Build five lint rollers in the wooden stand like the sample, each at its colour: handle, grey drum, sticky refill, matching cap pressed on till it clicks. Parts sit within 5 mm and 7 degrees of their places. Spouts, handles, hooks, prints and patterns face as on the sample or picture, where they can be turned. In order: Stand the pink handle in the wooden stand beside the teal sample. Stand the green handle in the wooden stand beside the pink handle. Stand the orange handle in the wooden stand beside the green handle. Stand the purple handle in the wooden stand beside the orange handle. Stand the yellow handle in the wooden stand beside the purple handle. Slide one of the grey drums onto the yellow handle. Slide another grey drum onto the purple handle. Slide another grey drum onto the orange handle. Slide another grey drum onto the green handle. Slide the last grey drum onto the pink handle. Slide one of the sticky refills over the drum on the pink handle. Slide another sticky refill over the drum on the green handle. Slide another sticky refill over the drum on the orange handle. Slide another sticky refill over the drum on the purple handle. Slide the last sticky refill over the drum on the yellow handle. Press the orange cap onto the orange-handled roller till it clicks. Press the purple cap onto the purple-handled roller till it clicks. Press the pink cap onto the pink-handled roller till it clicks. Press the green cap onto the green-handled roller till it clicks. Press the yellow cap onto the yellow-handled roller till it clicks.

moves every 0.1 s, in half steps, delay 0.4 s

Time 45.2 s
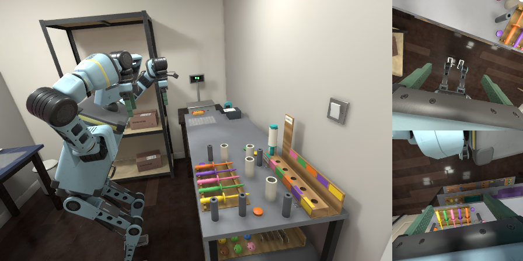C524 R425565451500600500481500598110e391535387 L447577530500600501520501402110e409548592

hold
R500496500 L500496500e506504500
R498484499e505490498 L498484499e518510498
R498472499e506478496 L498470499e523506496
R498460499501500498500e503466497 L500458500501500498500e519494495
R498448499e500458500 L498448499e513480490
R496446500e499456504 L496446499e504470489
R497452501e497456503 L498452499e498464493
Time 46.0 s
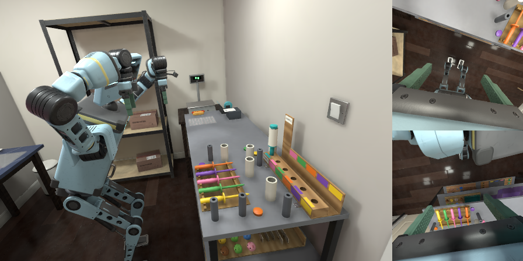C524 R425562451500600500481500598110e391534387 L447574530500600500519501402110e411549591

R498458499e496456500 L499456502e493460495
R500460500501500498500e494456500 L500458500501500498500e491458496
R500458500e492456499 L498458499e491458496
R498458499e491454501 L498458499e491458496
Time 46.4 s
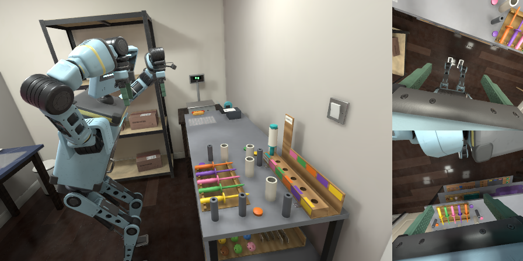C524 R424551451501600500481500598110e391525387 L447563530501600501519501402110e413545589

R498458499e491452501 L500458500e489458496
R500460500e489450502 L500460500e487458495
R500460500e489450502 L500460500e485458494
R502464501e490452503 L502464501e486460492
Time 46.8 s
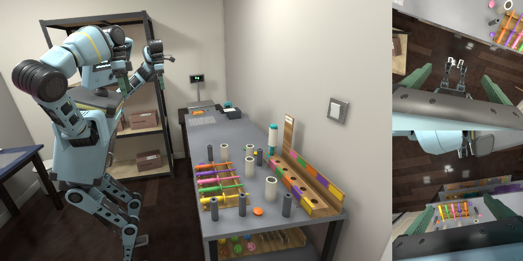C524 R424542451502600501481500598110e390516387 L446553530501600501520501402110e412536588

R504470501e492452503 L504472500e484466492
R508482501499500502500e494458504 L506486500499500502500e485472494
R508496501499500504500e500476504 L508500501499500504500
R508504501 L506510502
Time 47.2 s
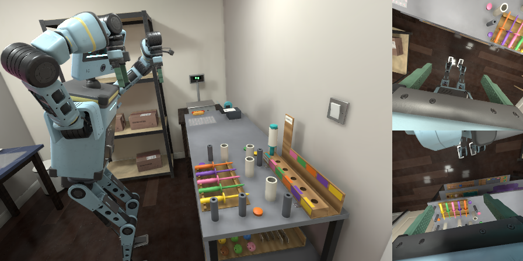C524 R424532451502600500481500598110e387505387 L446544530501600501520501402110e409526587

R504502501
hold
hold
hold
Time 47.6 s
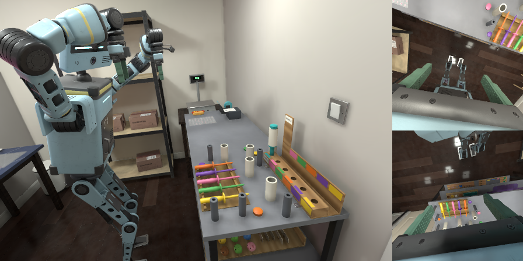C524 R425530451500600500481500598110e386496388 L447542530499600501519501402110e406520585

B500498504
L502498501 B501494513
B502488523
B503483534
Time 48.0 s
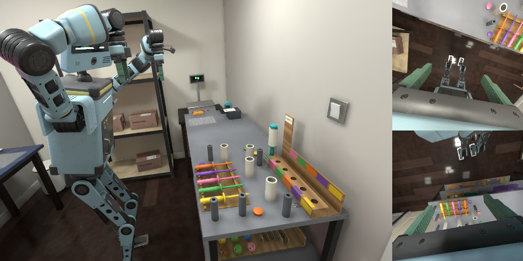C524 R425530451500600500481500598110e387497388 L447542530499600501519501402110e406521586

B505478543
B506474551
B506470558
B507468564
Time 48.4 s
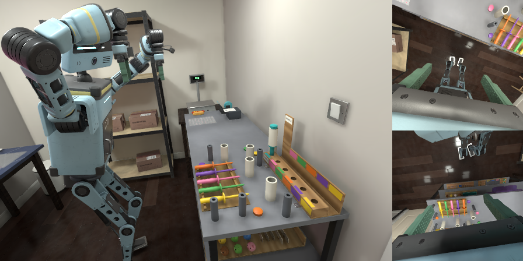C524 R429530452500600499477501597110e392497387 L447542532500600500524500403110e404521585

B508466568
B508465570
B508464571
B508465571
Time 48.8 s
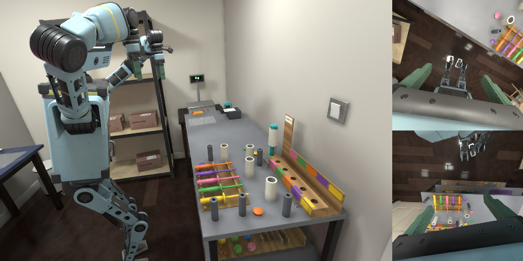C524 R440530455500600499461500592110e412497385 L445542537500600500540500408110e394521583

B508466569
B507468564
B506471558
B506474551
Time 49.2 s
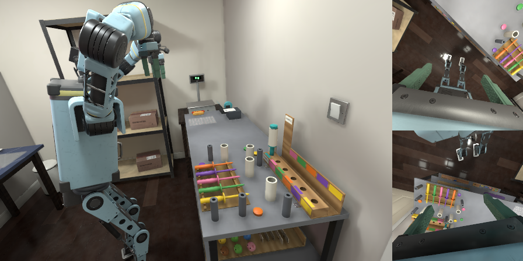C524 R452530461500600500445500583110e441497388 L442542542500600500556500417110e382521577

B505478544
B503483535
B502488524
B501493514
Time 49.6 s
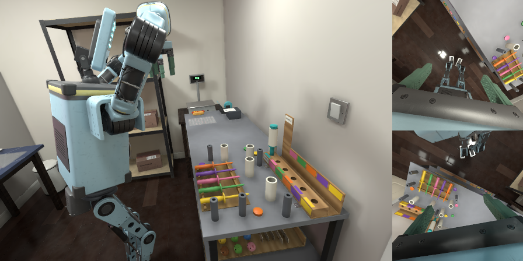C524 R463530470500600500429500571110e466497396 L437542547499600500571501430110e372521570

hold
hold
hold
R500500500
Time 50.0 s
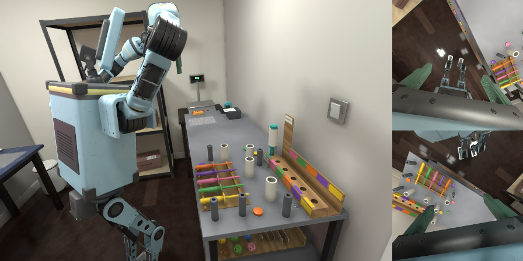C524 R469530475500600500422500563110e480497403 L434542550499600500579501438110e367521565

hold
hold
hold
hold
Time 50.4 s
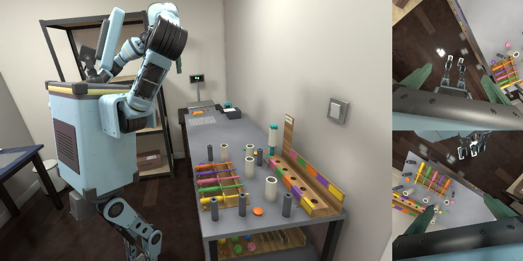C524 R468530476500600500421500562110e481497403 L433542550499600500579501439110e366521565

hold
R497500501501500503500
R495502502502500505500
R491504505505500509500
R486504508508500514500e503504493
R481504510508502518500e502504490
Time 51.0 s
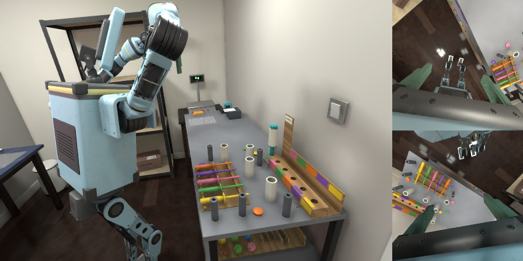C524 R469530476500600500421500562110e481497403 L434542550499600500579501439110e366521565

R477502510511502521500e503508488
R473500513513502527500e508512486
R470496516515504532500e508514484
R469492520518506535500e510514480
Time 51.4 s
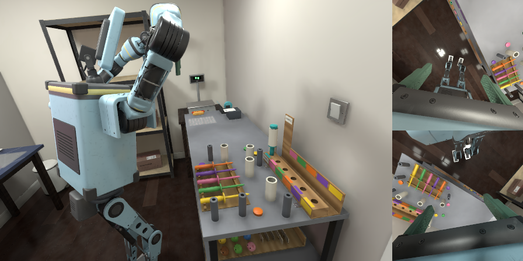C524 R466530477492600504422491562110e482498402 L434542550499600500579501439110e366521565

R465488523521508538500e512518481
R465476525522510543500e511520478
R468470526522512547500e512524479
R473458530525514551500e514524475
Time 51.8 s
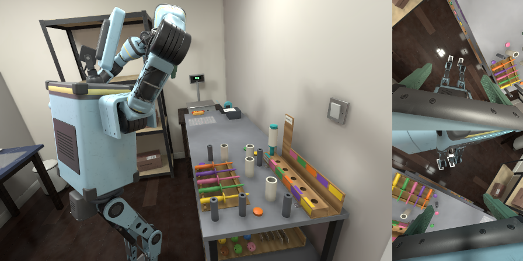C524 R460530481471595514428469562110e483500399 L434542550499600500579501439110e366521565

R479448531526518555500e514526475
R489440532524522559500e515530474
R504436534523526561500e518534477
R521426534522530564500e517534474
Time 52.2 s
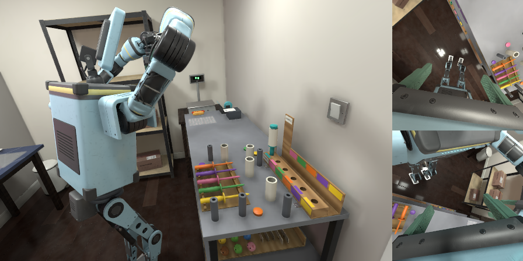C524 R453525486444576532449438560110e486504395 L434542550499600500579501439110e366521565

R539424532521532568500e515536474
R559428530518534569500e516540476
R580436527513538572500e516544476
R598446525509540575500e516544476
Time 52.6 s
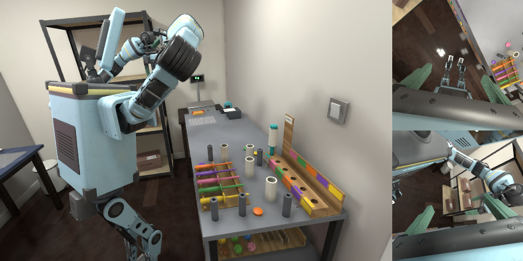C524 R452511494426538555494414551110e489510390 L434542550499600500579501439110e366521565

R615466524504540579500e517546479
R630488519497540578500e514546480
R637518517490540580500e514548482
R636544515485538582500e515552482
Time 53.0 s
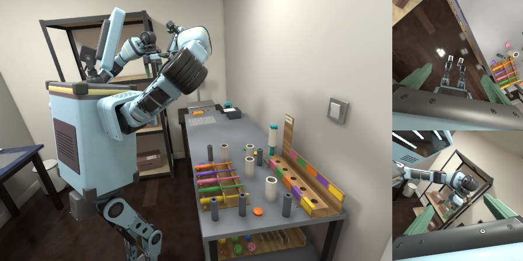C524 R466497500436493577551422536110e492518384 L434542550499600500579501439110e366521565

R627574511479534582500e515552484
R613602508472528582500e514554486
R592628506468524582500
R569646504462518582500e511552494
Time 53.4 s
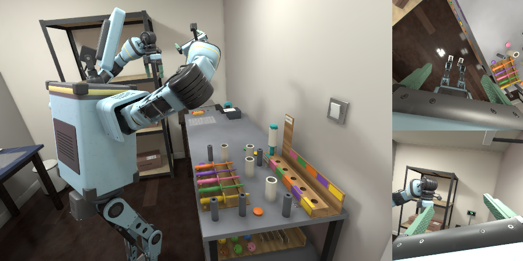C524 R494497505475470592594469515110e496528380 L434542550499600500579501439110e366521565

R557658497458516574500
R570666480450522562500
R584662462449528549500
R579648447450528540500
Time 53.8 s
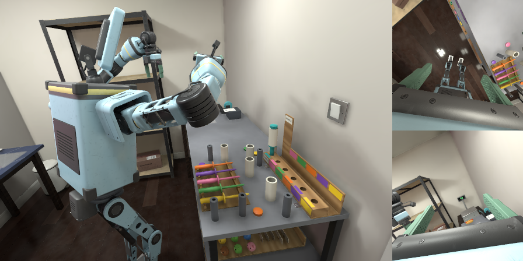C524 R515517507506484598597523498110e499541378 L434542550499600500579501439110e366521565

R565644437448526540500e498506495
R547636430449524538500e499506497
R529630425451522537500e501516498
R517622423456518536500e499518497
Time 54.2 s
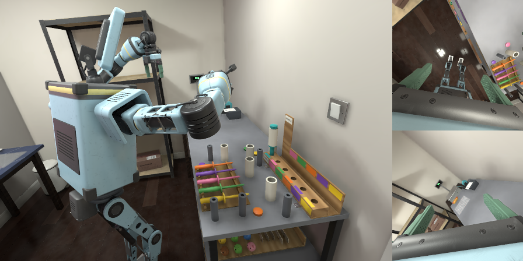C524 R532556501523530593572559463110e500550376 L434542550499600500579501439110e366521565

R505612420456516536500e501516498
R495602421458514537500e503518503
R487584424459512533500e501516498
R480578426462510532500e503516503
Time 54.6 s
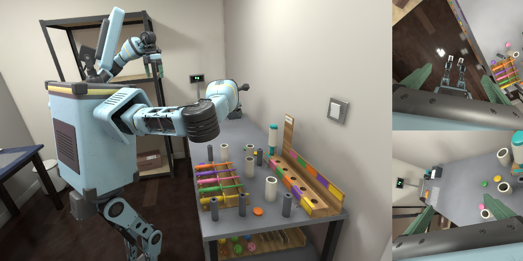C524 R541585486523567570546556431110e500552376 L434541550499600500579501439110e366521565

R474568430464508531500e506516502
R474554434467506530500e506516502
R473546438470504527500e505514504
R471542443471504525500e504514506
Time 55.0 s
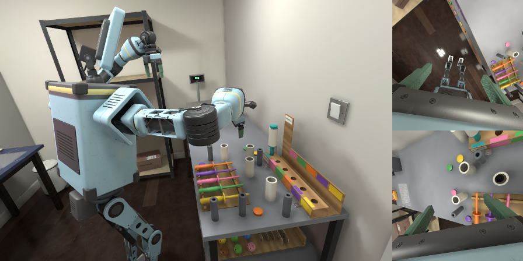C524 R539606468508590543526540412110e500555375 L434542550499600500579501439110e366521565

R475524449474504522500e502510501
R475524454477502521500
R479520462480500518500
R481512467483500515500
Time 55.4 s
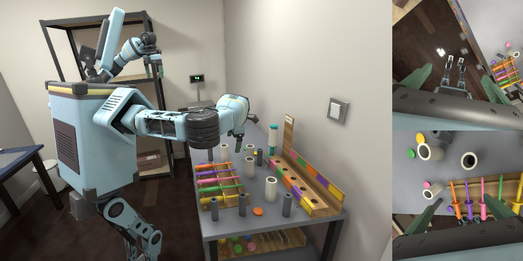C524 R533617454490597520515522404110e501558376 L434542550499600500579501439110e366521565

R482510474487500512500
R486508480490502509500
R491504484493502508500
R495502490496500505500
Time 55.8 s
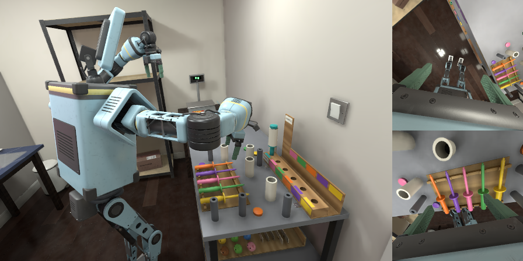C524 R529621444476597504511507401110e501560377 L434542550499600500579501439110e366521565

hold
hold
R500502500500500500460
R500512500500500500460
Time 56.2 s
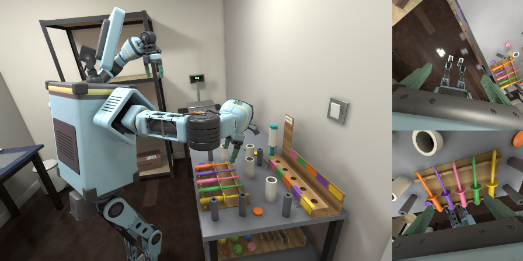C524 R526623440470595498510501401110e502560377 L434542550499600500579501439110e366521565

R499526497503500499460
R496548494508500497460
R494568493513500494460
R495578491514500492471
R494574493513500494500
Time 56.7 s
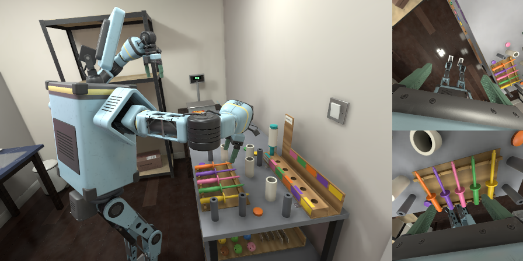C524 R526624440469595497510501401095e502561377 L434542550499600500579501439110e366521565

R498554495510500495500
R499534497508500497500
R499516497
hold
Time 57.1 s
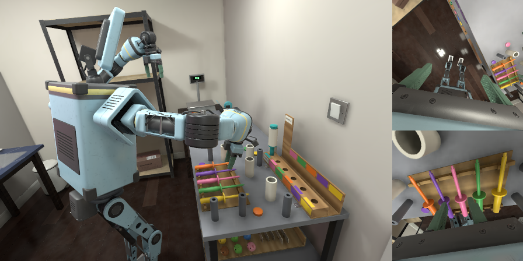C524 R525637438472596505511508401037e500558375 L434542550499600500579501439110e366521565

hold
hold
R497510503
R493520506
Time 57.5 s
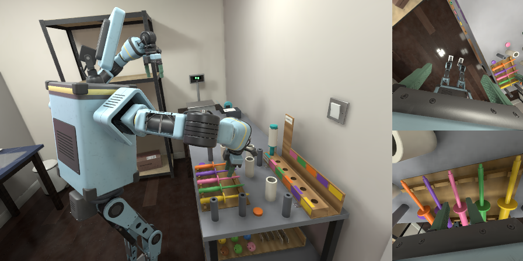C524 R524646437474596510511514402037e500558374 L434542550499600500579501439110e366521565

R488536508
R487546506
R488542504
R492528503
hold
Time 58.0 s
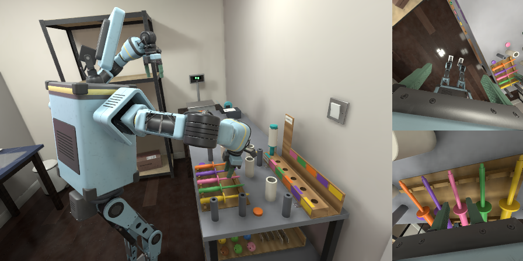C524 R523648438474596511511514402037e500559375 L434542550499600500579501439110e366521565

hold
R500500500
R500500500500498500463
R500502500
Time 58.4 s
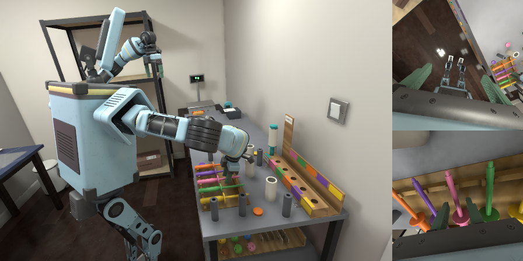C524 R521656439474596510511514402037e501563376 L434542550499600500579501439110e366521565

hold
hold
hold
hold
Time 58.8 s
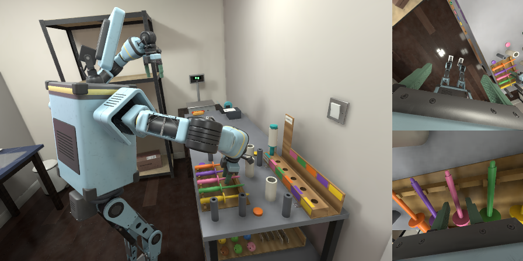C524 R521657439474596510512514402028e501564377 L434542550499600500579501439110e366521565

R500492500
R500480500
R500456500500500496500
R502428501500500494500e484462481 Le500500500
R510406502500502489500
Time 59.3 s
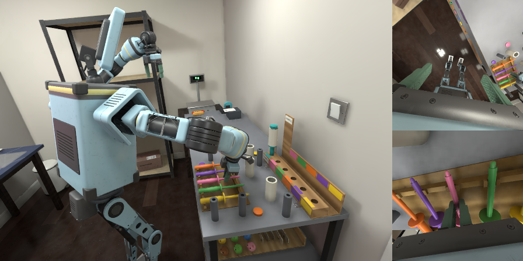C524 R521657439474596510512514402009e501564377 L434542550499600500579501439110e366521565

R519398505500502483500
R533402509501500475500
R549412513502500468500
R560428517503502465500
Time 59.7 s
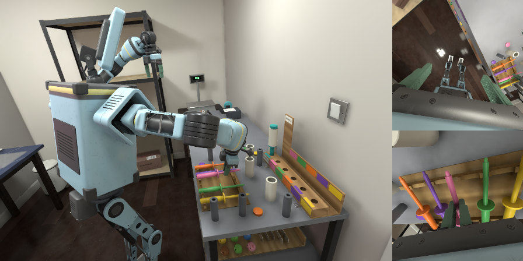C524 R521647439477597510512513402009e500558374 L434542550499600500579501439110e366521565

R564442517504502463500
R564452517502502462500
R566458517502502462500
R566462519502502462500
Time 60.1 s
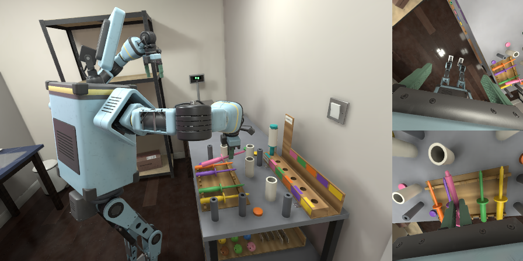C524 R528627441495599512514512402009e495550370 L434542550499600500579501439110e366521565

R566462517502502462500
R564462517502502462500
R564462517502502462500
R564462517502502462500
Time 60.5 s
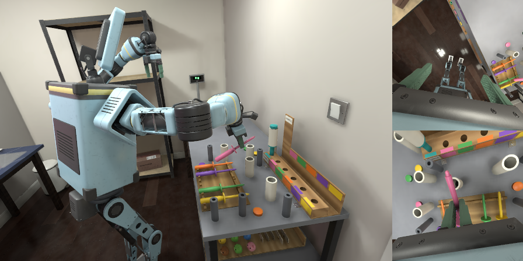C524 R544615446527595514516510402009e495549370 L434542550499600500579501439110e366521565

R564460517503502460500
R563462516503502460500
R561468515502502462500
R561476515502502462500
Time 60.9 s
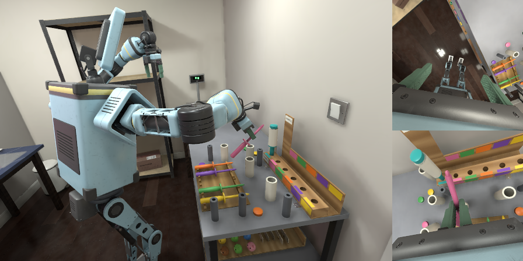C524 R559606450553584515517507402009e497552372 L434542550499600500579501439110e366521565

R561484515502502462500
R559496514502502462500
R557512514502502462500
R551530513502502462500
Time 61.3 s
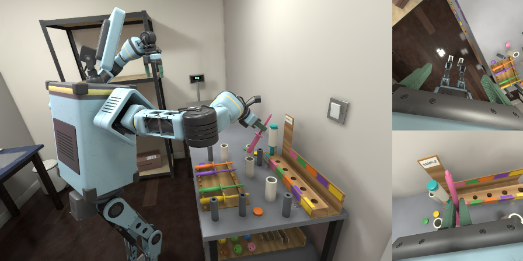C524 R571599453572567516518504402009e500556374 L434542550499600500579501439110e366521565

R545550511502502467500
R531556508501502475500
R517546505500500483500
R506526500
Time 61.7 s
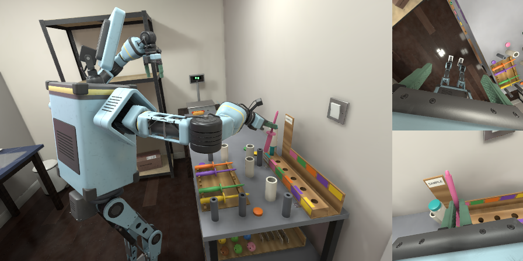C524 R585599457590541517517501402009e503564379 L434542550499600500579501439110e366521565

hold
R500502500
hold
hold
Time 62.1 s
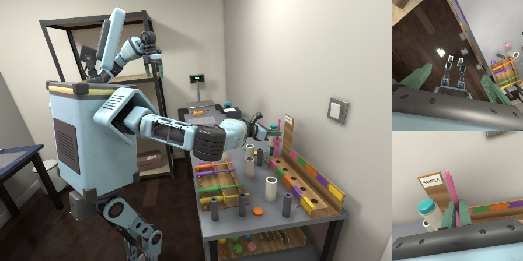C524 R591609459595525517517500402009e505574384 L434542550499600500579501439110e366521565

R509506506
R515514510498500499500
R515522510e505518519
R510528506e506512517
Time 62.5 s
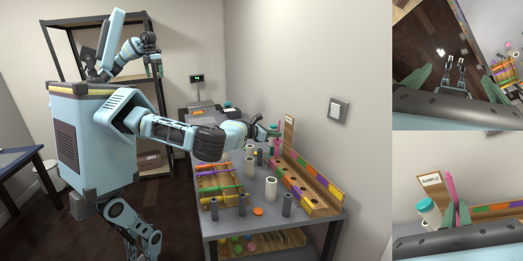C524 R591610459595525517517500402009e505575384 L434542550499600500579501439110e366521565

R506528502e502514511
R500536500e501518509
R500540500
R498552499
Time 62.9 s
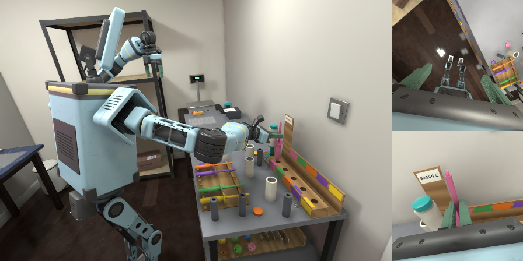C524 R594613461596525517517499402009e506578387 L434541550499600500579501439110e366521565

R498540499
R500526500
R500512500
R498506499
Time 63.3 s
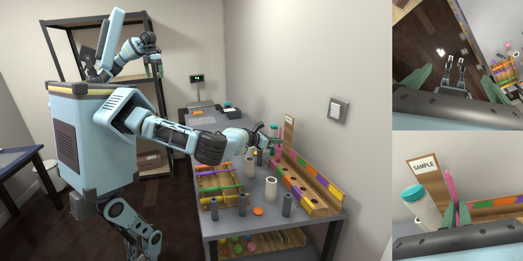C524 R594622461596524517517499402009e506581389 L434542550499600500579501439110e366521565

hold
hold
R500506500499502502519
R498504499
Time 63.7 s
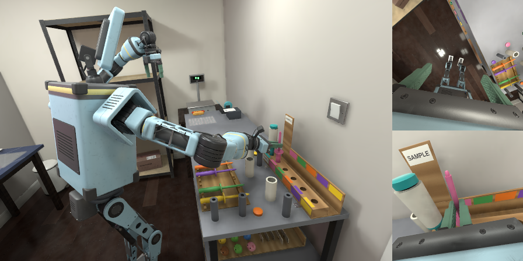C524 R594626461596524517517499402009e505584390 L434542550499600500579501439110e366521565

R488500497
R476490495
R456488491499500502500
R442488488499500508500
R444492484500500517500
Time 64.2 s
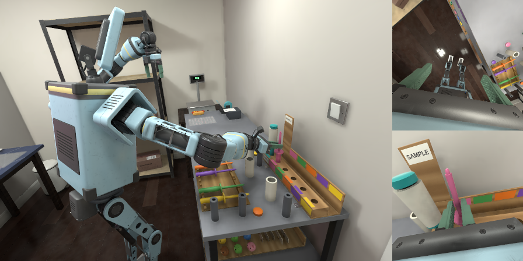C524 R594627461596524516517499401023e505585391 L434542550499600500579501439110e366521565

R452500479497500525500
R457504477496500533500
R458504475497500535500
R458504475497500535500
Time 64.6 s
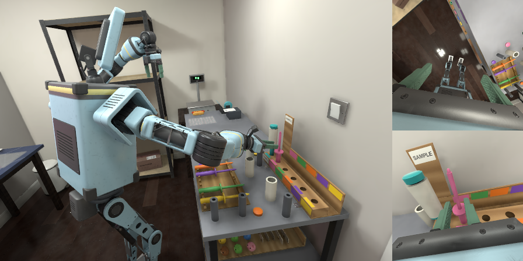C524 R585624459595527516517499401028e505579386 L434542550499600500579501439110e366521565

R458506475494500536508
R460506476494500536500
R460508476497502535500
R458510475497502535500
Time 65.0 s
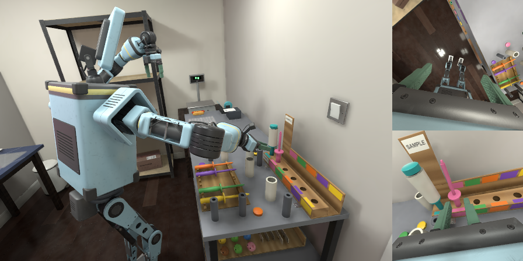C524 R575625454587548514516500401028e503568379 L434542550499600500579501439110e366521565

R456510474496500537500
R456510474496500537500
R456512474495502535500
R456514474495502535500
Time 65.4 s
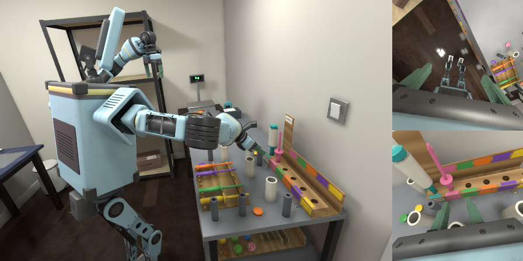C524 R566626448571569511515500401036e501559375 L434542550499600500579501439110e366521565

R454516474496500537500
R454518474496500537500
R456518474495502535500
R456520476495502535500
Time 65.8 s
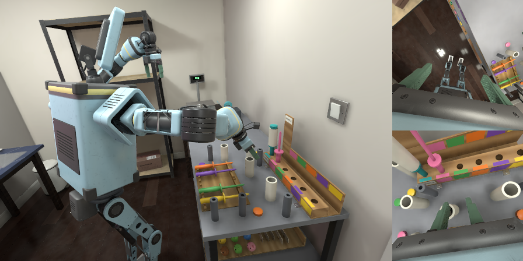C524 R557628442551586508514500401036e498553373 L434542550499600500579501439110e366521565

R456522474496500537500
R454526474496500537500
R454528474495502535500
R454530474495502535500
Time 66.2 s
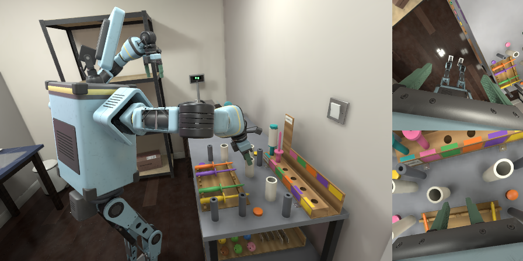C524 R547632436526597504514500401036e497550372 L434542550499600500579501439110e366521565

R456532474497500535500
R459532478497500531500
R467530481496500526500
R475524486496500520500
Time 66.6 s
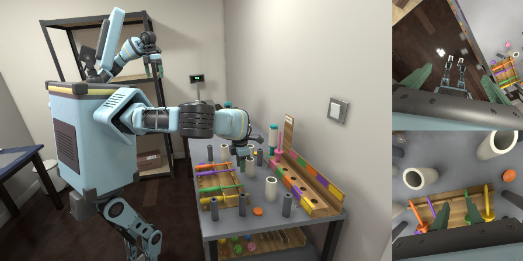C524 R537637430499600500512500401036e498551372 L434542550499600500579501439110e366521565

R483516489499502514500
R490508494
R496504499499500502500
hold
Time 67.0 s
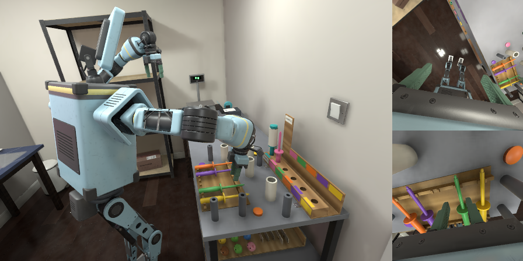C524 R529643425478598497512500401036e499554374 L434542550499600500579501439110e366521565

hold
R498508499
R494520500
R487534499
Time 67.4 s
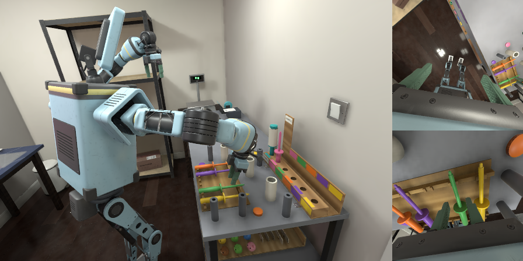C524 R526646423469595496511500401036e499556374 L434542550499600500579501439110e366521565

R485544500
R487540499
R492526499
R496512499
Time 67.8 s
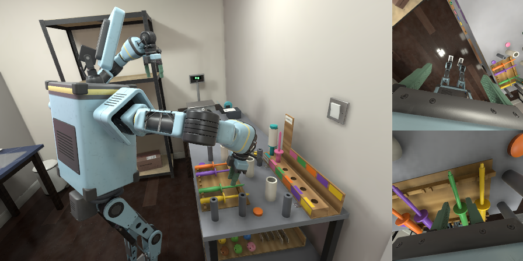C524 R525648423469595496512500401036e500557374 L434542550499600500579501439110e366521565

hold
hold
R500500500500500500464
hold
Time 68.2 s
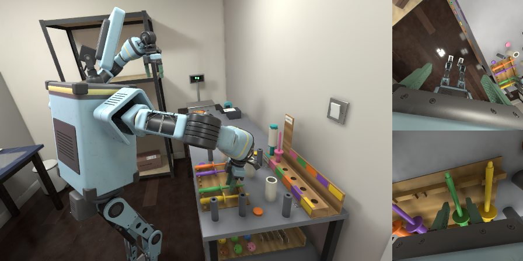C524 R523656423469595496512500401036e500560375 L434542550499600500579501439110e366521565

hold
hold
R500500500
hold
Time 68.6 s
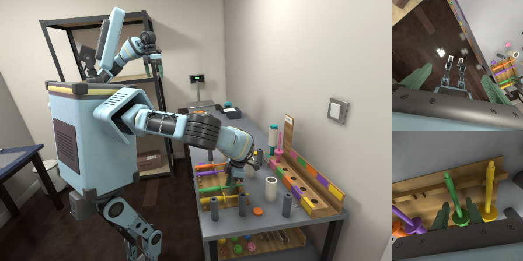C524 R523657423469595496512500401034e500560375 L434542550499600500579501439110e366521565

R500498500
R500488500
R502474501500500496500
R506450502502500490500
R514428503501500486500
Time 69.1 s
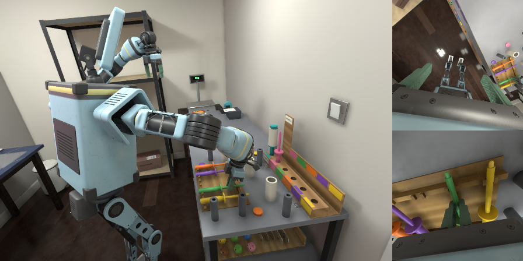C524 R523657423469595496512500401009e501560375 L434542550499600500579501439110e366521565

R529422507502500477500e478450480
R546428509503500469500
R556438511503500465500
R559448514503500465500
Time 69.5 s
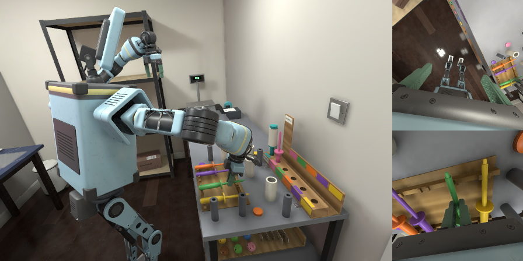C524 R524649423475597497512500401009e499555374 L434542550499600500579501439110e366521565

R563452516503500465500
R563454514503500465500
R561458515503500465500
R561460515505500465500
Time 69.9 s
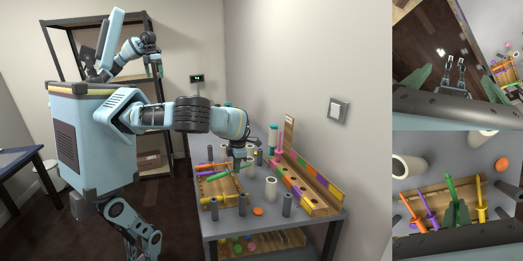C524 R534634426498600499512500401009e495546370 L434542550499600500579501439110e366521565

R560462513505500465500
R560466513503500465500
R559472514503502465500
R559476514503502465500
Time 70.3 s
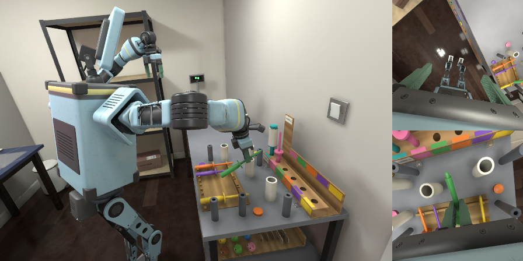C524 R546625429521598502512499401009e493543369 L434542550499600500579501439110e366521565

R558476512504500463500
R558480512504500463500
R555482513503500465500
R555484513503500465500
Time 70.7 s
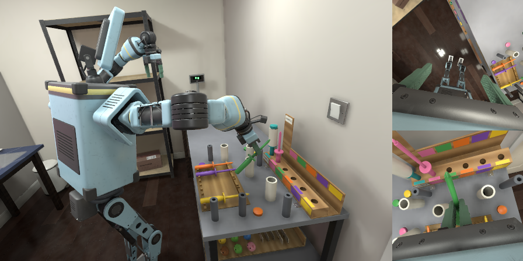C524 R560617433549587505511500401009e493543370 L434542550499600500579501439110e366521565

R555486513503500465500
R555488513503500465500
R553490512503500465500
R551494511503500465500
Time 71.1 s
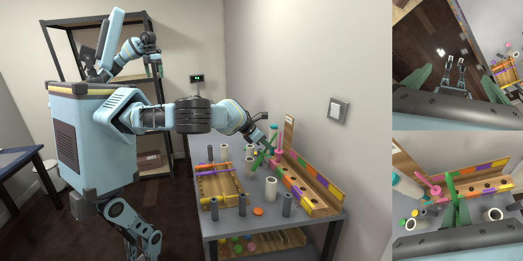C524 R573613436570571508512500401009e495546371 L434542550499600500579501439110e366521565

R548494510504500467500
R541496510503502471500
R528498506502500479500
R516498504501500487500
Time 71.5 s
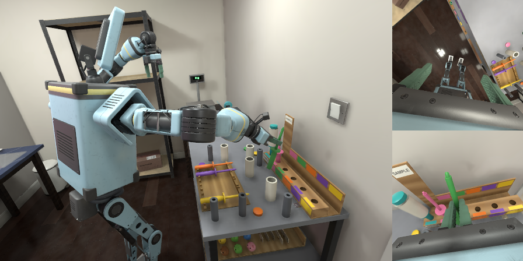C524 R583611439584553510512500401009e498553373 L434542550499600500579501439110e366521565

R508498501500500494500
hold
R500500500
hold
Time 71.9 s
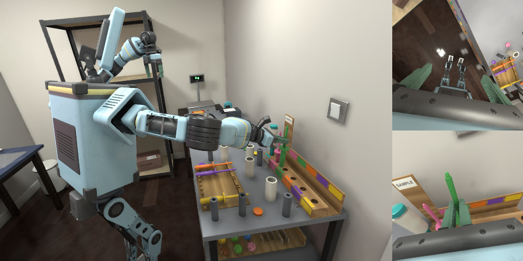C524 R592610441594533511512500401009e501561376 L434542550499600500579501439110e366521565

R502500501
R507506503
R514514508498500499500
R516522508
R512528507
R506530502
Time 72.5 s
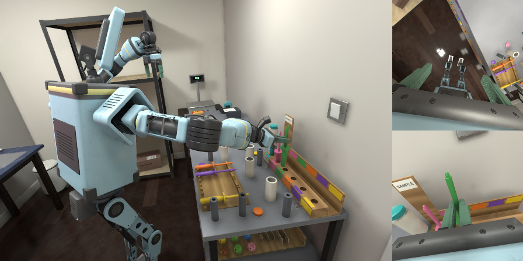C524 R593610441594531511512500401009e502563377 L434542550499600500579501439110e366521565

R500532500
R499542497
R498550499
R500542500
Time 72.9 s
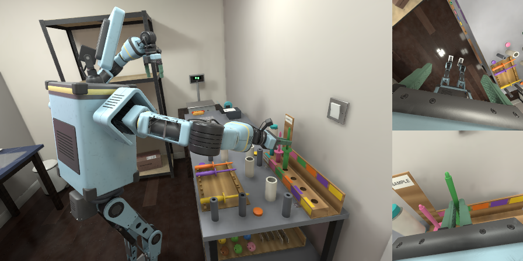C524 R596614443594531511512499401009e503568379 L434542550499600500579501439110e366521565

R500528500
hold
R498506499
hold
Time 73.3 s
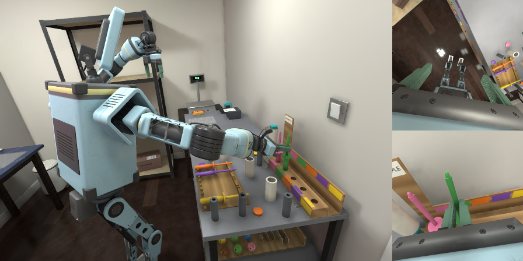C524 R596623443595530511512499401009e503572381 L434542550499600500579501439110e366521565

hold
R500504500499500502519
R498502499
R487496499
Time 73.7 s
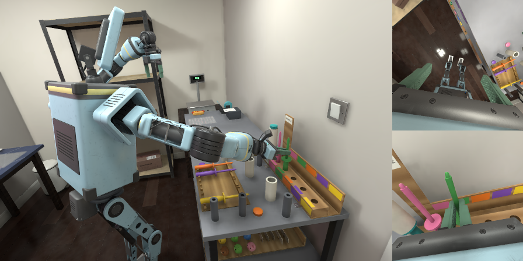C524 R596626443595530511512499401009e504574382 L433542550499600500579501439110e366521565

R475490499
R453486499499500504500
R437484501498500510500
R439490508501500520500
R446498517500498528500
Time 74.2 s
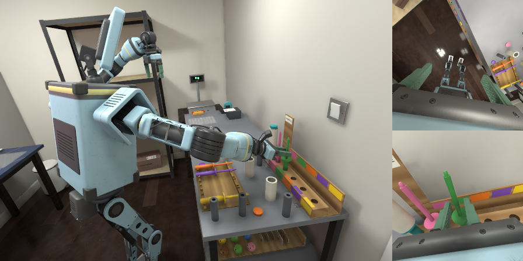C524 R595626443595531511512499401028e503573381 L434542550499600500579501439110e366521565

R450502523500496534500
R449504525501496537500
R450504523501498537500
R450506523498498538508
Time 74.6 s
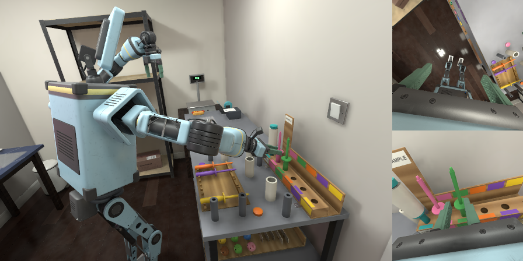C524 R583624443592538511512500401028e502565377 L434542550499600500579501439110e366521565

R450506523498496538500
R450510523501496537500
R450510523501498537500
R447510525498498538500
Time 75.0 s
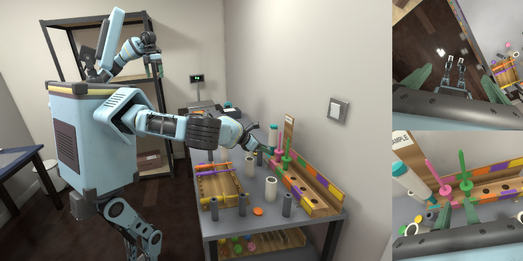C524 R572624448579561512513502401028e501561376 L434542550499600500579501439110e366521565

R447514525498496538500
R448516523501498537500
R448518523501498537500
R446518522500498539500
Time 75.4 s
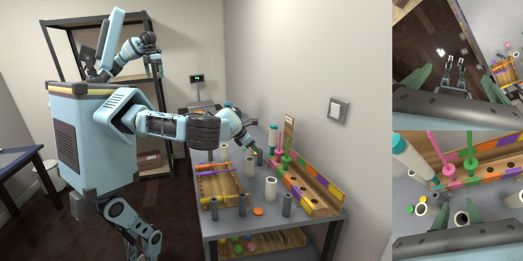C524 R563626452561578513514505401036e502561377 L434542550499600500579501439110e366521565

R446520524500498539500
R448524523499498536500
R446528522499496536500e511526526
R446530522499496536500
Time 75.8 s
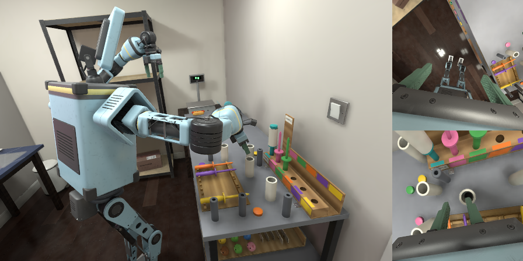C524 R549629457534593512514508401036e503566380 L434542550499600500579501439110e366521565

R448532523499498536500
R446536522501498537500
R451536520500498534500
R459534516499498530500
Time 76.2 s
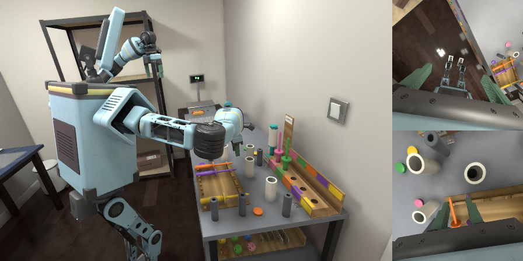C524 R537634462506599511514510402036e505572385 L434542550499600500579501439110e366521565

R469528514500498522500
R479520509500498515500
R490510505
R496504500
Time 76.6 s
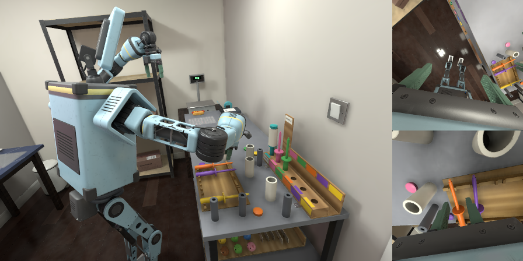C524 R526642466479597510512513402036e507579390 L434542550499600500579501439110e366521565

hold
hold
R499510502
R496522505498500499500
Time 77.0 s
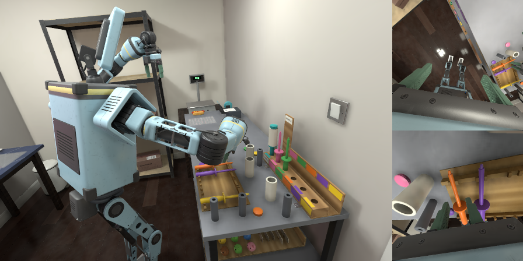C524 R521646468467594510512514402036e507584394 L434542550499600500579501439110e366521565

R489536506
R486544508
R487540506
R492528503
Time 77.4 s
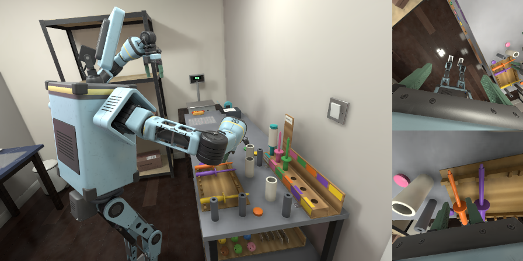C524 R521647468468594510512514402036e507584394 L434542550499600500579501439110e366521565

R497512501 L500500500
hold
R500500500
R500500500500500500464
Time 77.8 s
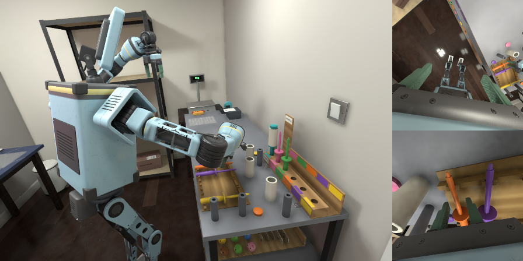C524 R518655470468594509512513402036e506588395 L434542550499600500579501439110e366521565

hold
R500500500
hold
hold
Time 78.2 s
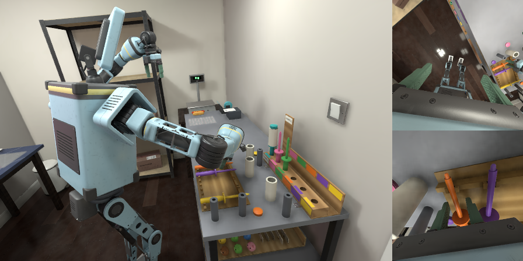C524 R518657470468594509512513402036e506588396 L434542550499600500579501439110e366521565

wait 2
R500490500
R501474498500500496500
R506448496500502489500
R514428492500502485500
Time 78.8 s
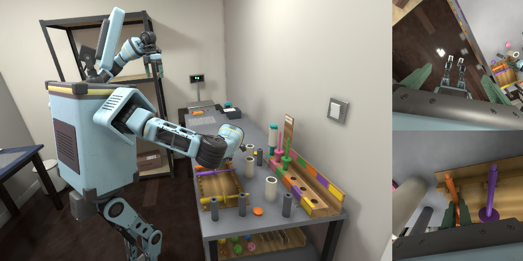C524 R518657470468594509512513402009e506588396 L434542550499600500579501439110e366521565

R530422484501502477500
R548428471499502470500
R561438464500504466500
R565450459500504466500
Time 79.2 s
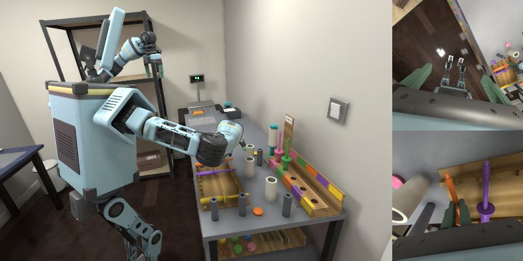C524 R519649469473596509512513402009e506585394 L434542550499600500579501439110e366521565

R565454459500504466500
R565454459499504465500
R567454460499504463500
R567454460499504463500
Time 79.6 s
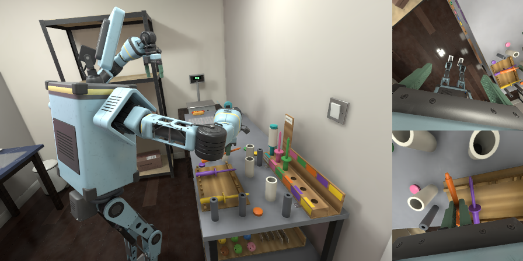C524 R530634463496599510512511401009e506574386 L434542550499600500579501439110e366521565

R565458459499502465500
R565464461500502466500
R565470461501504464500
R563472460499504463500
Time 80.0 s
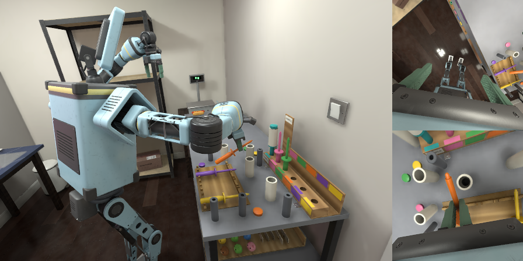C524 R545624455523597510512508401009e503564379 L434542550499600500579501439110e366521565

R561476459499504463500e483478483
R561480459501504464500e487484489
R560482461500504466500
R560484461499504465500
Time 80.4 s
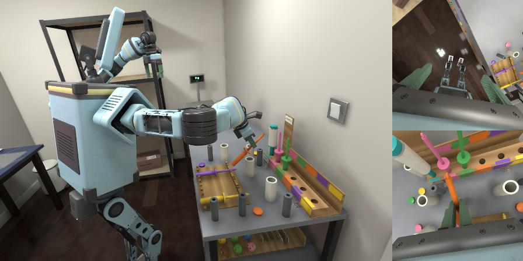C524 R559617446548587510512505401009e499555374 L434542550499600500579501439110e366521565

R560490461499504465500
R560492463501504464500
R558494461501504464500
R556496462499504465500
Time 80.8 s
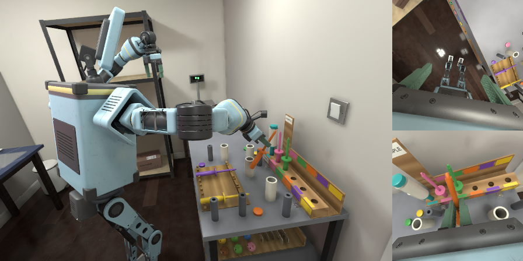C524 R573612438570571509510503401009e496550371 L434542550499600500579501439110e366521565

R552496465498504467500
R544496470501504470500
R532498478500502478500
R518498486499500487500
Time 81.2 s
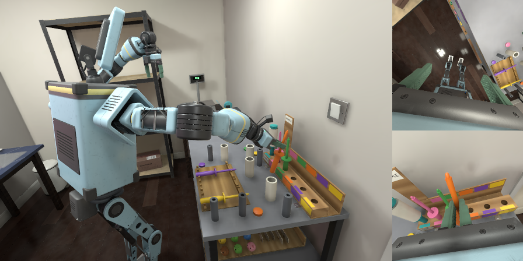C524 R586611430586550507508501400009e496550370 L434542550499600500579501439110e366521565

R509498495
hold
R500500500
hold
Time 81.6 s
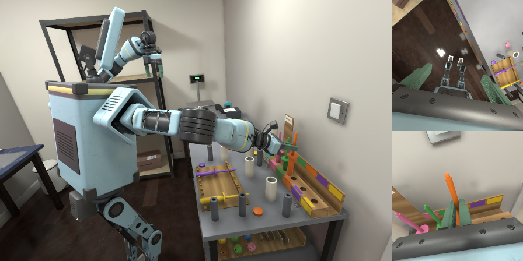C524 R594610425594534506506500400009e497554371 L434542550499600500579501439110e366521565

hold
R507506503
R515514506498502499500
R517524507
R513530505
R506530502
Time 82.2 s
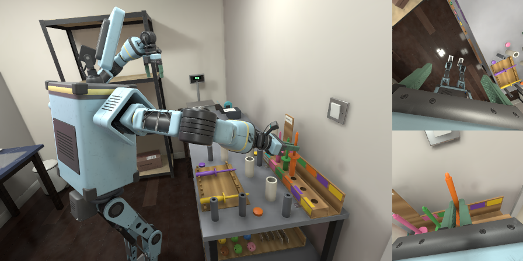C524 R595610424595531506507500400009e498555372 L434542550499600500579501439110e366521565

R500530500
R498540499
R500550500
R500542500
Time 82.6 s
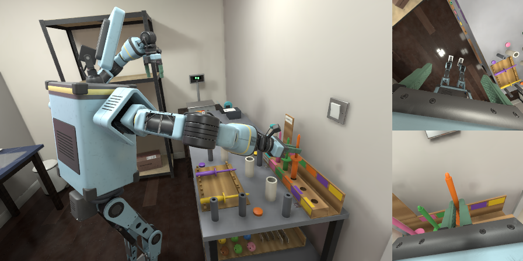C524 R598615425595531505506499400009e500559374 L434542550499600500579501439110e366521565

R500526500
R498512499
R498510499
hold
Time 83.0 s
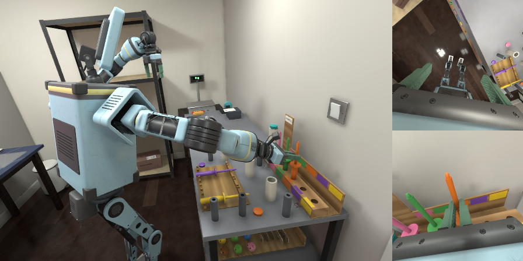C524 R598623425595531505506499400009e501564376 L434542550499600500579501439110e366521565

hold
R500506500499500502519
R497502501
R489498500
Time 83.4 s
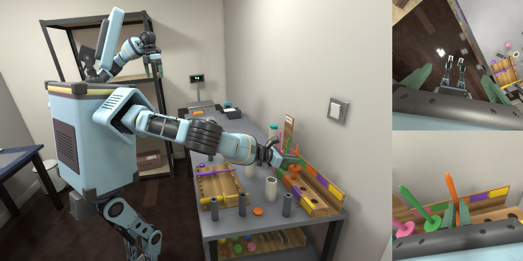C524 R598626425595530505506499400009e502566377 L433542550499600500579500439110e366521565

R477488499
R454486501499500504500
R438484504499500508500
R437490512498500516500
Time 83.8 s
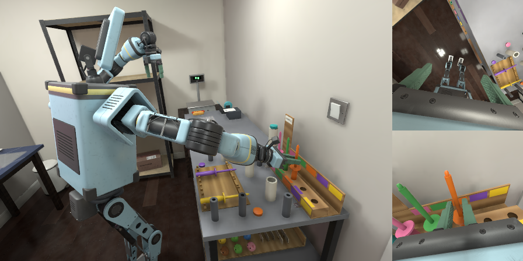C524 R598626425595531505506499400027e502566377 L434542550499600500579501439110e366521565

R445498519496500526500
R449502525496502533500
R450504528495502535500
R450504528495500535500
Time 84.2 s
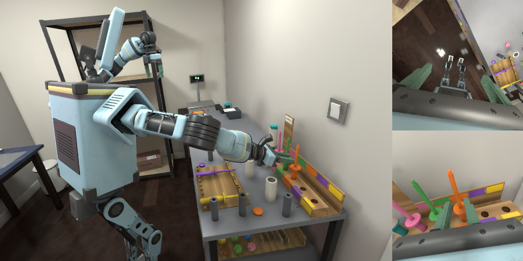C524 R589624425594533505506499400028e499559374 L434542550499600500579501439110e366521565

R449506527497500535508
R449506527496502537500
R449508527494502536500
R447510526495502535500
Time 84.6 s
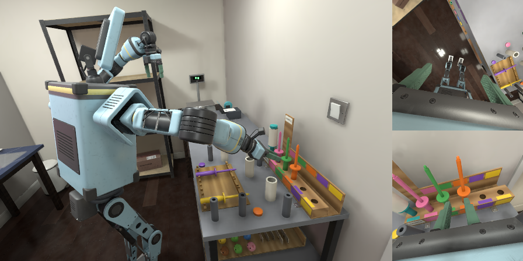C524 R579624429586551502505496400028e498554372 L434542550499600500579501439110e366521565

R447512526497502535500
R447512526496502537500
R446516528496500537500
R447518526495500535500
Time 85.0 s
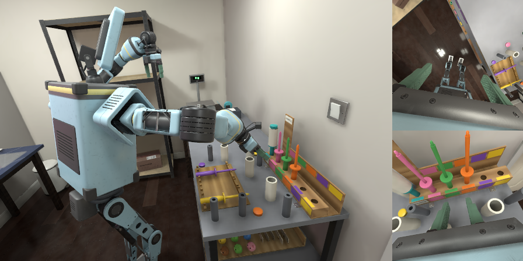C524 R566625435567574498505493400036e498554372 L434542550499600500579501439110e366521565

R447520526495502535500
R445522526495502535500
R445526526494502536500
R445528526494502536500
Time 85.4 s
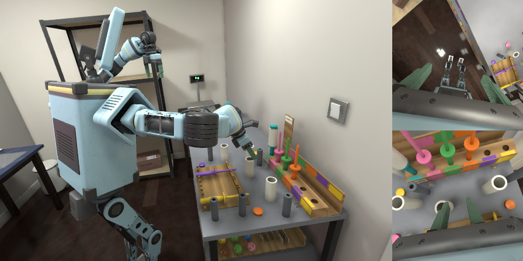C524 R554628441545589495506491401036e500558375 L434542550499600500579501439110e366521565

R445532526497502535500e515534532
R447534526497502535500
R447536526495502535500
R452536524495500530500
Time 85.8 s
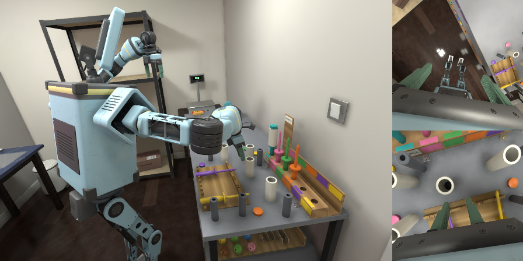C524 R542632446520597490508488401036e504567381 L434542550499600500579501439110e366521565

R458536520496500526500
R469530514498502521500
R479522509499502514500
R490510505
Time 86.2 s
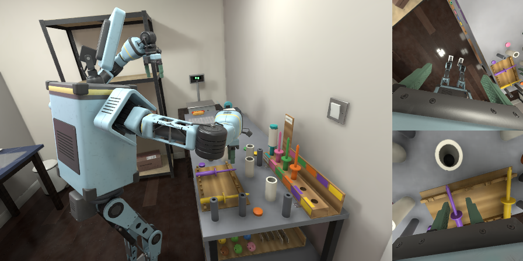C524 R530639452494599486510487401036e507575388 L434542550499600500579501439110e366521565

hold
hold
R498510499
R494522498
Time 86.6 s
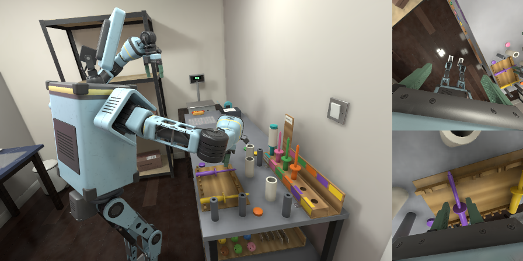C524 R523646455478596484511486402036e507581393 L434542550499600500579501439110e366521565

R493536495498498499500
R491544494
R491538494
R493526495
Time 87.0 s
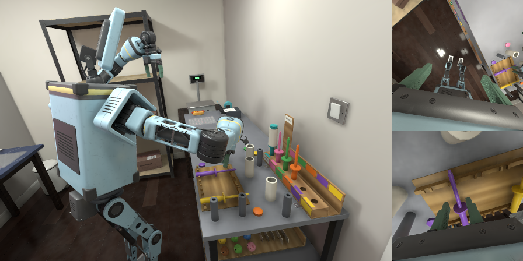C524 R522647455477596484511486402036e507582393 L434542550499600500579501439110e366521565

R496514499
hold
hold
R500498500500500500464
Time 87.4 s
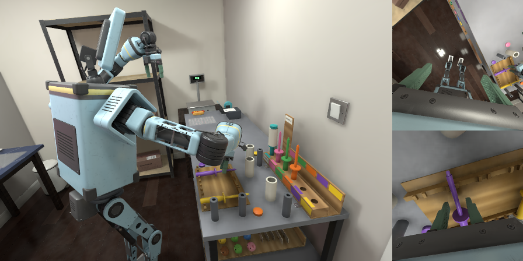C524 R520654454478596483512485402036e507584393 L434542550499600500579501439110e366521565

R500500500
hold
hold
hold
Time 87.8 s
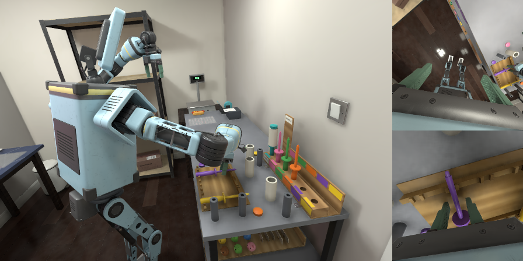C524 R520657454478596483512485402036e507585393 L434542550499600500579501439110e366521565

hold
R500498500
R500488500
R500474500501500498500
R501448498501500496500
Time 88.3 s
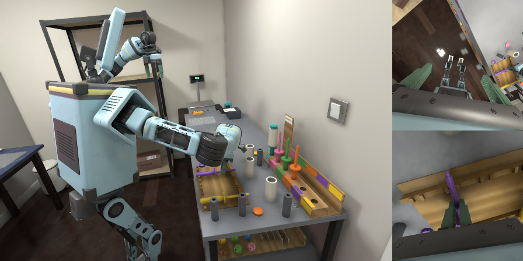C524 R520657454478596483512485402009e507585393 L434542550499600500579501439110e366521565

R503424497500500494500
R511408494500500489500
R520404488501500486500
R536408480502500477500
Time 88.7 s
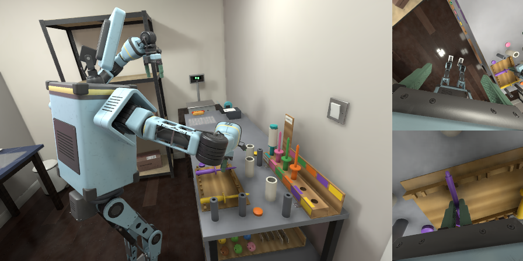C524 R520653454479596483512486402009e507583392 L434542550499600500579501439110e366521565

R550418470503500469500
R560434463503500465500
R565448461503500465500
R567458460505498465500
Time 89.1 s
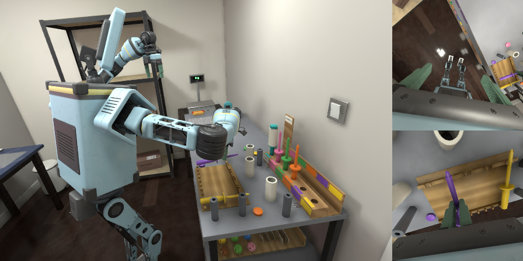C524 R522635453487598484511486402009e507575388 L434542550499600500579501439110e366521565

R567462460505498465500
R567464460503500465500
R567464460504500463500
R567464460504500463500e472460472
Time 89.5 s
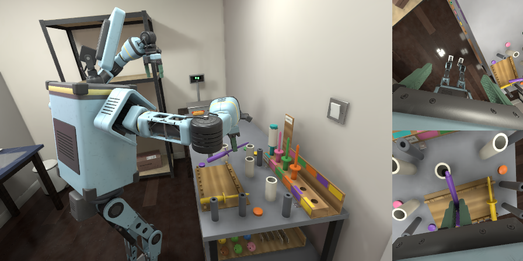C524 R535620446511599487507486401009e504564380 L434542550499600500579501439110e366521565

R565462459503500465500e470466471
R565462459505500465500e473470476
R565464459506500464500
R565458459504500463500
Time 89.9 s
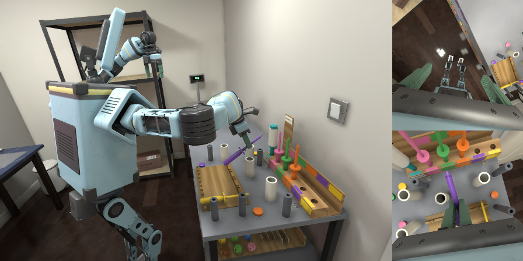C524 R552611436540591492505489401009e498553372 L434542550499600500579501439110e366521565

R564464458503500465500
R564468458503500465500
R564472458504500463500
R561480459504500463500
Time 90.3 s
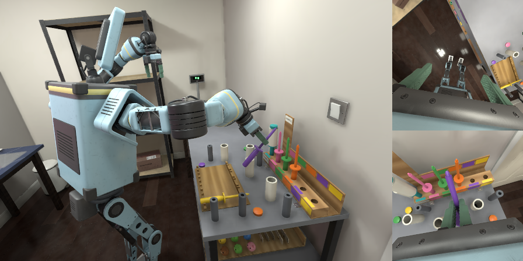C524 R566603427563577495502492400009e492546367 L434542550499600500579501439110e366521565

R561492459506500464500
R560512457505500465500
R555530457503500465500
R544550464502500468500
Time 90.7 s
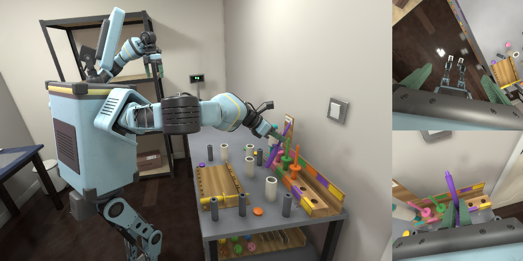C524 R580597419582558498501495400009e488542364 L434542550499600500579501439110e366521565

R533558470503500475500
R520548482502500484500
R510532491502500490500
R503516497500500496500
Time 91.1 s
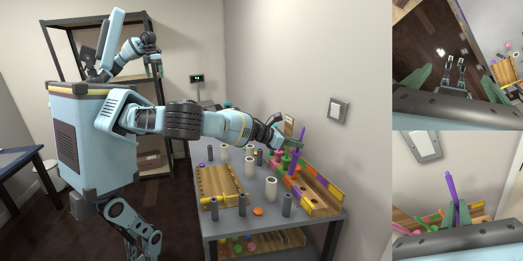C524 R593600410594535500500498400009e489547364 L434542550499600500579501439110e366521565

R501504498
hold
hold
R509506504
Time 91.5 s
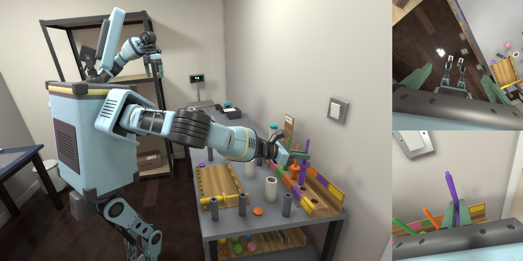C524 R597610406597524501501500400009e493553366 L434542550499600500579501439110e366521565

R517514507
R514524508
R510528506498500499500
R506530502
R500532500
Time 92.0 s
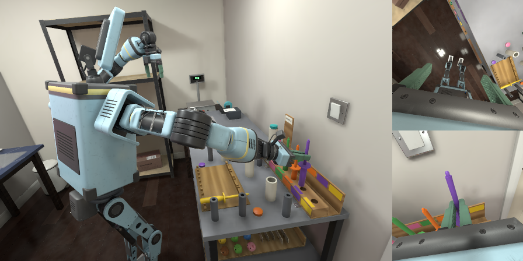C524 R598610407597524501501500400009e494554367 L434542550499600500579501439110e366521565

R499540497
R500548500
R501542498
R500528500
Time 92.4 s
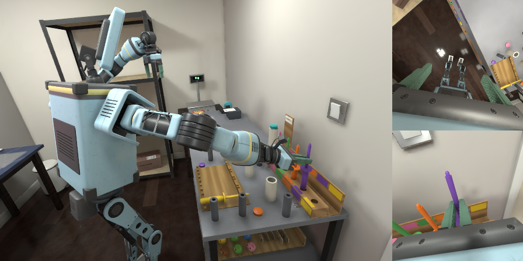C524 R600616408597524501501499400009e497558370 L434542550499600500579501439110e366521565

R500512500
R498506499499500502500
R500506500
hold
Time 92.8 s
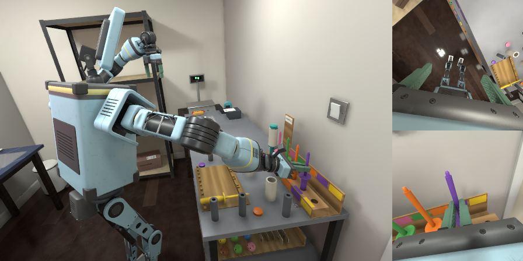C524 R600625408597524501501499400009e499562373 L434542550499600500579501439110e366521565

R499506502499500502519
hold
R498500499
R489492500
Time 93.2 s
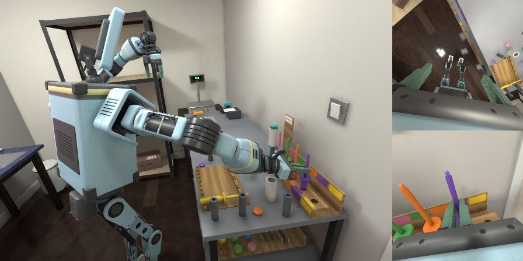C524 R600626408597523501501499400009e499563373 L434542550499600500579501439110e366521565

R474492501
R454490501500500504500
R440488500499500508500
R442492501496502516500e474470473
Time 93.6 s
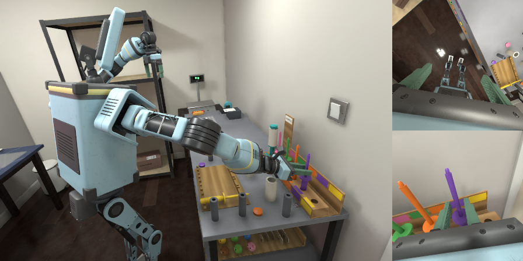C524 R600626408597524501501498400028e499563373 L434542550499600500579501439110e366521565

R452502503495502524500
R457508505497502531500
R457510505495504535500
R457510505495504535500
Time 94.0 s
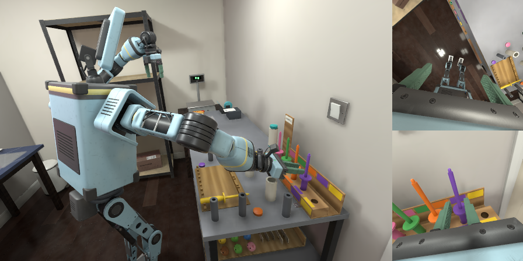C524 R591624408596527500501498400028e496557369 L434542550499600500579501439110e366521565

R455512504495502535508
R456514502494502536500
R455514504494502536500
R455516504494504536500
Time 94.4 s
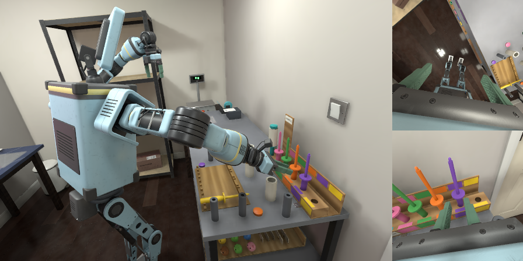C524 R582625408590544497499495400028e492551365 L434542550499600500579501439110e366521565

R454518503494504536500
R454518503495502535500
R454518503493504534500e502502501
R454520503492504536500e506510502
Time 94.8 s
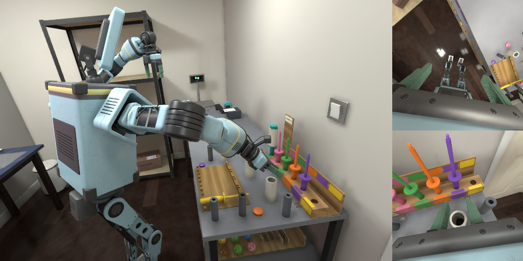C524 R572628408575566492499490401036e490547365 L434542550499600500579501439110e366521565

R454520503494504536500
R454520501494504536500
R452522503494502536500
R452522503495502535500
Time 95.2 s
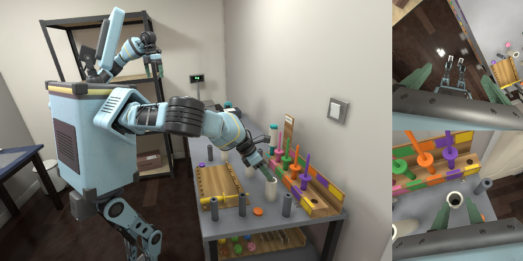C524 R562631409555582487500484401036e490545365 L434542550499600500579501439110e366521565

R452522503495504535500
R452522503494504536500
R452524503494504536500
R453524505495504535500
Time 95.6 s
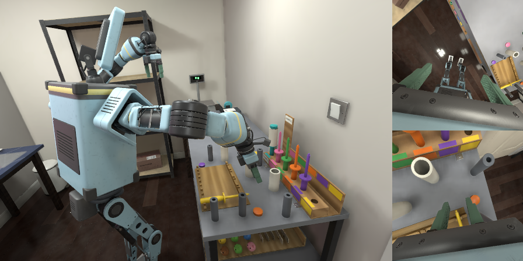C524 R552635409531593481502479402036e493548367 L434542550499600500579501439110e366521565

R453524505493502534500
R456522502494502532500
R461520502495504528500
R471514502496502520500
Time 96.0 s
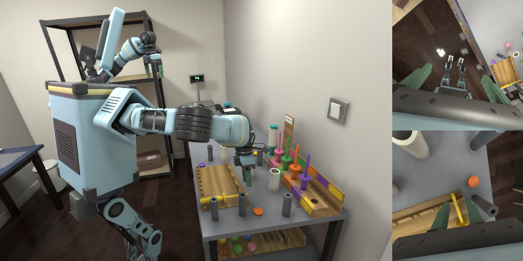C524 R540641409501597476506476403036e496552370 L434542550499600500579501439110e366521565

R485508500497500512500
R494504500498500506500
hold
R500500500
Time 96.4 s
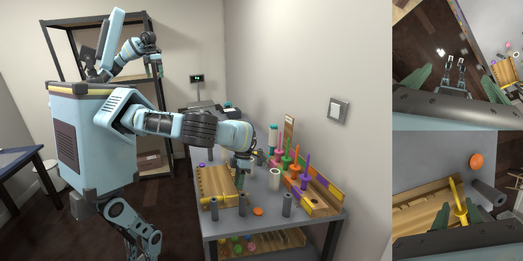C524 R530645410478593471510473404036e499558373 L434542550499600500579501439110e366521565

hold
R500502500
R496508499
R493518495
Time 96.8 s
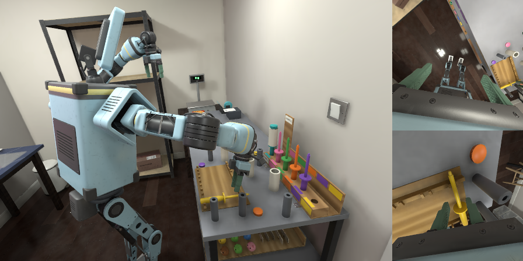C524 R528646410472591470511472405036e500560374 L434542550499600500579501439110e366521565

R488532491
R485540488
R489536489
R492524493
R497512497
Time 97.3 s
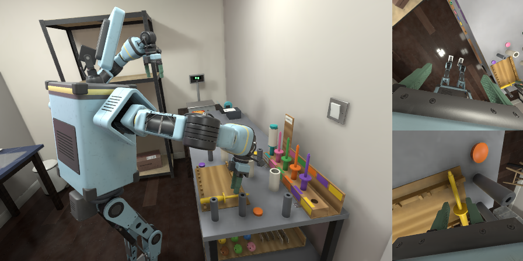C524 R527648410473591470511472405036e500560374 L434542550499600500579501439110e366521565

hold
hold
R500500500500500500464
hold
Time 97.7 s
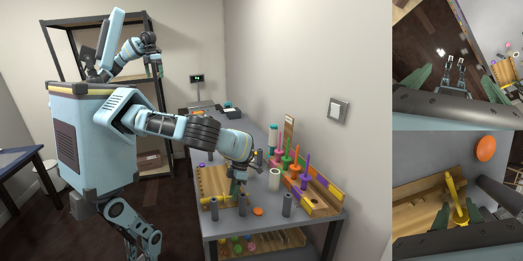C524 R524656407473591470511472405036e500561375 L434542550499600500579501439110e366521565

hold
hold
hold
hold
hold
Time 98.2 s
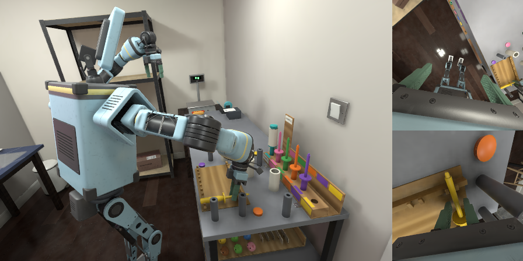C524 R525656407473591470511472405019e500561375 L434542550499600500579501439110e366521565

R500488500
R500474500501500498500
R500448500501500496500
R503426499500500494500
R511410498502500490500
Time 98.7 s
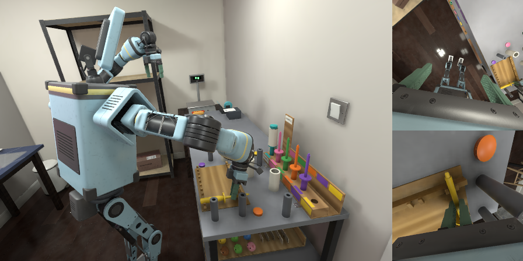C524 R525656407473591470511472405009e500561375 L434542550499600500579501439110e366521565

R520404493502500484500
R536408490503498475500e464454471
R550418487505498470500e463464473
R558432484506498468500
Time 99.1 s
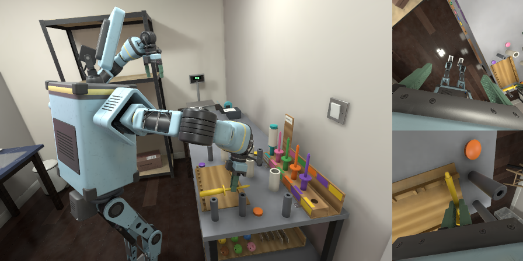C524 R525643407477593471510472404009e498555372 L434542550499600500579501439110e366521565

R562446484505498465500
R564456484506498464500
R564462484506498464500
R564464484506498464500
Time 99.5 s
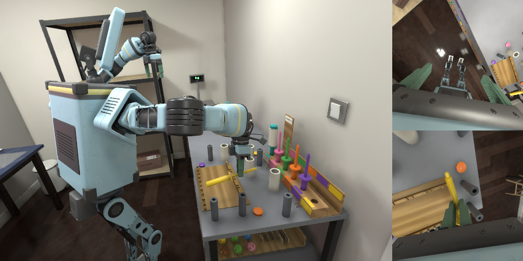C524 R534624405495597474506474404009e490545366 L434542550499600500579501439110e366521565

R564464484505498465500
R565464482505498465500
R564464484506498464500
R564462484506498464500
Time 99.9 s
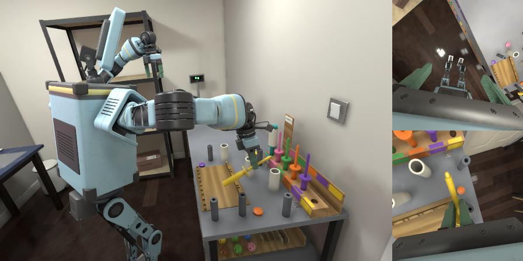C524 R548615402522595479501478402009e485539362 L434542550499600500579501439110e366521565

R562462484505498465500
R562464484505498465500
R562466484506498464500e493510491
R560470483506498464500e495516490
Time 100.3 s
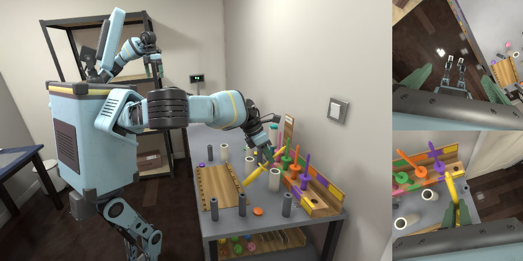C524 R562607399546587484498483402009e481537360 L434542550499600500579501439110e366521565

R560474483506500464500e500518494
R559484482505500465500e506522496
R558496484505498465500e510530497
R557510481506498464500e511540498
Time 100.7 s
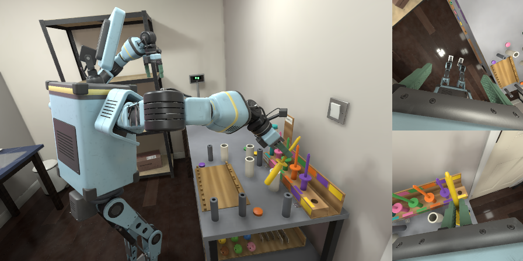C524 R576600396568572489496488401009e479538358 L434542550499600500579501439110e366521565

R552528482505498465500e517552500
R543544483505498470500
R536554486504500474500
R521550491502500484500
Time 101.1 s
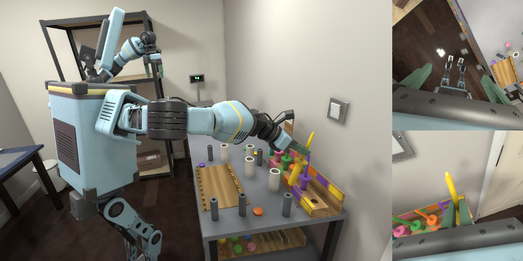C524 R589597392585552492494494400009e480543357 L434542550499600500579501439110e366521565

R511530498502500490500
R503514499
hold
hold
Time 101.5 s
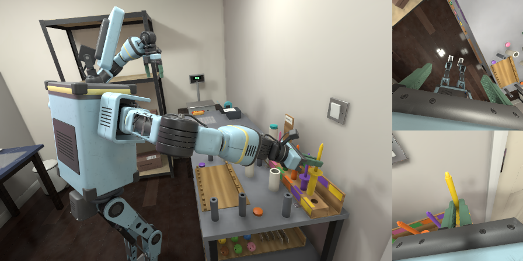C524 R598607389594534495495500400009e485554359 L434542550499600500579501439110e366521565

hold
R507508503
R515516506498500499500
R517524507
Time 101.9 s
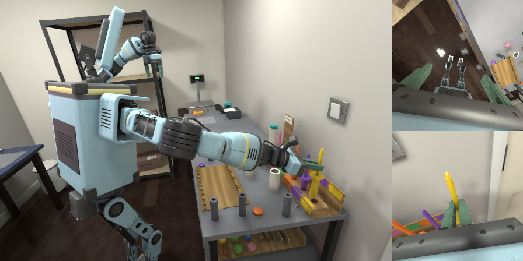C524 R599610389595531495495500400009e487557360 L434542550499600500579501439110e366521565

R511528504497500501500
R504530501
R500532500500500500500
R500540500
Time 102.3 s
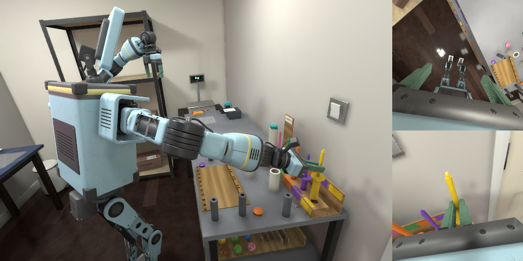C524 R600612389595531495495500400009e488557361 L434542550499600500579501439110e366521565

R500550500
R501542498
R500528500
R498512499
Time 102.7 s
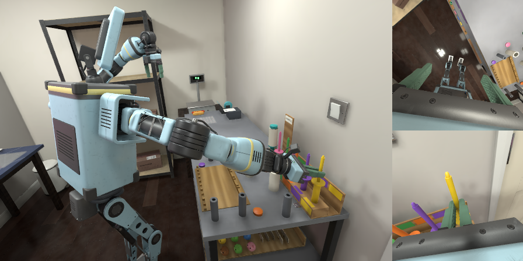C524 R602619390595530495495499400009e491560364 L434542550499600500579501439110e366521565

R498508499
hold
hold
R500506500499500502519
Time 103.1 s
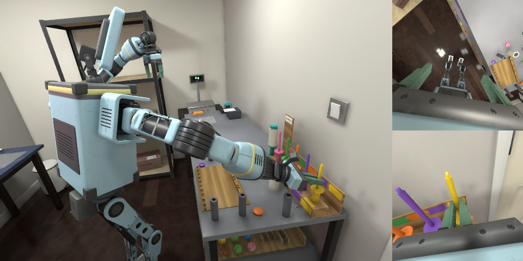C524 R602626390595530495495499400009e494562367 L434542550499600500579501439110e366521565

R497504501
R489494500
R476488501
R452484503501500503500e467486468
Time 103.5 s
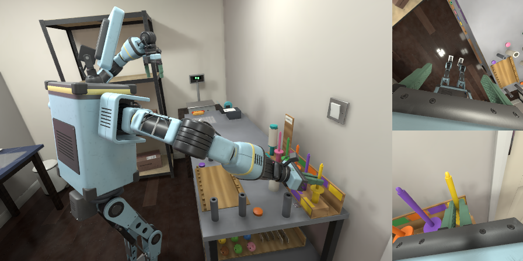C524 R602626390595530495495499400010e495562368 L434542550499600500579501439110e366521565

R432484503502502505500e456482459
R426492501504506512500e456478464
R426504501505510521500e460474469
R422512502507512526500
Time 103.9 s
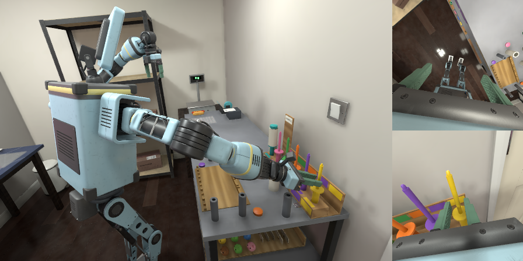C524 R598625390595531495495499400028e493561366 L434542550499600500579501439110e366521565

R418512500508514529528
R415516499507514531500
R414514501509516531500
R411514502509516531500
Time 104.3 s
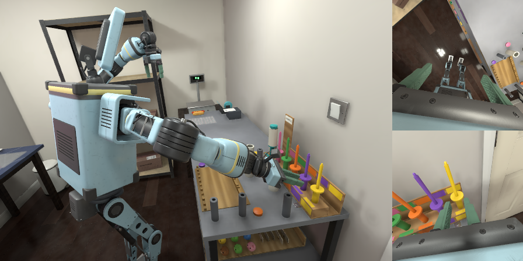C524 R584624390591540492491500400028e484556358 L434542550499600500579501439110e366521565

R411514502509514531500e470474488
R412514500509516531500e470476488
R412512500507516531500e475476492
R420512501506514528500e479478494
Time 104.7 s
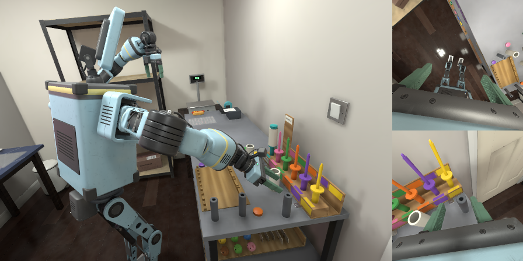C524 R565627390579559485479503402056e477549354 L434542550499600500579501439110e366521565

R433510502508512524500
R451508500505510519500
R466504500504506512500
hold
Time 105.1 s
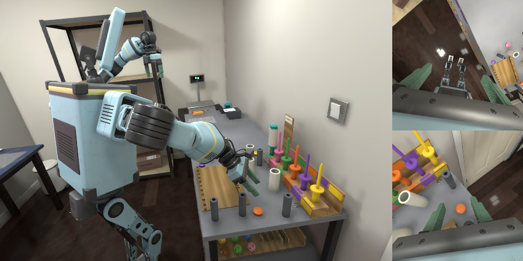C524 R543630389559578480466502406056e471543352 L434542550499600500579501439110e366521565

R496502500
hold
R500500500
R500502500
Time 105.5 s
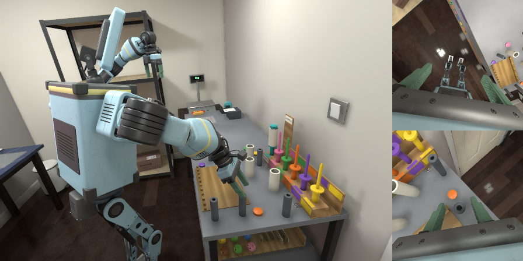C524 R533631389548586480460500408056e468540351 L434542550499600500579501439110e366521565

R500510500
R499522502
R500540504
R500552504499500502500
R499546502e524526505
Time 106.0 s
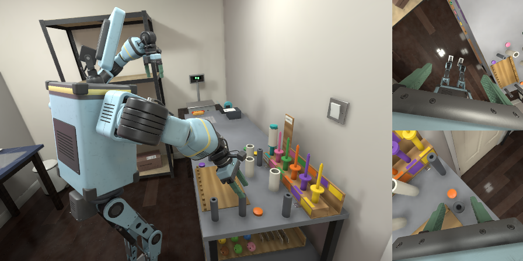C524 R533632389548586480460500408056e468540351 L434542550499600500579501439110e366521565

R500530500
R500514500
hold
hold
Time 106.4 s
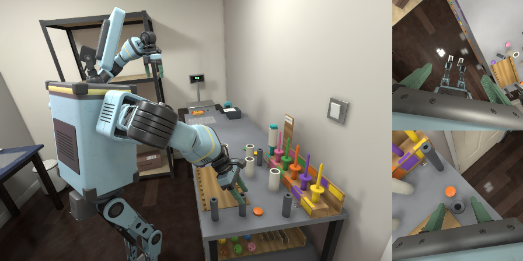C524 R533640390547586479460500408056e473543353 L434542550499600500579501439110e366521565

R500500500500500500463
hold
hold
hold
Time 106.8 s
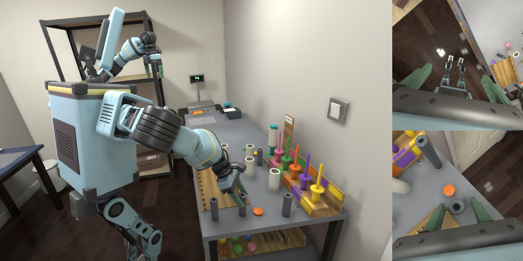C524 R533643390547586479460500408056e475546353 L434542550499600500579501439110e366521565

hold
hold
R500498500
R500488500
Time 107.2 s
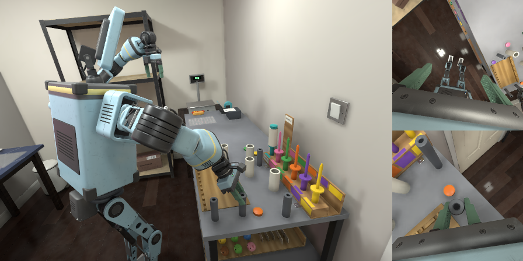C524 R533643390547586479460500408029e475546353 L434542550499600500579501439110e366521565

R503472499
R513448501
R526428499
R551424501e490486498
R572428502e507500505
R584432505e520506510
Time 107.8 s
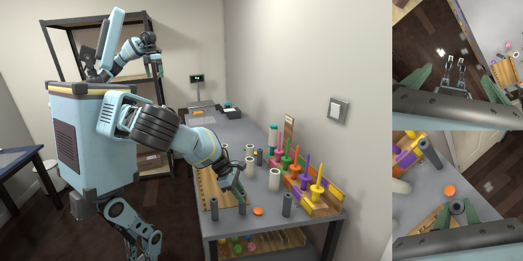C524 R533640390547586480460500408029e473544352 L434542550499600500579501439110e366521565

R587434504501500498500e527508513
R585432501e531512514
R584432500
R583434502
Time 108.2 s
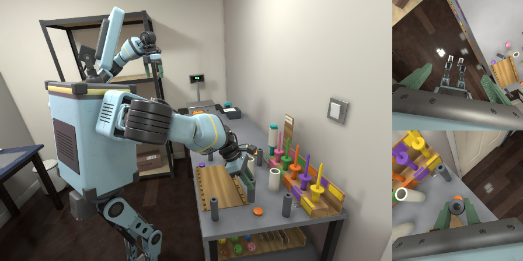C524 R543625390547586479460500408029e472541352 L434542550499600500579501439110e366521565

R583434502
R585434503
R583434502
R577438500
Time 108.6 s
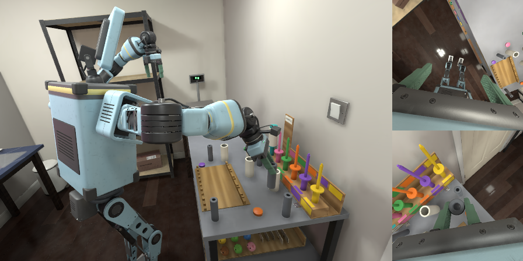C524 R562610391547586480460500408029e478543356 L434542550499600500579501439110e366521565

R569446499
R549462500
R530478501
R513488499
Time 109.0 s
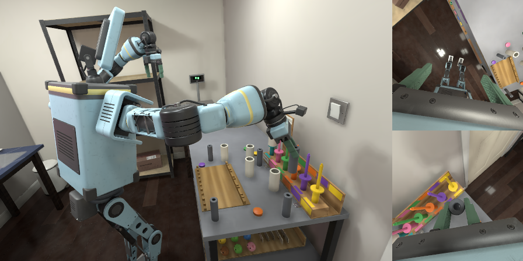C524 R581596392546586480460500408029e489549363 L434542550499600500579501439110e366521565

R504496500
hold
hold
R510500495
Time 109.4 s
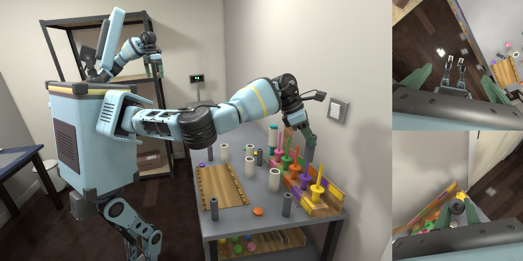C524 R591588393547586480460500408029e498555372 L434542550499600500579501439110e366521565

R523500490
R537502487499500502500
R545504483497502501500
R533516487
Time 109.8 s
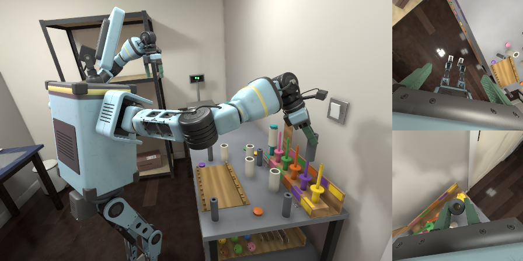C524 R592587393547586479460500408029e498555372 L434542550499600500579501439110e366521565

R516522493498500499500
R504524495
R501526498
R500538500
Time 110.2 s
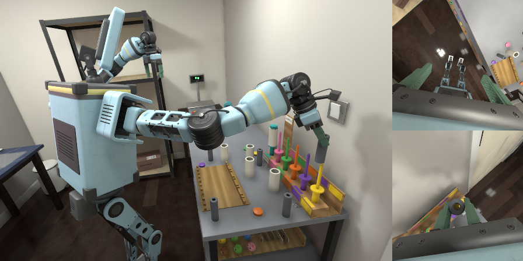C524 R600587390546586479460499408029e503560380 L434542550499600500579501439110e366521565

R502550501
R500564500
R500572500
R500572500
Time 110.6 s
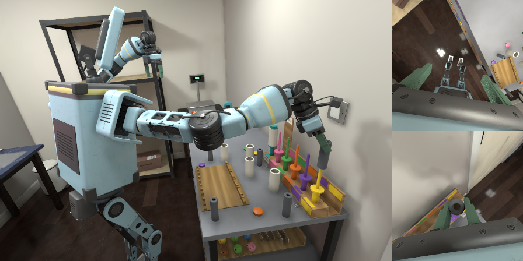C524 R602593389546586478460498408029e504561380 L434542550499600500579501439110e366521565

R500564500
R498546499
R498528499
R500512500
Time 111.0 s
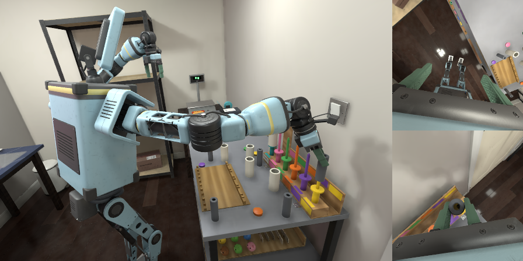C524 R602606389546586478460498408029e503561378 L434542550499600500579501439110e366521565

hold
hold
hold
R500504500499500502510
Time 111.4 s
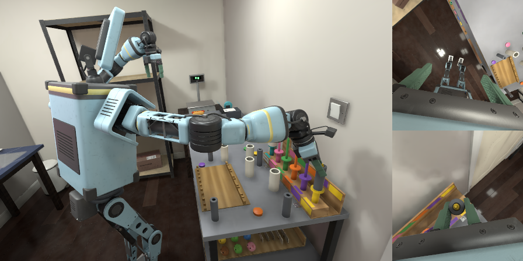C524 R602616389546586478460499408029e503562378 L434542550499600500579501439110e366521565

R500500500499500502509
R500490500
R500472500
R498452499
R494442498500502500500
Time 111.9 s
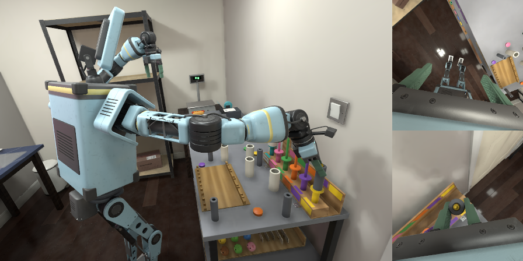C524 R602616389546586479460499408029e503563378 L434542550499600500579501439110e366521565

R479458498500506500500
R461482500502512501500
R436504499506520502500e468462460
R413520498507528505500e458458454
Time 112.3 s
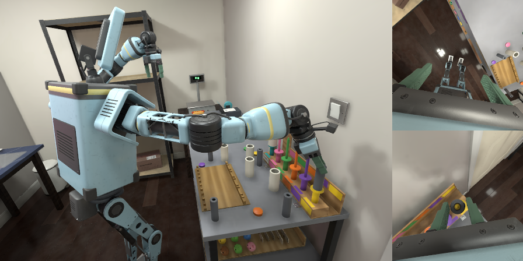C524 R602612389546586478460498408038e503562378 L434542550499600500579501439110e366521565

R399530499509530506500
R396530498510532506518
R394534497510532508500
R395532500508532507500
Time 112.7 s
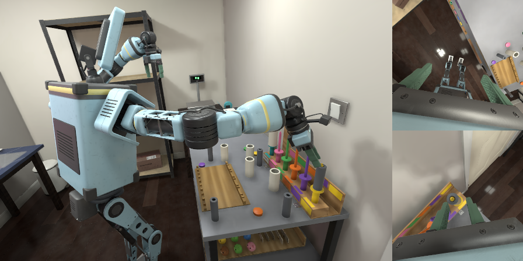C524 R593606389543587476452500412038e498556372 L434542550499600500579501439110e366521565

R395532500508534507500
R395534500508534507500
R396532498508532507500
R395532500509532506500e460480480
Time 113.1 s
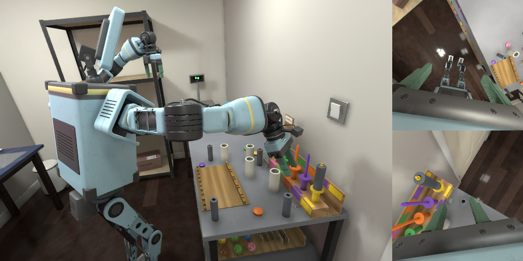C524 R571612387534590472433503426056e488546363 L434542550499600500579501439110e366521565

R395532500509534506500e460484480
R395532500508534507500
R397530500508532507500
R397532499509532506500
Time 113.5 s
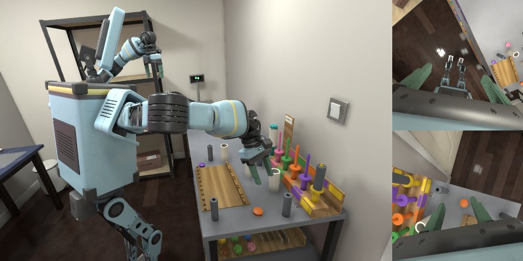C524 R548619387523592470416503445056e480539358 L434542550499600500579501439110e366521565

R404530499509530506500
R416524501507526505500e468492488
R440518500505518504500
R463512501503512503500
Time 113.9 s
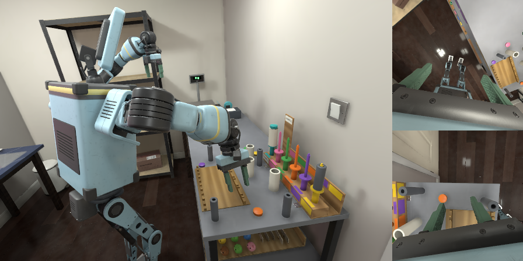C524 R525626386512595471405502468056e472535355 L434542550499600500579501439110e366521565

R483506500
R496502500
hold
hold
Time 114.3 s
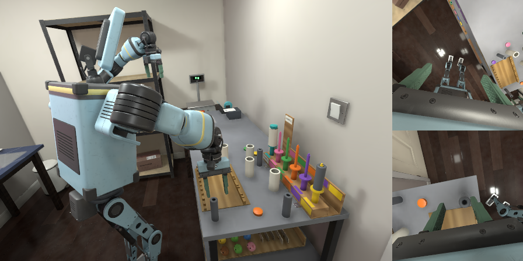C524 R507631386504596474401501486056e465532352 L434542550499600500579501439110e366521565

R500510500
R497522501
R497540501
R498550499
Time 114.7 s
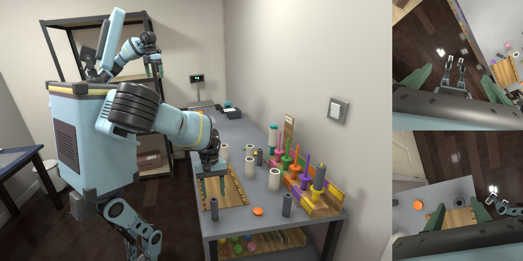C524 R504631386503597474401500489056e465532352 L434542550499600500579501439110e366521565

R498544499
R500528500e513518499
R499514502
hold
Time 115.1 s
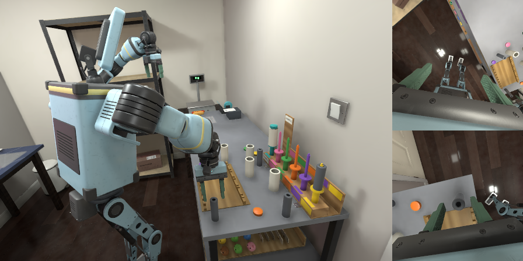C524 R504636386503597474401500489056e467534353 L434542550499600500579501439110e366521565

R500500500
R500498500502500501463
hold
R500500500500500500500
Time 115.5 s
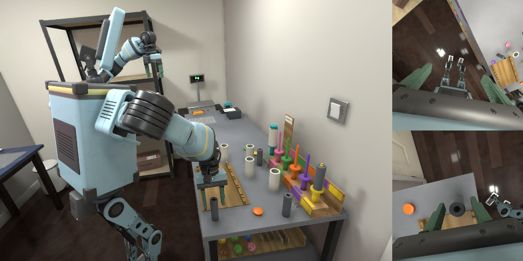C524 R504643386503597474401500489056e471537353 L434542550499600500579501439110e366521565

hold
hold
hold
hold
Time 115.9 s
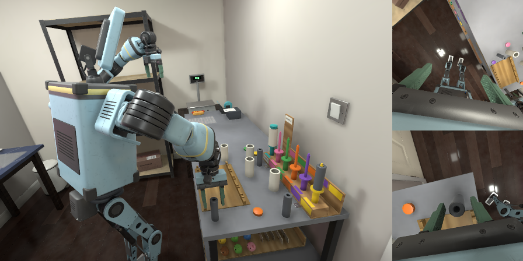C524 R504643386503597475401500489056e471537353 L434542550499600500579501439110e366521565

hold
R500498500
R500488500
R503472499
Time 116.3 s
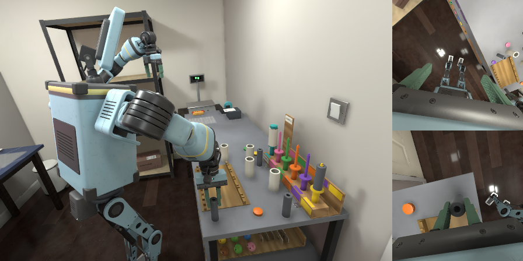C524 R504643386503597474401500489029e471537353 L434542550499600500579501439110e366521565

R511450498500494500500
R526432499500488500500
R555430498500480500500e482486497
R579436496500472500500e498498499
R589438498500466500500e509502504
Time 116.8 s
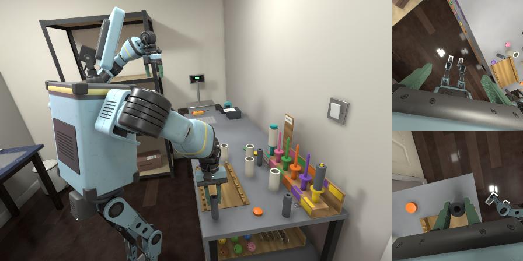C524 R504640386503597474401500489029e470536353 L434542550499600500579501439110e366521565

R591440499500464500500e515506506
R591440499501464498500
R591438497501464498500
R589438496499464497500
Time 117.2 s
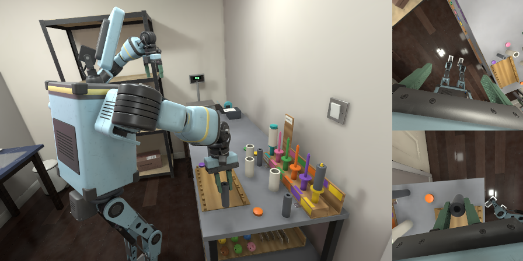C524 R515626386506597475403500474029e466532352 L434542550499600500579501439110e366521565

R589442498499464497500
R591442499500464500500
R591440499500466500500
R589440498499466497500
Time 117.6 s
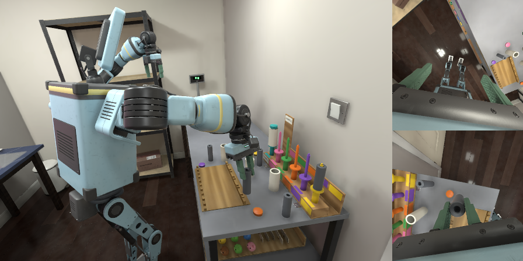C524 R537611386513597479415500447029e470534354 L434542550499600500579501439110e366521565

R589440498499464497500
R582444498499466497500
R574452497499470497500
R553466497498480499500
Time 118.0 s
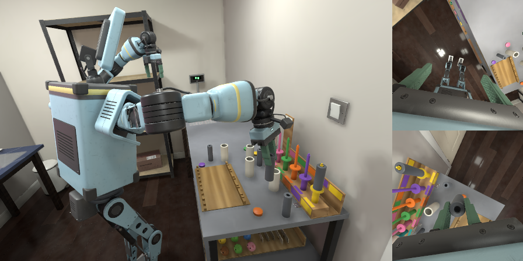C524 R557598386517597484432500427029e479538358 L434542550499600500579501439110e366521565

R531480497500488500500
R515490500
hold
hold
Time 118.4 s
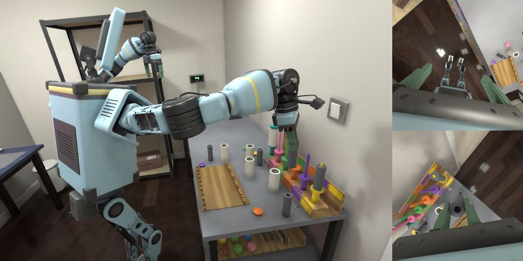C524 R573587386521597488450500414029e490544365 L434542550499600500579501439110e366521565

hold
B504501500
B516503500
B532505500
B545507500
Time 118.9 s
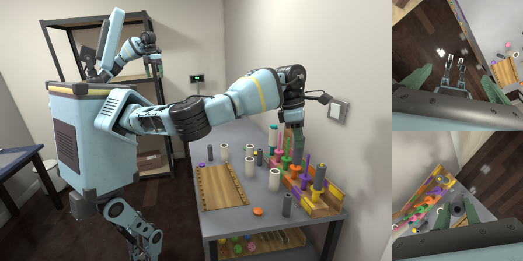C524 R577585386522597489454500411029e494547368 L434542550499600500579501439110e366521565

B550508500
B546508500
B534506500
B518503500
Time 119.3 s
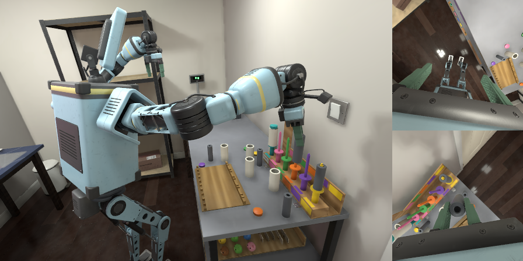C524 R579584390522597490454501411029e497547374 L436541554500600501579501439110e369521571

hold
hold
hold
hold
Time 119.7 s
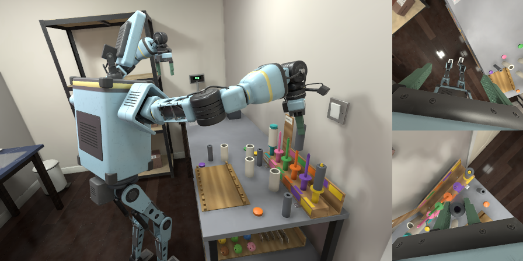C524 R590585409521597488454499411029e506547392 L446542574499600500579501439110e379521588

hold
hold
hold
R501500498
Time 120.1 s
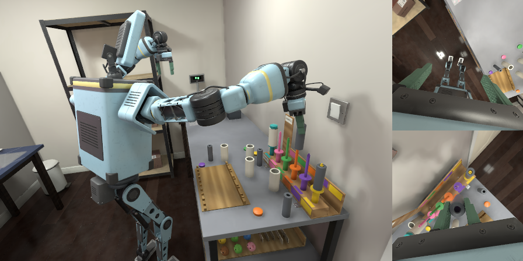C524 R590585410522597489454500411029e506547392 L447541574499600500579501439110e379521589

R510502495
R522506494
R536510486497500501500
R542516480496500500500
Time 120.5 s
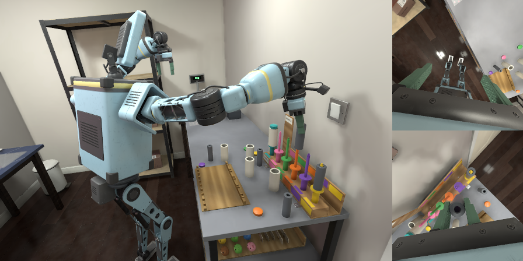C524 R590585410522597489454500411029e507547393 L447542574499600500579501439110e379521589

R529526486497500501500
R514528492
R505524498498500499500
R500526500
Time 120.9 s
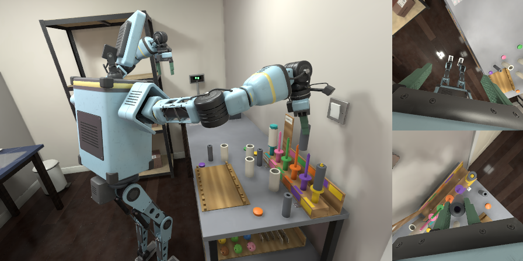C524 R595585409521597489454500411029e511551396 L447542574499600500579501439110e379521589

R499536502
R500550500
R501564498
R500572500
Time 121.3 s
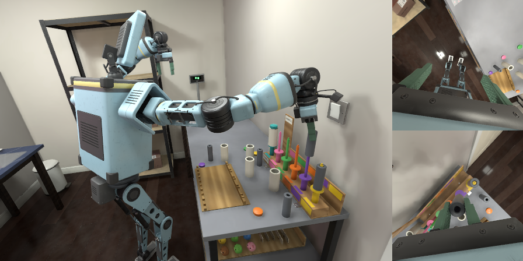C524 R599591407521597487454498411029e514556400 L447542574499600500579501439110e379521589

R500570500
R500564500
R500546500
R500526500
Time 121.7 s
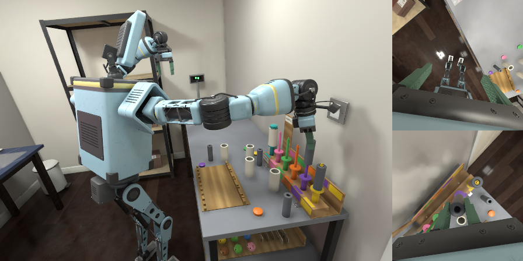C524 R599602407521597487455498411029e512554398 L447542574499600500579501439110e379521589

R500512500
hold
hold
hold
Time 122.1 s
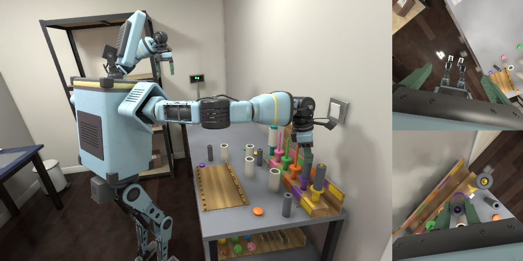C524 R599615406521597487455498411029e512555398 L447542574499600500579501439110e379521589

R501502498500500500510
R501500498500500500509
R500490500
R500472500 L500500500
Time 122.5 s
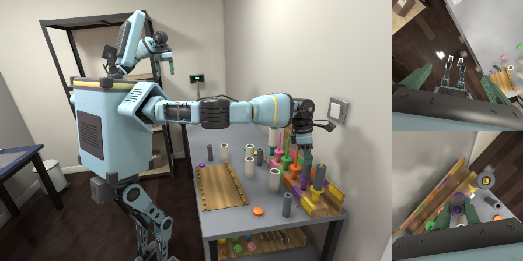C524 R599616407521597488455499411029e512555398 L447542574499600500579501439110e379521589

R498450499
R494438500
R477450498
R457470494498498499500
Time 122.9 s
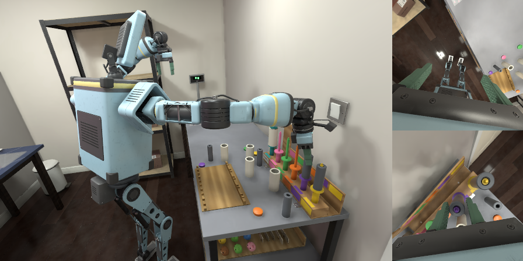C524 R599616406521597488455499411038e512554398 L447542574499600500579501439110e379521589

R439496487
R429516479500498500500
R445540466503496499500
R468556455
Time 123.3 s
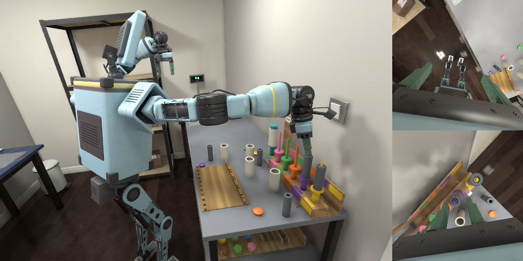C524 R595604406521597488455498411038e510550396 L447542574499600500579501439110e379521589

R477572450500496500500
R473580449500496500518
R470576452501496498500
R468566462501496498500
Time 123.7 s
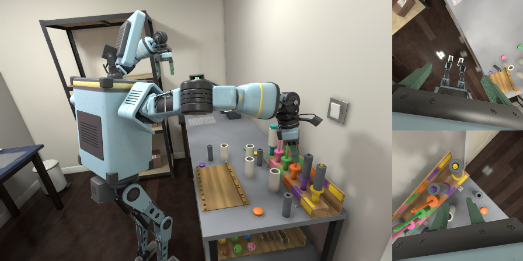C524 R583609400523597488457499410038e499539387 L446542574499600500579500439110e379521589

R474548473
R485530483
R494514493
hold
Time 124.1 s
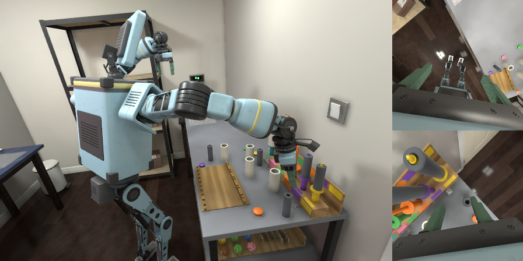C524 R577626389523597490459500409056e495540384 L447542574499600500579501439110e379521589

hold
hold
R496510500
R494524500
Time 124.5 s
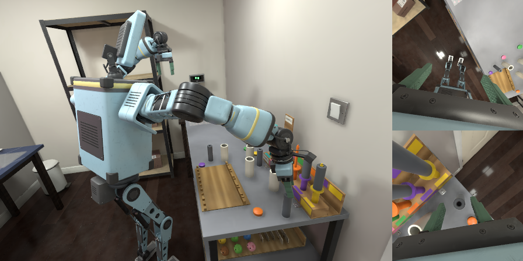C524 R574632386524597490460500408056e494540383 L447542574499600500579501439110e379521589

R496540500
R496550500
R497546501
R500530500
R500514500
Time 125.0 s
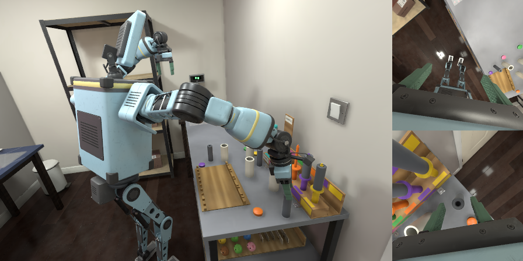C524 R573635386523597490460500408056e495541383 L447542574499600500579501439110e379521589

R499504497
hold
R500500500500498500463
hold
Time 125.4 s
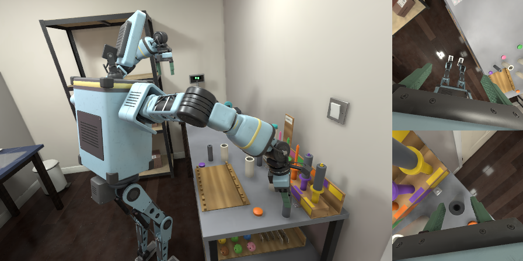C524 R572643386523597490460500408056e498544385 L447542574499600500579501439110e379521589

hold
hold
hold
hold
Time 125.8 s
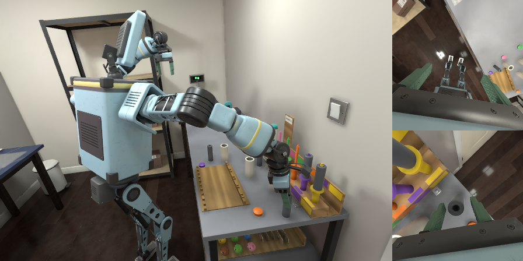C524 R572644386524597490461500408055e498545385 L447542574499600500579501439110e379521589

hold
R500490500
R500474500
R500450500
R500428504
R506414513
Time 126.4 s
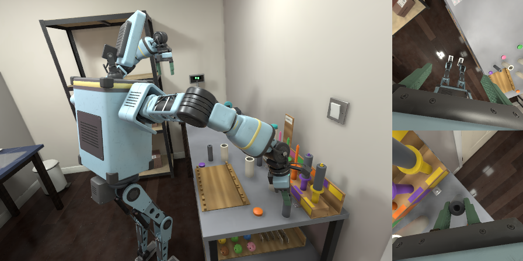C524 R572644386524597490461500408029e498545385 L447542574499600500579501439110e379521589

R510408523
R517408534500498500500
R522412543
R525416551
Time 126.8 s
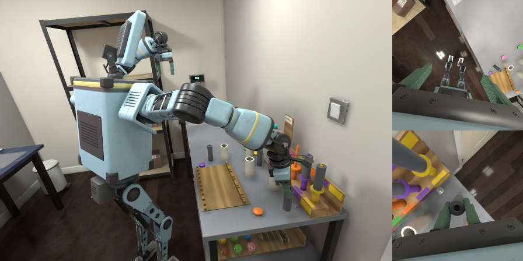C524 R572633386524597490461500408029e494540383 L447542574499600500579501439110e379521589

R526418555500498500500
R526424560
R528432567501498498500
R529440574501498498500
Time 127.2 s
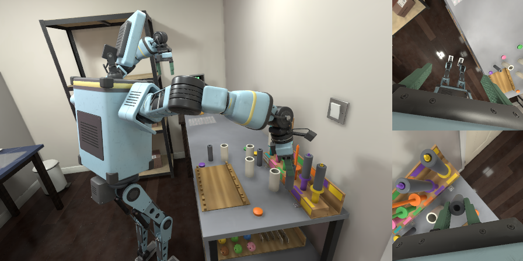C524 R575616392524597490461500408029e492535383 L447542574499600500579501439110e379521589

R530446576500496500500
R530460576
R526472570500498500500
R519482550
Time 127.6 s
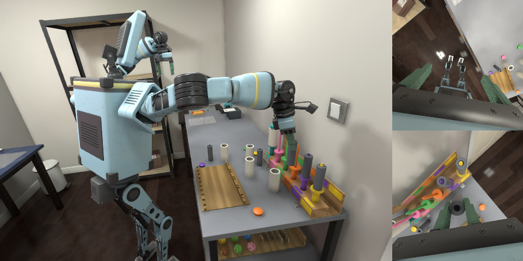C524 R581597406525596490462500407029e496534387 L447542574499600500579501439110e379521589

R512490530
R505496515
hold
hold
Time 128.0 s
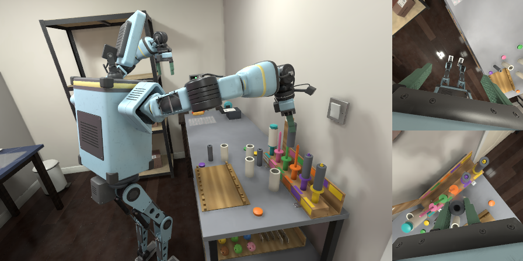C524 R587588421525596490464499407029e505538394 L447542574499600500579501439110e379521589

hold
R510500497
R521502491
R531508486
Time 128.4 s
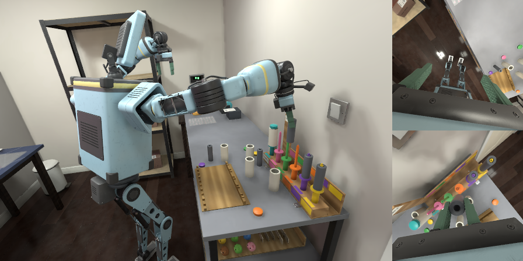C524 R589586427525596490464500407029e507540396 L447542574499600500579501439110e379521589

R536512484
R526520489499500502500e518528515
R511524494
R503526499
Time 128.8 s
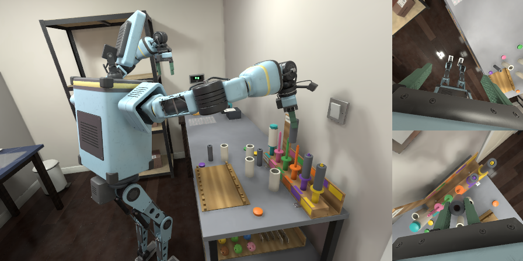C524 R592586426525596490465500406029e509541397 L447542574499600500579501439110e379521589

R500526500
R500540500
R502552501
R500566500
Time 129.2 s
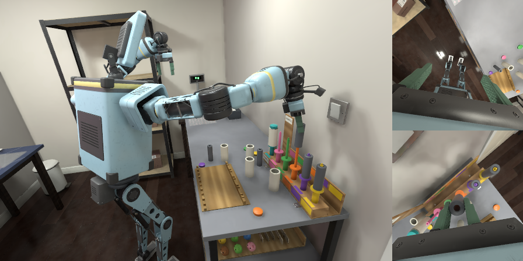C524 R597591424524597490465499406029e512547400 L447542574499600500579501439110e379521589

R500572500
R499568502
R499560502
R500544500
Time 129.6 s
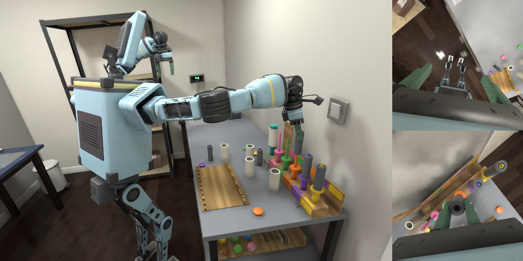C524 R596599424524597490465499406029e512549399 L447542574499600500579501439110e379521589

R500526500
R500510500
hold
hold
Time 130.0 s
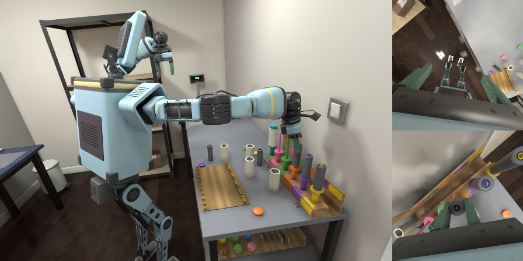C524 R596615424524597490465499406029e513552399 L447542574499600500579501439110e379521589

hold
R500504500500500500510
R500500500
R503488499
R501468498
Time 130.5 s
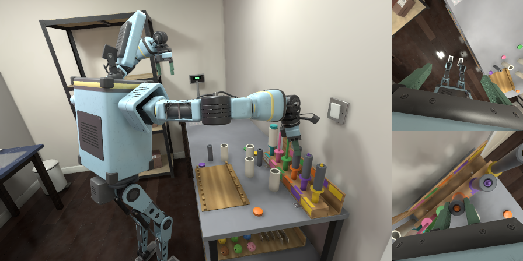C524 R596616424524596490465499406029e513552399 L447542574499600500579501439110e379521589

R497450501
R493440506
R478458517500504500500
R462482530500508500500
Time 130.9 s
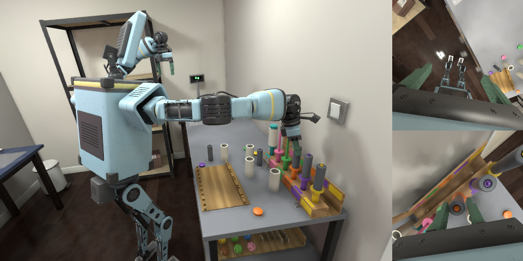C524 R596615424524596490465499406039e513552399 L447542574499600500579501439110e379521589

R441504548502510501500
R425516561502514501500
R416522566501516503500
R415524568501516503517
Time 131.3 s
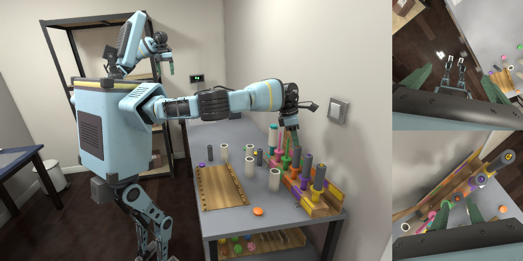C524 R593605426524596489463499407039e511548398 L447542574499600500579501439110e379521589

R415522568499516502500
R415524568499516502500
R415524568502516501500
R414524567502516501500
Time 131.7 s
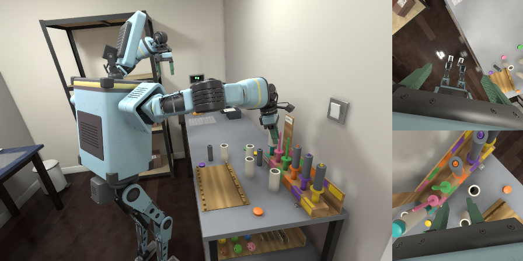C524 R579608437523596488455500411039e507540396 L447542574499600500579501439110e379521589

R414522565501516503500
R416524566501516503500
R416526566501516503500
R417528564501516503500
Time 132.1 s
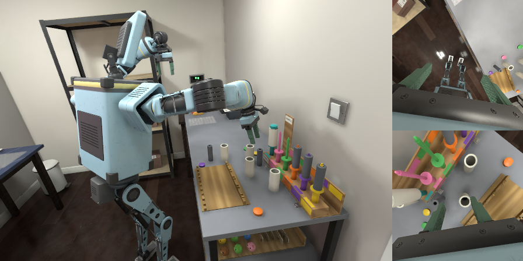C524 R558613453522596485443500418056e508540397 L447542574499600500579501439110e379521589

R418530562499516502500e528658550
R417530564500516500500e522640569
R417530569500516500500e521600579
R419538565499516502500e520570581
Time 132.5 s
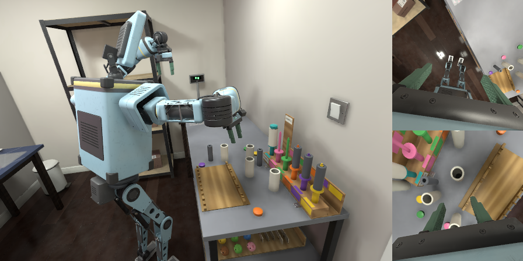C524 R539618467520597483434500425056e514554401 L447542574499600500579501439110e379521589

R427532561500514500500e517546577
R432534553499512502500e514530570
R451524539499508502500e510516551
R470516523502506501500e505508530
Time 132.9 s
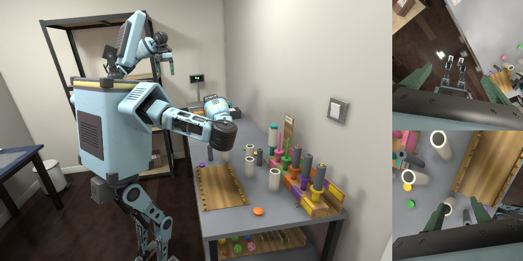C524 R521625481518597481425500434056e519582414 L447542574499600500579501439110e379521589

R486510509e502504511
hold
R500500500499500502500
hold
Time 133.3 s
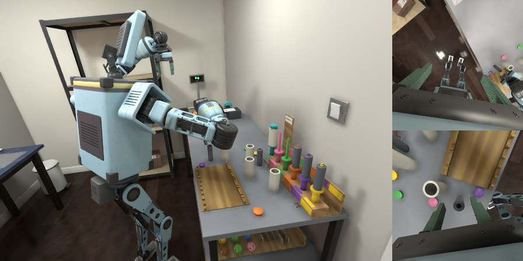C524 R509630491516596479421500439056e522590429 L447542574499600500579501439110e379521589

hold
R504510501
R506522502e501494498
R505538504e503488497
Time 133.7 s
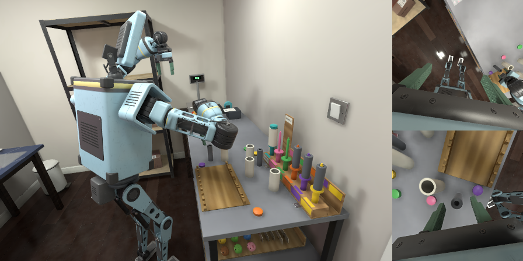C524 R507632492515597479420500440056e522590431 L447542574499600500579501439110e379521589

R505548504e503488499
R503544503e501496498
R502530501
R500514500
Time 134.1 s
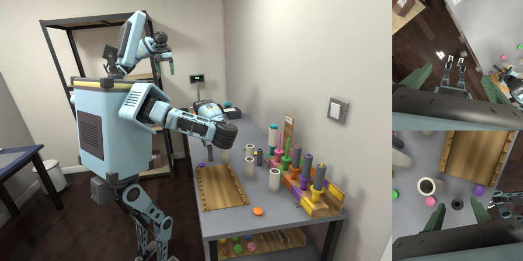C524 R507635492515597479420500440056e522590431 L447542574499600500579501439110e379521589

hold
hold
R500500500500500500463
hold
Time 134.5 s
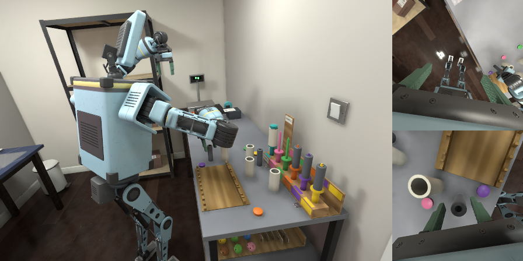C524 R508643493515597479420500440056e522589430 L447542574499600500579501439110e379521589

R500502500
hold
hold
hold
R500492500
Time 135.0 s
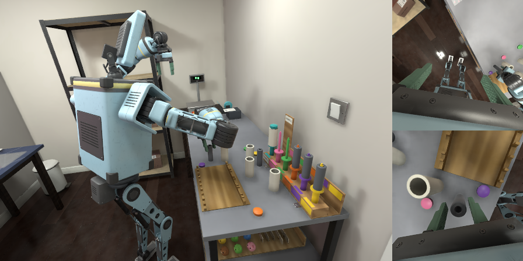C524 R508643493515597479420500440039e522589430 L447542574499600500579501439110e379521589

R500480500
R500456500500498500500
R500430500e515460506
R504408495500496500500e519432501
R513398490500494500500e516422491
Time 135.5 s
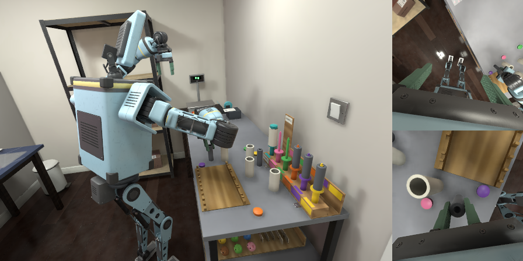C524 R508643493515597479420500440029e522589430 L447542574499600500579501439110e379521589

R530400479500490500500e506434474
R547412467500486500500e495450457
R566426457500484500500
R578446449500480500500
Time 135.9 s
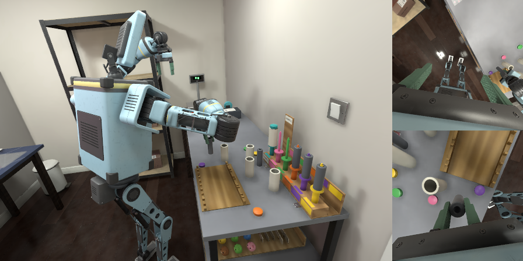C524 R508629492516597480421500439029e525581431 L447542574499600500579501439110e379521589

R586460445501478498500
R589468442499480497500
R592470441499480497500
R592472441501478498500
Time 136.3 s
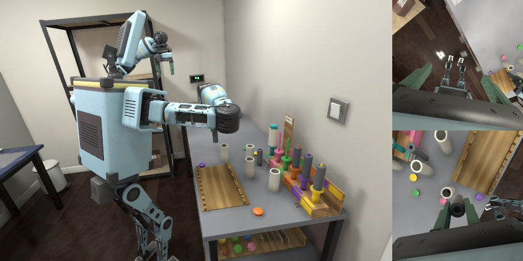C524 R516611488517597481426500433029e524568422 L447542574499600500579501439110e379521589

R591472443501478498500
R589472442499478497500
R589470442499478497500
R589470442501478498500
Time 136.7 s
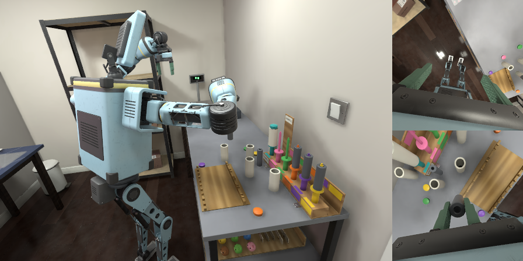C524 R538602474520597484439500421029e519562408 L447542574499600500579501439110e379521589

R589472442501478498500
R590472441499478497500
R586474444498478499500
R582474450500480500500
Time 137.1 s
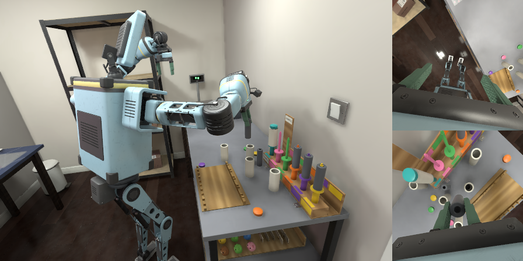C524 R558595462522597488452500412029e514559400 L447542574499600500579501439110e379521589

R565480459501484498500
R543486474499490497500
R522492487499494497500
R510498497
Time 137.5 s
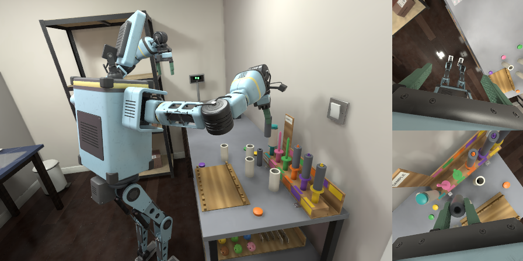C524 R575590451523597491465500406029e514558400 L447542574499600500579501439110e379521589

hold
R499500502
hold
R507500498499500502500
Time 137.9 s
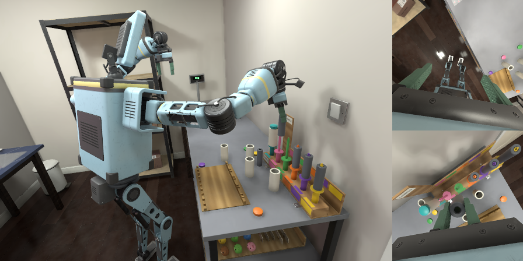C524 R587586444524597494475500403029e516559403 L447542574499600500579501439110e379521589

R520502497497500501500
R530508499495500502500
R536516497495500502500
R529522496
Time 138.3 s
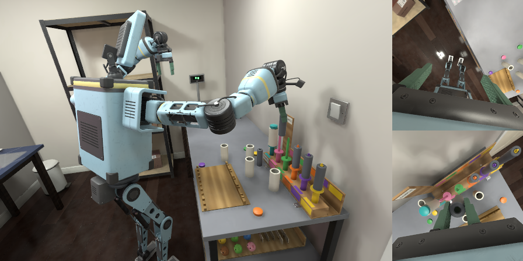C524 R588586443525597494476500403029e516559403 L447542574499600500579501439110e379521589

R513526499
R501530498
R499536497
R500550500
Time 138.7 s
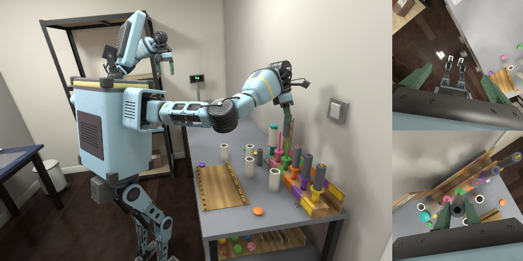C524 R594588443523597491476497403029e520561409 L447542574499600500579501439110e379521589

R500570500
R501580498
R501578498
R500564500
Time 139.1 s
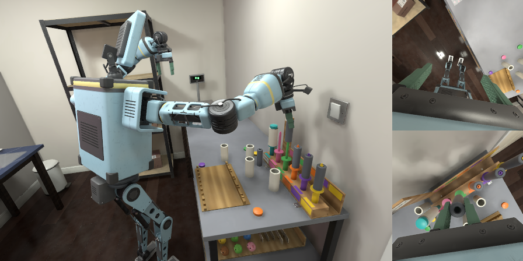C524 R595594442523597491476497403029e519562409 L447542574499600500579501439110e379521589

R500542500
R500522500
R498508499
hold
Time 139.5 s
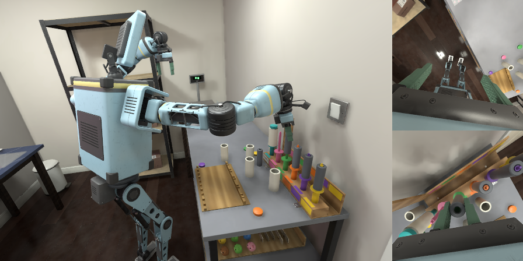C524 R595611442523597491476497403029e518563406 L447542574499600500579501439110e379521589

hold
R502504501499500502500
hold
hold
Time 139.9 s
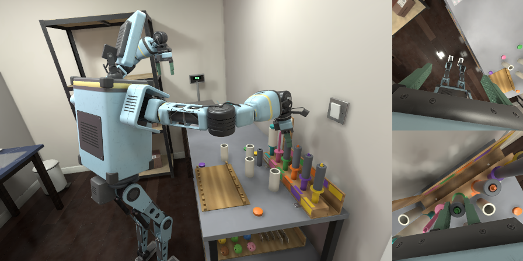C524 R595616442523597491476497403029e517564405 L447542574499600500579501439110e379521589

R500502500500500500510
R500500500500500500509
R501488498
R501470498
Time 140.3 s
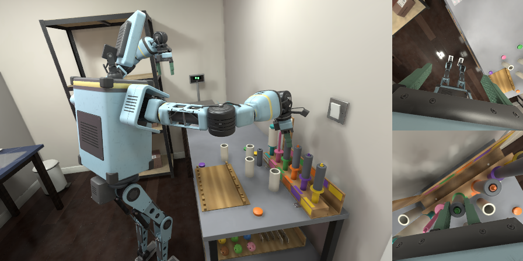C524 R595616442523597491476497403029e517564406 L447542574499600500579501439110e379521589

R498446499
R497432503
R491438512499502497500
R482454523498504495500
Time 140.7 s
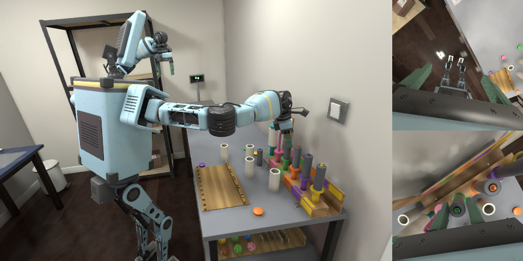C524 R595616442523597491476497403038e517564406 L447542574499600500579501439110e379521589

R462466543496506488500
R443474559496510483518
R431488567495512481500
R428506569495512481500
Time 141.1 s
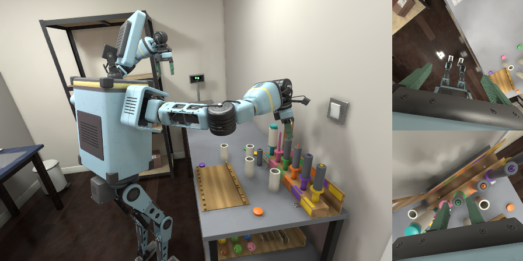C524 R594603443524597491475497403038e518562406 L447542574499600500579501439110e379521589

R438538564496510483500
R454566557497508486500
R475590548498506489500
R490600537499506491500e514524525
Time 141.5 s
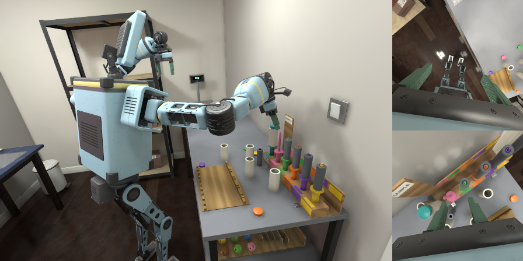C524 R583597454535593486468498405053e516561403 L447542574499600500579501439110e379521589

R501598526498504495500e513524527
R508586518499502497500e512522524
R506566511e508520518
R506542507501500498500
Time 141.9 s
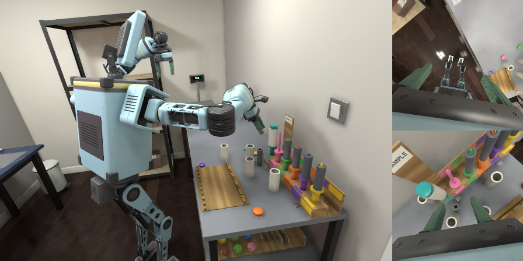C524 R572610467545587481462499407056e518564406 L447542574499600500579501439110e379521589

R503516503
R500506500
hold
hold
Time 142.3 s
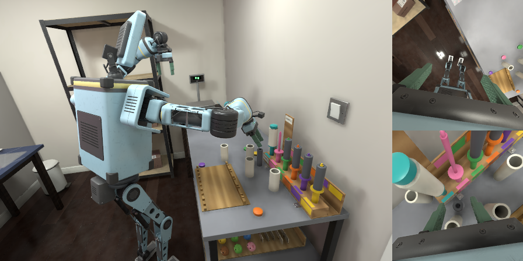C524 R573629471547586479460499408056e520569411 L447542574499600500579501439110e379521589

R500512500
R502524501
R502542501
R502552501
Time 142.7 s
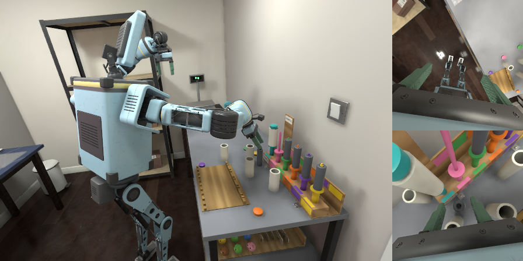C524 R573631471548586480461500408056e520570412 L447542574499600500579501439110e379521589

R502544501
R500530500
R497516501
hold
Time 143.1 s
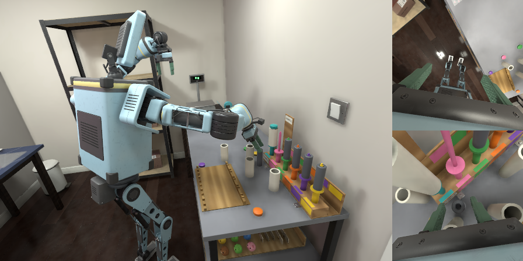C524 R574638471547586480461500408056e520572413 L447542574499600500579501439110e379521589

hold
R500500500499500502463
hold
hold
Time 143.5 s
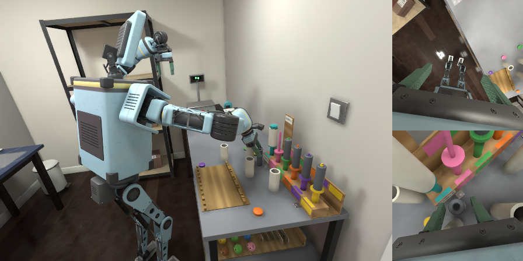C524 R574643471548586480461500408056e521574414 L447542574499600500579501439110e379521589

hold
hold
hold
R502498501
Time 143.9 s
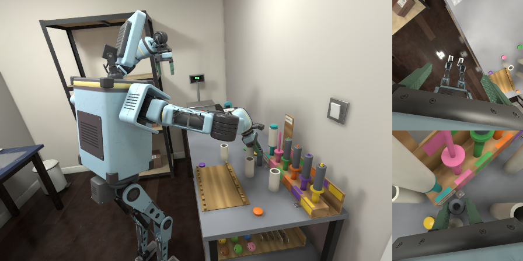C524 R574643471547586479461499408029e521574414 L447542574499600500579501439110e379521589

R500488500
R501472498
R503446497501498498500
R507424494501496498500
R511408487500492500500
R516402481500486500500
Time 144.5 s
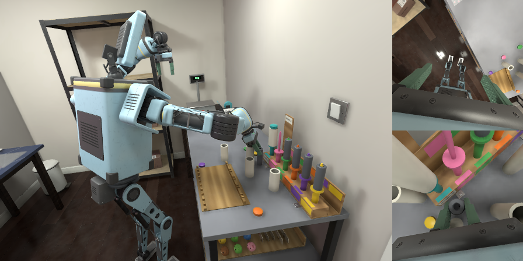C524 R574642471547586479461499408029e521574414 L447542574499600500579501439110e379521589

R520400478500482500500
R520398476500482500500
R520398476500484500500
R521402478500484500500
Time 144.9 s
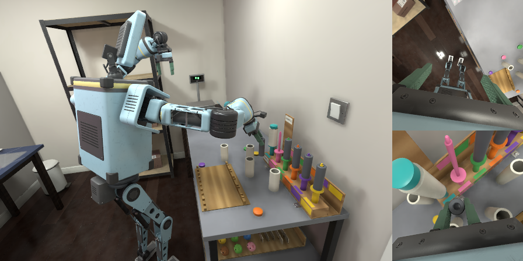C524 R576625470548586482465500406029e520569410 L447542574499600500579501439110e379521589

R519410479500484500500
R516418481500486500500
R512440485499490497500
R507464492499494497500
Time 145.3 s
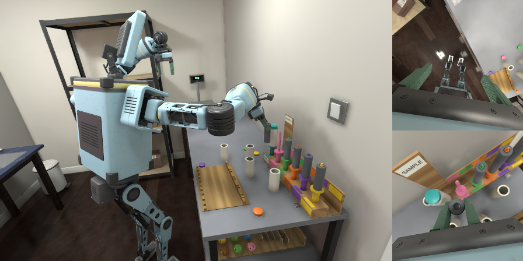C524 R580602465550586489477500403029e516562404 L447542574499600500579501439110e379521589

R505484498
hold
hold
hold
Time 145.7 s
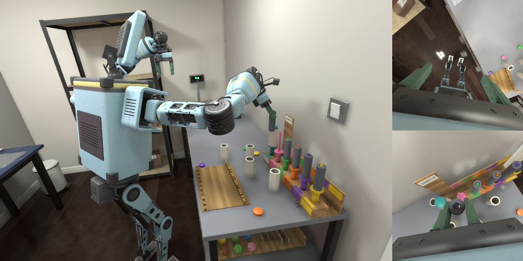C524 R583588461551586493486500401029e515560402 L447542574499600500579501439110e379521589

R510502497499500502500
R523504496
R540506496499500502500
R547508495497500501500
R536516497
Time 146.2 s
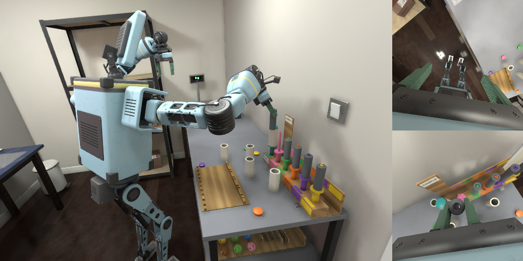C524 R584586461551586493487500401029e516560402 L447542574499600500579501439110e379521589

R518522498
R505526498
R501528498
R500538500
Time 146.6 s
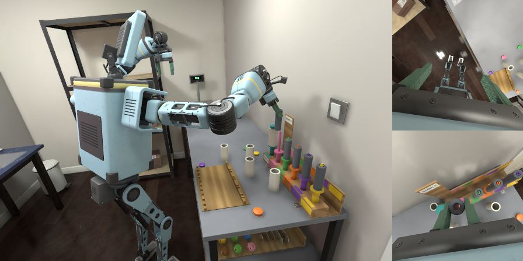C524 R591587460550587492487499401029e518562407 L447542574499600500579501439110e379521589

R500550500
R500564500
R498572499
R498572499
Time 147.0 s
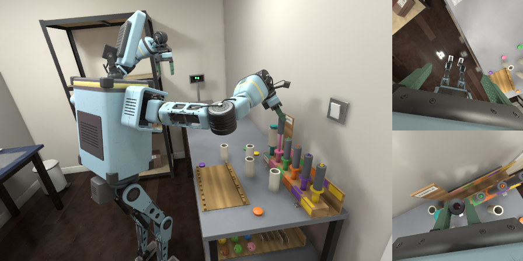C524 R594592460550586492487498401029e518562407 L447542574499600500579501439110e379521589

R501564498
R500546500
R500528500
R500512500
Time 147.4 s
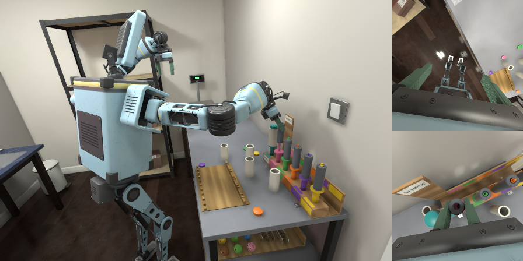C524 R594606460550586492487498401029e517563405 L447542574499600500579501439110e379521589

R500504500
hold
hold
R500504500500500500510
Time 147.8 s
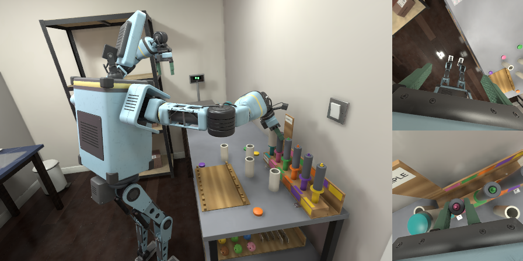C524 R594616460550586492487498401029e517564405 L447542574499600500579501439110e379521589

R500500500500500500509
R502488501
R502470501
R500448500
R502430501
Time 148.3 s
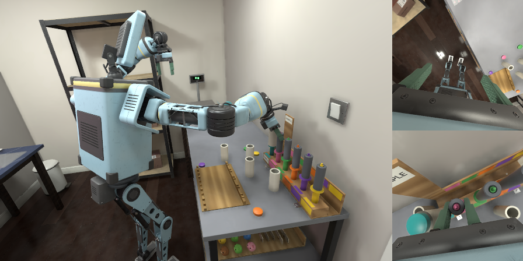C524 R593616460550586492487498401031e517564405 L447542574499600500579501439110e379521589

R512430507500502500500
R525440518500504500500e523504539
R535446544500508500500e534512567
R536448568500514500532
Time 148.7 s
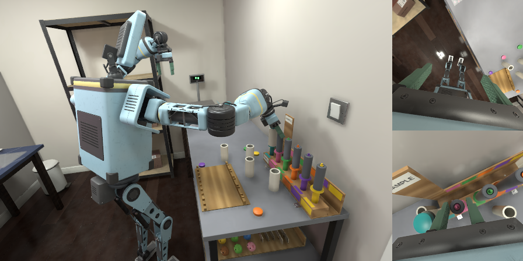C524 R594611460550586492487498401038e517563405 L447542574499600500579501439110e379521589

R526468587500518500500
R517484599501520498500
R507514597501520498500
R501542586500518500500
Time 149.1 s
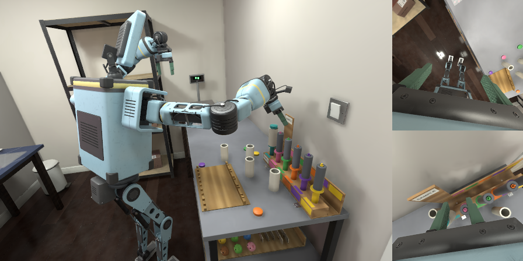C524 R599596464550586491484499401038e521564413 L447542574499600500579501439110e379521589

R498570566500514500500
R497590546501510498500
R494604526501508498500
R492604514
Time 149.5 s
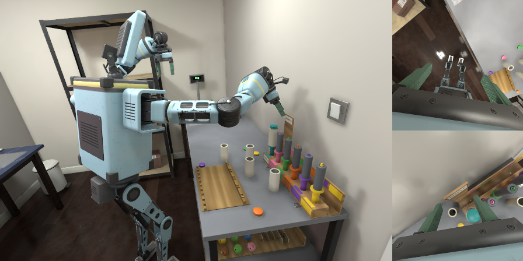C524 R602592482549586485472499404070e528568437 L447542574499600500579501439110e379521589

R493598506502502501500
R492588503502502501500
R494564500500502500500e496518499
R496538499
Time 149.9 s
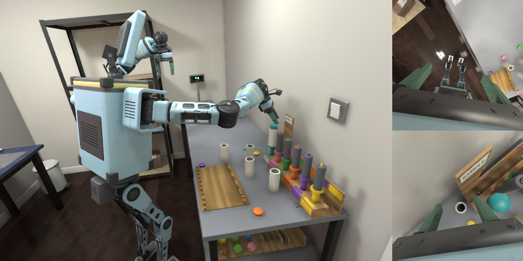C524 R601611496548586480462500408070e528575447 L447542574499600500579501439110e379521589

R500516500
hold
R500500500
hold
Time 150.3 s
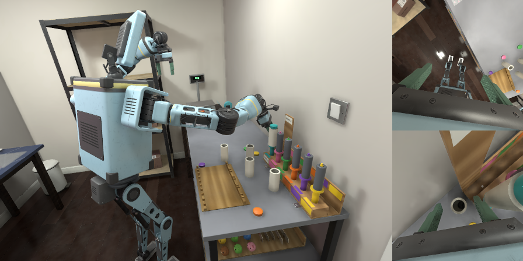C524 R600630496547586480461500408070e526582447 L447542574499600500579501439110e379521589

R500502500
R502510501
R504522501
R504540501
R502552501
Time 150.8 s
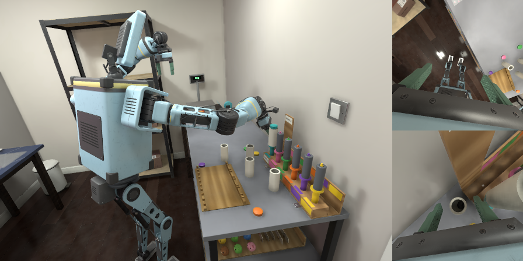C524 R600632496547586480461500408070e526582447 L447542574499600500579501439110e379521589

R501544503
R502528501
R500514500
R498506499
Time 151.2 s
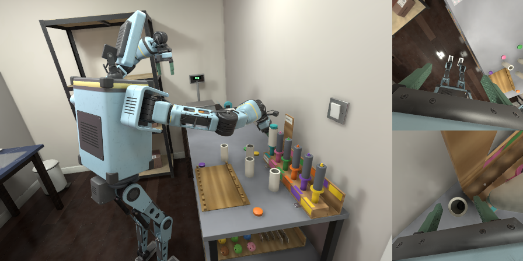C524 R600637497547586480460500408070e526584448 L447542574499600500579501439110e379521589

hold
R500500500500500500462
hold
hold
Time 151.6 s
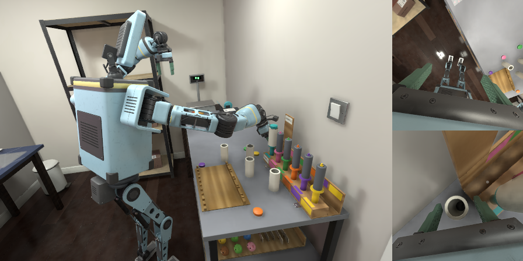C524 R600644497547586480461500408070e525587450 L447542574499600500579501439110e379521589

hold
hold
hold
R500498500
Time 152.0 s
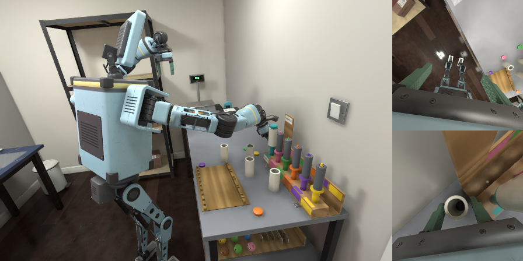C524 R600644497547586480461500408048e525587450 L447542574499600500579501439110e379521589

R500488500
R500472500
R500444500
R500420500
R501404498
R500396500
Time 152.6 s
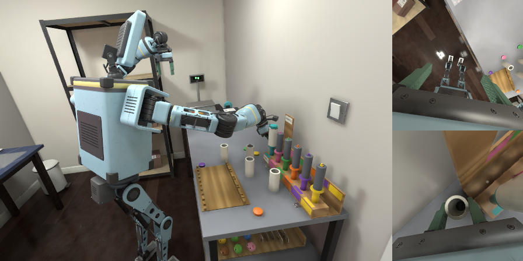C524 R600644497547586480461500408043e525586449 L447542574499600500579501439110e379521589

R499392497500498500500
R498394493
R495396485500496500500
R494396478500496500500
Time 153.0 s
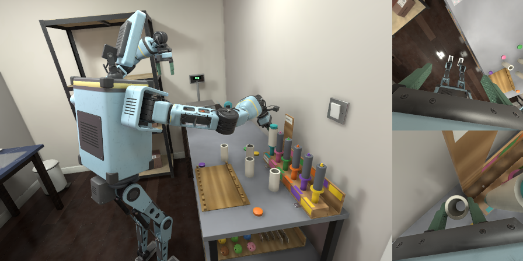C524 R600627497547586480461500408043e526581447 L447542574499600500579501439110e379521589

R490400466500494500500e502458468
R483408455500490500500
R476428435500486500500
R471450420500484500500
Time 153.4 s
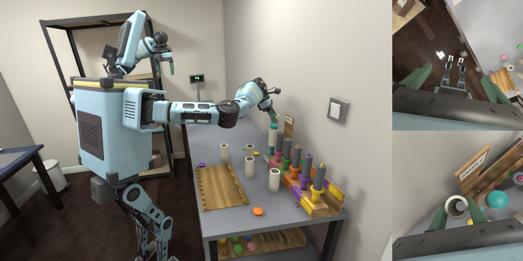C524 R600604495548586481462500407043e528572446 L447542574499600500579501439110e379521589

R464476411500484500500
R457500412500482500500
R452520430500484500500
R449530448500486500500
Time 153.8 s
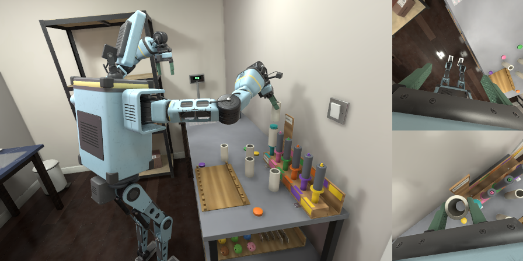C524 R596584485549586484469500405043e528565435 L447542574499600500579501439110e379521589

R460524465500490500500
R475510477499492502500
R487502489
hold
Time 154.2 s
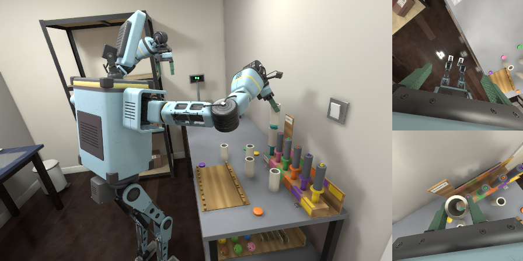C524 R588583467551586491481500402043e521562411 L447542574499600500579501439110e379521589

hold
hold
R511500498
R525502497
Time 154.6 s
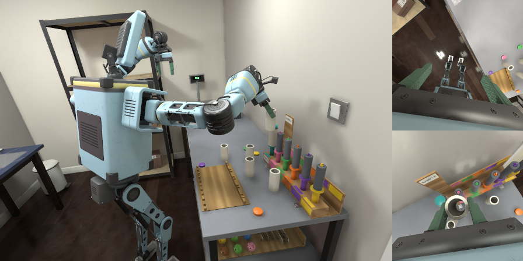C524 R582586461551586493487500401043e515559401 L447542574499600500579501439110e379521589

R543504495
R553504495497500501500
R547510495
R534516496
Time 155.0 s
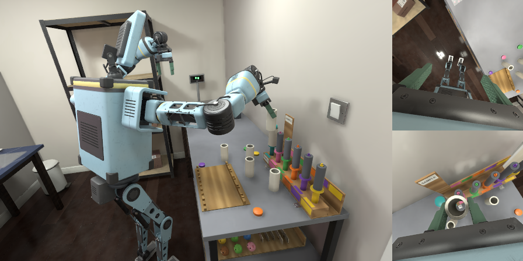C524 R583586461551586493487500401043e515559402 L447542574499600500579501439110e379521589

R519520497
R505522498
R500528500
R498534499
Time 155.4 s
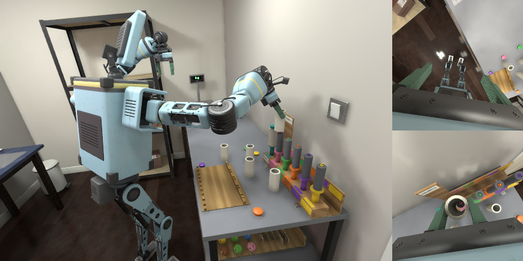C524 R593588460550586492487499401043e518562407 L447542574499600500579501439110e379521589

R498552499
R500566500
R500576500
R500576500
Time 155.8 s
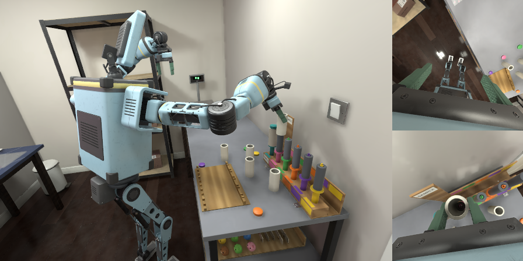C524 R594594460550586493487499401043e518562407 L447542574499600500579501439110e379521589

R501564498
R501548498
R500534500
R500522500
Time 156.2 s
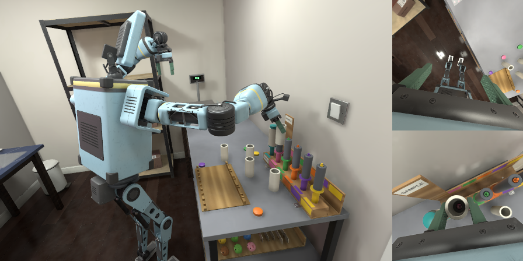C524 R594608460550586493487499401043e517563405 L447542574499600500579501439110e379521589

R502510501
hold
hold
hold
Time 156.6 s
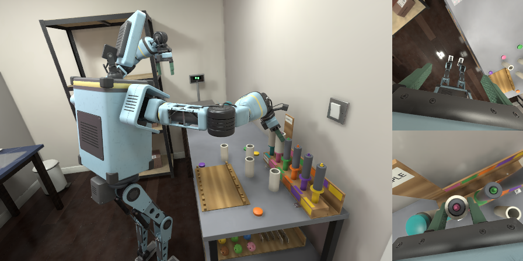C524 R594617460550586493488499401043e517564405 L447542574499600500579501439110e379521589

R502506501500500500510
R502500501500500500509
R503490499
R501468498
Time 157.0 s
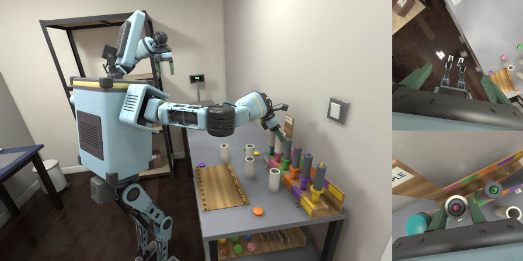C524 R594617460550586493487499401043e517564405 L446542574499600500579501439110e379521589

R496448499
R489436500
R472452500501500503500
R451478500500500504500
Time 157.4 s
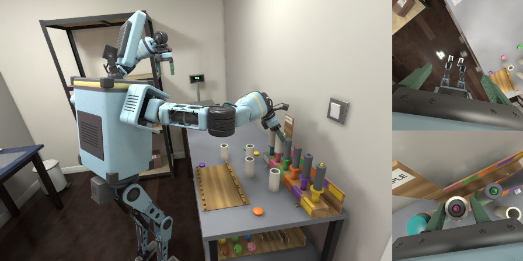C524 R594616459550586492487499401052e517564405 L447542574499600500579501439110e379521589

R433502506501500509500
R426520520502500511500
R439542545503502514500
R458558563504502517500
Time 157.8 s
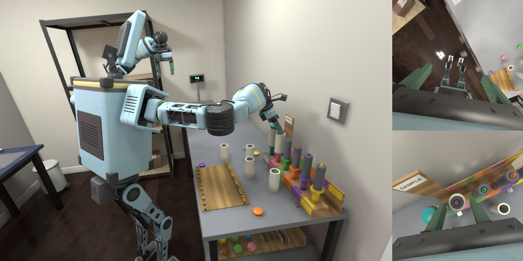C524 R590605459549587493487499401052e516562403 L447542574499600500579501439110e379521589

R465570574503502519500
R462574571503502519518e527536547
R456572562504500517500e521528540
R459564550503500514500e515524534
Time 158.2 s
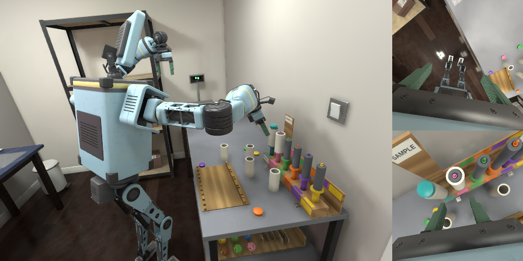C524 R576611466542591494487500401052e514560401 L446542574499600500579501439110e379521589

R467548534503500510500e510518523
R479530520502500507500
R490516509
hold
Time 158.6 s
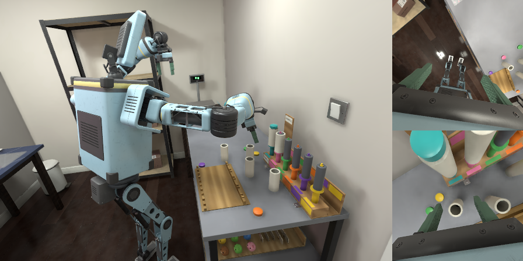C524 R567626480530595496486500401070e520568410 L447542574499600500579501439110e379521589

hold
hold
R498512499
R499524497
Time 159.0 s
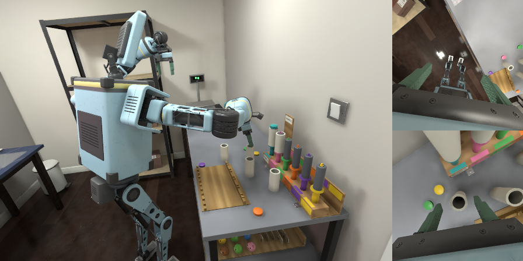C524 R563632484525597496486500401070e521571414 L447542574499600500579501439110e379521589

R501542498
R501552498
R501546498
R500532500
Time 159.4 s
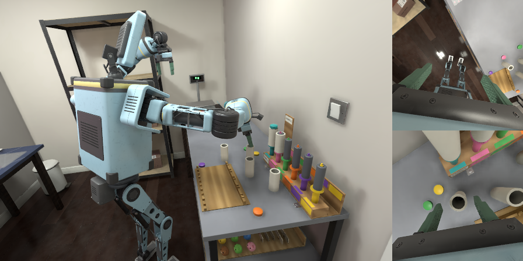C524 R563634483525597496486500401070e521571414 L447542574499600500579501439110e379521589

R500516500
hold
hold
R500500500500502500462
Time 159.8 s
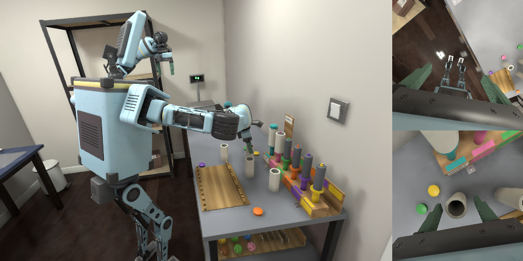C524 R563643483525597496486500401070e521573415 L447542574499600500579501439110e379521589

hold
hold
hold
hold
hold
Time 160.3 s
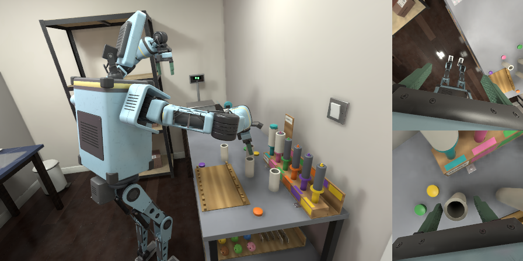C524 R563645483525597496485500401066e521574415 L447542574499600500579501439110e379521589

R500498500
R500488500
R501474498
R502450490
R505428481
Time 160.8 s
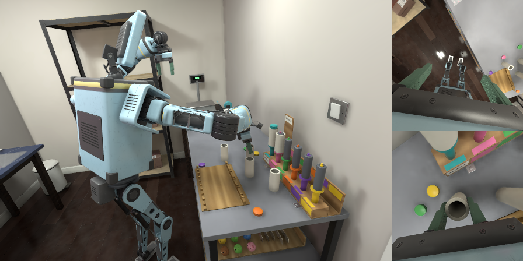C524 R563645483525597496485500401043e521574415 L447542574499600500579501439110e379521589

R513418462500502500500
R518420443500504500500
R521420435500504500500
R522422433
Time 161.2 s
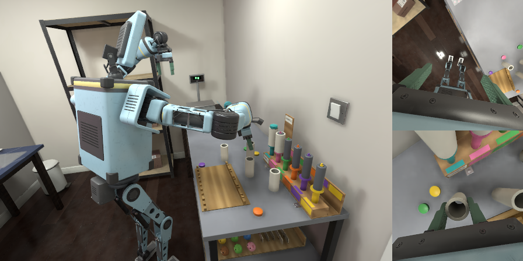C524 R563636482526597496485500401043e521572414 L447542574499600500579501439110e379521589

R522422433500504500500
R522422433
R524422434498504499500
R524424432498506499500
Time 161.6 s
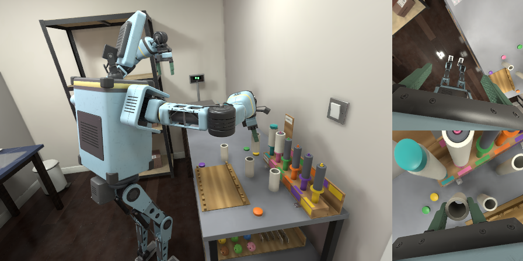C524 R567619470525597496483500402043e517564405 L447542574499600500579501439110e379521589

R525426435
R530428439500504500500
R545444457500504500500
R557464475
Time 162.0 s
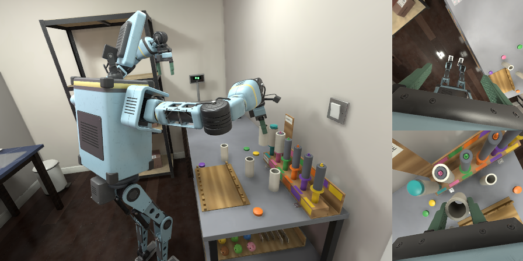C524 R573602455525597495480500402043e513558398 L447542574499600500579501439110e379521589

R551484490498502499500
R535496499
R516500502
hold
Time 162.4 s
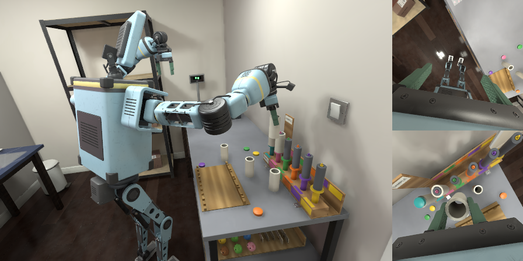C524 R581588444525597495477500403043e512557397 L447542574499600500579501439110e379521589

hold
hold
R514502497
R526502495
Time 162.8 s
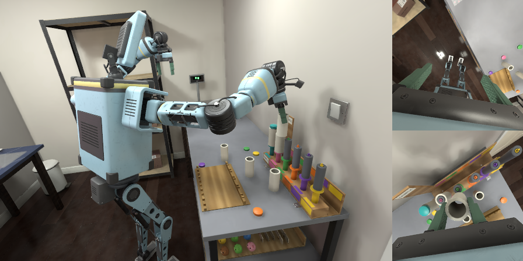C524 R588587444525597494476500403043e516560403 L447542574499600500579501439110e379521589

R533508493499500502500
R537514493
R526520495
R510524497500500500500
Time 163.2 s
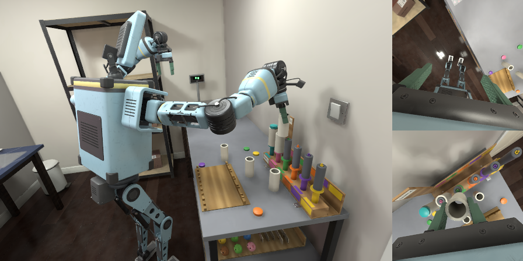C524 R589587443525597494476500403043e517560404 L447542574499600500579501439110e379521589

R501528498
R498532499
R500548500
R500564500
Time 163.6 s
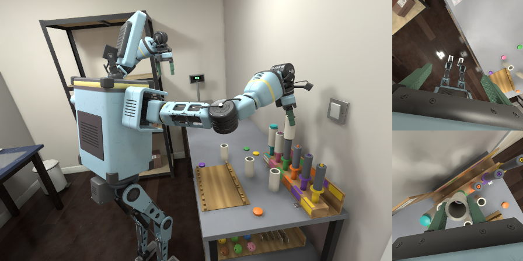C524 R596590442524597493476499403043e520562409 L447542574499600500579501439110e379521589

R500576500
R500580500
R501570498
R500554500
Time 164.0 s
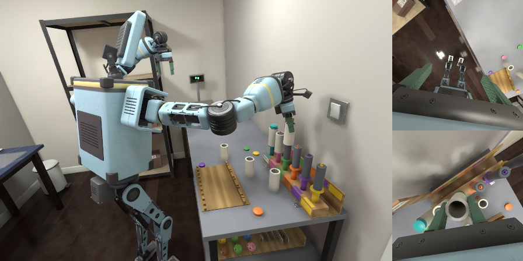C524 R595597442524597493476499403043e518562407 L447542574499600500579501439110e379521589

R500536500
R500524500
R500512500
hold
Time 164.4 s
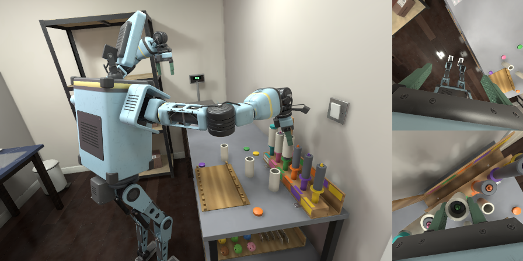C524 R595614442524597493476499403043e517563404 L447542574499600500579501439110e379521589

hold
hold
R502508501499500502510
R502502501499500502509
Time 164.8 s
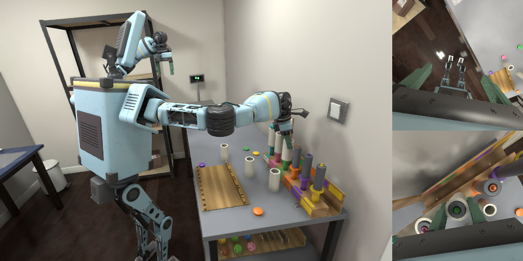C524 R595617442525597494476500403043e517563404 L446542574500600500579500439110e379521589

R502488501
R500468500
R497450501
R494438504
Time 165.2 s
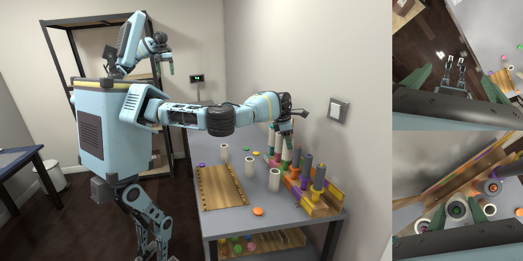C524 R595618442524597493476499403052e517563404 L447542574499600500579501439110e379521589

R479450515
R460472532500498500500
R439490547
R424498558500498500518
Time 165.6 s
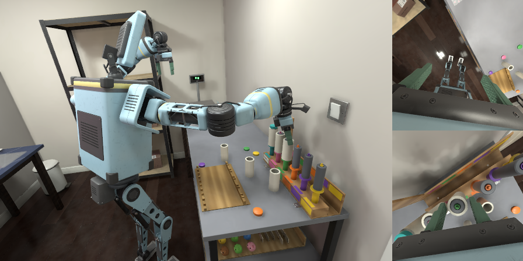C524 R595610442524597493476499403052e517563405 L447542574499600500579501439110e379521589

R417508564500496500500
R415514563502496501500
R417520564502496501500
R417524564
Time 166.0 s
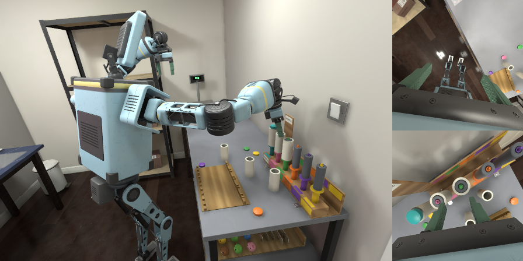C524 R587604448524597494477499403052e515560402 L447542574499600500579501439110e379521589

R419532565499496502500
R420538561499496502500
R423546560
R425550559502496501500
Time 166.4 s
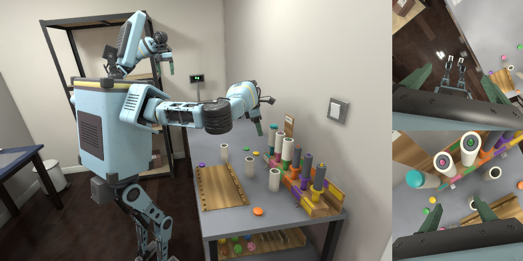C524 R568607462525597495479500402070e513558399 L447542574499600500579501439110e379521589

R426554557e519526533
R429556556500496500500
R435552552
R440552543499498502500
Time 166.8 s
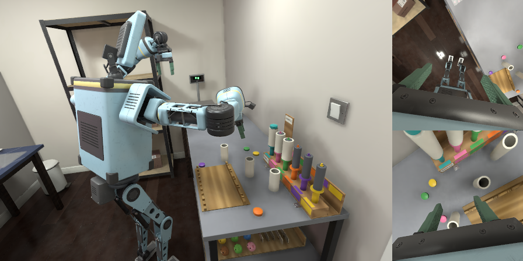C524 R548616476525597495482500402070e516562403 L447542574499600500579501439110e379521589

R458536531
R475522520
R490510509
R497504503
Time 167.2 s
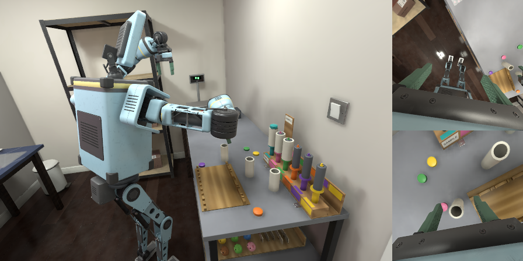C524 R533628487526597496484500401070e520569412 L447542574499600500579501439110e379521589

hold
hold
R501510498
R501524498
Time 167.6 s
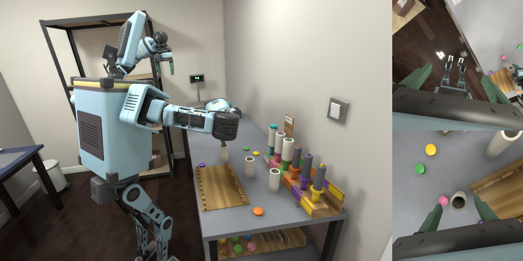C524 R528632491526597496485500401070e522574417 L447542574499600500579501439110e379521589

R501542498
R501552498500498500500
R501546498
R500530500
R500514500
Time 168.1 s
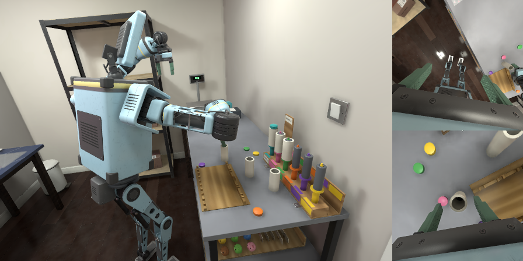C524 R528634491525597496485500401070e522575417 L447542574499600500579501439110e379521589

R500504500
hold
R500500500500500500462
hold
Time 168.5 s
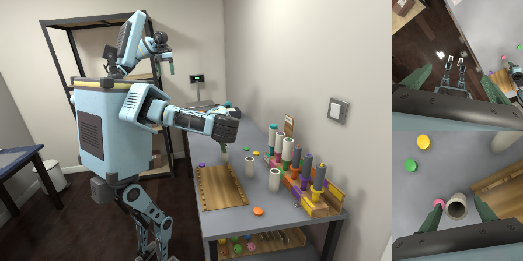C524 R529644491525597496486500401070e521578417 L447542574499600500579501439110e379521589

hold
hold
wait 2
R500502500
hold
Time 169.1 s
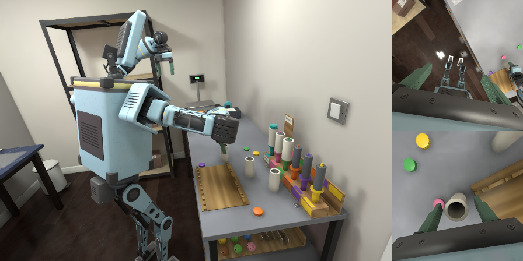C524 R529644491525597496486500401068e521578417 L447542574499600500579501439110e379521589

R500500500
R500490500
R501476498
R506454491
R514436482500502500500
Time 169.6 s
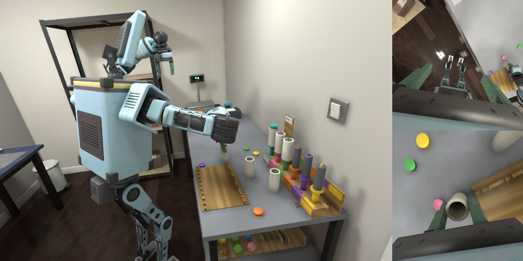C524 R529644491526597496486500401043e521578417 L447542574499600500579501439110e379521589

R531434460500504500500
R544442442500506500500
R552448432500506500500
R554448429500506500500
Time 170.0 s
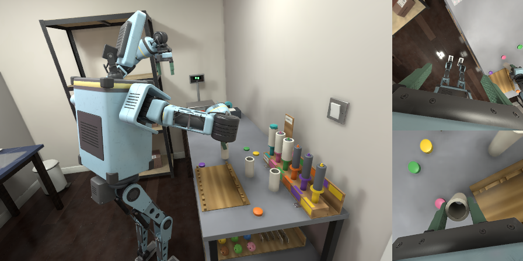C524 R529637489526597496486500401043e521576416 L447542574499600500579501439110e379521589

R554448429500506500500
R555448431500506500500
R556450429500506500500
R554450429501506498500e465470463
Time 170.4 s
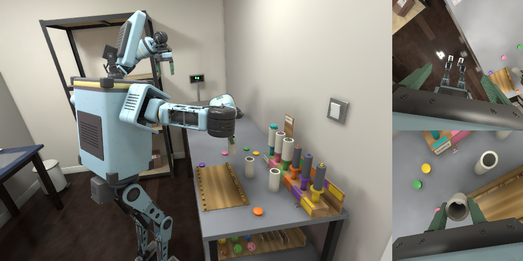C524 R538626479525597496482500402043e517565405 L447542574499600500579501439110e379521589

R554448429499506497500e469480469
R554448429498506499500
R554450429500506500500
R556450429500506500500
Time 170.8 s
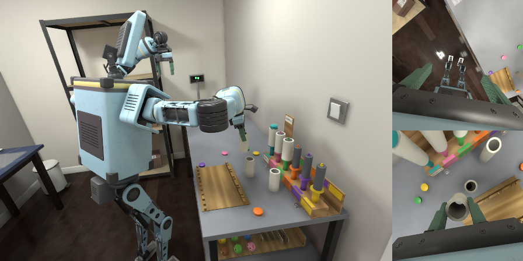C524 R552613462525597495477500403043e510555395 L447542574499600500579501439110e379521589

R554448429498506499500
R554450429498506499500
R557450430501506498500
R562454436501506498500
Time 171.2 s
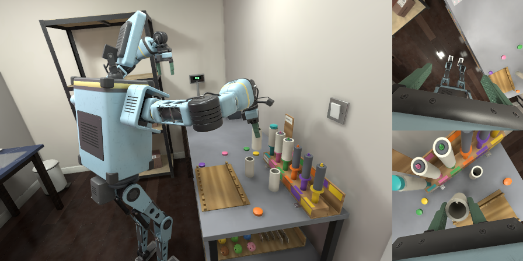C524 R562604449524597494473500404043e504551389 L447542574499600500579501439110e379521589

R568464453498506499500
R570478474498506499500
R555490491
R534496500500502500500
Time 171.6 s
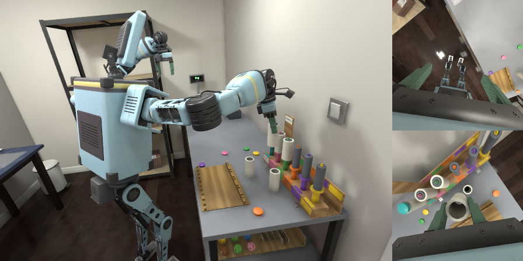C524 R576591432524597493468501405043e503549388 L447542574499600500579501439110e379521589

R516498502
hold
hold
hold
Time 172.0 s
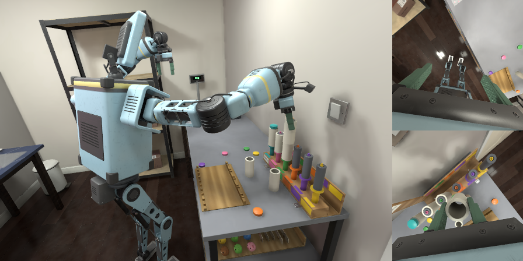C524 R589587427524597492465500406043e510554395 L447542574499600500579501439110e379521589

R510502495
R523502492
R532508489
R535514488501500498500
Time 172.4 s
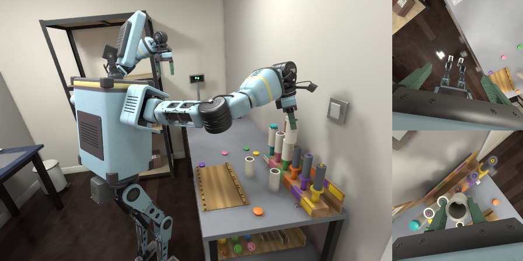C524 R590587427524597492465500406043e512556397 L447542574499600500579501439110e379521589

R523520490
R509524495
R501528498
R499532502
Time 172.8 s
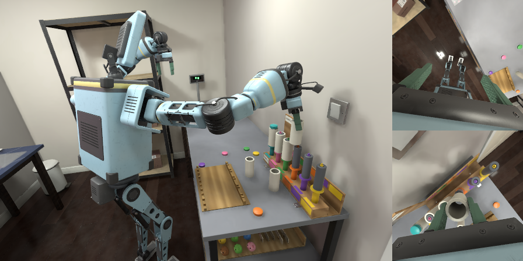C524 R594587425523597492465501406043e514558401 L447542574499600500579501439110e379521589

R500546500
R502566501
R502578501
R502580501
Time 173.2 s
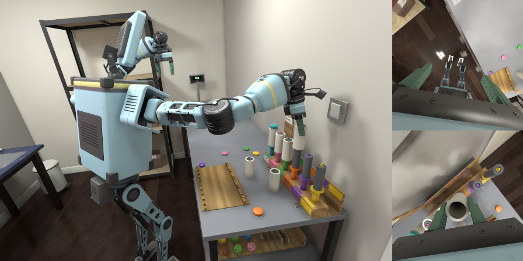C524 R597593424524597492465501406043e515559401 L447542574499600500579501439110e379521589

R502570501
R502556501500500500500
R499538502
R499526502
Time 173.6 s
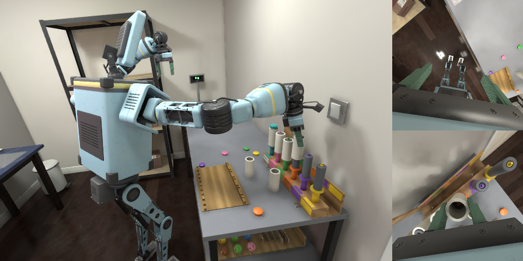C524 R597607424524597492465501406043e513558399 L447542574499600500579501439110e379521589

hold
R502510501
R502510501500500500500
hold
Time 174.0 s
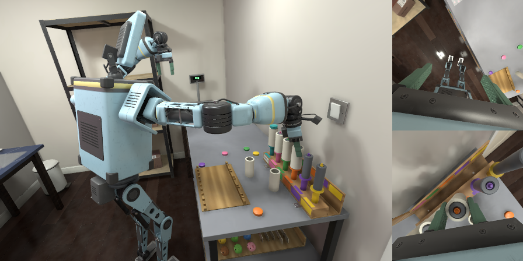C524 R597617424524597492465501406043e513559399 L447542574499600500579501439110e379521589

hold
R504506501500500500510
R504502501500500500509
R503490499
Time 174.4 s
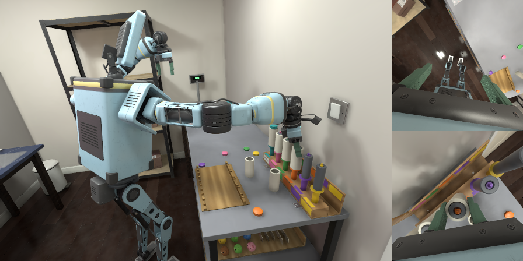C524 R597617424524597491465501406043e513559399 L446542574499600500579500439110e379521589

R501470498
R498450499
R495440502
R483450511
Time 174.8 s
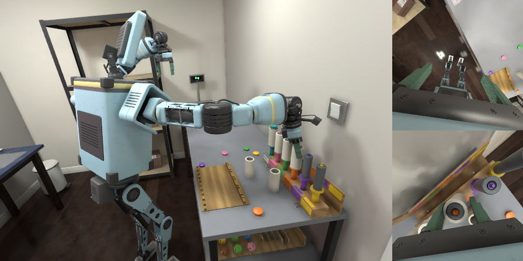C524 R598618424524597491465500406052e513559399 L447542574499600500579501439110e379521589

R469472520
R450492534500502500500e481480477
R432508547e478484474
R424522552500502500500e477480476
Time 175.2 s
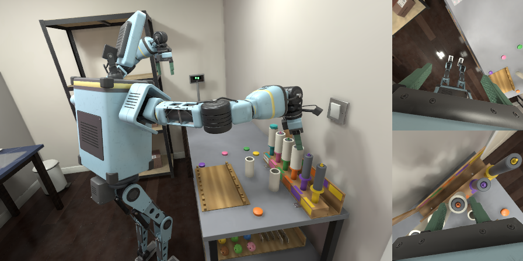C524 R597607425525597491465501406052e513558399 L447542574499600500579501439110e379521589

R421534553501502503518
R424548552501502503500
R427556549499504502500
R431564546
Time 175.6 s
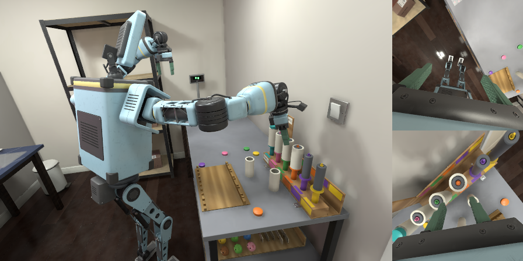C524 R585606433525596491464501407052e509554394 L447542574499600500579501439110e379521589

R436566542
R444564538502502501500
R453558533
R468544522
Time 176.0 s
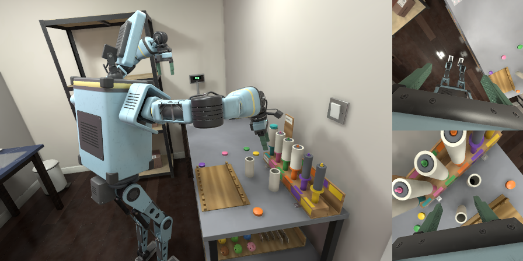C524 R568617443524597490461500408070e505550391 L447542574499600500579501439110e379521589

R480528514
hold
hold
hold
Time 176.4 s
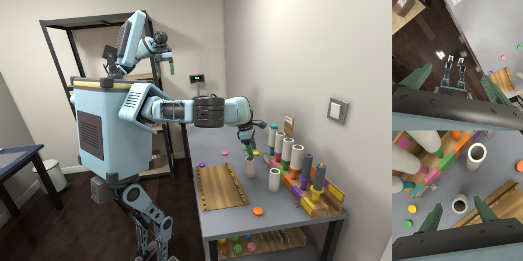C524 R556630450524597490460500408070e507551392 L447542574499600500579501439110e379521589

R500500500
R500502500
R500512500
R499524497
R499540497
R499552497
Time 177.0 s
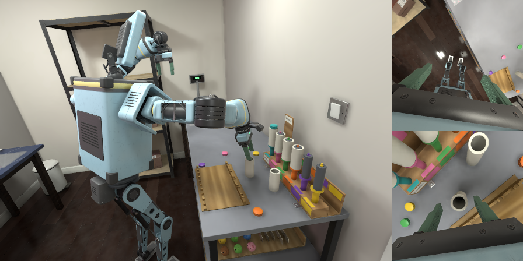C524 R555632451524597490461500408070e508552393 L447542574499600500579501439110e379521589

R498546499497502501500
R500530500
R500516500500500500500
hold
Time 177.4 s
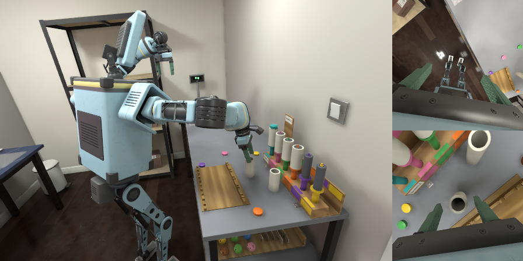C524 R554636451524597490460501408070e509553394 L447542574499600500579501439110e379521589

hold
R500498500500500500462
hold
R500500500
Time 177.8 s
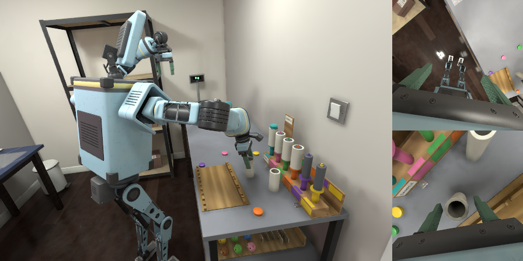C524 R554645451523597489460499408070e510556395 L447542574499600500579501439110e379521589

hold
hold
hold
R500498500
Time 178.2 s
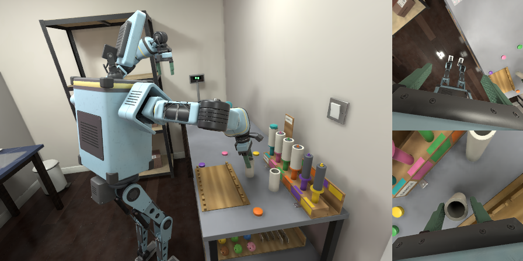C524 R554644451524597489460500408047e510556395 L447542574499600500579501439110e379521589

R500488500
R503472499
R506446490
R513424477e476474478
R527418459500502500500e470468473
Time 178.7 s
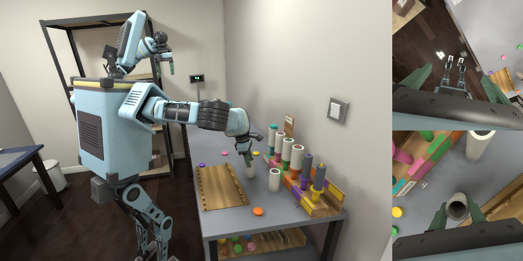C524 R554644451523597489460499408043e510556395 L447542574499600500579501439110e379521589

R536422441e466468472
R541424432500502500500
R543422433
R543424433500502500500
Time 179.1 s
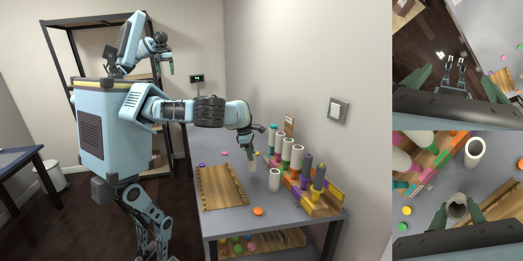C524 R557631447524597489460500408043e507552392 L447542574499600500579501439110e379521589

R544424431
R542426431498504499500
R541424432
R545426434
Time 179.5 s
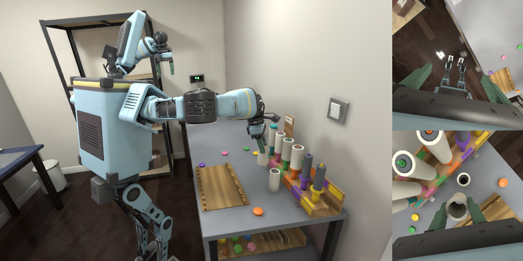C524 R566614433523597489458500409043e500545387 L447542574499600500579501439110e379521589

R548430437501502498500
R559444452
R567460471498502499500
R558482488
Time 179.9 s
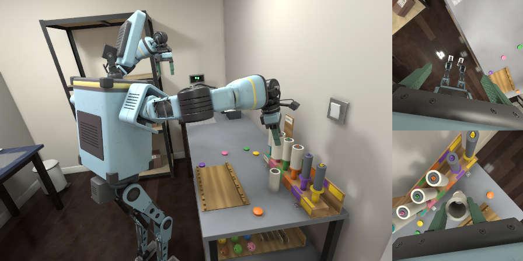C524 R576598419523597489457499410043e497542385 L447542574499600500579501439110e379521589

R539496498498502499500
R519500501
hold
hold
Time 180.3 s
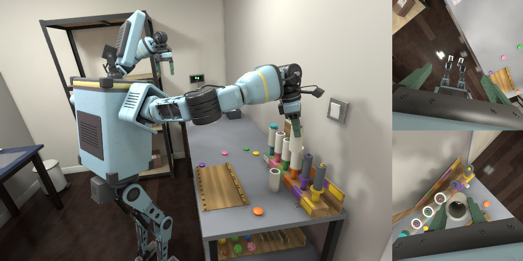C524 R587587410523597489456500410043e503545390 L447542574499600500579501439110e379521589

R500500500
R503500499
R512500496
R521504491
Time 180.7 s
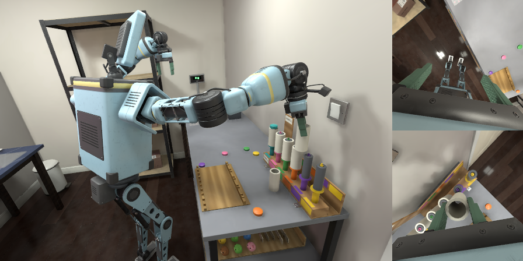C524 R592586410523597488455500411043e508549393 L447542574499600500579501439110e379521589

R529510486502500501500
R533516483501500503500
R521522489
R508526497
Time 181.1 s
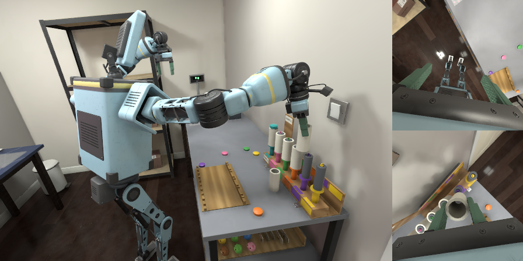C524 R594586410523597488455500411043e509550394 L447542574499600500579501439110e379521589

R501524498
R498530499
R500548500
R500566500
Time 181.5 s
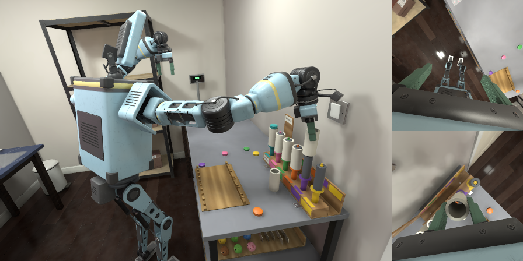C524 R599590407521597489455500411043e514557400 L447542574499600500579501439110e379521589

R500578500
R500578500
R500568500
R500552500500500500500
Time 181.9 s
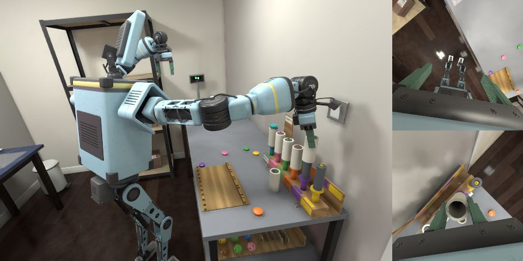C524 R599599407522597488455500411043e512554398 L447542574499600500579501439110e379521589

R500536500
R500524500
hold
R502510501
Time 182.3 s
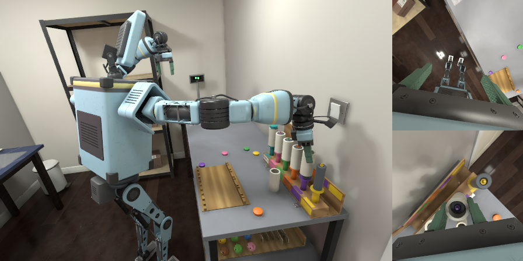C524 R599614406522597488455500411043e511554397 L447542574499600500579501439110e379521589

hold
hold
R502506501500500500510
R502502501500500500509
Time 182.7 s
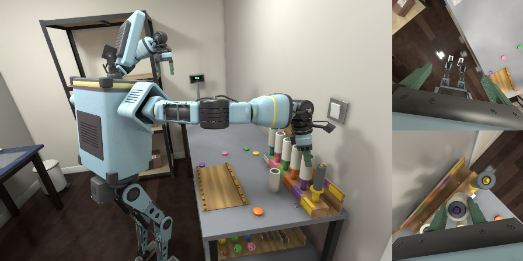C524 R598617407522597488455500411043e512555397 L446542574500600500579500439110e379521589

R503488499
R501470498
R498450499
R496438500
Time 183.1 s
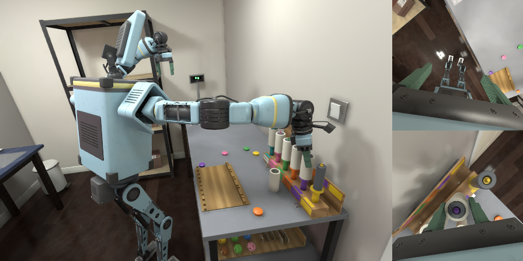C524 R599617407522597488455499411048e512555397 L447542574499600500579501439110e379521589

R486444499499498497500
R473464498496496494500e467462470
R452488503495496490500
R435512511494496487500
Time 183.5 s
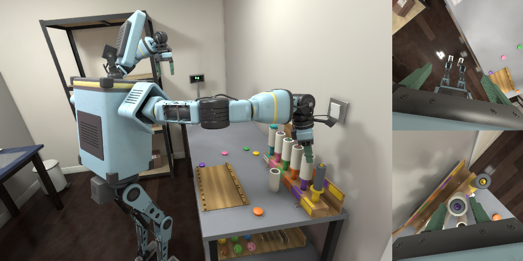C524 R599610407522597488455500411052e511554397 L447542574499600500579501439110e379521589

R434540526495496490500
R443564540497496492500
R457578550498496495500
R469582552499498497518
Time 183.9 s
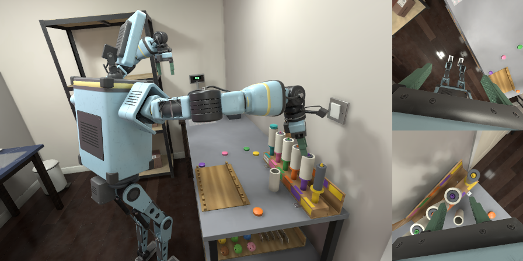C524 R591604407528595486457500410052e505546391 L447542574499600500579501439110e379521589

R477578549499498497500
R483568543
R489548532
R493530519
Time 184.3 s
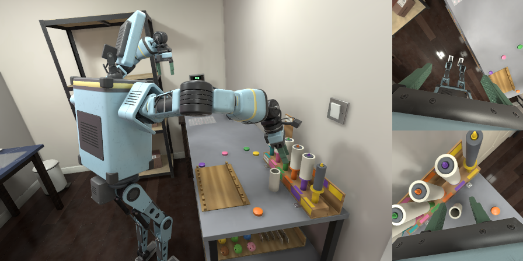C524 R579618415535593485460500409052e498539387 L447542574499600500579501439110e379521589

R497512507
R499502502
R500500500
hold
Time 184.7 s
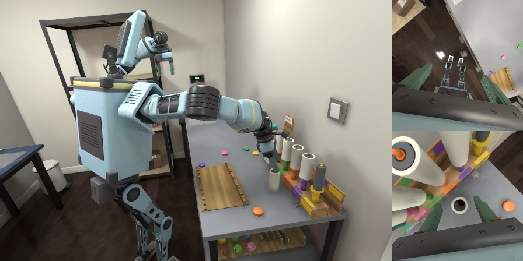C524 R576631423536592484460500408070e503543389 L447542574499600500579501439110e379521589

R500502500
R500512500
R499524497
R499540497
R499552497
R499548497
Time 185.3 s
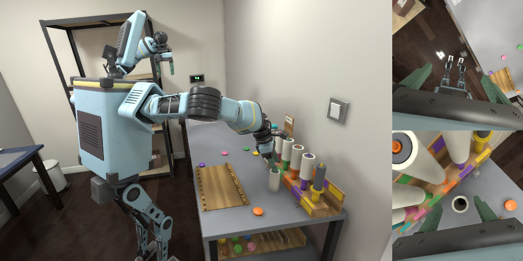C524 R576632424536592484460500408070e503544390 L447542574499600500579501439110e379521589

R500532500
R500514500
R500504500
hold
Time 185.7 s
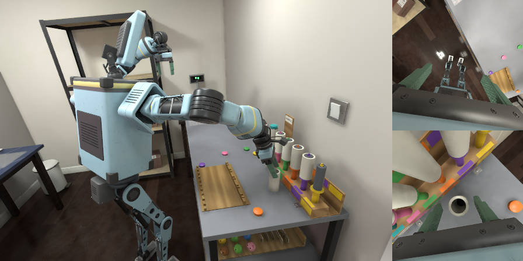C524 R575640423536592484460500408070e505547391 L447542574499600500579501439110e379521589

R500500500500500500462
hold
R500502500
hold
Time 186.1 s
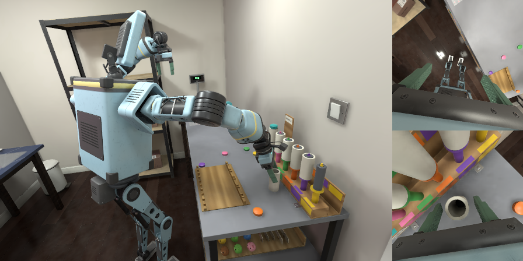C524 R575644423536592484460500408070e507549392 L447542574499600500579501439110e379521589

hold
hold
R500498500
R500488500
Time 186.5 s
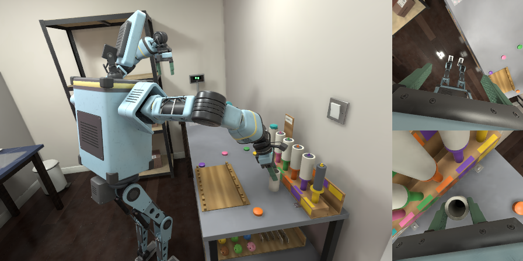C524 R575644423536592485460500408042e507549392 L447542574499600500579501439110e379521589

R500470500
R500440500
R501416496e473470481
R503400493500502500500e468468479
R505392487
R511394478
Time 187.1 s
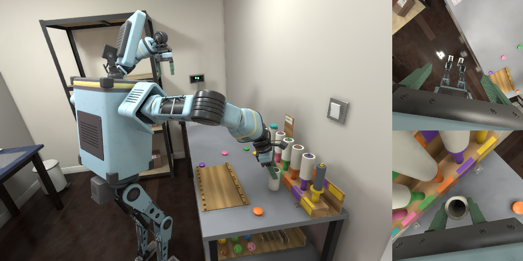C524 R575641423536592485460500408042e506548392 L447542574499600500579501439110e379521589

R518394471500502500500
R522398461500504500500
R525404452500504500500
R531414441500504500500
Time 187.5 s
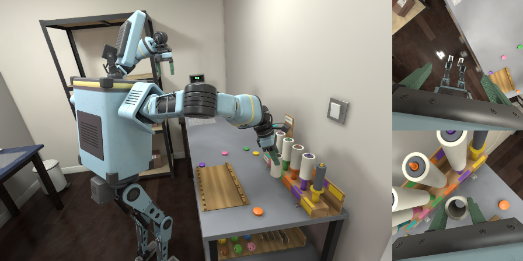C524 R576621422536592484459500409042e500540388 L447542574499600500579501439110e379521589

R537426433500506500500
R542448426500506500500
R542470426498506499500
R531488441499506497500
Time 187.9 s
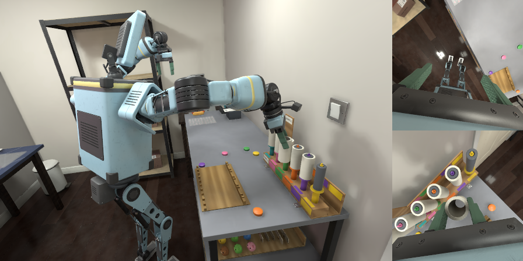C524 R581599414535592483458500409042e495535386 L447542574499600500579501439110e379521589

R521498463
R509502482
hold
hold
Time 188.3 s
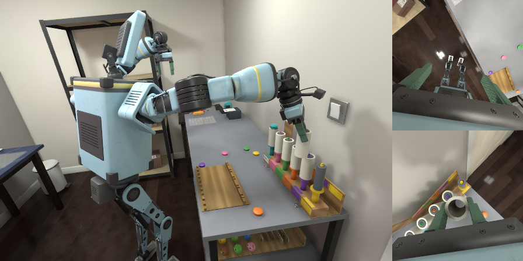C524 R589586399534592482454500411042e497536387 L447542574499600500579501439110e379521589

hold
R511500494
R524502488499500502500
R537506482
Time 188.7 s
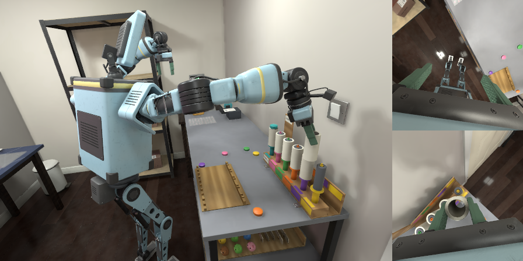C524 R592586394535592482453500412042e498537387 L447542574499600500579501439110e379521589

R544510476499500502500
R531520482
R514526492
R503526497
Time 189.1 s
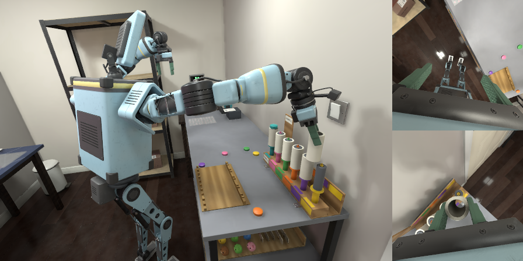C524 R596587392534592481453500412042e500539389 L447542574499600500579501439110e379521589

R498530499
R500546500
R500562500
R500578500
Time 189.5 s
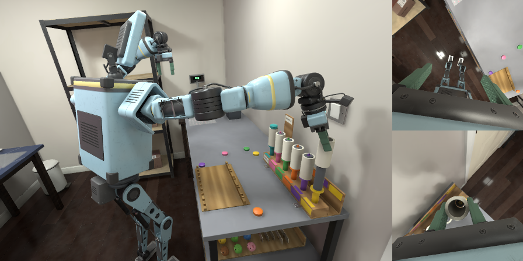C524 R601591389533592481453499412042e506545393 L447542574499600500579501439110e379521589

R500582500499500502500
R499574502
R499562502
R500544500
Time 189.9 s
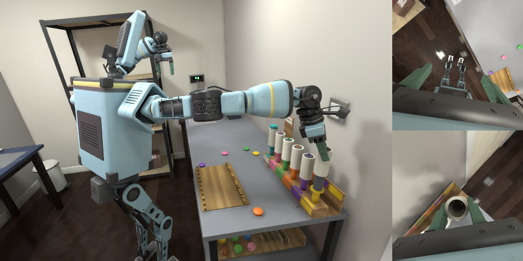C524 R601600389534592481453499412042e506546392 L447542574499600500579500439110e379521589

R500528500
R500512500
R498510499
hold
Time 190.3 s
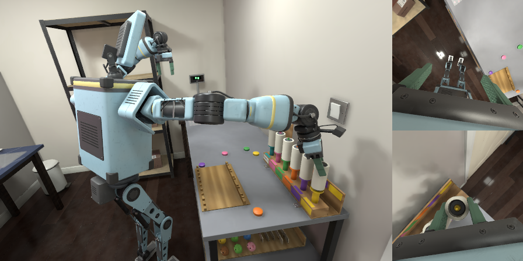C524 R601615389533592481453499412042e507549393 L447542574499600500579501439110e379521589

hold
R500506500499500502510
R500502500
R503486499
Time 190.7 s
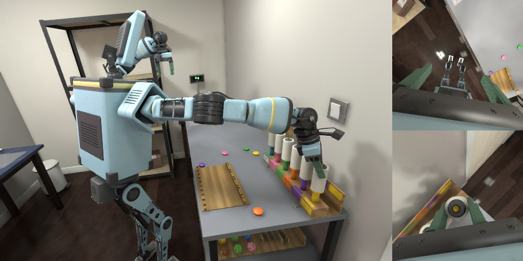C524 R601617389534592481453500412042e507550393 L446542574499600500579500439110e379521589

R500470500
R496450499
R494438500
R479448498501502503500
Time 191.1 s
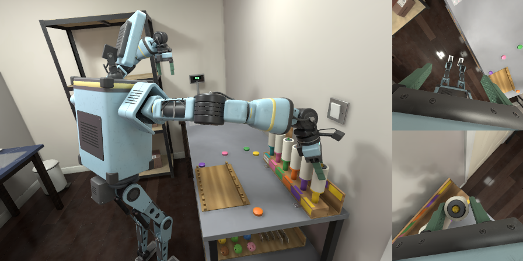C524 R601617389533592481453499412052e507550393 L447542574499600500579501439110e379521589

R460472497
R435500496501504503500
R417526498503506503500
R418554502505506504500
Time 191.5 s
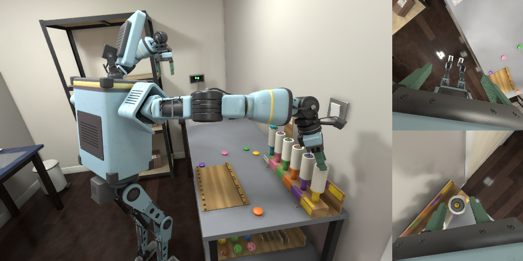C524 R600608389533592481452499412052e506547392 L447542574499600500579501439110e379521589

R429574505505506504511
R439586508504508506500
R443588510502508505500
R441586509502506505500
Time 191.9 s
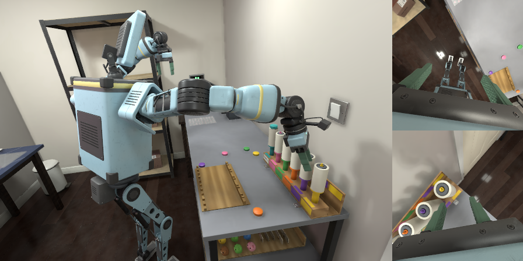C524 R585608388531593481449499414052e496538386 L447542574499600500579501439110e379521589

R439582508504506506500
R434580509505508504500
R432580508505508504500
R435570507502506505500
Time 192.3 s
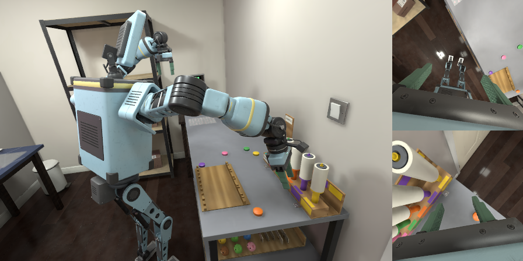C524 R571627389527595482445499417063e492535383 L447542574499600500579501439110e379521589

R441558507502506505500
R455542504503504503500e501508498
R471526502e498508495
R487510501500502500500
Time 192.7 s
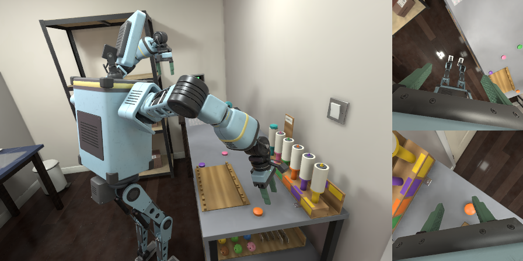C524 R558642390523596483441500420063e493536383 L447542574499600500579501439110e379521589

hold
hold
hold
R498508499
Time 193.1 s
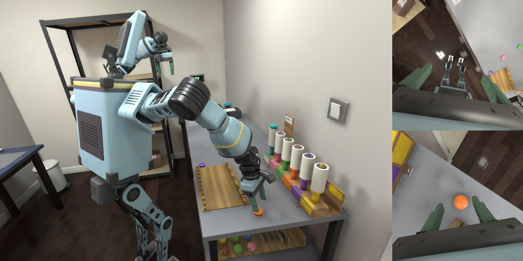C524 R548652391521597484438500421063e493538383 L447542574499600500579501439110e379521589

R494516498
R494528498
R496536499
R498534499
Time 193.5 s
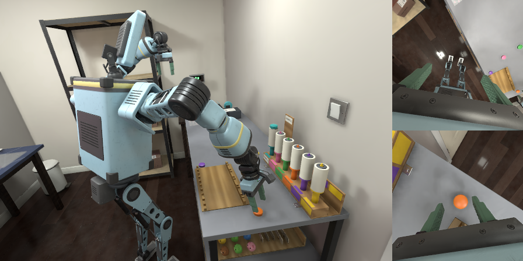C524 R548652391521596484438500422063e493538383 L447542574499600500579501439110e379521589

R500522500
R500510500
hold
hold
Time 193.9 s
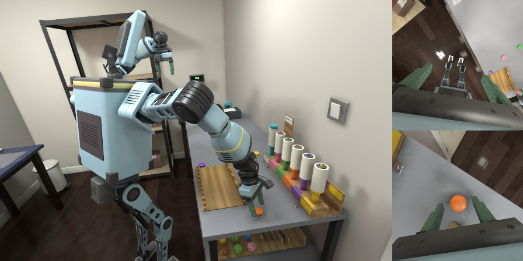C524 R547658391520597484438500422063e496540384 L447542574499600500579501439110e379521589

R500500500502500501462
hold
hold
hold
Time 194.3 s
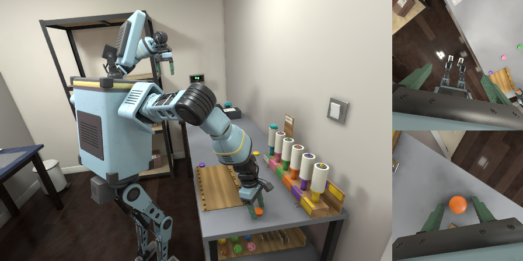C524 R547661391521596484438500422063e497542385 L447542574499600500579501439110e379521589

hold
R500502500
R500500500
R500488500
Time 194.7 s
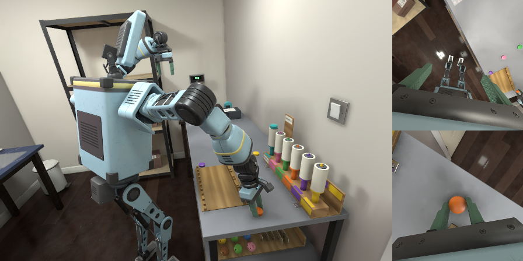C524 R547661391520597484438500422037e497542385 L447542574499600500579501439110e379521589

R502470501
R508444507500498500500
R517424517500494500500e469466490
R530416533499492502500e473472492
R543416549500488500500
R549418556500488500500
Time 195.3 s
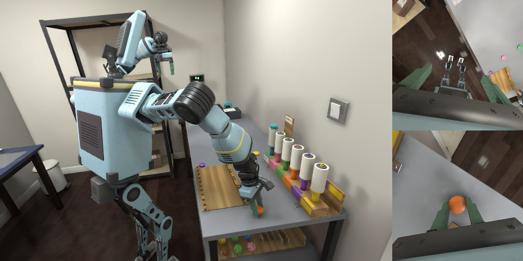C524 R547658391520597484438500422036e496540384 L447542574499600500579501439110e379521589

R550420558500488500500
R551420556500486500500
R549420556500486500500
R549422556501486498500
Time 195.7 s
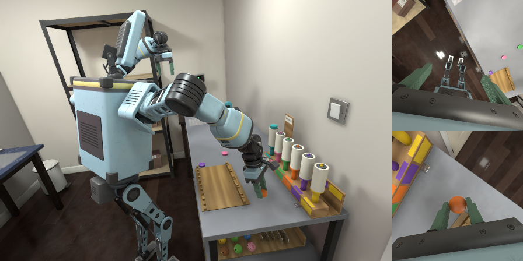C524 R553640398521597485443500418036e491534383 L447542574499600500579501439110e379521589

R551422556501486498500
R554424555500488500500
R558430550500488500500
R569450538500488500500
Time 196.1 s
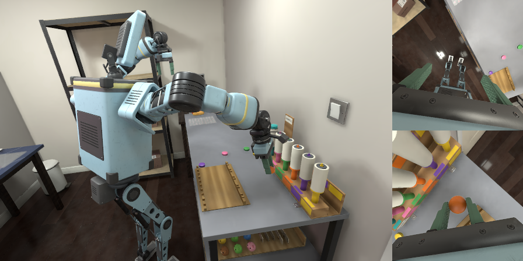C524 R564623411522597487451500413036e492533385 L447542574499600500579501439110e379521589

R576474525499490497500
R561494513
R539502505500498500500
R519500501
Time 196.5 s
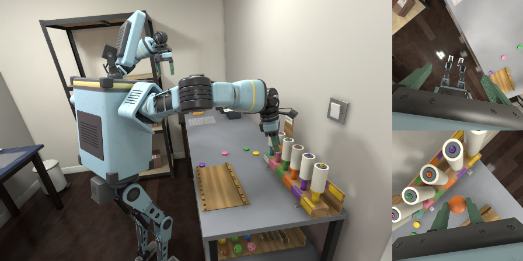C524 R574608421523597490459500409036e499537388 L447542574499600500579501439110e379521589

hold
hold
hold
R510502497
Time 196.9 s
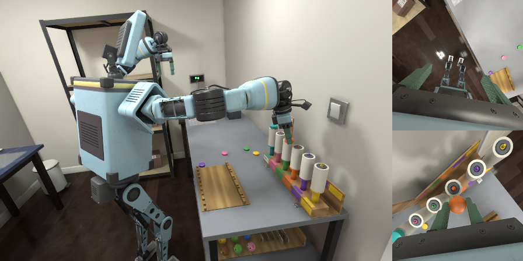C524 R589603427524597491465500406036e508547394 L447542574499600500579501439110e379521589

R522504494501500498500
R531508491
R535512488
R525520491
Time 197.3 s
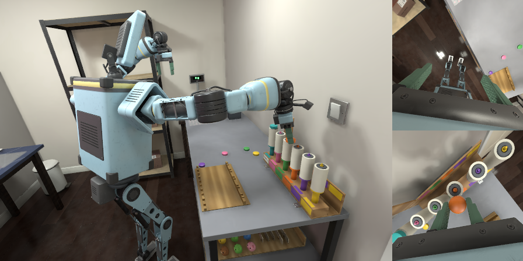C524 R589603427524597491465500406036e509547395 L447542574499600500579501439110e379521589

R512524496
R503522499
R499520497
R498520499
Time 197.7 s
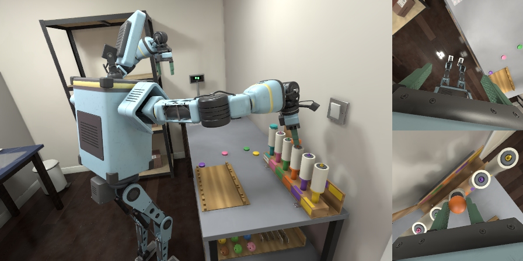C524 R594604425524597491465501406036e512553398 L447542574499600500579501439110e379521589

R500524500
hold
R502524501
hold
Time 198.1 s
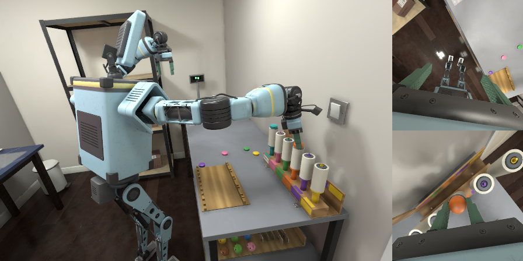C524 R597608424525596491465501406036e512554398 L446542574500600500579500439110e379521589

hold
R499518502
R501512503
R501506503
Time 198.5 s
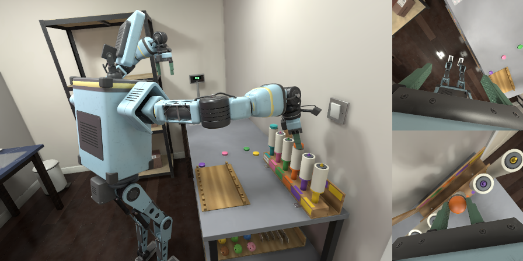C524 R597608424526596491465501407036e512554398 L446542574499600500579500439110e379521589

R501502503499500502511
hold
R500500500
hold
R500496500
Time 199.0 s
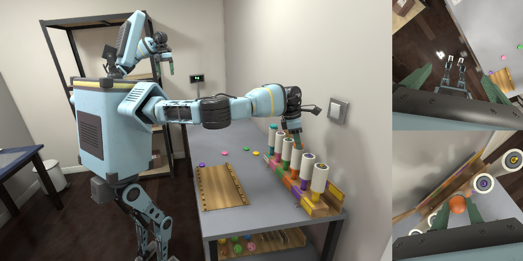C524 R597608425525596491465501406036e512554398 L447542574499600500579501439110e379521589

R502492501
R503486499
R503482497
R503484497
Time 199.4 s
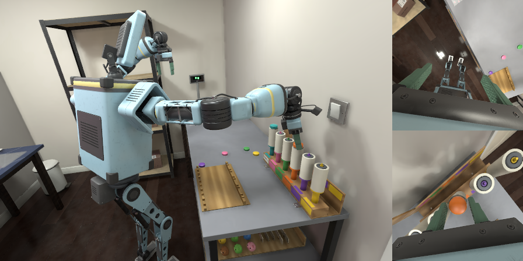C524 R597608425525597491465500406047e513555399 L447542574499600500579501439110e379521589

R504488500
R504492500
hold
hold
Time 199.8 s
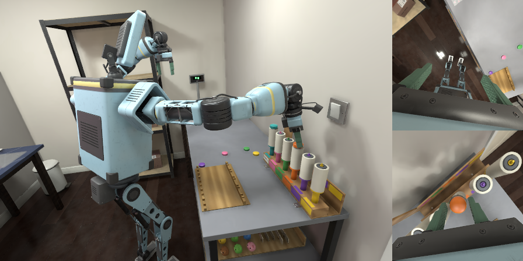C524 R597605424525597491465500406047e513555399 L447542574499600500579501439110e379521589

R500500500500500500460
R500500500500500500460
R500500500500500500460
R500500500500500500473
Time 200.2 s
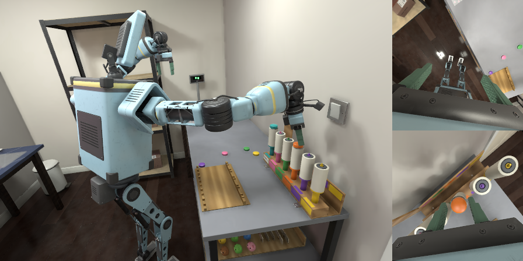C524 R598603424525597491465500406047e514556400 L447542574499600500579501439110e379521589

hold
hold
R500502500
R500504500
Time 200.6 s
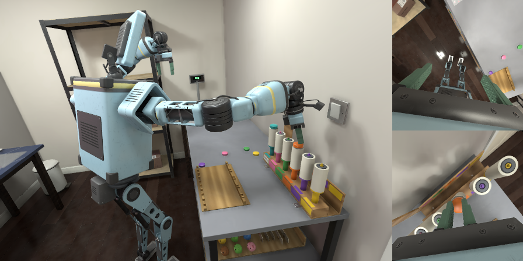C524 R598603424525597491465500406012e514556400 L447542574499600500579501439110e379521589

R500508500
R500514500
R501518498
R501520498
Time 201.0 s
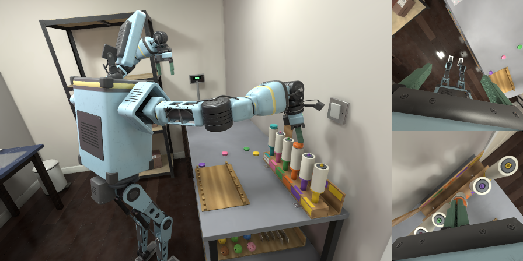C524 R598603424525597491465500406002e514556400 L447542574499600500579501439110e379521589

R500528500
R502532501
R503536503
hold
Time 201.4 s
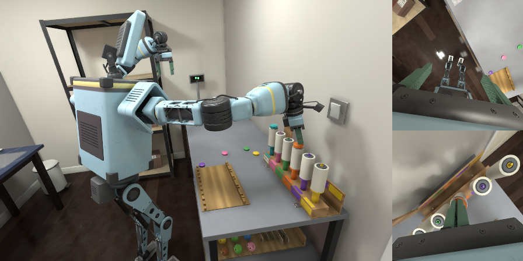C524 R598605424525596491465501407002e513556399 L446542574500600500579500439110e379521589

hold
hold
hold
R505524504
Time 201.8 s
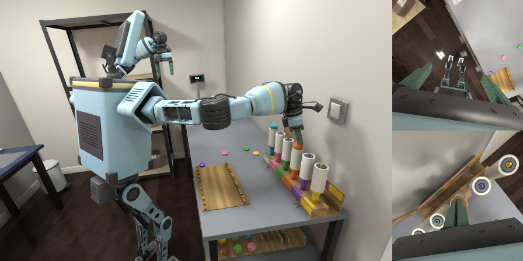C524 R598605424526596491464501407002e513555399 L446542575500600500579500439110e379521589

R503510503
R500490504
R493472508502502501500
R474474516501506498500
R452496529498510499500
R433520540498516499500e476462478
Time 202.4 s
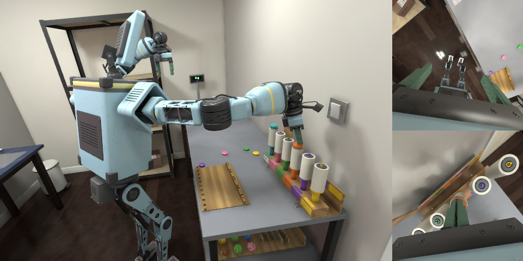C524 R598605424525596491464500407002e513556399 L446542574499600500579500439110e379521589

R422530547500520500500e473466476
R415534548500522500500
R412534549498522499540
R411534551497522501540
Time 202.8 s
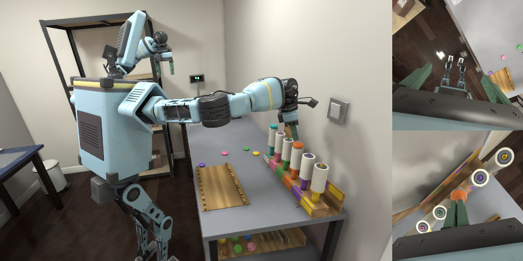C524 R594601426525596490462500408002e511551397 L447542574499600500579501439110e379521589

R411532551497522501540
R414534550498522499540
R414534550500522500531
R412534549499522502500
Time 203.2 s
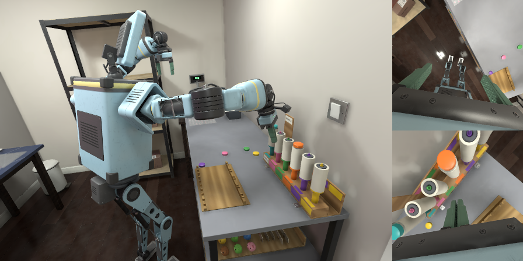C524 R574608437524596484447500416003e506544393 L447542574499600500579501439110e379521589

R412534549497522501500
R412534549498522499500
R412534549498522499500
R412534549497522501500
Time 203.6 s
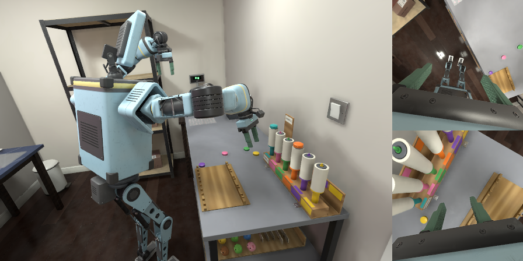C524 R554615448522595479433499425061e507544394 L447542574499600500579501439110e379521589

R412534549497522501500
R412534549498522499500
R412536549498524499500
R413540547497526501500e520596570
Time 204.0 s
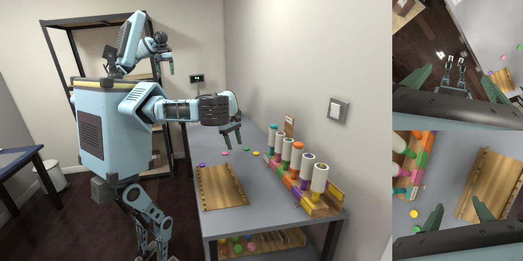C524 R535622458520595474422499437063e512554398 L447542574499600500579501439110e379521589

R417546547496528500500e517576577
R423554543496530499500e514558574
R431562540496532499500e509544570
R447568526496532499500e507532554
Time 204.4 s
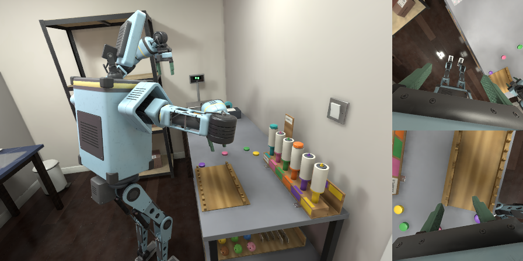C524 R515630469516594470413499451063e518575409 L447542574499600500579501439110e379521589

R467560517496530499500e505516536
R482546508498522499500e502512518
R494528504500514500500e498508506
R498516499
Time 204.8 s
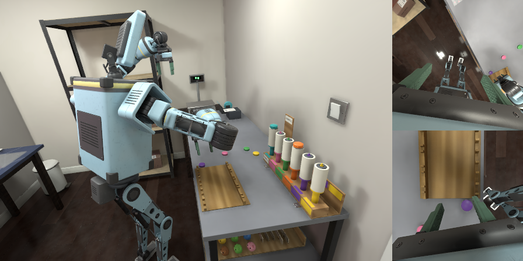C524 R500639477511593465405499468063e521589425 L447542574499600500579501439110e379521589

hold
hold
hold
R502506501
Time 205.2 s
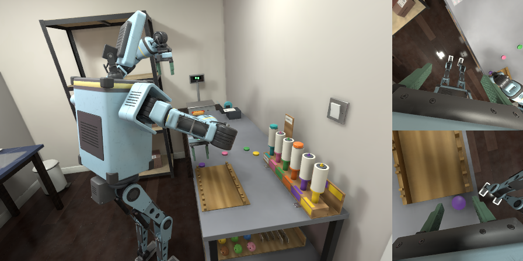C524 R494651480506592461401500487063e521593431 L447542574499600500579501439110e379521589

R502514501
R500526500
R499534502
R499530502
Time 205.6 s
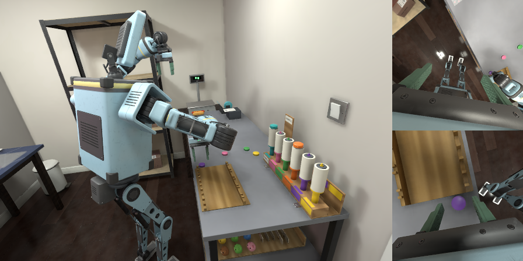C524 R494652480505592461401500488063e521593431 L447542574499600500579501439110e379521589

R502520501
R502510501
hold
hold
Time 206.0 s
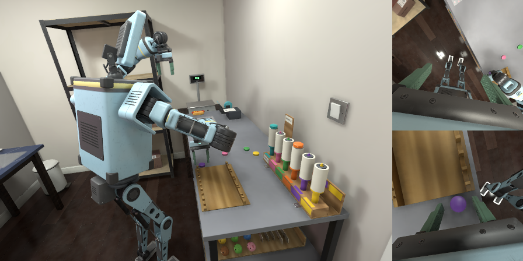C524 R494657480505592461401500488063e520595431 L447542574499600500579501439110e379521589

R500500500500502500462
hold
R500500500500500500500
hold
hold
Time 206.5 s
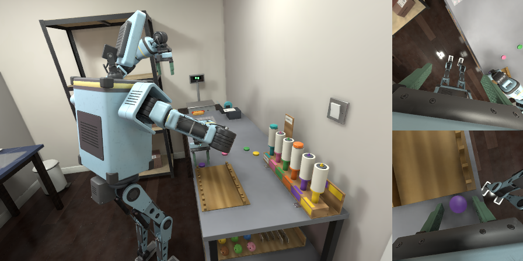C524 R494660480505592461401500488063e520596431 L447542574499600500579501439110e379521589

hold
R500498500
R500488500
R501474498
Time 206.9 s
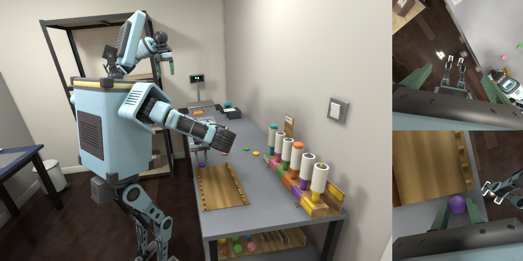C524 R494660480504592461401500489036e520596431 L447542574499600500579501439110e379521589

R508454490500498500500
R521440480500494500500
R542442463500486500500
R562452445498480499500
R572456438500478500500
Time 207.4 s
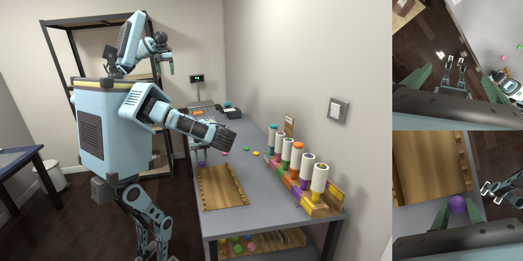C524 R494656480505592461401500488036e520595431 L447542574499600500579501439110e379521589

R575458435500478500500
R575456435499478497500
R575456435499478497500
R574458437501476498500
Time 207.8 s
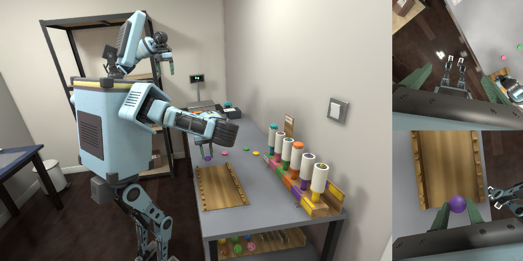C524 R505644471509592462403500477036e521584421 L447542574499600500579501439110e379521589

R575458435501476498500
R577458436498476499500
R577456436498478499500e455446455
R574456437501478498500e452452458
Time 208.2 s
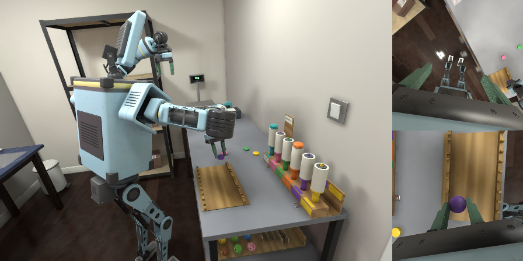C524 R519636459514592464407500464036e517567404 L447542574499600500579501439110e379521589

R574456437501476498500e454456463
R575458435498476499500e460462471
R575456435499476497500e464470477
R574458437501476498500
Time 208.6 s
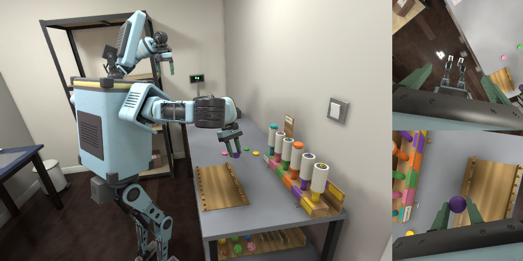C524 R536627445520592466415500448036e507552392 L447542574499600500579501439110e379521589

R574454437501478498500
R572458436498478499500
R574458437498476499500
R579460441499476497500
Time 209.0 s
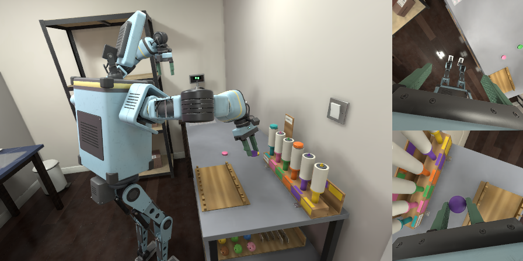C524 R554616430527592471426500432036e498544386 L447542574499600500579501439110e379521589

R581464446499476497500e510514502
R582476466500476500500
R581488485500478500500
R563500499498484499500
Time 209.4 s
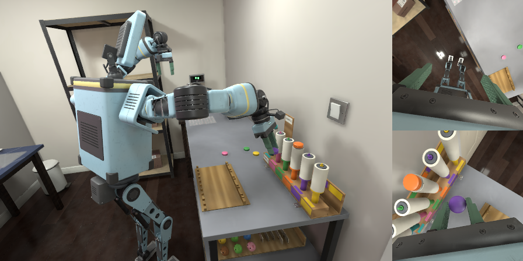C524 R571607416531592476439500421036e494540383 L447542574499600500579501439110e379521589

R539502505499492497500
R517502505
R504500501
hold
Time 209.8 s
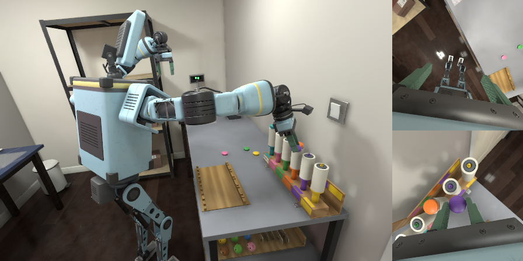C524 R589603410534592482453500412036e499545386 L447542574499600500579501439110e379521589

hold
R508502497499498502500
R516502493
R524504488501500503500
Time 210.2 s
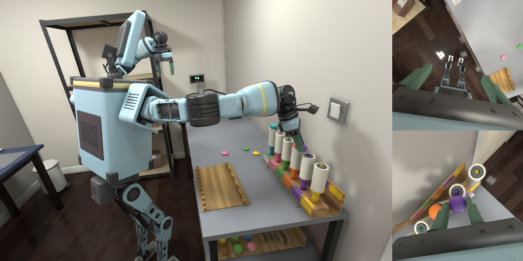C524 R592603410535592482455500411036e503547388 L447542574499600500579501439110e379521589

R528508483
R522516487
R513520494
R505518498
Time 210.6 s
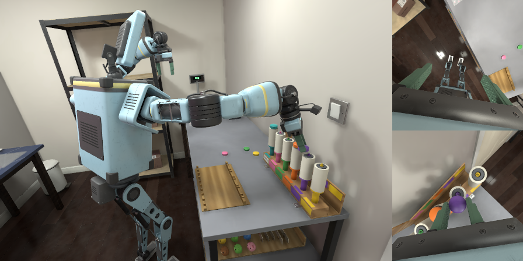C524 R594603410535592483455500410036e504548389 L447542574499600500579501439110e379521589

R500514500500500500511
R498508499
hold
hold
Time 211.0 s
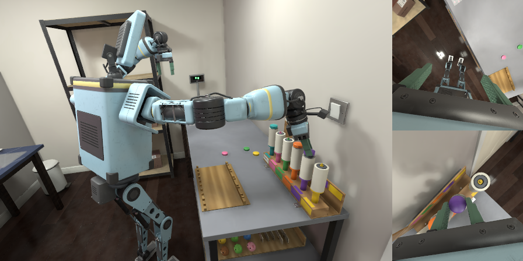C524 R598607407534593483455500411036e507551392 L447542574499600500579501439110e379521589

hold
R500492500
R503482499
R503480497
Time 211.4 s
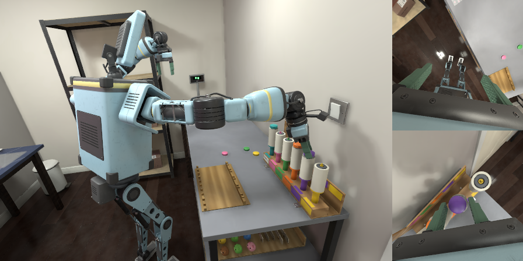C524 R598608407534593483455500411047e507552392 L447542574499600500579501439110e379521589

R505484498
R505486498
R504490500
hold
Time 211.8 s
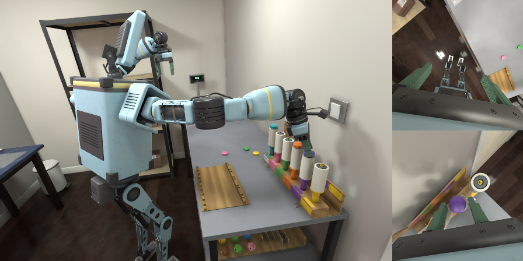C524 R599606407534593483455500411047e507551392 L447542574499600500579501439110e379521589

hold
hold
R500500500500500500460
R500500500500500500460
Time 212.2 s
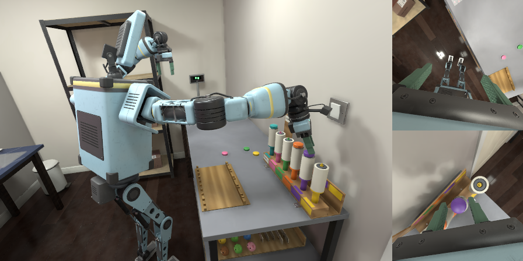C524 R600603407534593483455500411047e508552393 L447542574499600500579501439110e379521589

R500500500500500500460
hold
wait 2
R500502500
R500506500
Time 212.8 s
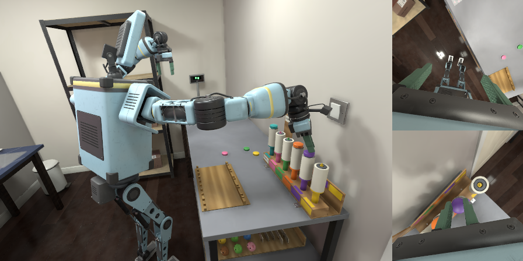C524 R600603407534593483455500411017e508552393 L447542574499600500579501439110e379521589

R500512500
R500516500
R502518501
R502524501
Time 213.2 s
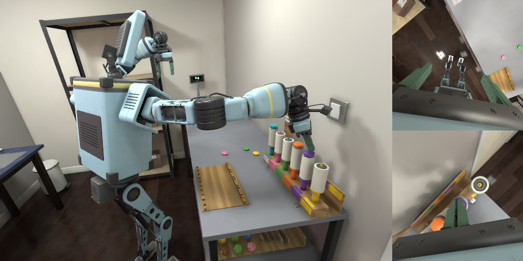C524 R600603407534593483455500411003e508552393 L447542574499600500579501439110e379521589

R502530501
R502534501
R504536501
hold
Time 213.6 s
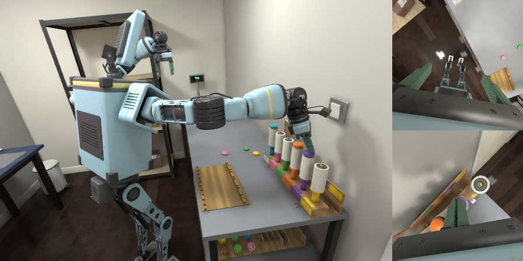C524 R600605407535592483455500411003e507552393 L446542574500600500579500439110e379521589

hold
hold
R504522501
R504508501
R500486504
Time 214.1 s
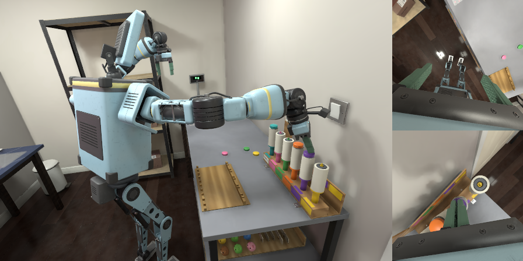C524 R599605406536592483455501411003e507552392 L446542575500600500579500439110e379521589

R493466512501498503500
R477464532502496501500
R462480554501494503500
R450494573501494503500
R445500586501492503540e492496493
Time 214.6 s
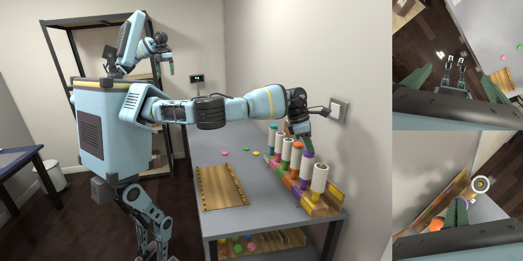C524 R600604407534593483455500411003e508552393 L447542574499600500579501439110e379521589

R442502589500492504540
R439504590500492504540
R439504590500492504540
R441510591502492505528
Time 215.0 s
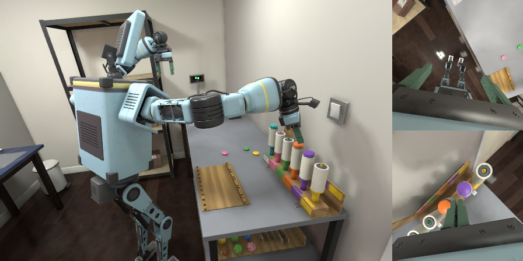C524 R593599415533593484458500409003e505549391 L446542574499600500579501439110e379521589

R442518589502492505500
R442526587503492503500
R443532585501492503500
R446540584500492504500
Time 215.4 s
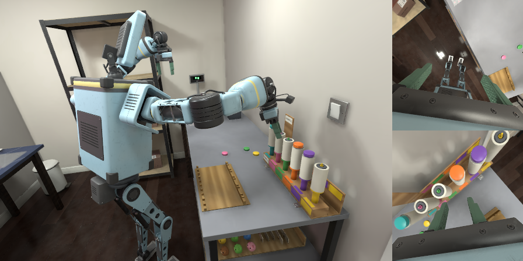C524 R580599434532594486463499407043e505549391 L447542574499600500579501439110e379521589

R447548580500494504500
R449554577501494503500
R450560573501494503500
R453566570502494505500
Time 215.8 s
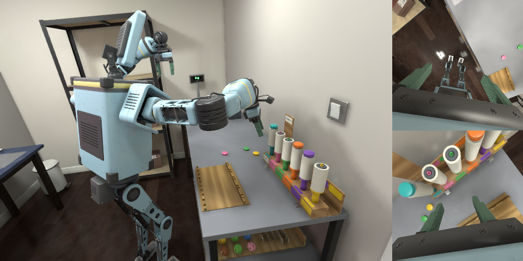C524 R566605455531595490470499405064e509553395 L447542574499600500579501439110e379521589

R455568571502494505500
R456570569501494503500
R455572566499492502500e520550553
R455570566501492503500
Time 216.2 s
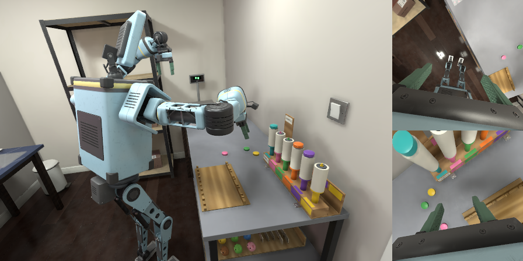C524 R555614470529595491474499403064e516562403 L447542574499600500579501439110e379521589

R456568569501494503500
R455570566501494503500
R459564561
R464556555501496503500
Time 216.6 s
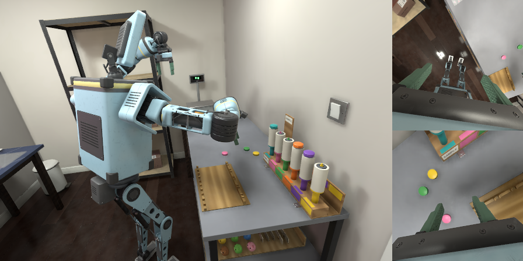C524 R544631487527596493479499402064e521574414 L447542574499600500579501439110e379521589

R472542538
R484526524500498500500
R492512510
hold
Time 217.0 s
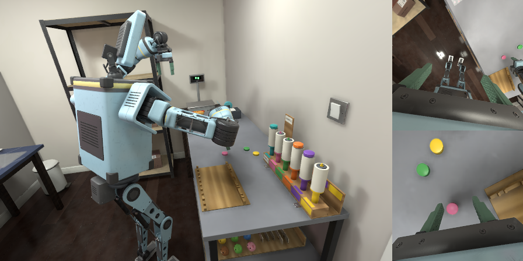C524 R534646501526596495483500401064e522586427 L447542574499600500579501439110e379521589

R500500500
hold
hold
R502508501
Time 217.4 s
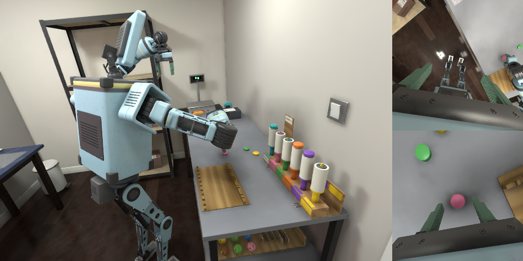C524 R530652507526597496485500401064e522592433 L447542574499600500579501439110e379521589

R502516501
R501530503
R501536503
R500532500
R500522500
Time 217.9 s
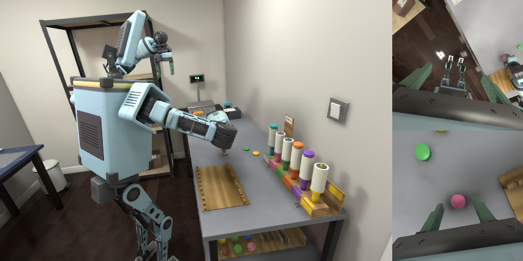C524 R530653507526597496485500401064e522592433 L447542574499600500579501439110e379521589

hold
R500502500
R500500500502500501462
hold
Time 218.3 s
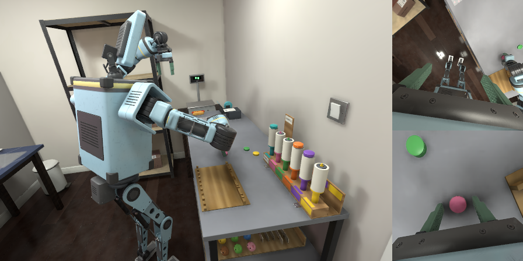C524 R530660507525597496485500401064e521595434 L447542574499600500579501439110e379521589

hold
hold
hold
hold
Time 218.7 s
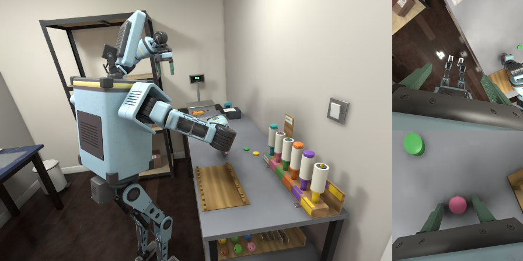C524 R530661507525597496485500401055e520595433 L447542574499600500579501439110e379521589

R500498500
R500488500
R500472500
R503444497
R510422491
R527414476500498500500
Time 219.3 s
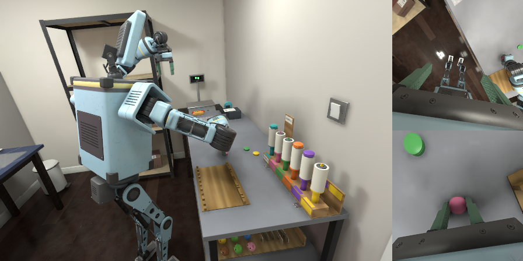C524 R530661507525597497485500401036e520595433 L447542574499600500579501439110e379521589

R544418459
R559430448
R568442441
R572446438
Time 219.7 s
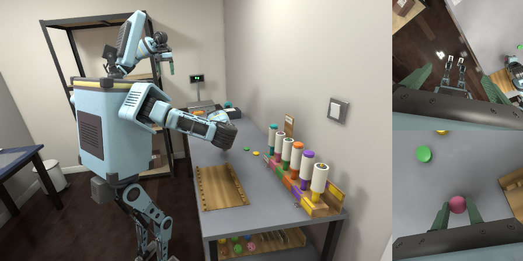C524 R531649507525597497485501401036e522590432 L447542574499600500579501439110e379521589

R572446436
R572448436499498497500
R572448438
R572446438
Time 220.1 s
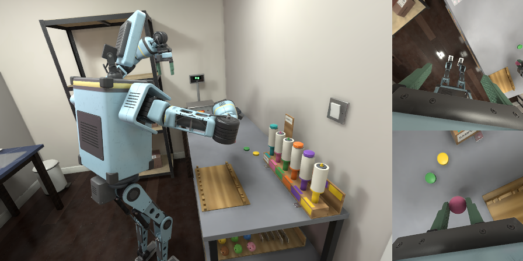C524 R543634496525597497486500401036e522579421 L447542574499600500579501439110e379521589

R572446436
R570448435
R570448437
R566452440
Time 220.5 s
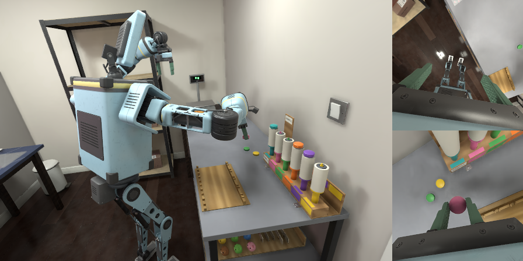C524 R557624484525597497487500401036e520570412 L447542574499600500579501439110e379521589

R559458448501498498500
R542470463
R527480476
R513490490
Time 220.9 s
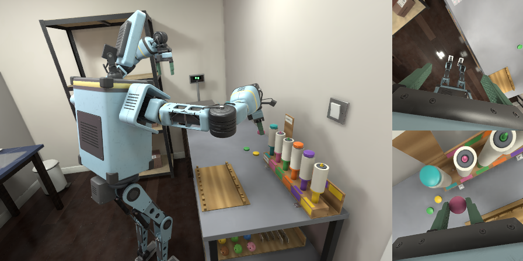C524 R575611469525597497487500401036e518565407 L447542574499600500579501439110e379521589

hold
hold
R506502500
R518504498
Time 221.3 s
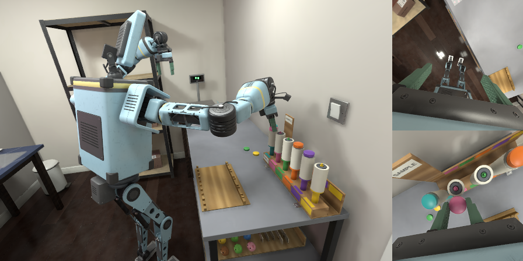C524 R585604461525597497488500401036e518564407 L447542574499600500579501439110e379521589

R529504498498500499500
R536508497497500497500
R528514500
R515518500
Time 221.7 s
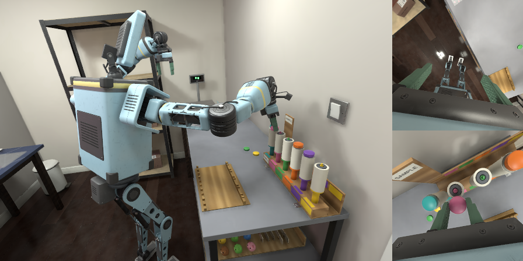C524 R586603461526597497488500401036e519565408 L447542574499600500579501439110e379521589

R504518500
R501516498501500498511
hold
R500504500
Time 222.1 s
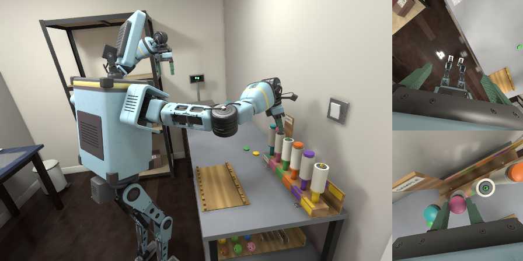C524 R592605460527596496488499401036e521567412 L447542574499600500579501439110e379521589

hold
hold
R500490500
R500482500
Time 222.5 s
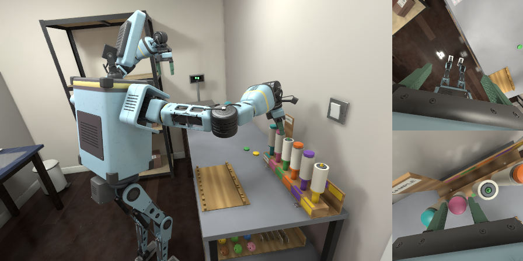C524 R593608460527596496488500401047e520568412 L447542574499600500579501439110e379521589

R503480499
R504484500
R506486500
R504490500
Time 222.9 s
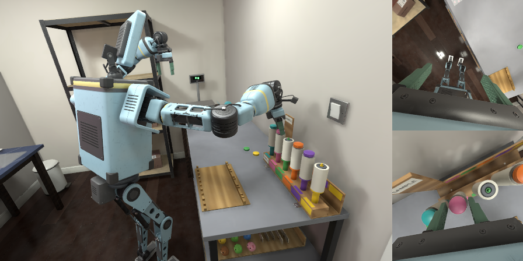C524 R593608460527596496488500401047e521568412 L447542574499600500579501439110e379521589

R501494498
R500498500
hold
R500500500500500500460
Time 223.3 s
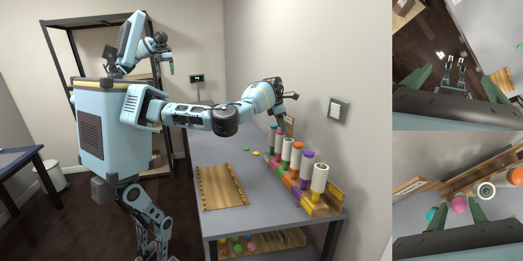C524 R594604460528596496488500401047e521567413 L447542574499600500579501439110e379521589

R500500500
hold
hold
hold
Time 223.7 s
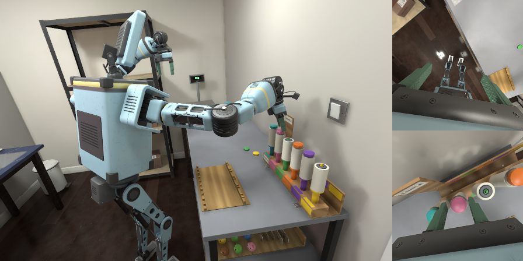C524 R594603460527596496488500401047e521567414 L447542574499600500579501439110e379521589

hold
hold
R500504500
R500508500
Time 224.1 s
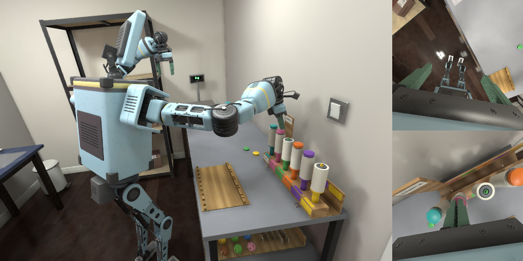C524 R594603460528596496488500401003e521567414 L447542574499600500579501439110e379521589

R500514500
R502518501
R503520499
R503526499
R503530499
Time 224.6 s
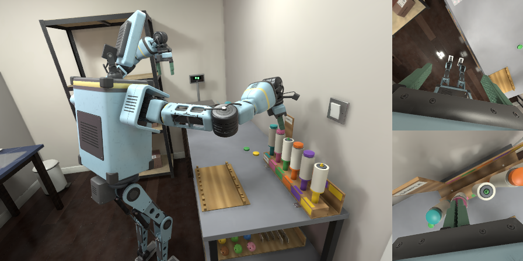C524 R594604460528596496488500401003e521568413 L447542574499600500579501439110e379521589

R504532501
R504534501499500504500
hold
hold
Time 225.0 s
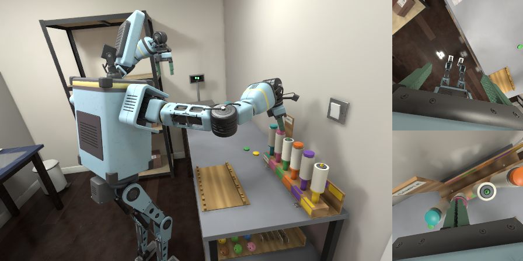C524 R594605460529596497488500401003e521568413 L446542574500600500579500439110e379521589

hold
R504520501
R502506501
R498484499
R487466499
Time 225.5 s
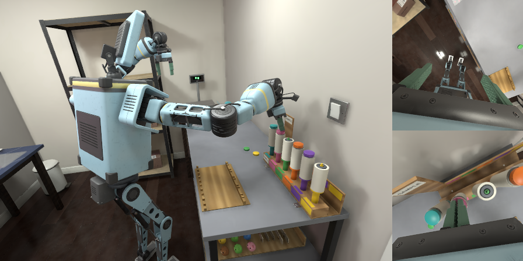C524 R594605460529596497487500401003e521568413 L446542574500600500579500439110e379521589

R461466500
R437490503
R434520519
R444544538501502503500
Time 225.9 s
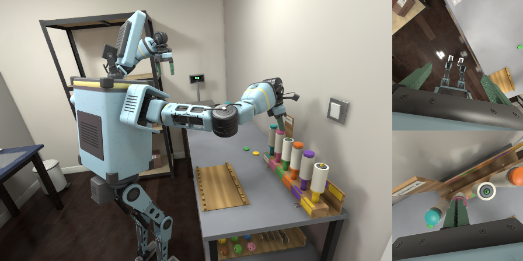C524 R594604460527596496488499401003e521568414 L447542574499600500579501439110e379521589

R464564559
R482572573e520530538
R492576576
R492574576500500500540
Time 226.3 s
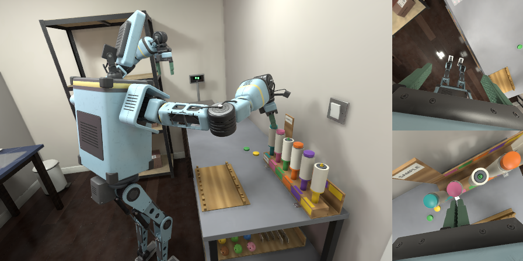C524 R582602461528596496488500401003e518564406 L446542574500600500579501439110e379521589

R490574575499502502540
R487574577501502503540
R485574578502500501540
R483572577500500500500
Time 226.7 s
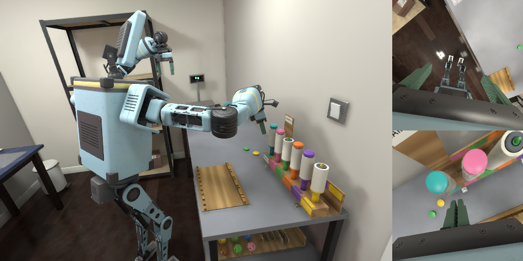C524 R577616476527596496487500401003e521569413 L447542574499600500579501439110e379521589

R480568578
R476566579
R473560573
R475552563
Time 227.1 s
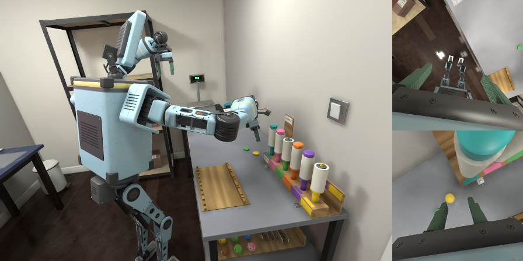C524 R574633492526597496486500401052e524580426 L447542574499600500579501439110e379521589

R480536546500502500500
R486522529
R493510512
R499504504
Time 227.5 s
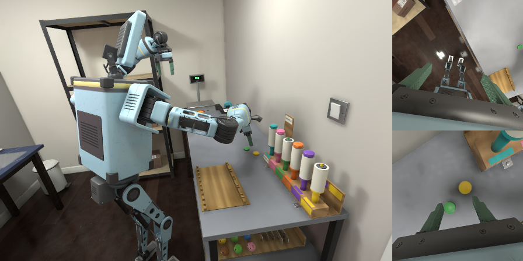C524 R569647509526597496486500401063e524589440 L447542574499600500579501439110e379521589

hold
hold
R500508500
R502518501
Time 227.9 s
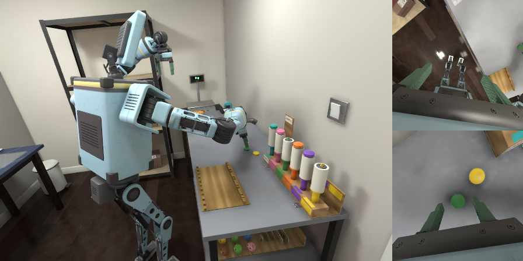C524 R565652516526596496485500401063e523593447 L447542574499600500579501439110e379521589

R502530501501500503500
R501538498
R500532500500500500500
R500522500
hold
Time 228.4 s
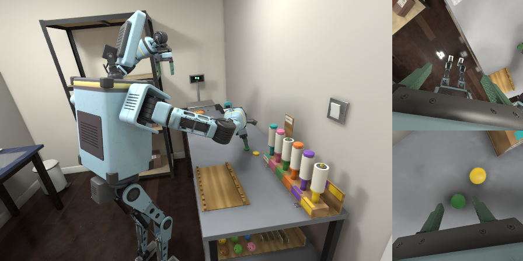C524 R565653516526596496485500401063e522593447 L447542574499600500579501439110e379521589

R500504500
hold
R500500500500500500462
hold
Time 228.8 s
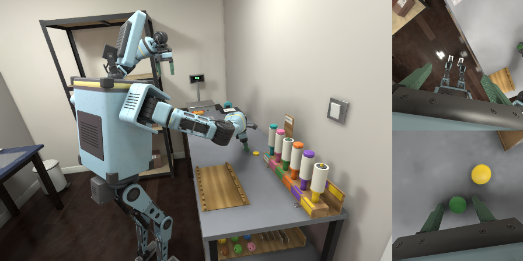C524 R566660516525597496485500401063e521596448 L447542574499600500579501439110e379521589

hold
R500502500
hold
hold
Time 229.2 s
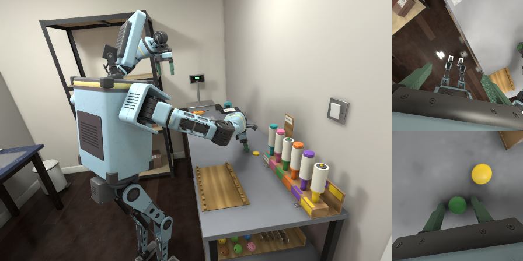C524 R566661516525597496485500401058e521596449 L447542574499600500579501439110e379521589

R500494500
R500482500
R502462494
R502440484
R505430461e511460455
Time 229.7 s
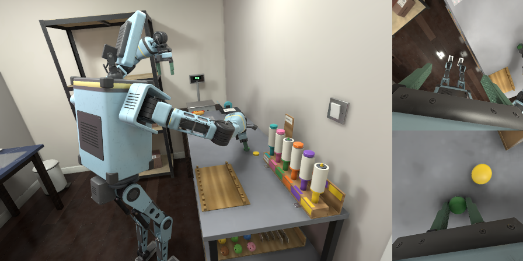C524 R566661516525597496485500401036e521596449 L447542574499600500579501439110e379521589

R508434435500502500500
R513442417
R512446410499504502500
R513442411
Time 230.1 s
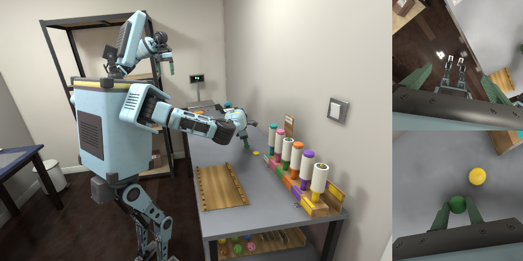C524 R566655515525597496485500401036e523593446 L447542574499600500579501439110e379521589

R513442413500502500500
R513444413500502500500
R512444410500504500500
R513442411
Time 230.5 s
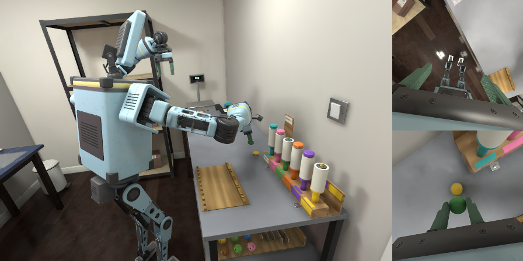C524 R568640498525597496483500401036e524583430 L447542574499600500579501439110e379521589

R513444413500502500500
R513444413500504500500
R512444410
R515444413500502500500
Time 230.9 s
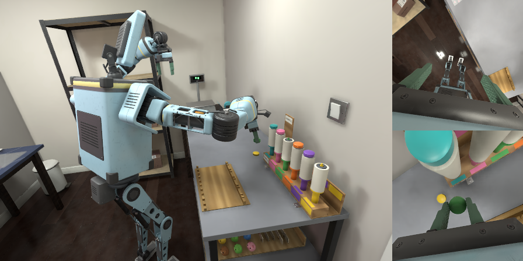C524 R571627479525597495481500402036e521572414 L447542574499600500579501439110e379521589

R518444417500504500500
R530454430
R549466452498502499500
R553480475498502499500
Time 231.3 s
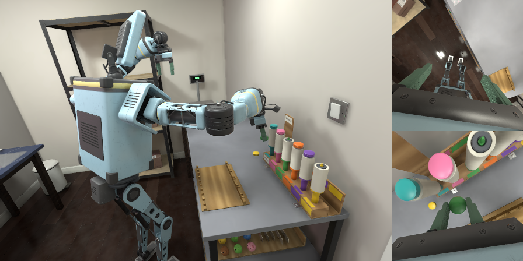C524 R575615459525597495479500402036e514560401 L447542574499600500579501439110e379521589

R542492493
R526498499500502500500
hold
hold
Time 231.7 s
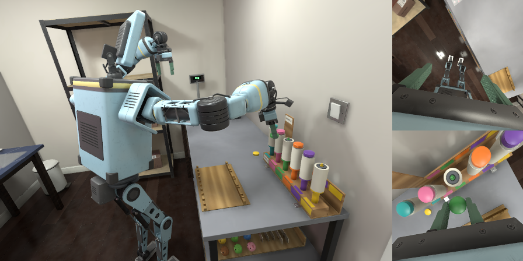C524 R580605445525597495477501403036e511554396 L447542574499600500579501439110e379521589

hold
hold
R514502497
R527502491
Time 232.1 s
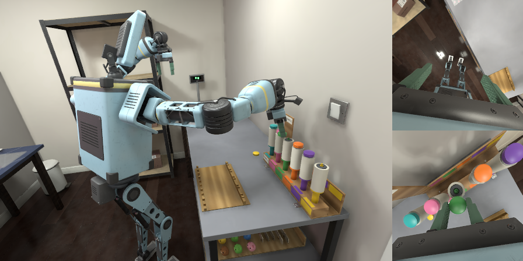C524 R588604444524597494476500403036e514558400 L447542574499600500579501439110e379521589

R531510491
R531518493
R519522495
R507520498501500498511
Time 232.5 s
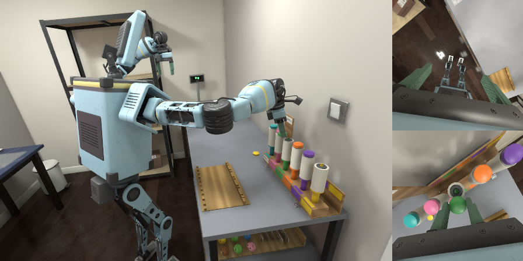C524 R589604444524597494476500403036e514559401 L447542574499600500579501439110e379521589

R500512500
R498504499500500500500
hold
R500500500
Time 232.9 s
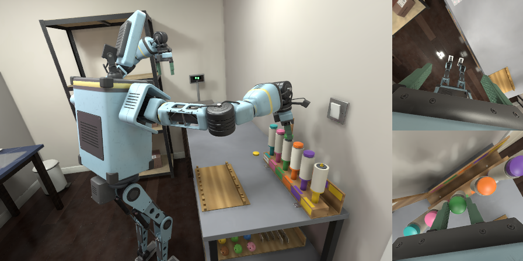C524 R595606442524597494476500403036e517562404 L447542574499600500579501439110e379521589

R502490501
R502482501
R503480499
R503482499
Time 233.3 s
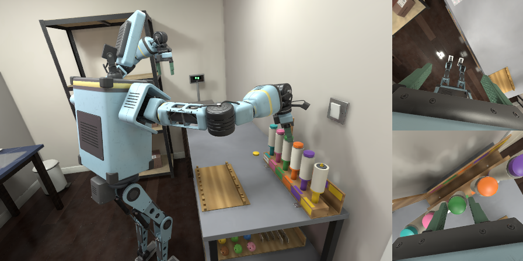C524 R595608442525597494476501403047e516562404 L447542574499600500579501439110e379521589

R504486500
R505490498
hold
hold
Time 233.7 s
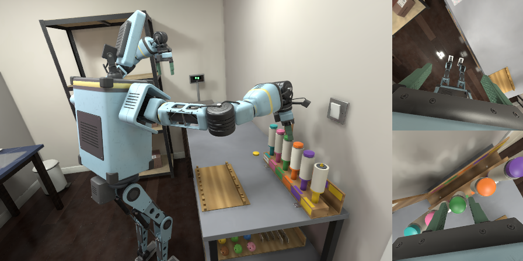C524 R595605442525597494476500403047e517562404 L447542574499600500579501439110e379521589

R499500502500500500460
R499500502500500500460
R500500500500500500462
hold
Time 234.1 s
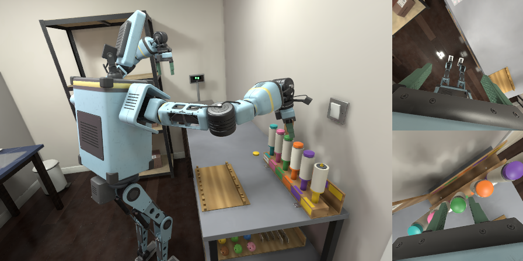C524 R596603442525597494476500403047e517563405 L447542574499600500579501439110e379521589

hold
hold
R500502500
R500504500
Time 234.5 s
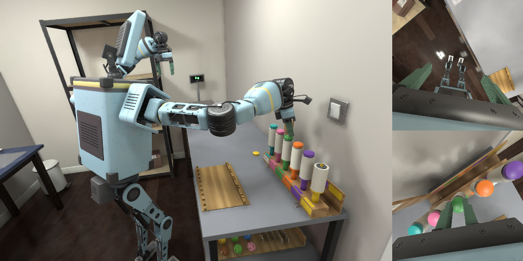C524 R596603442525597494476500403016e517563405 L447542574499600500579501439110e379521589

R500508500
R500512500
R502516501
R503516499
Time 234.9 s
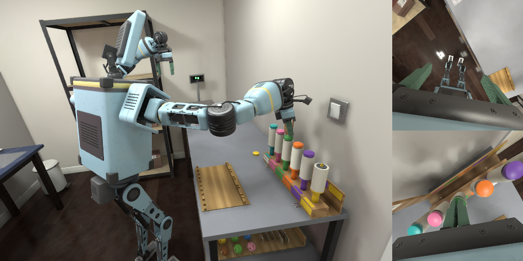C524 R596603442524597494476500403004e517563405 L447542574499600500579501439110e379521589

R502524501
R502528501
R504530501
R504530500
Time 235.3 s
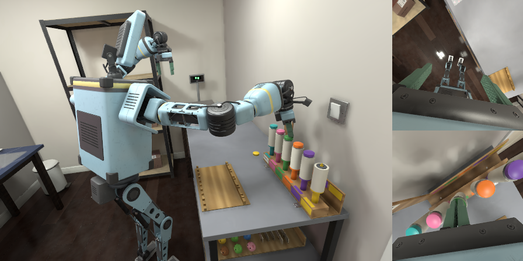C524 R596605442525597495476501403004e517563405 L446542574499600500579501439110e379521589

hold
hold
hold
R504516501
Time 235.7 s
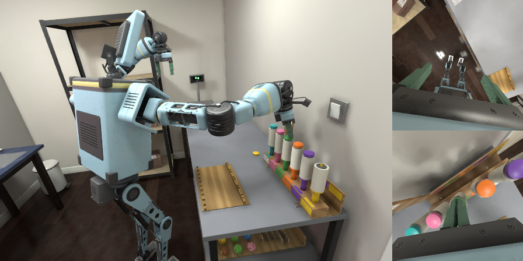C524 R596605442526597495476501403004e517563405 L446542574500600500579500439110e379521589

R501502503
R500482506
R495462517
R486464542500504496500
R476484568498508495500
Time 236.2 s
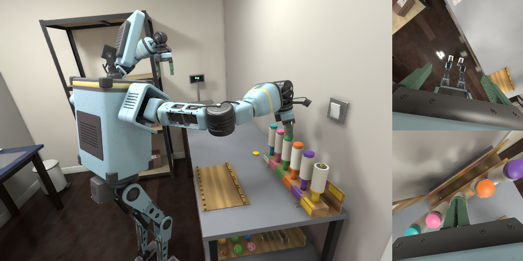C524 R596605442525597494476501403004e517563405 L446542574499600500579500439110e379521589

R473498586496508494500
R471504596496508494540e519518540
R470510600497510492540e520520547
R468518599498510493540
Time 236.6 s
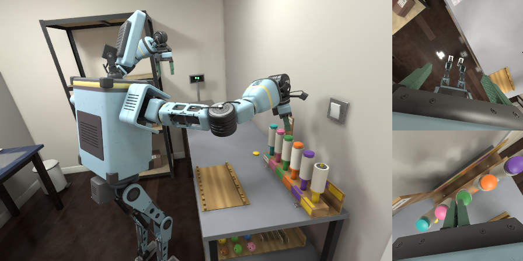C524 R594599448526596493474501403004e518564407 L447542574499600500579501439110e379521589

R467534595498508495540
R469552585498508495526
R473572569498506495500
R479588554499504497500
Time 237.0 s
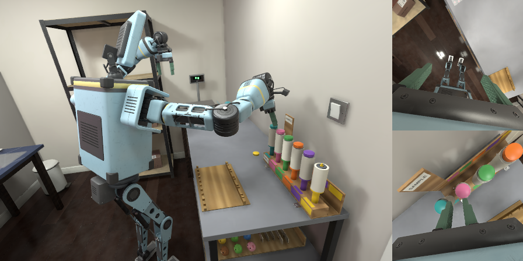C524 R588600466531595489468500405022e522568416 L447542574499600500579501439110e379521589

R483598538
R487604527500502500500
R490604526499502497500
R491602533
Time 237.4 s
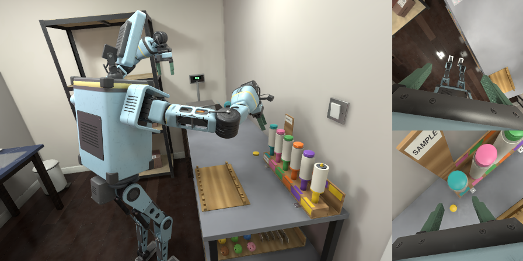C524 R580613486535593486462500407063e525575426 L447542574499600500579501439110e379521589

R492592536
R493582534500502500500
R494560526
R496536516
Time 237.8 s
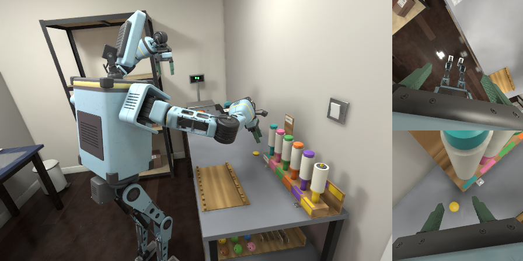C524 R577633492535592485461500408063e524584431 L447542574499600500579501439110e379521589

R500514506
hold
R500500500
hold
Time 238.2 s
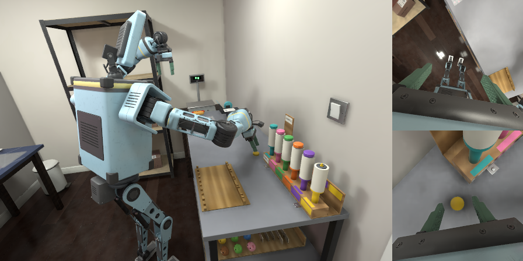C524 R576651499535592484460500408063e522592438 L447542574499600500579501439110e379521589

R500502500
R501508503
R501516503
R501528503
R499538502
R499534502
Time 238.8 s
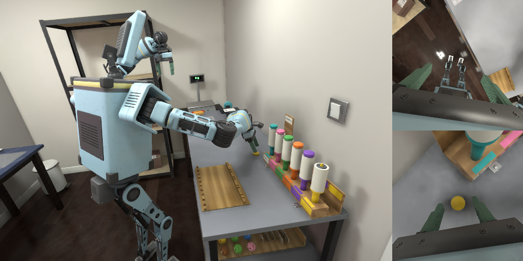C524 R576652499536592485460500408063e522593439 L447542574499600500579501439110e379521589

R500522500
hold
hold
R500500500501500498463
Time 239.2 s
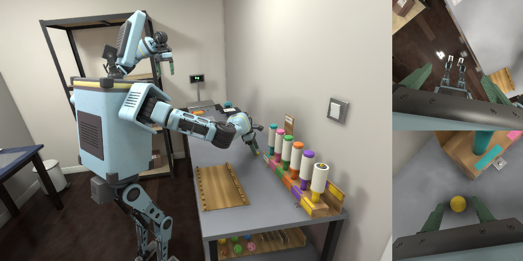C524 R576656500535592485461500408063e521595441 L447542574499600500579501439110e379521589

hold
R500502500
hold
hold
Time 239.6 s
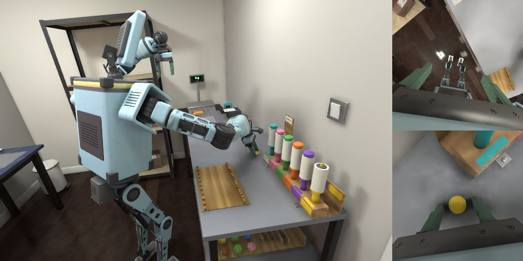C524 R576660500536592485461500408063e521596441 L447542574499600500579501439110e379521589

hold
R500500500
R500490500
R500472500
R501446496
R501426487
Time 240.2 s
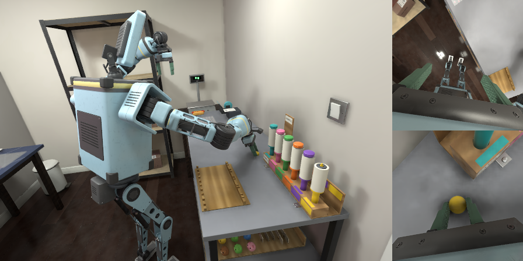C524 R576660500536592485460501408036e521596441 L447542574499600500579501439110e379521589

R501418464499502502500
R498424439
R500440418500502500500
R500454408500502500500
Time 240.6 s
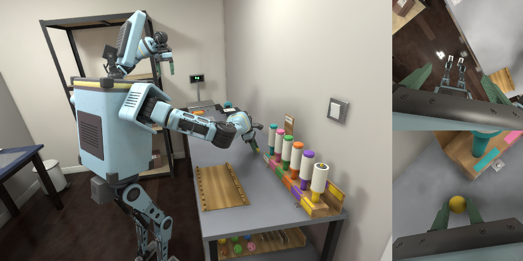C524 R576652499536592485461501408036e522594440 L447542574499600500579501439110e379521589

R499460403500502500500
R500462401500502500500
R500462401500504500500
R497462402
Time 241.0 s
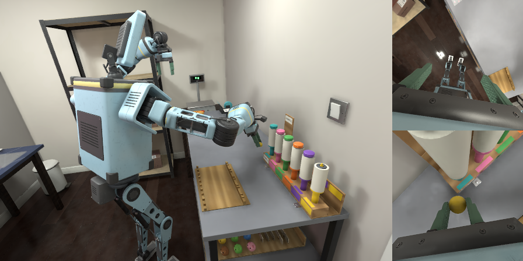C524 R576637485536592484459500409036e523585427 L447542574499600500579501439110e379521589

R497462402
R500460401500502500500
R500460401e455420450
R499462403
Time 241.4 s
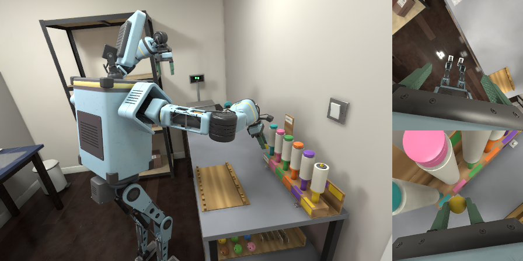C524 R576629464536592484457500410036e519571409 L447542574499600500579501439110e379521589

R499462403500502500500
R500462401
R500462401500502500500
R500460401498504499500
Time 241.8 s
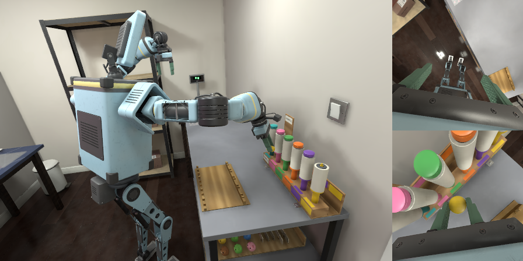C524 R576620442535592483456500410036e510552396 L447542574499600500579501439110e379521589

R500460401
R504462403
R522468412499502502500
R542476426
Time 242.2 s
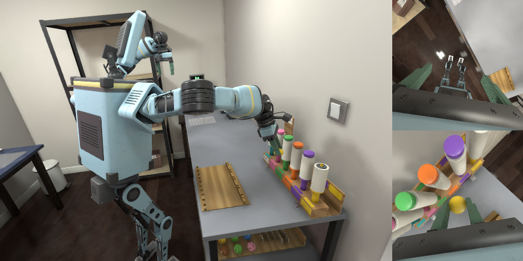C524 R576613423535592483455501411036e499538388 L447542574499600500579501439110e379521589

R562486447500502500500
R570492463
R556498477
R537500489
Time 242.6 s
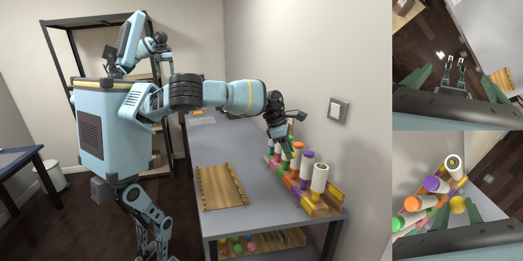C524 R580604400534592482453500412036e491533384 L446542574499600500579500439110e379521589

R517500496
hold
R500500500
hold
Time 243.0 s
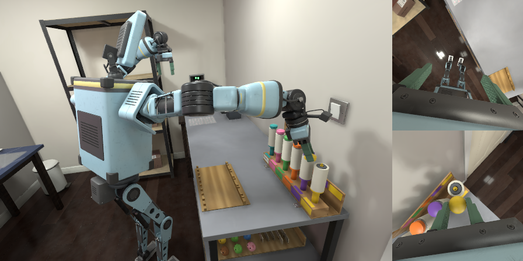C524 R593603393534592482453500412036e499540387 L447542574499600500579501439110e379521589

R502500501
R506500496
R514502491
R525504486502502501500
R529508481
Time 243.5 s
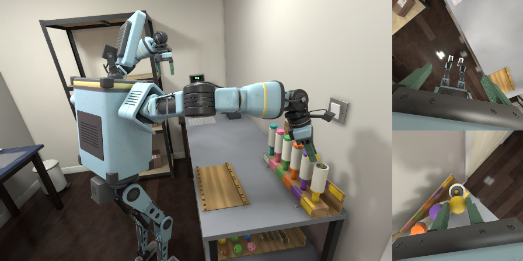C524 R594603393534592482453500412036e500541388 L447542574499600500579501439110e379521589

R523516485
R512520492
R503520497
R500514500500500500511
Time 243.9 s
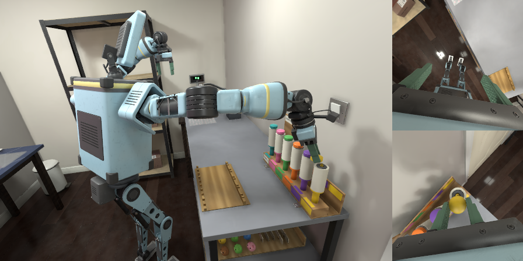C524 R597603391534592482452500412036e503544390 L447542574499600500579501439110e379521589

R500508500
R500504500
hold
R500498500
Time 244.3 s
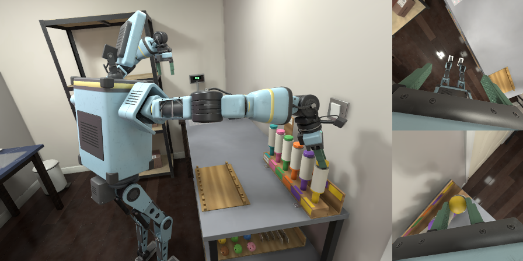C524 R600607389534592482452500412036e506547392 L447542574499600500579501439110e379521589

R500490500
R501482498
R503480497
R503482497
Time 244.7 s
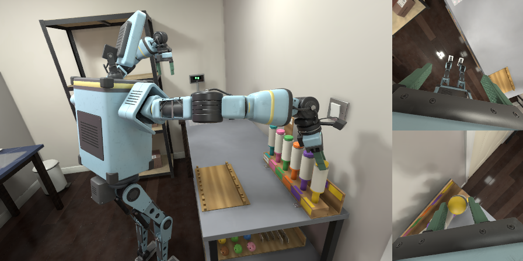C524 R600608389533593482452500412047e506547392 L447542574499600500579501439110e379521589

R503488497
R503490499
hold
hold
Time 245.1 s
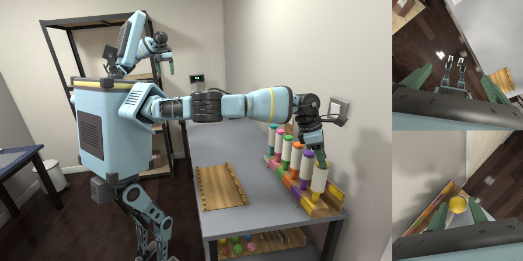C524 R601605389533593482452500412047e506547392 L447542574499600500579501439110e379521589

R500500500500500500460
hold
hold
hold
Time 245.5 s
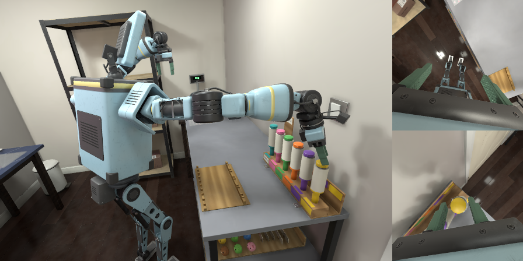C524 R601603389533593482452500412047e506547392 L447542574499600500579501439110e379521589

hold
hold
hold
R502504501
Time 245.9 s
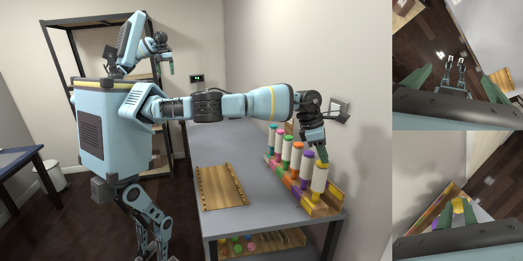C524 R601603389533593482452500412015e506547392 L447542574499600500579501439110e379521589

R502508501
R502514501
R500516500
R500518500
R502526501
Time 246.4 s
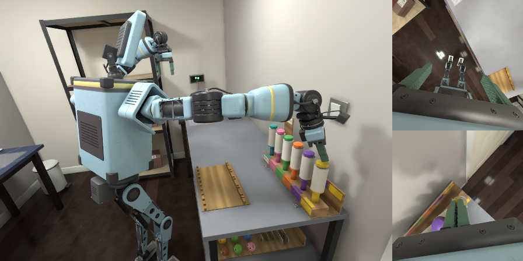C524 R601603389533593482452500412004e506547392 L447542574499600500579501439110e379521589

R504530501
R504532501
R503532503
hold
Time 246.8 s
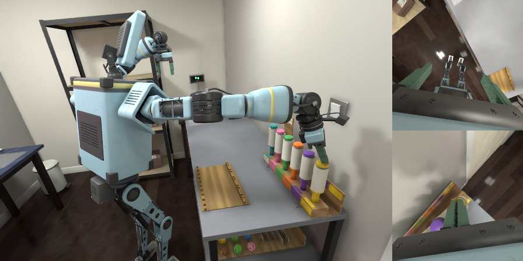C524 R601605389534592482452501412004e506548392 L446542574500600500579500439110e379521589

hold
R506532502
hold
hold
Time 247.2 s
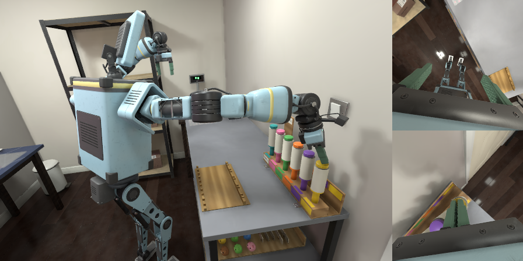C524 R601605388535592482452501412004e506548392 L446542575500600500579500439110e379521589

R503520503
R501504503
R496472500
R481438499502500501540
R455418495501500498540
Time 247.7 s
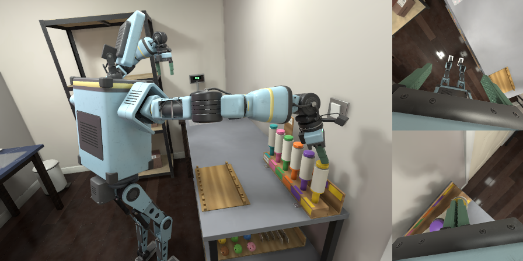C524 R601605388535592482452501412004e506548392 L446542575500600500579500439110e379521589

R429424494500500500540
R415440492499498502540
R409454492499498502540
R411462491500500500540
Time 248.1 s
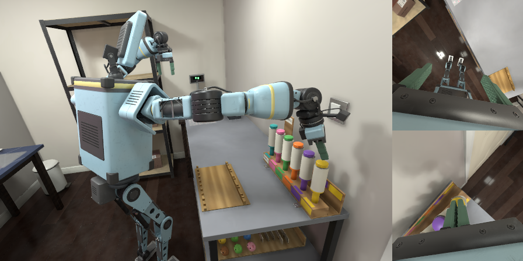C524 R600599389533593482452500412004e504545391 L447542574499600500579501439110e379521589

R419468492502500501540
R442476495501500503533
R465486497
hold
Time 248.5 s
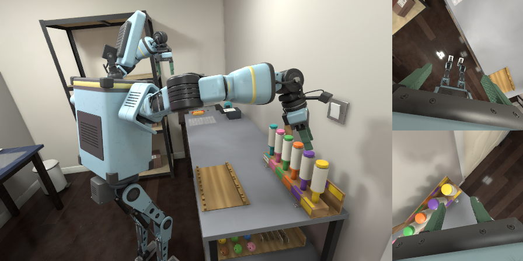C524 R583585387534592482453500412062e488532382 L447542574499600500579501439110e379521589

R497500501500500500500
hold
hold
hold
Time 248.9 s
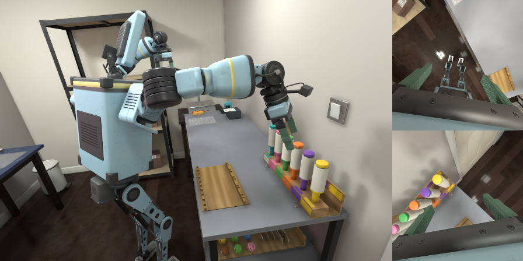C524 R569579385533593482452500412110e476527378 L446542574499600500579501439110e379521589

hold
hold
hold
hold
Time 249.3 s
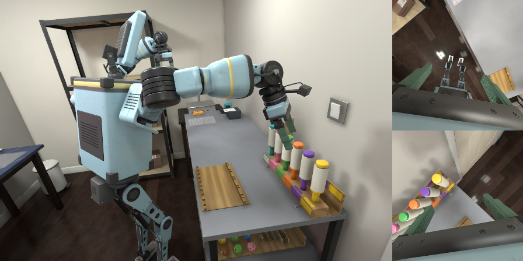C524 R569579385534593482452500412110e475527378 L447542574499600500579501439110e379521589

hold
hold
hold
hold
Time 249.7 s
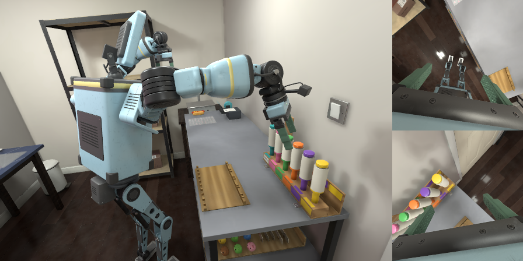C524 R569579385534593482452500412110e475527378 L447542574499600500579501439110e379521589

hold
hold
hold
hold
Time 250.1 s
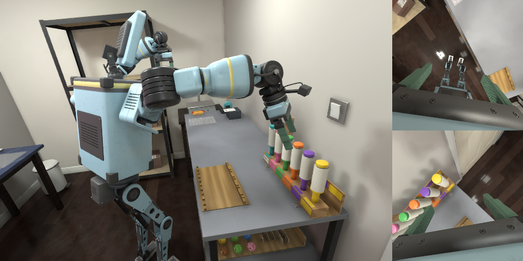C524 R569579385534593482452500412110e475527378 L447542574499600500579501439110e379521589

done
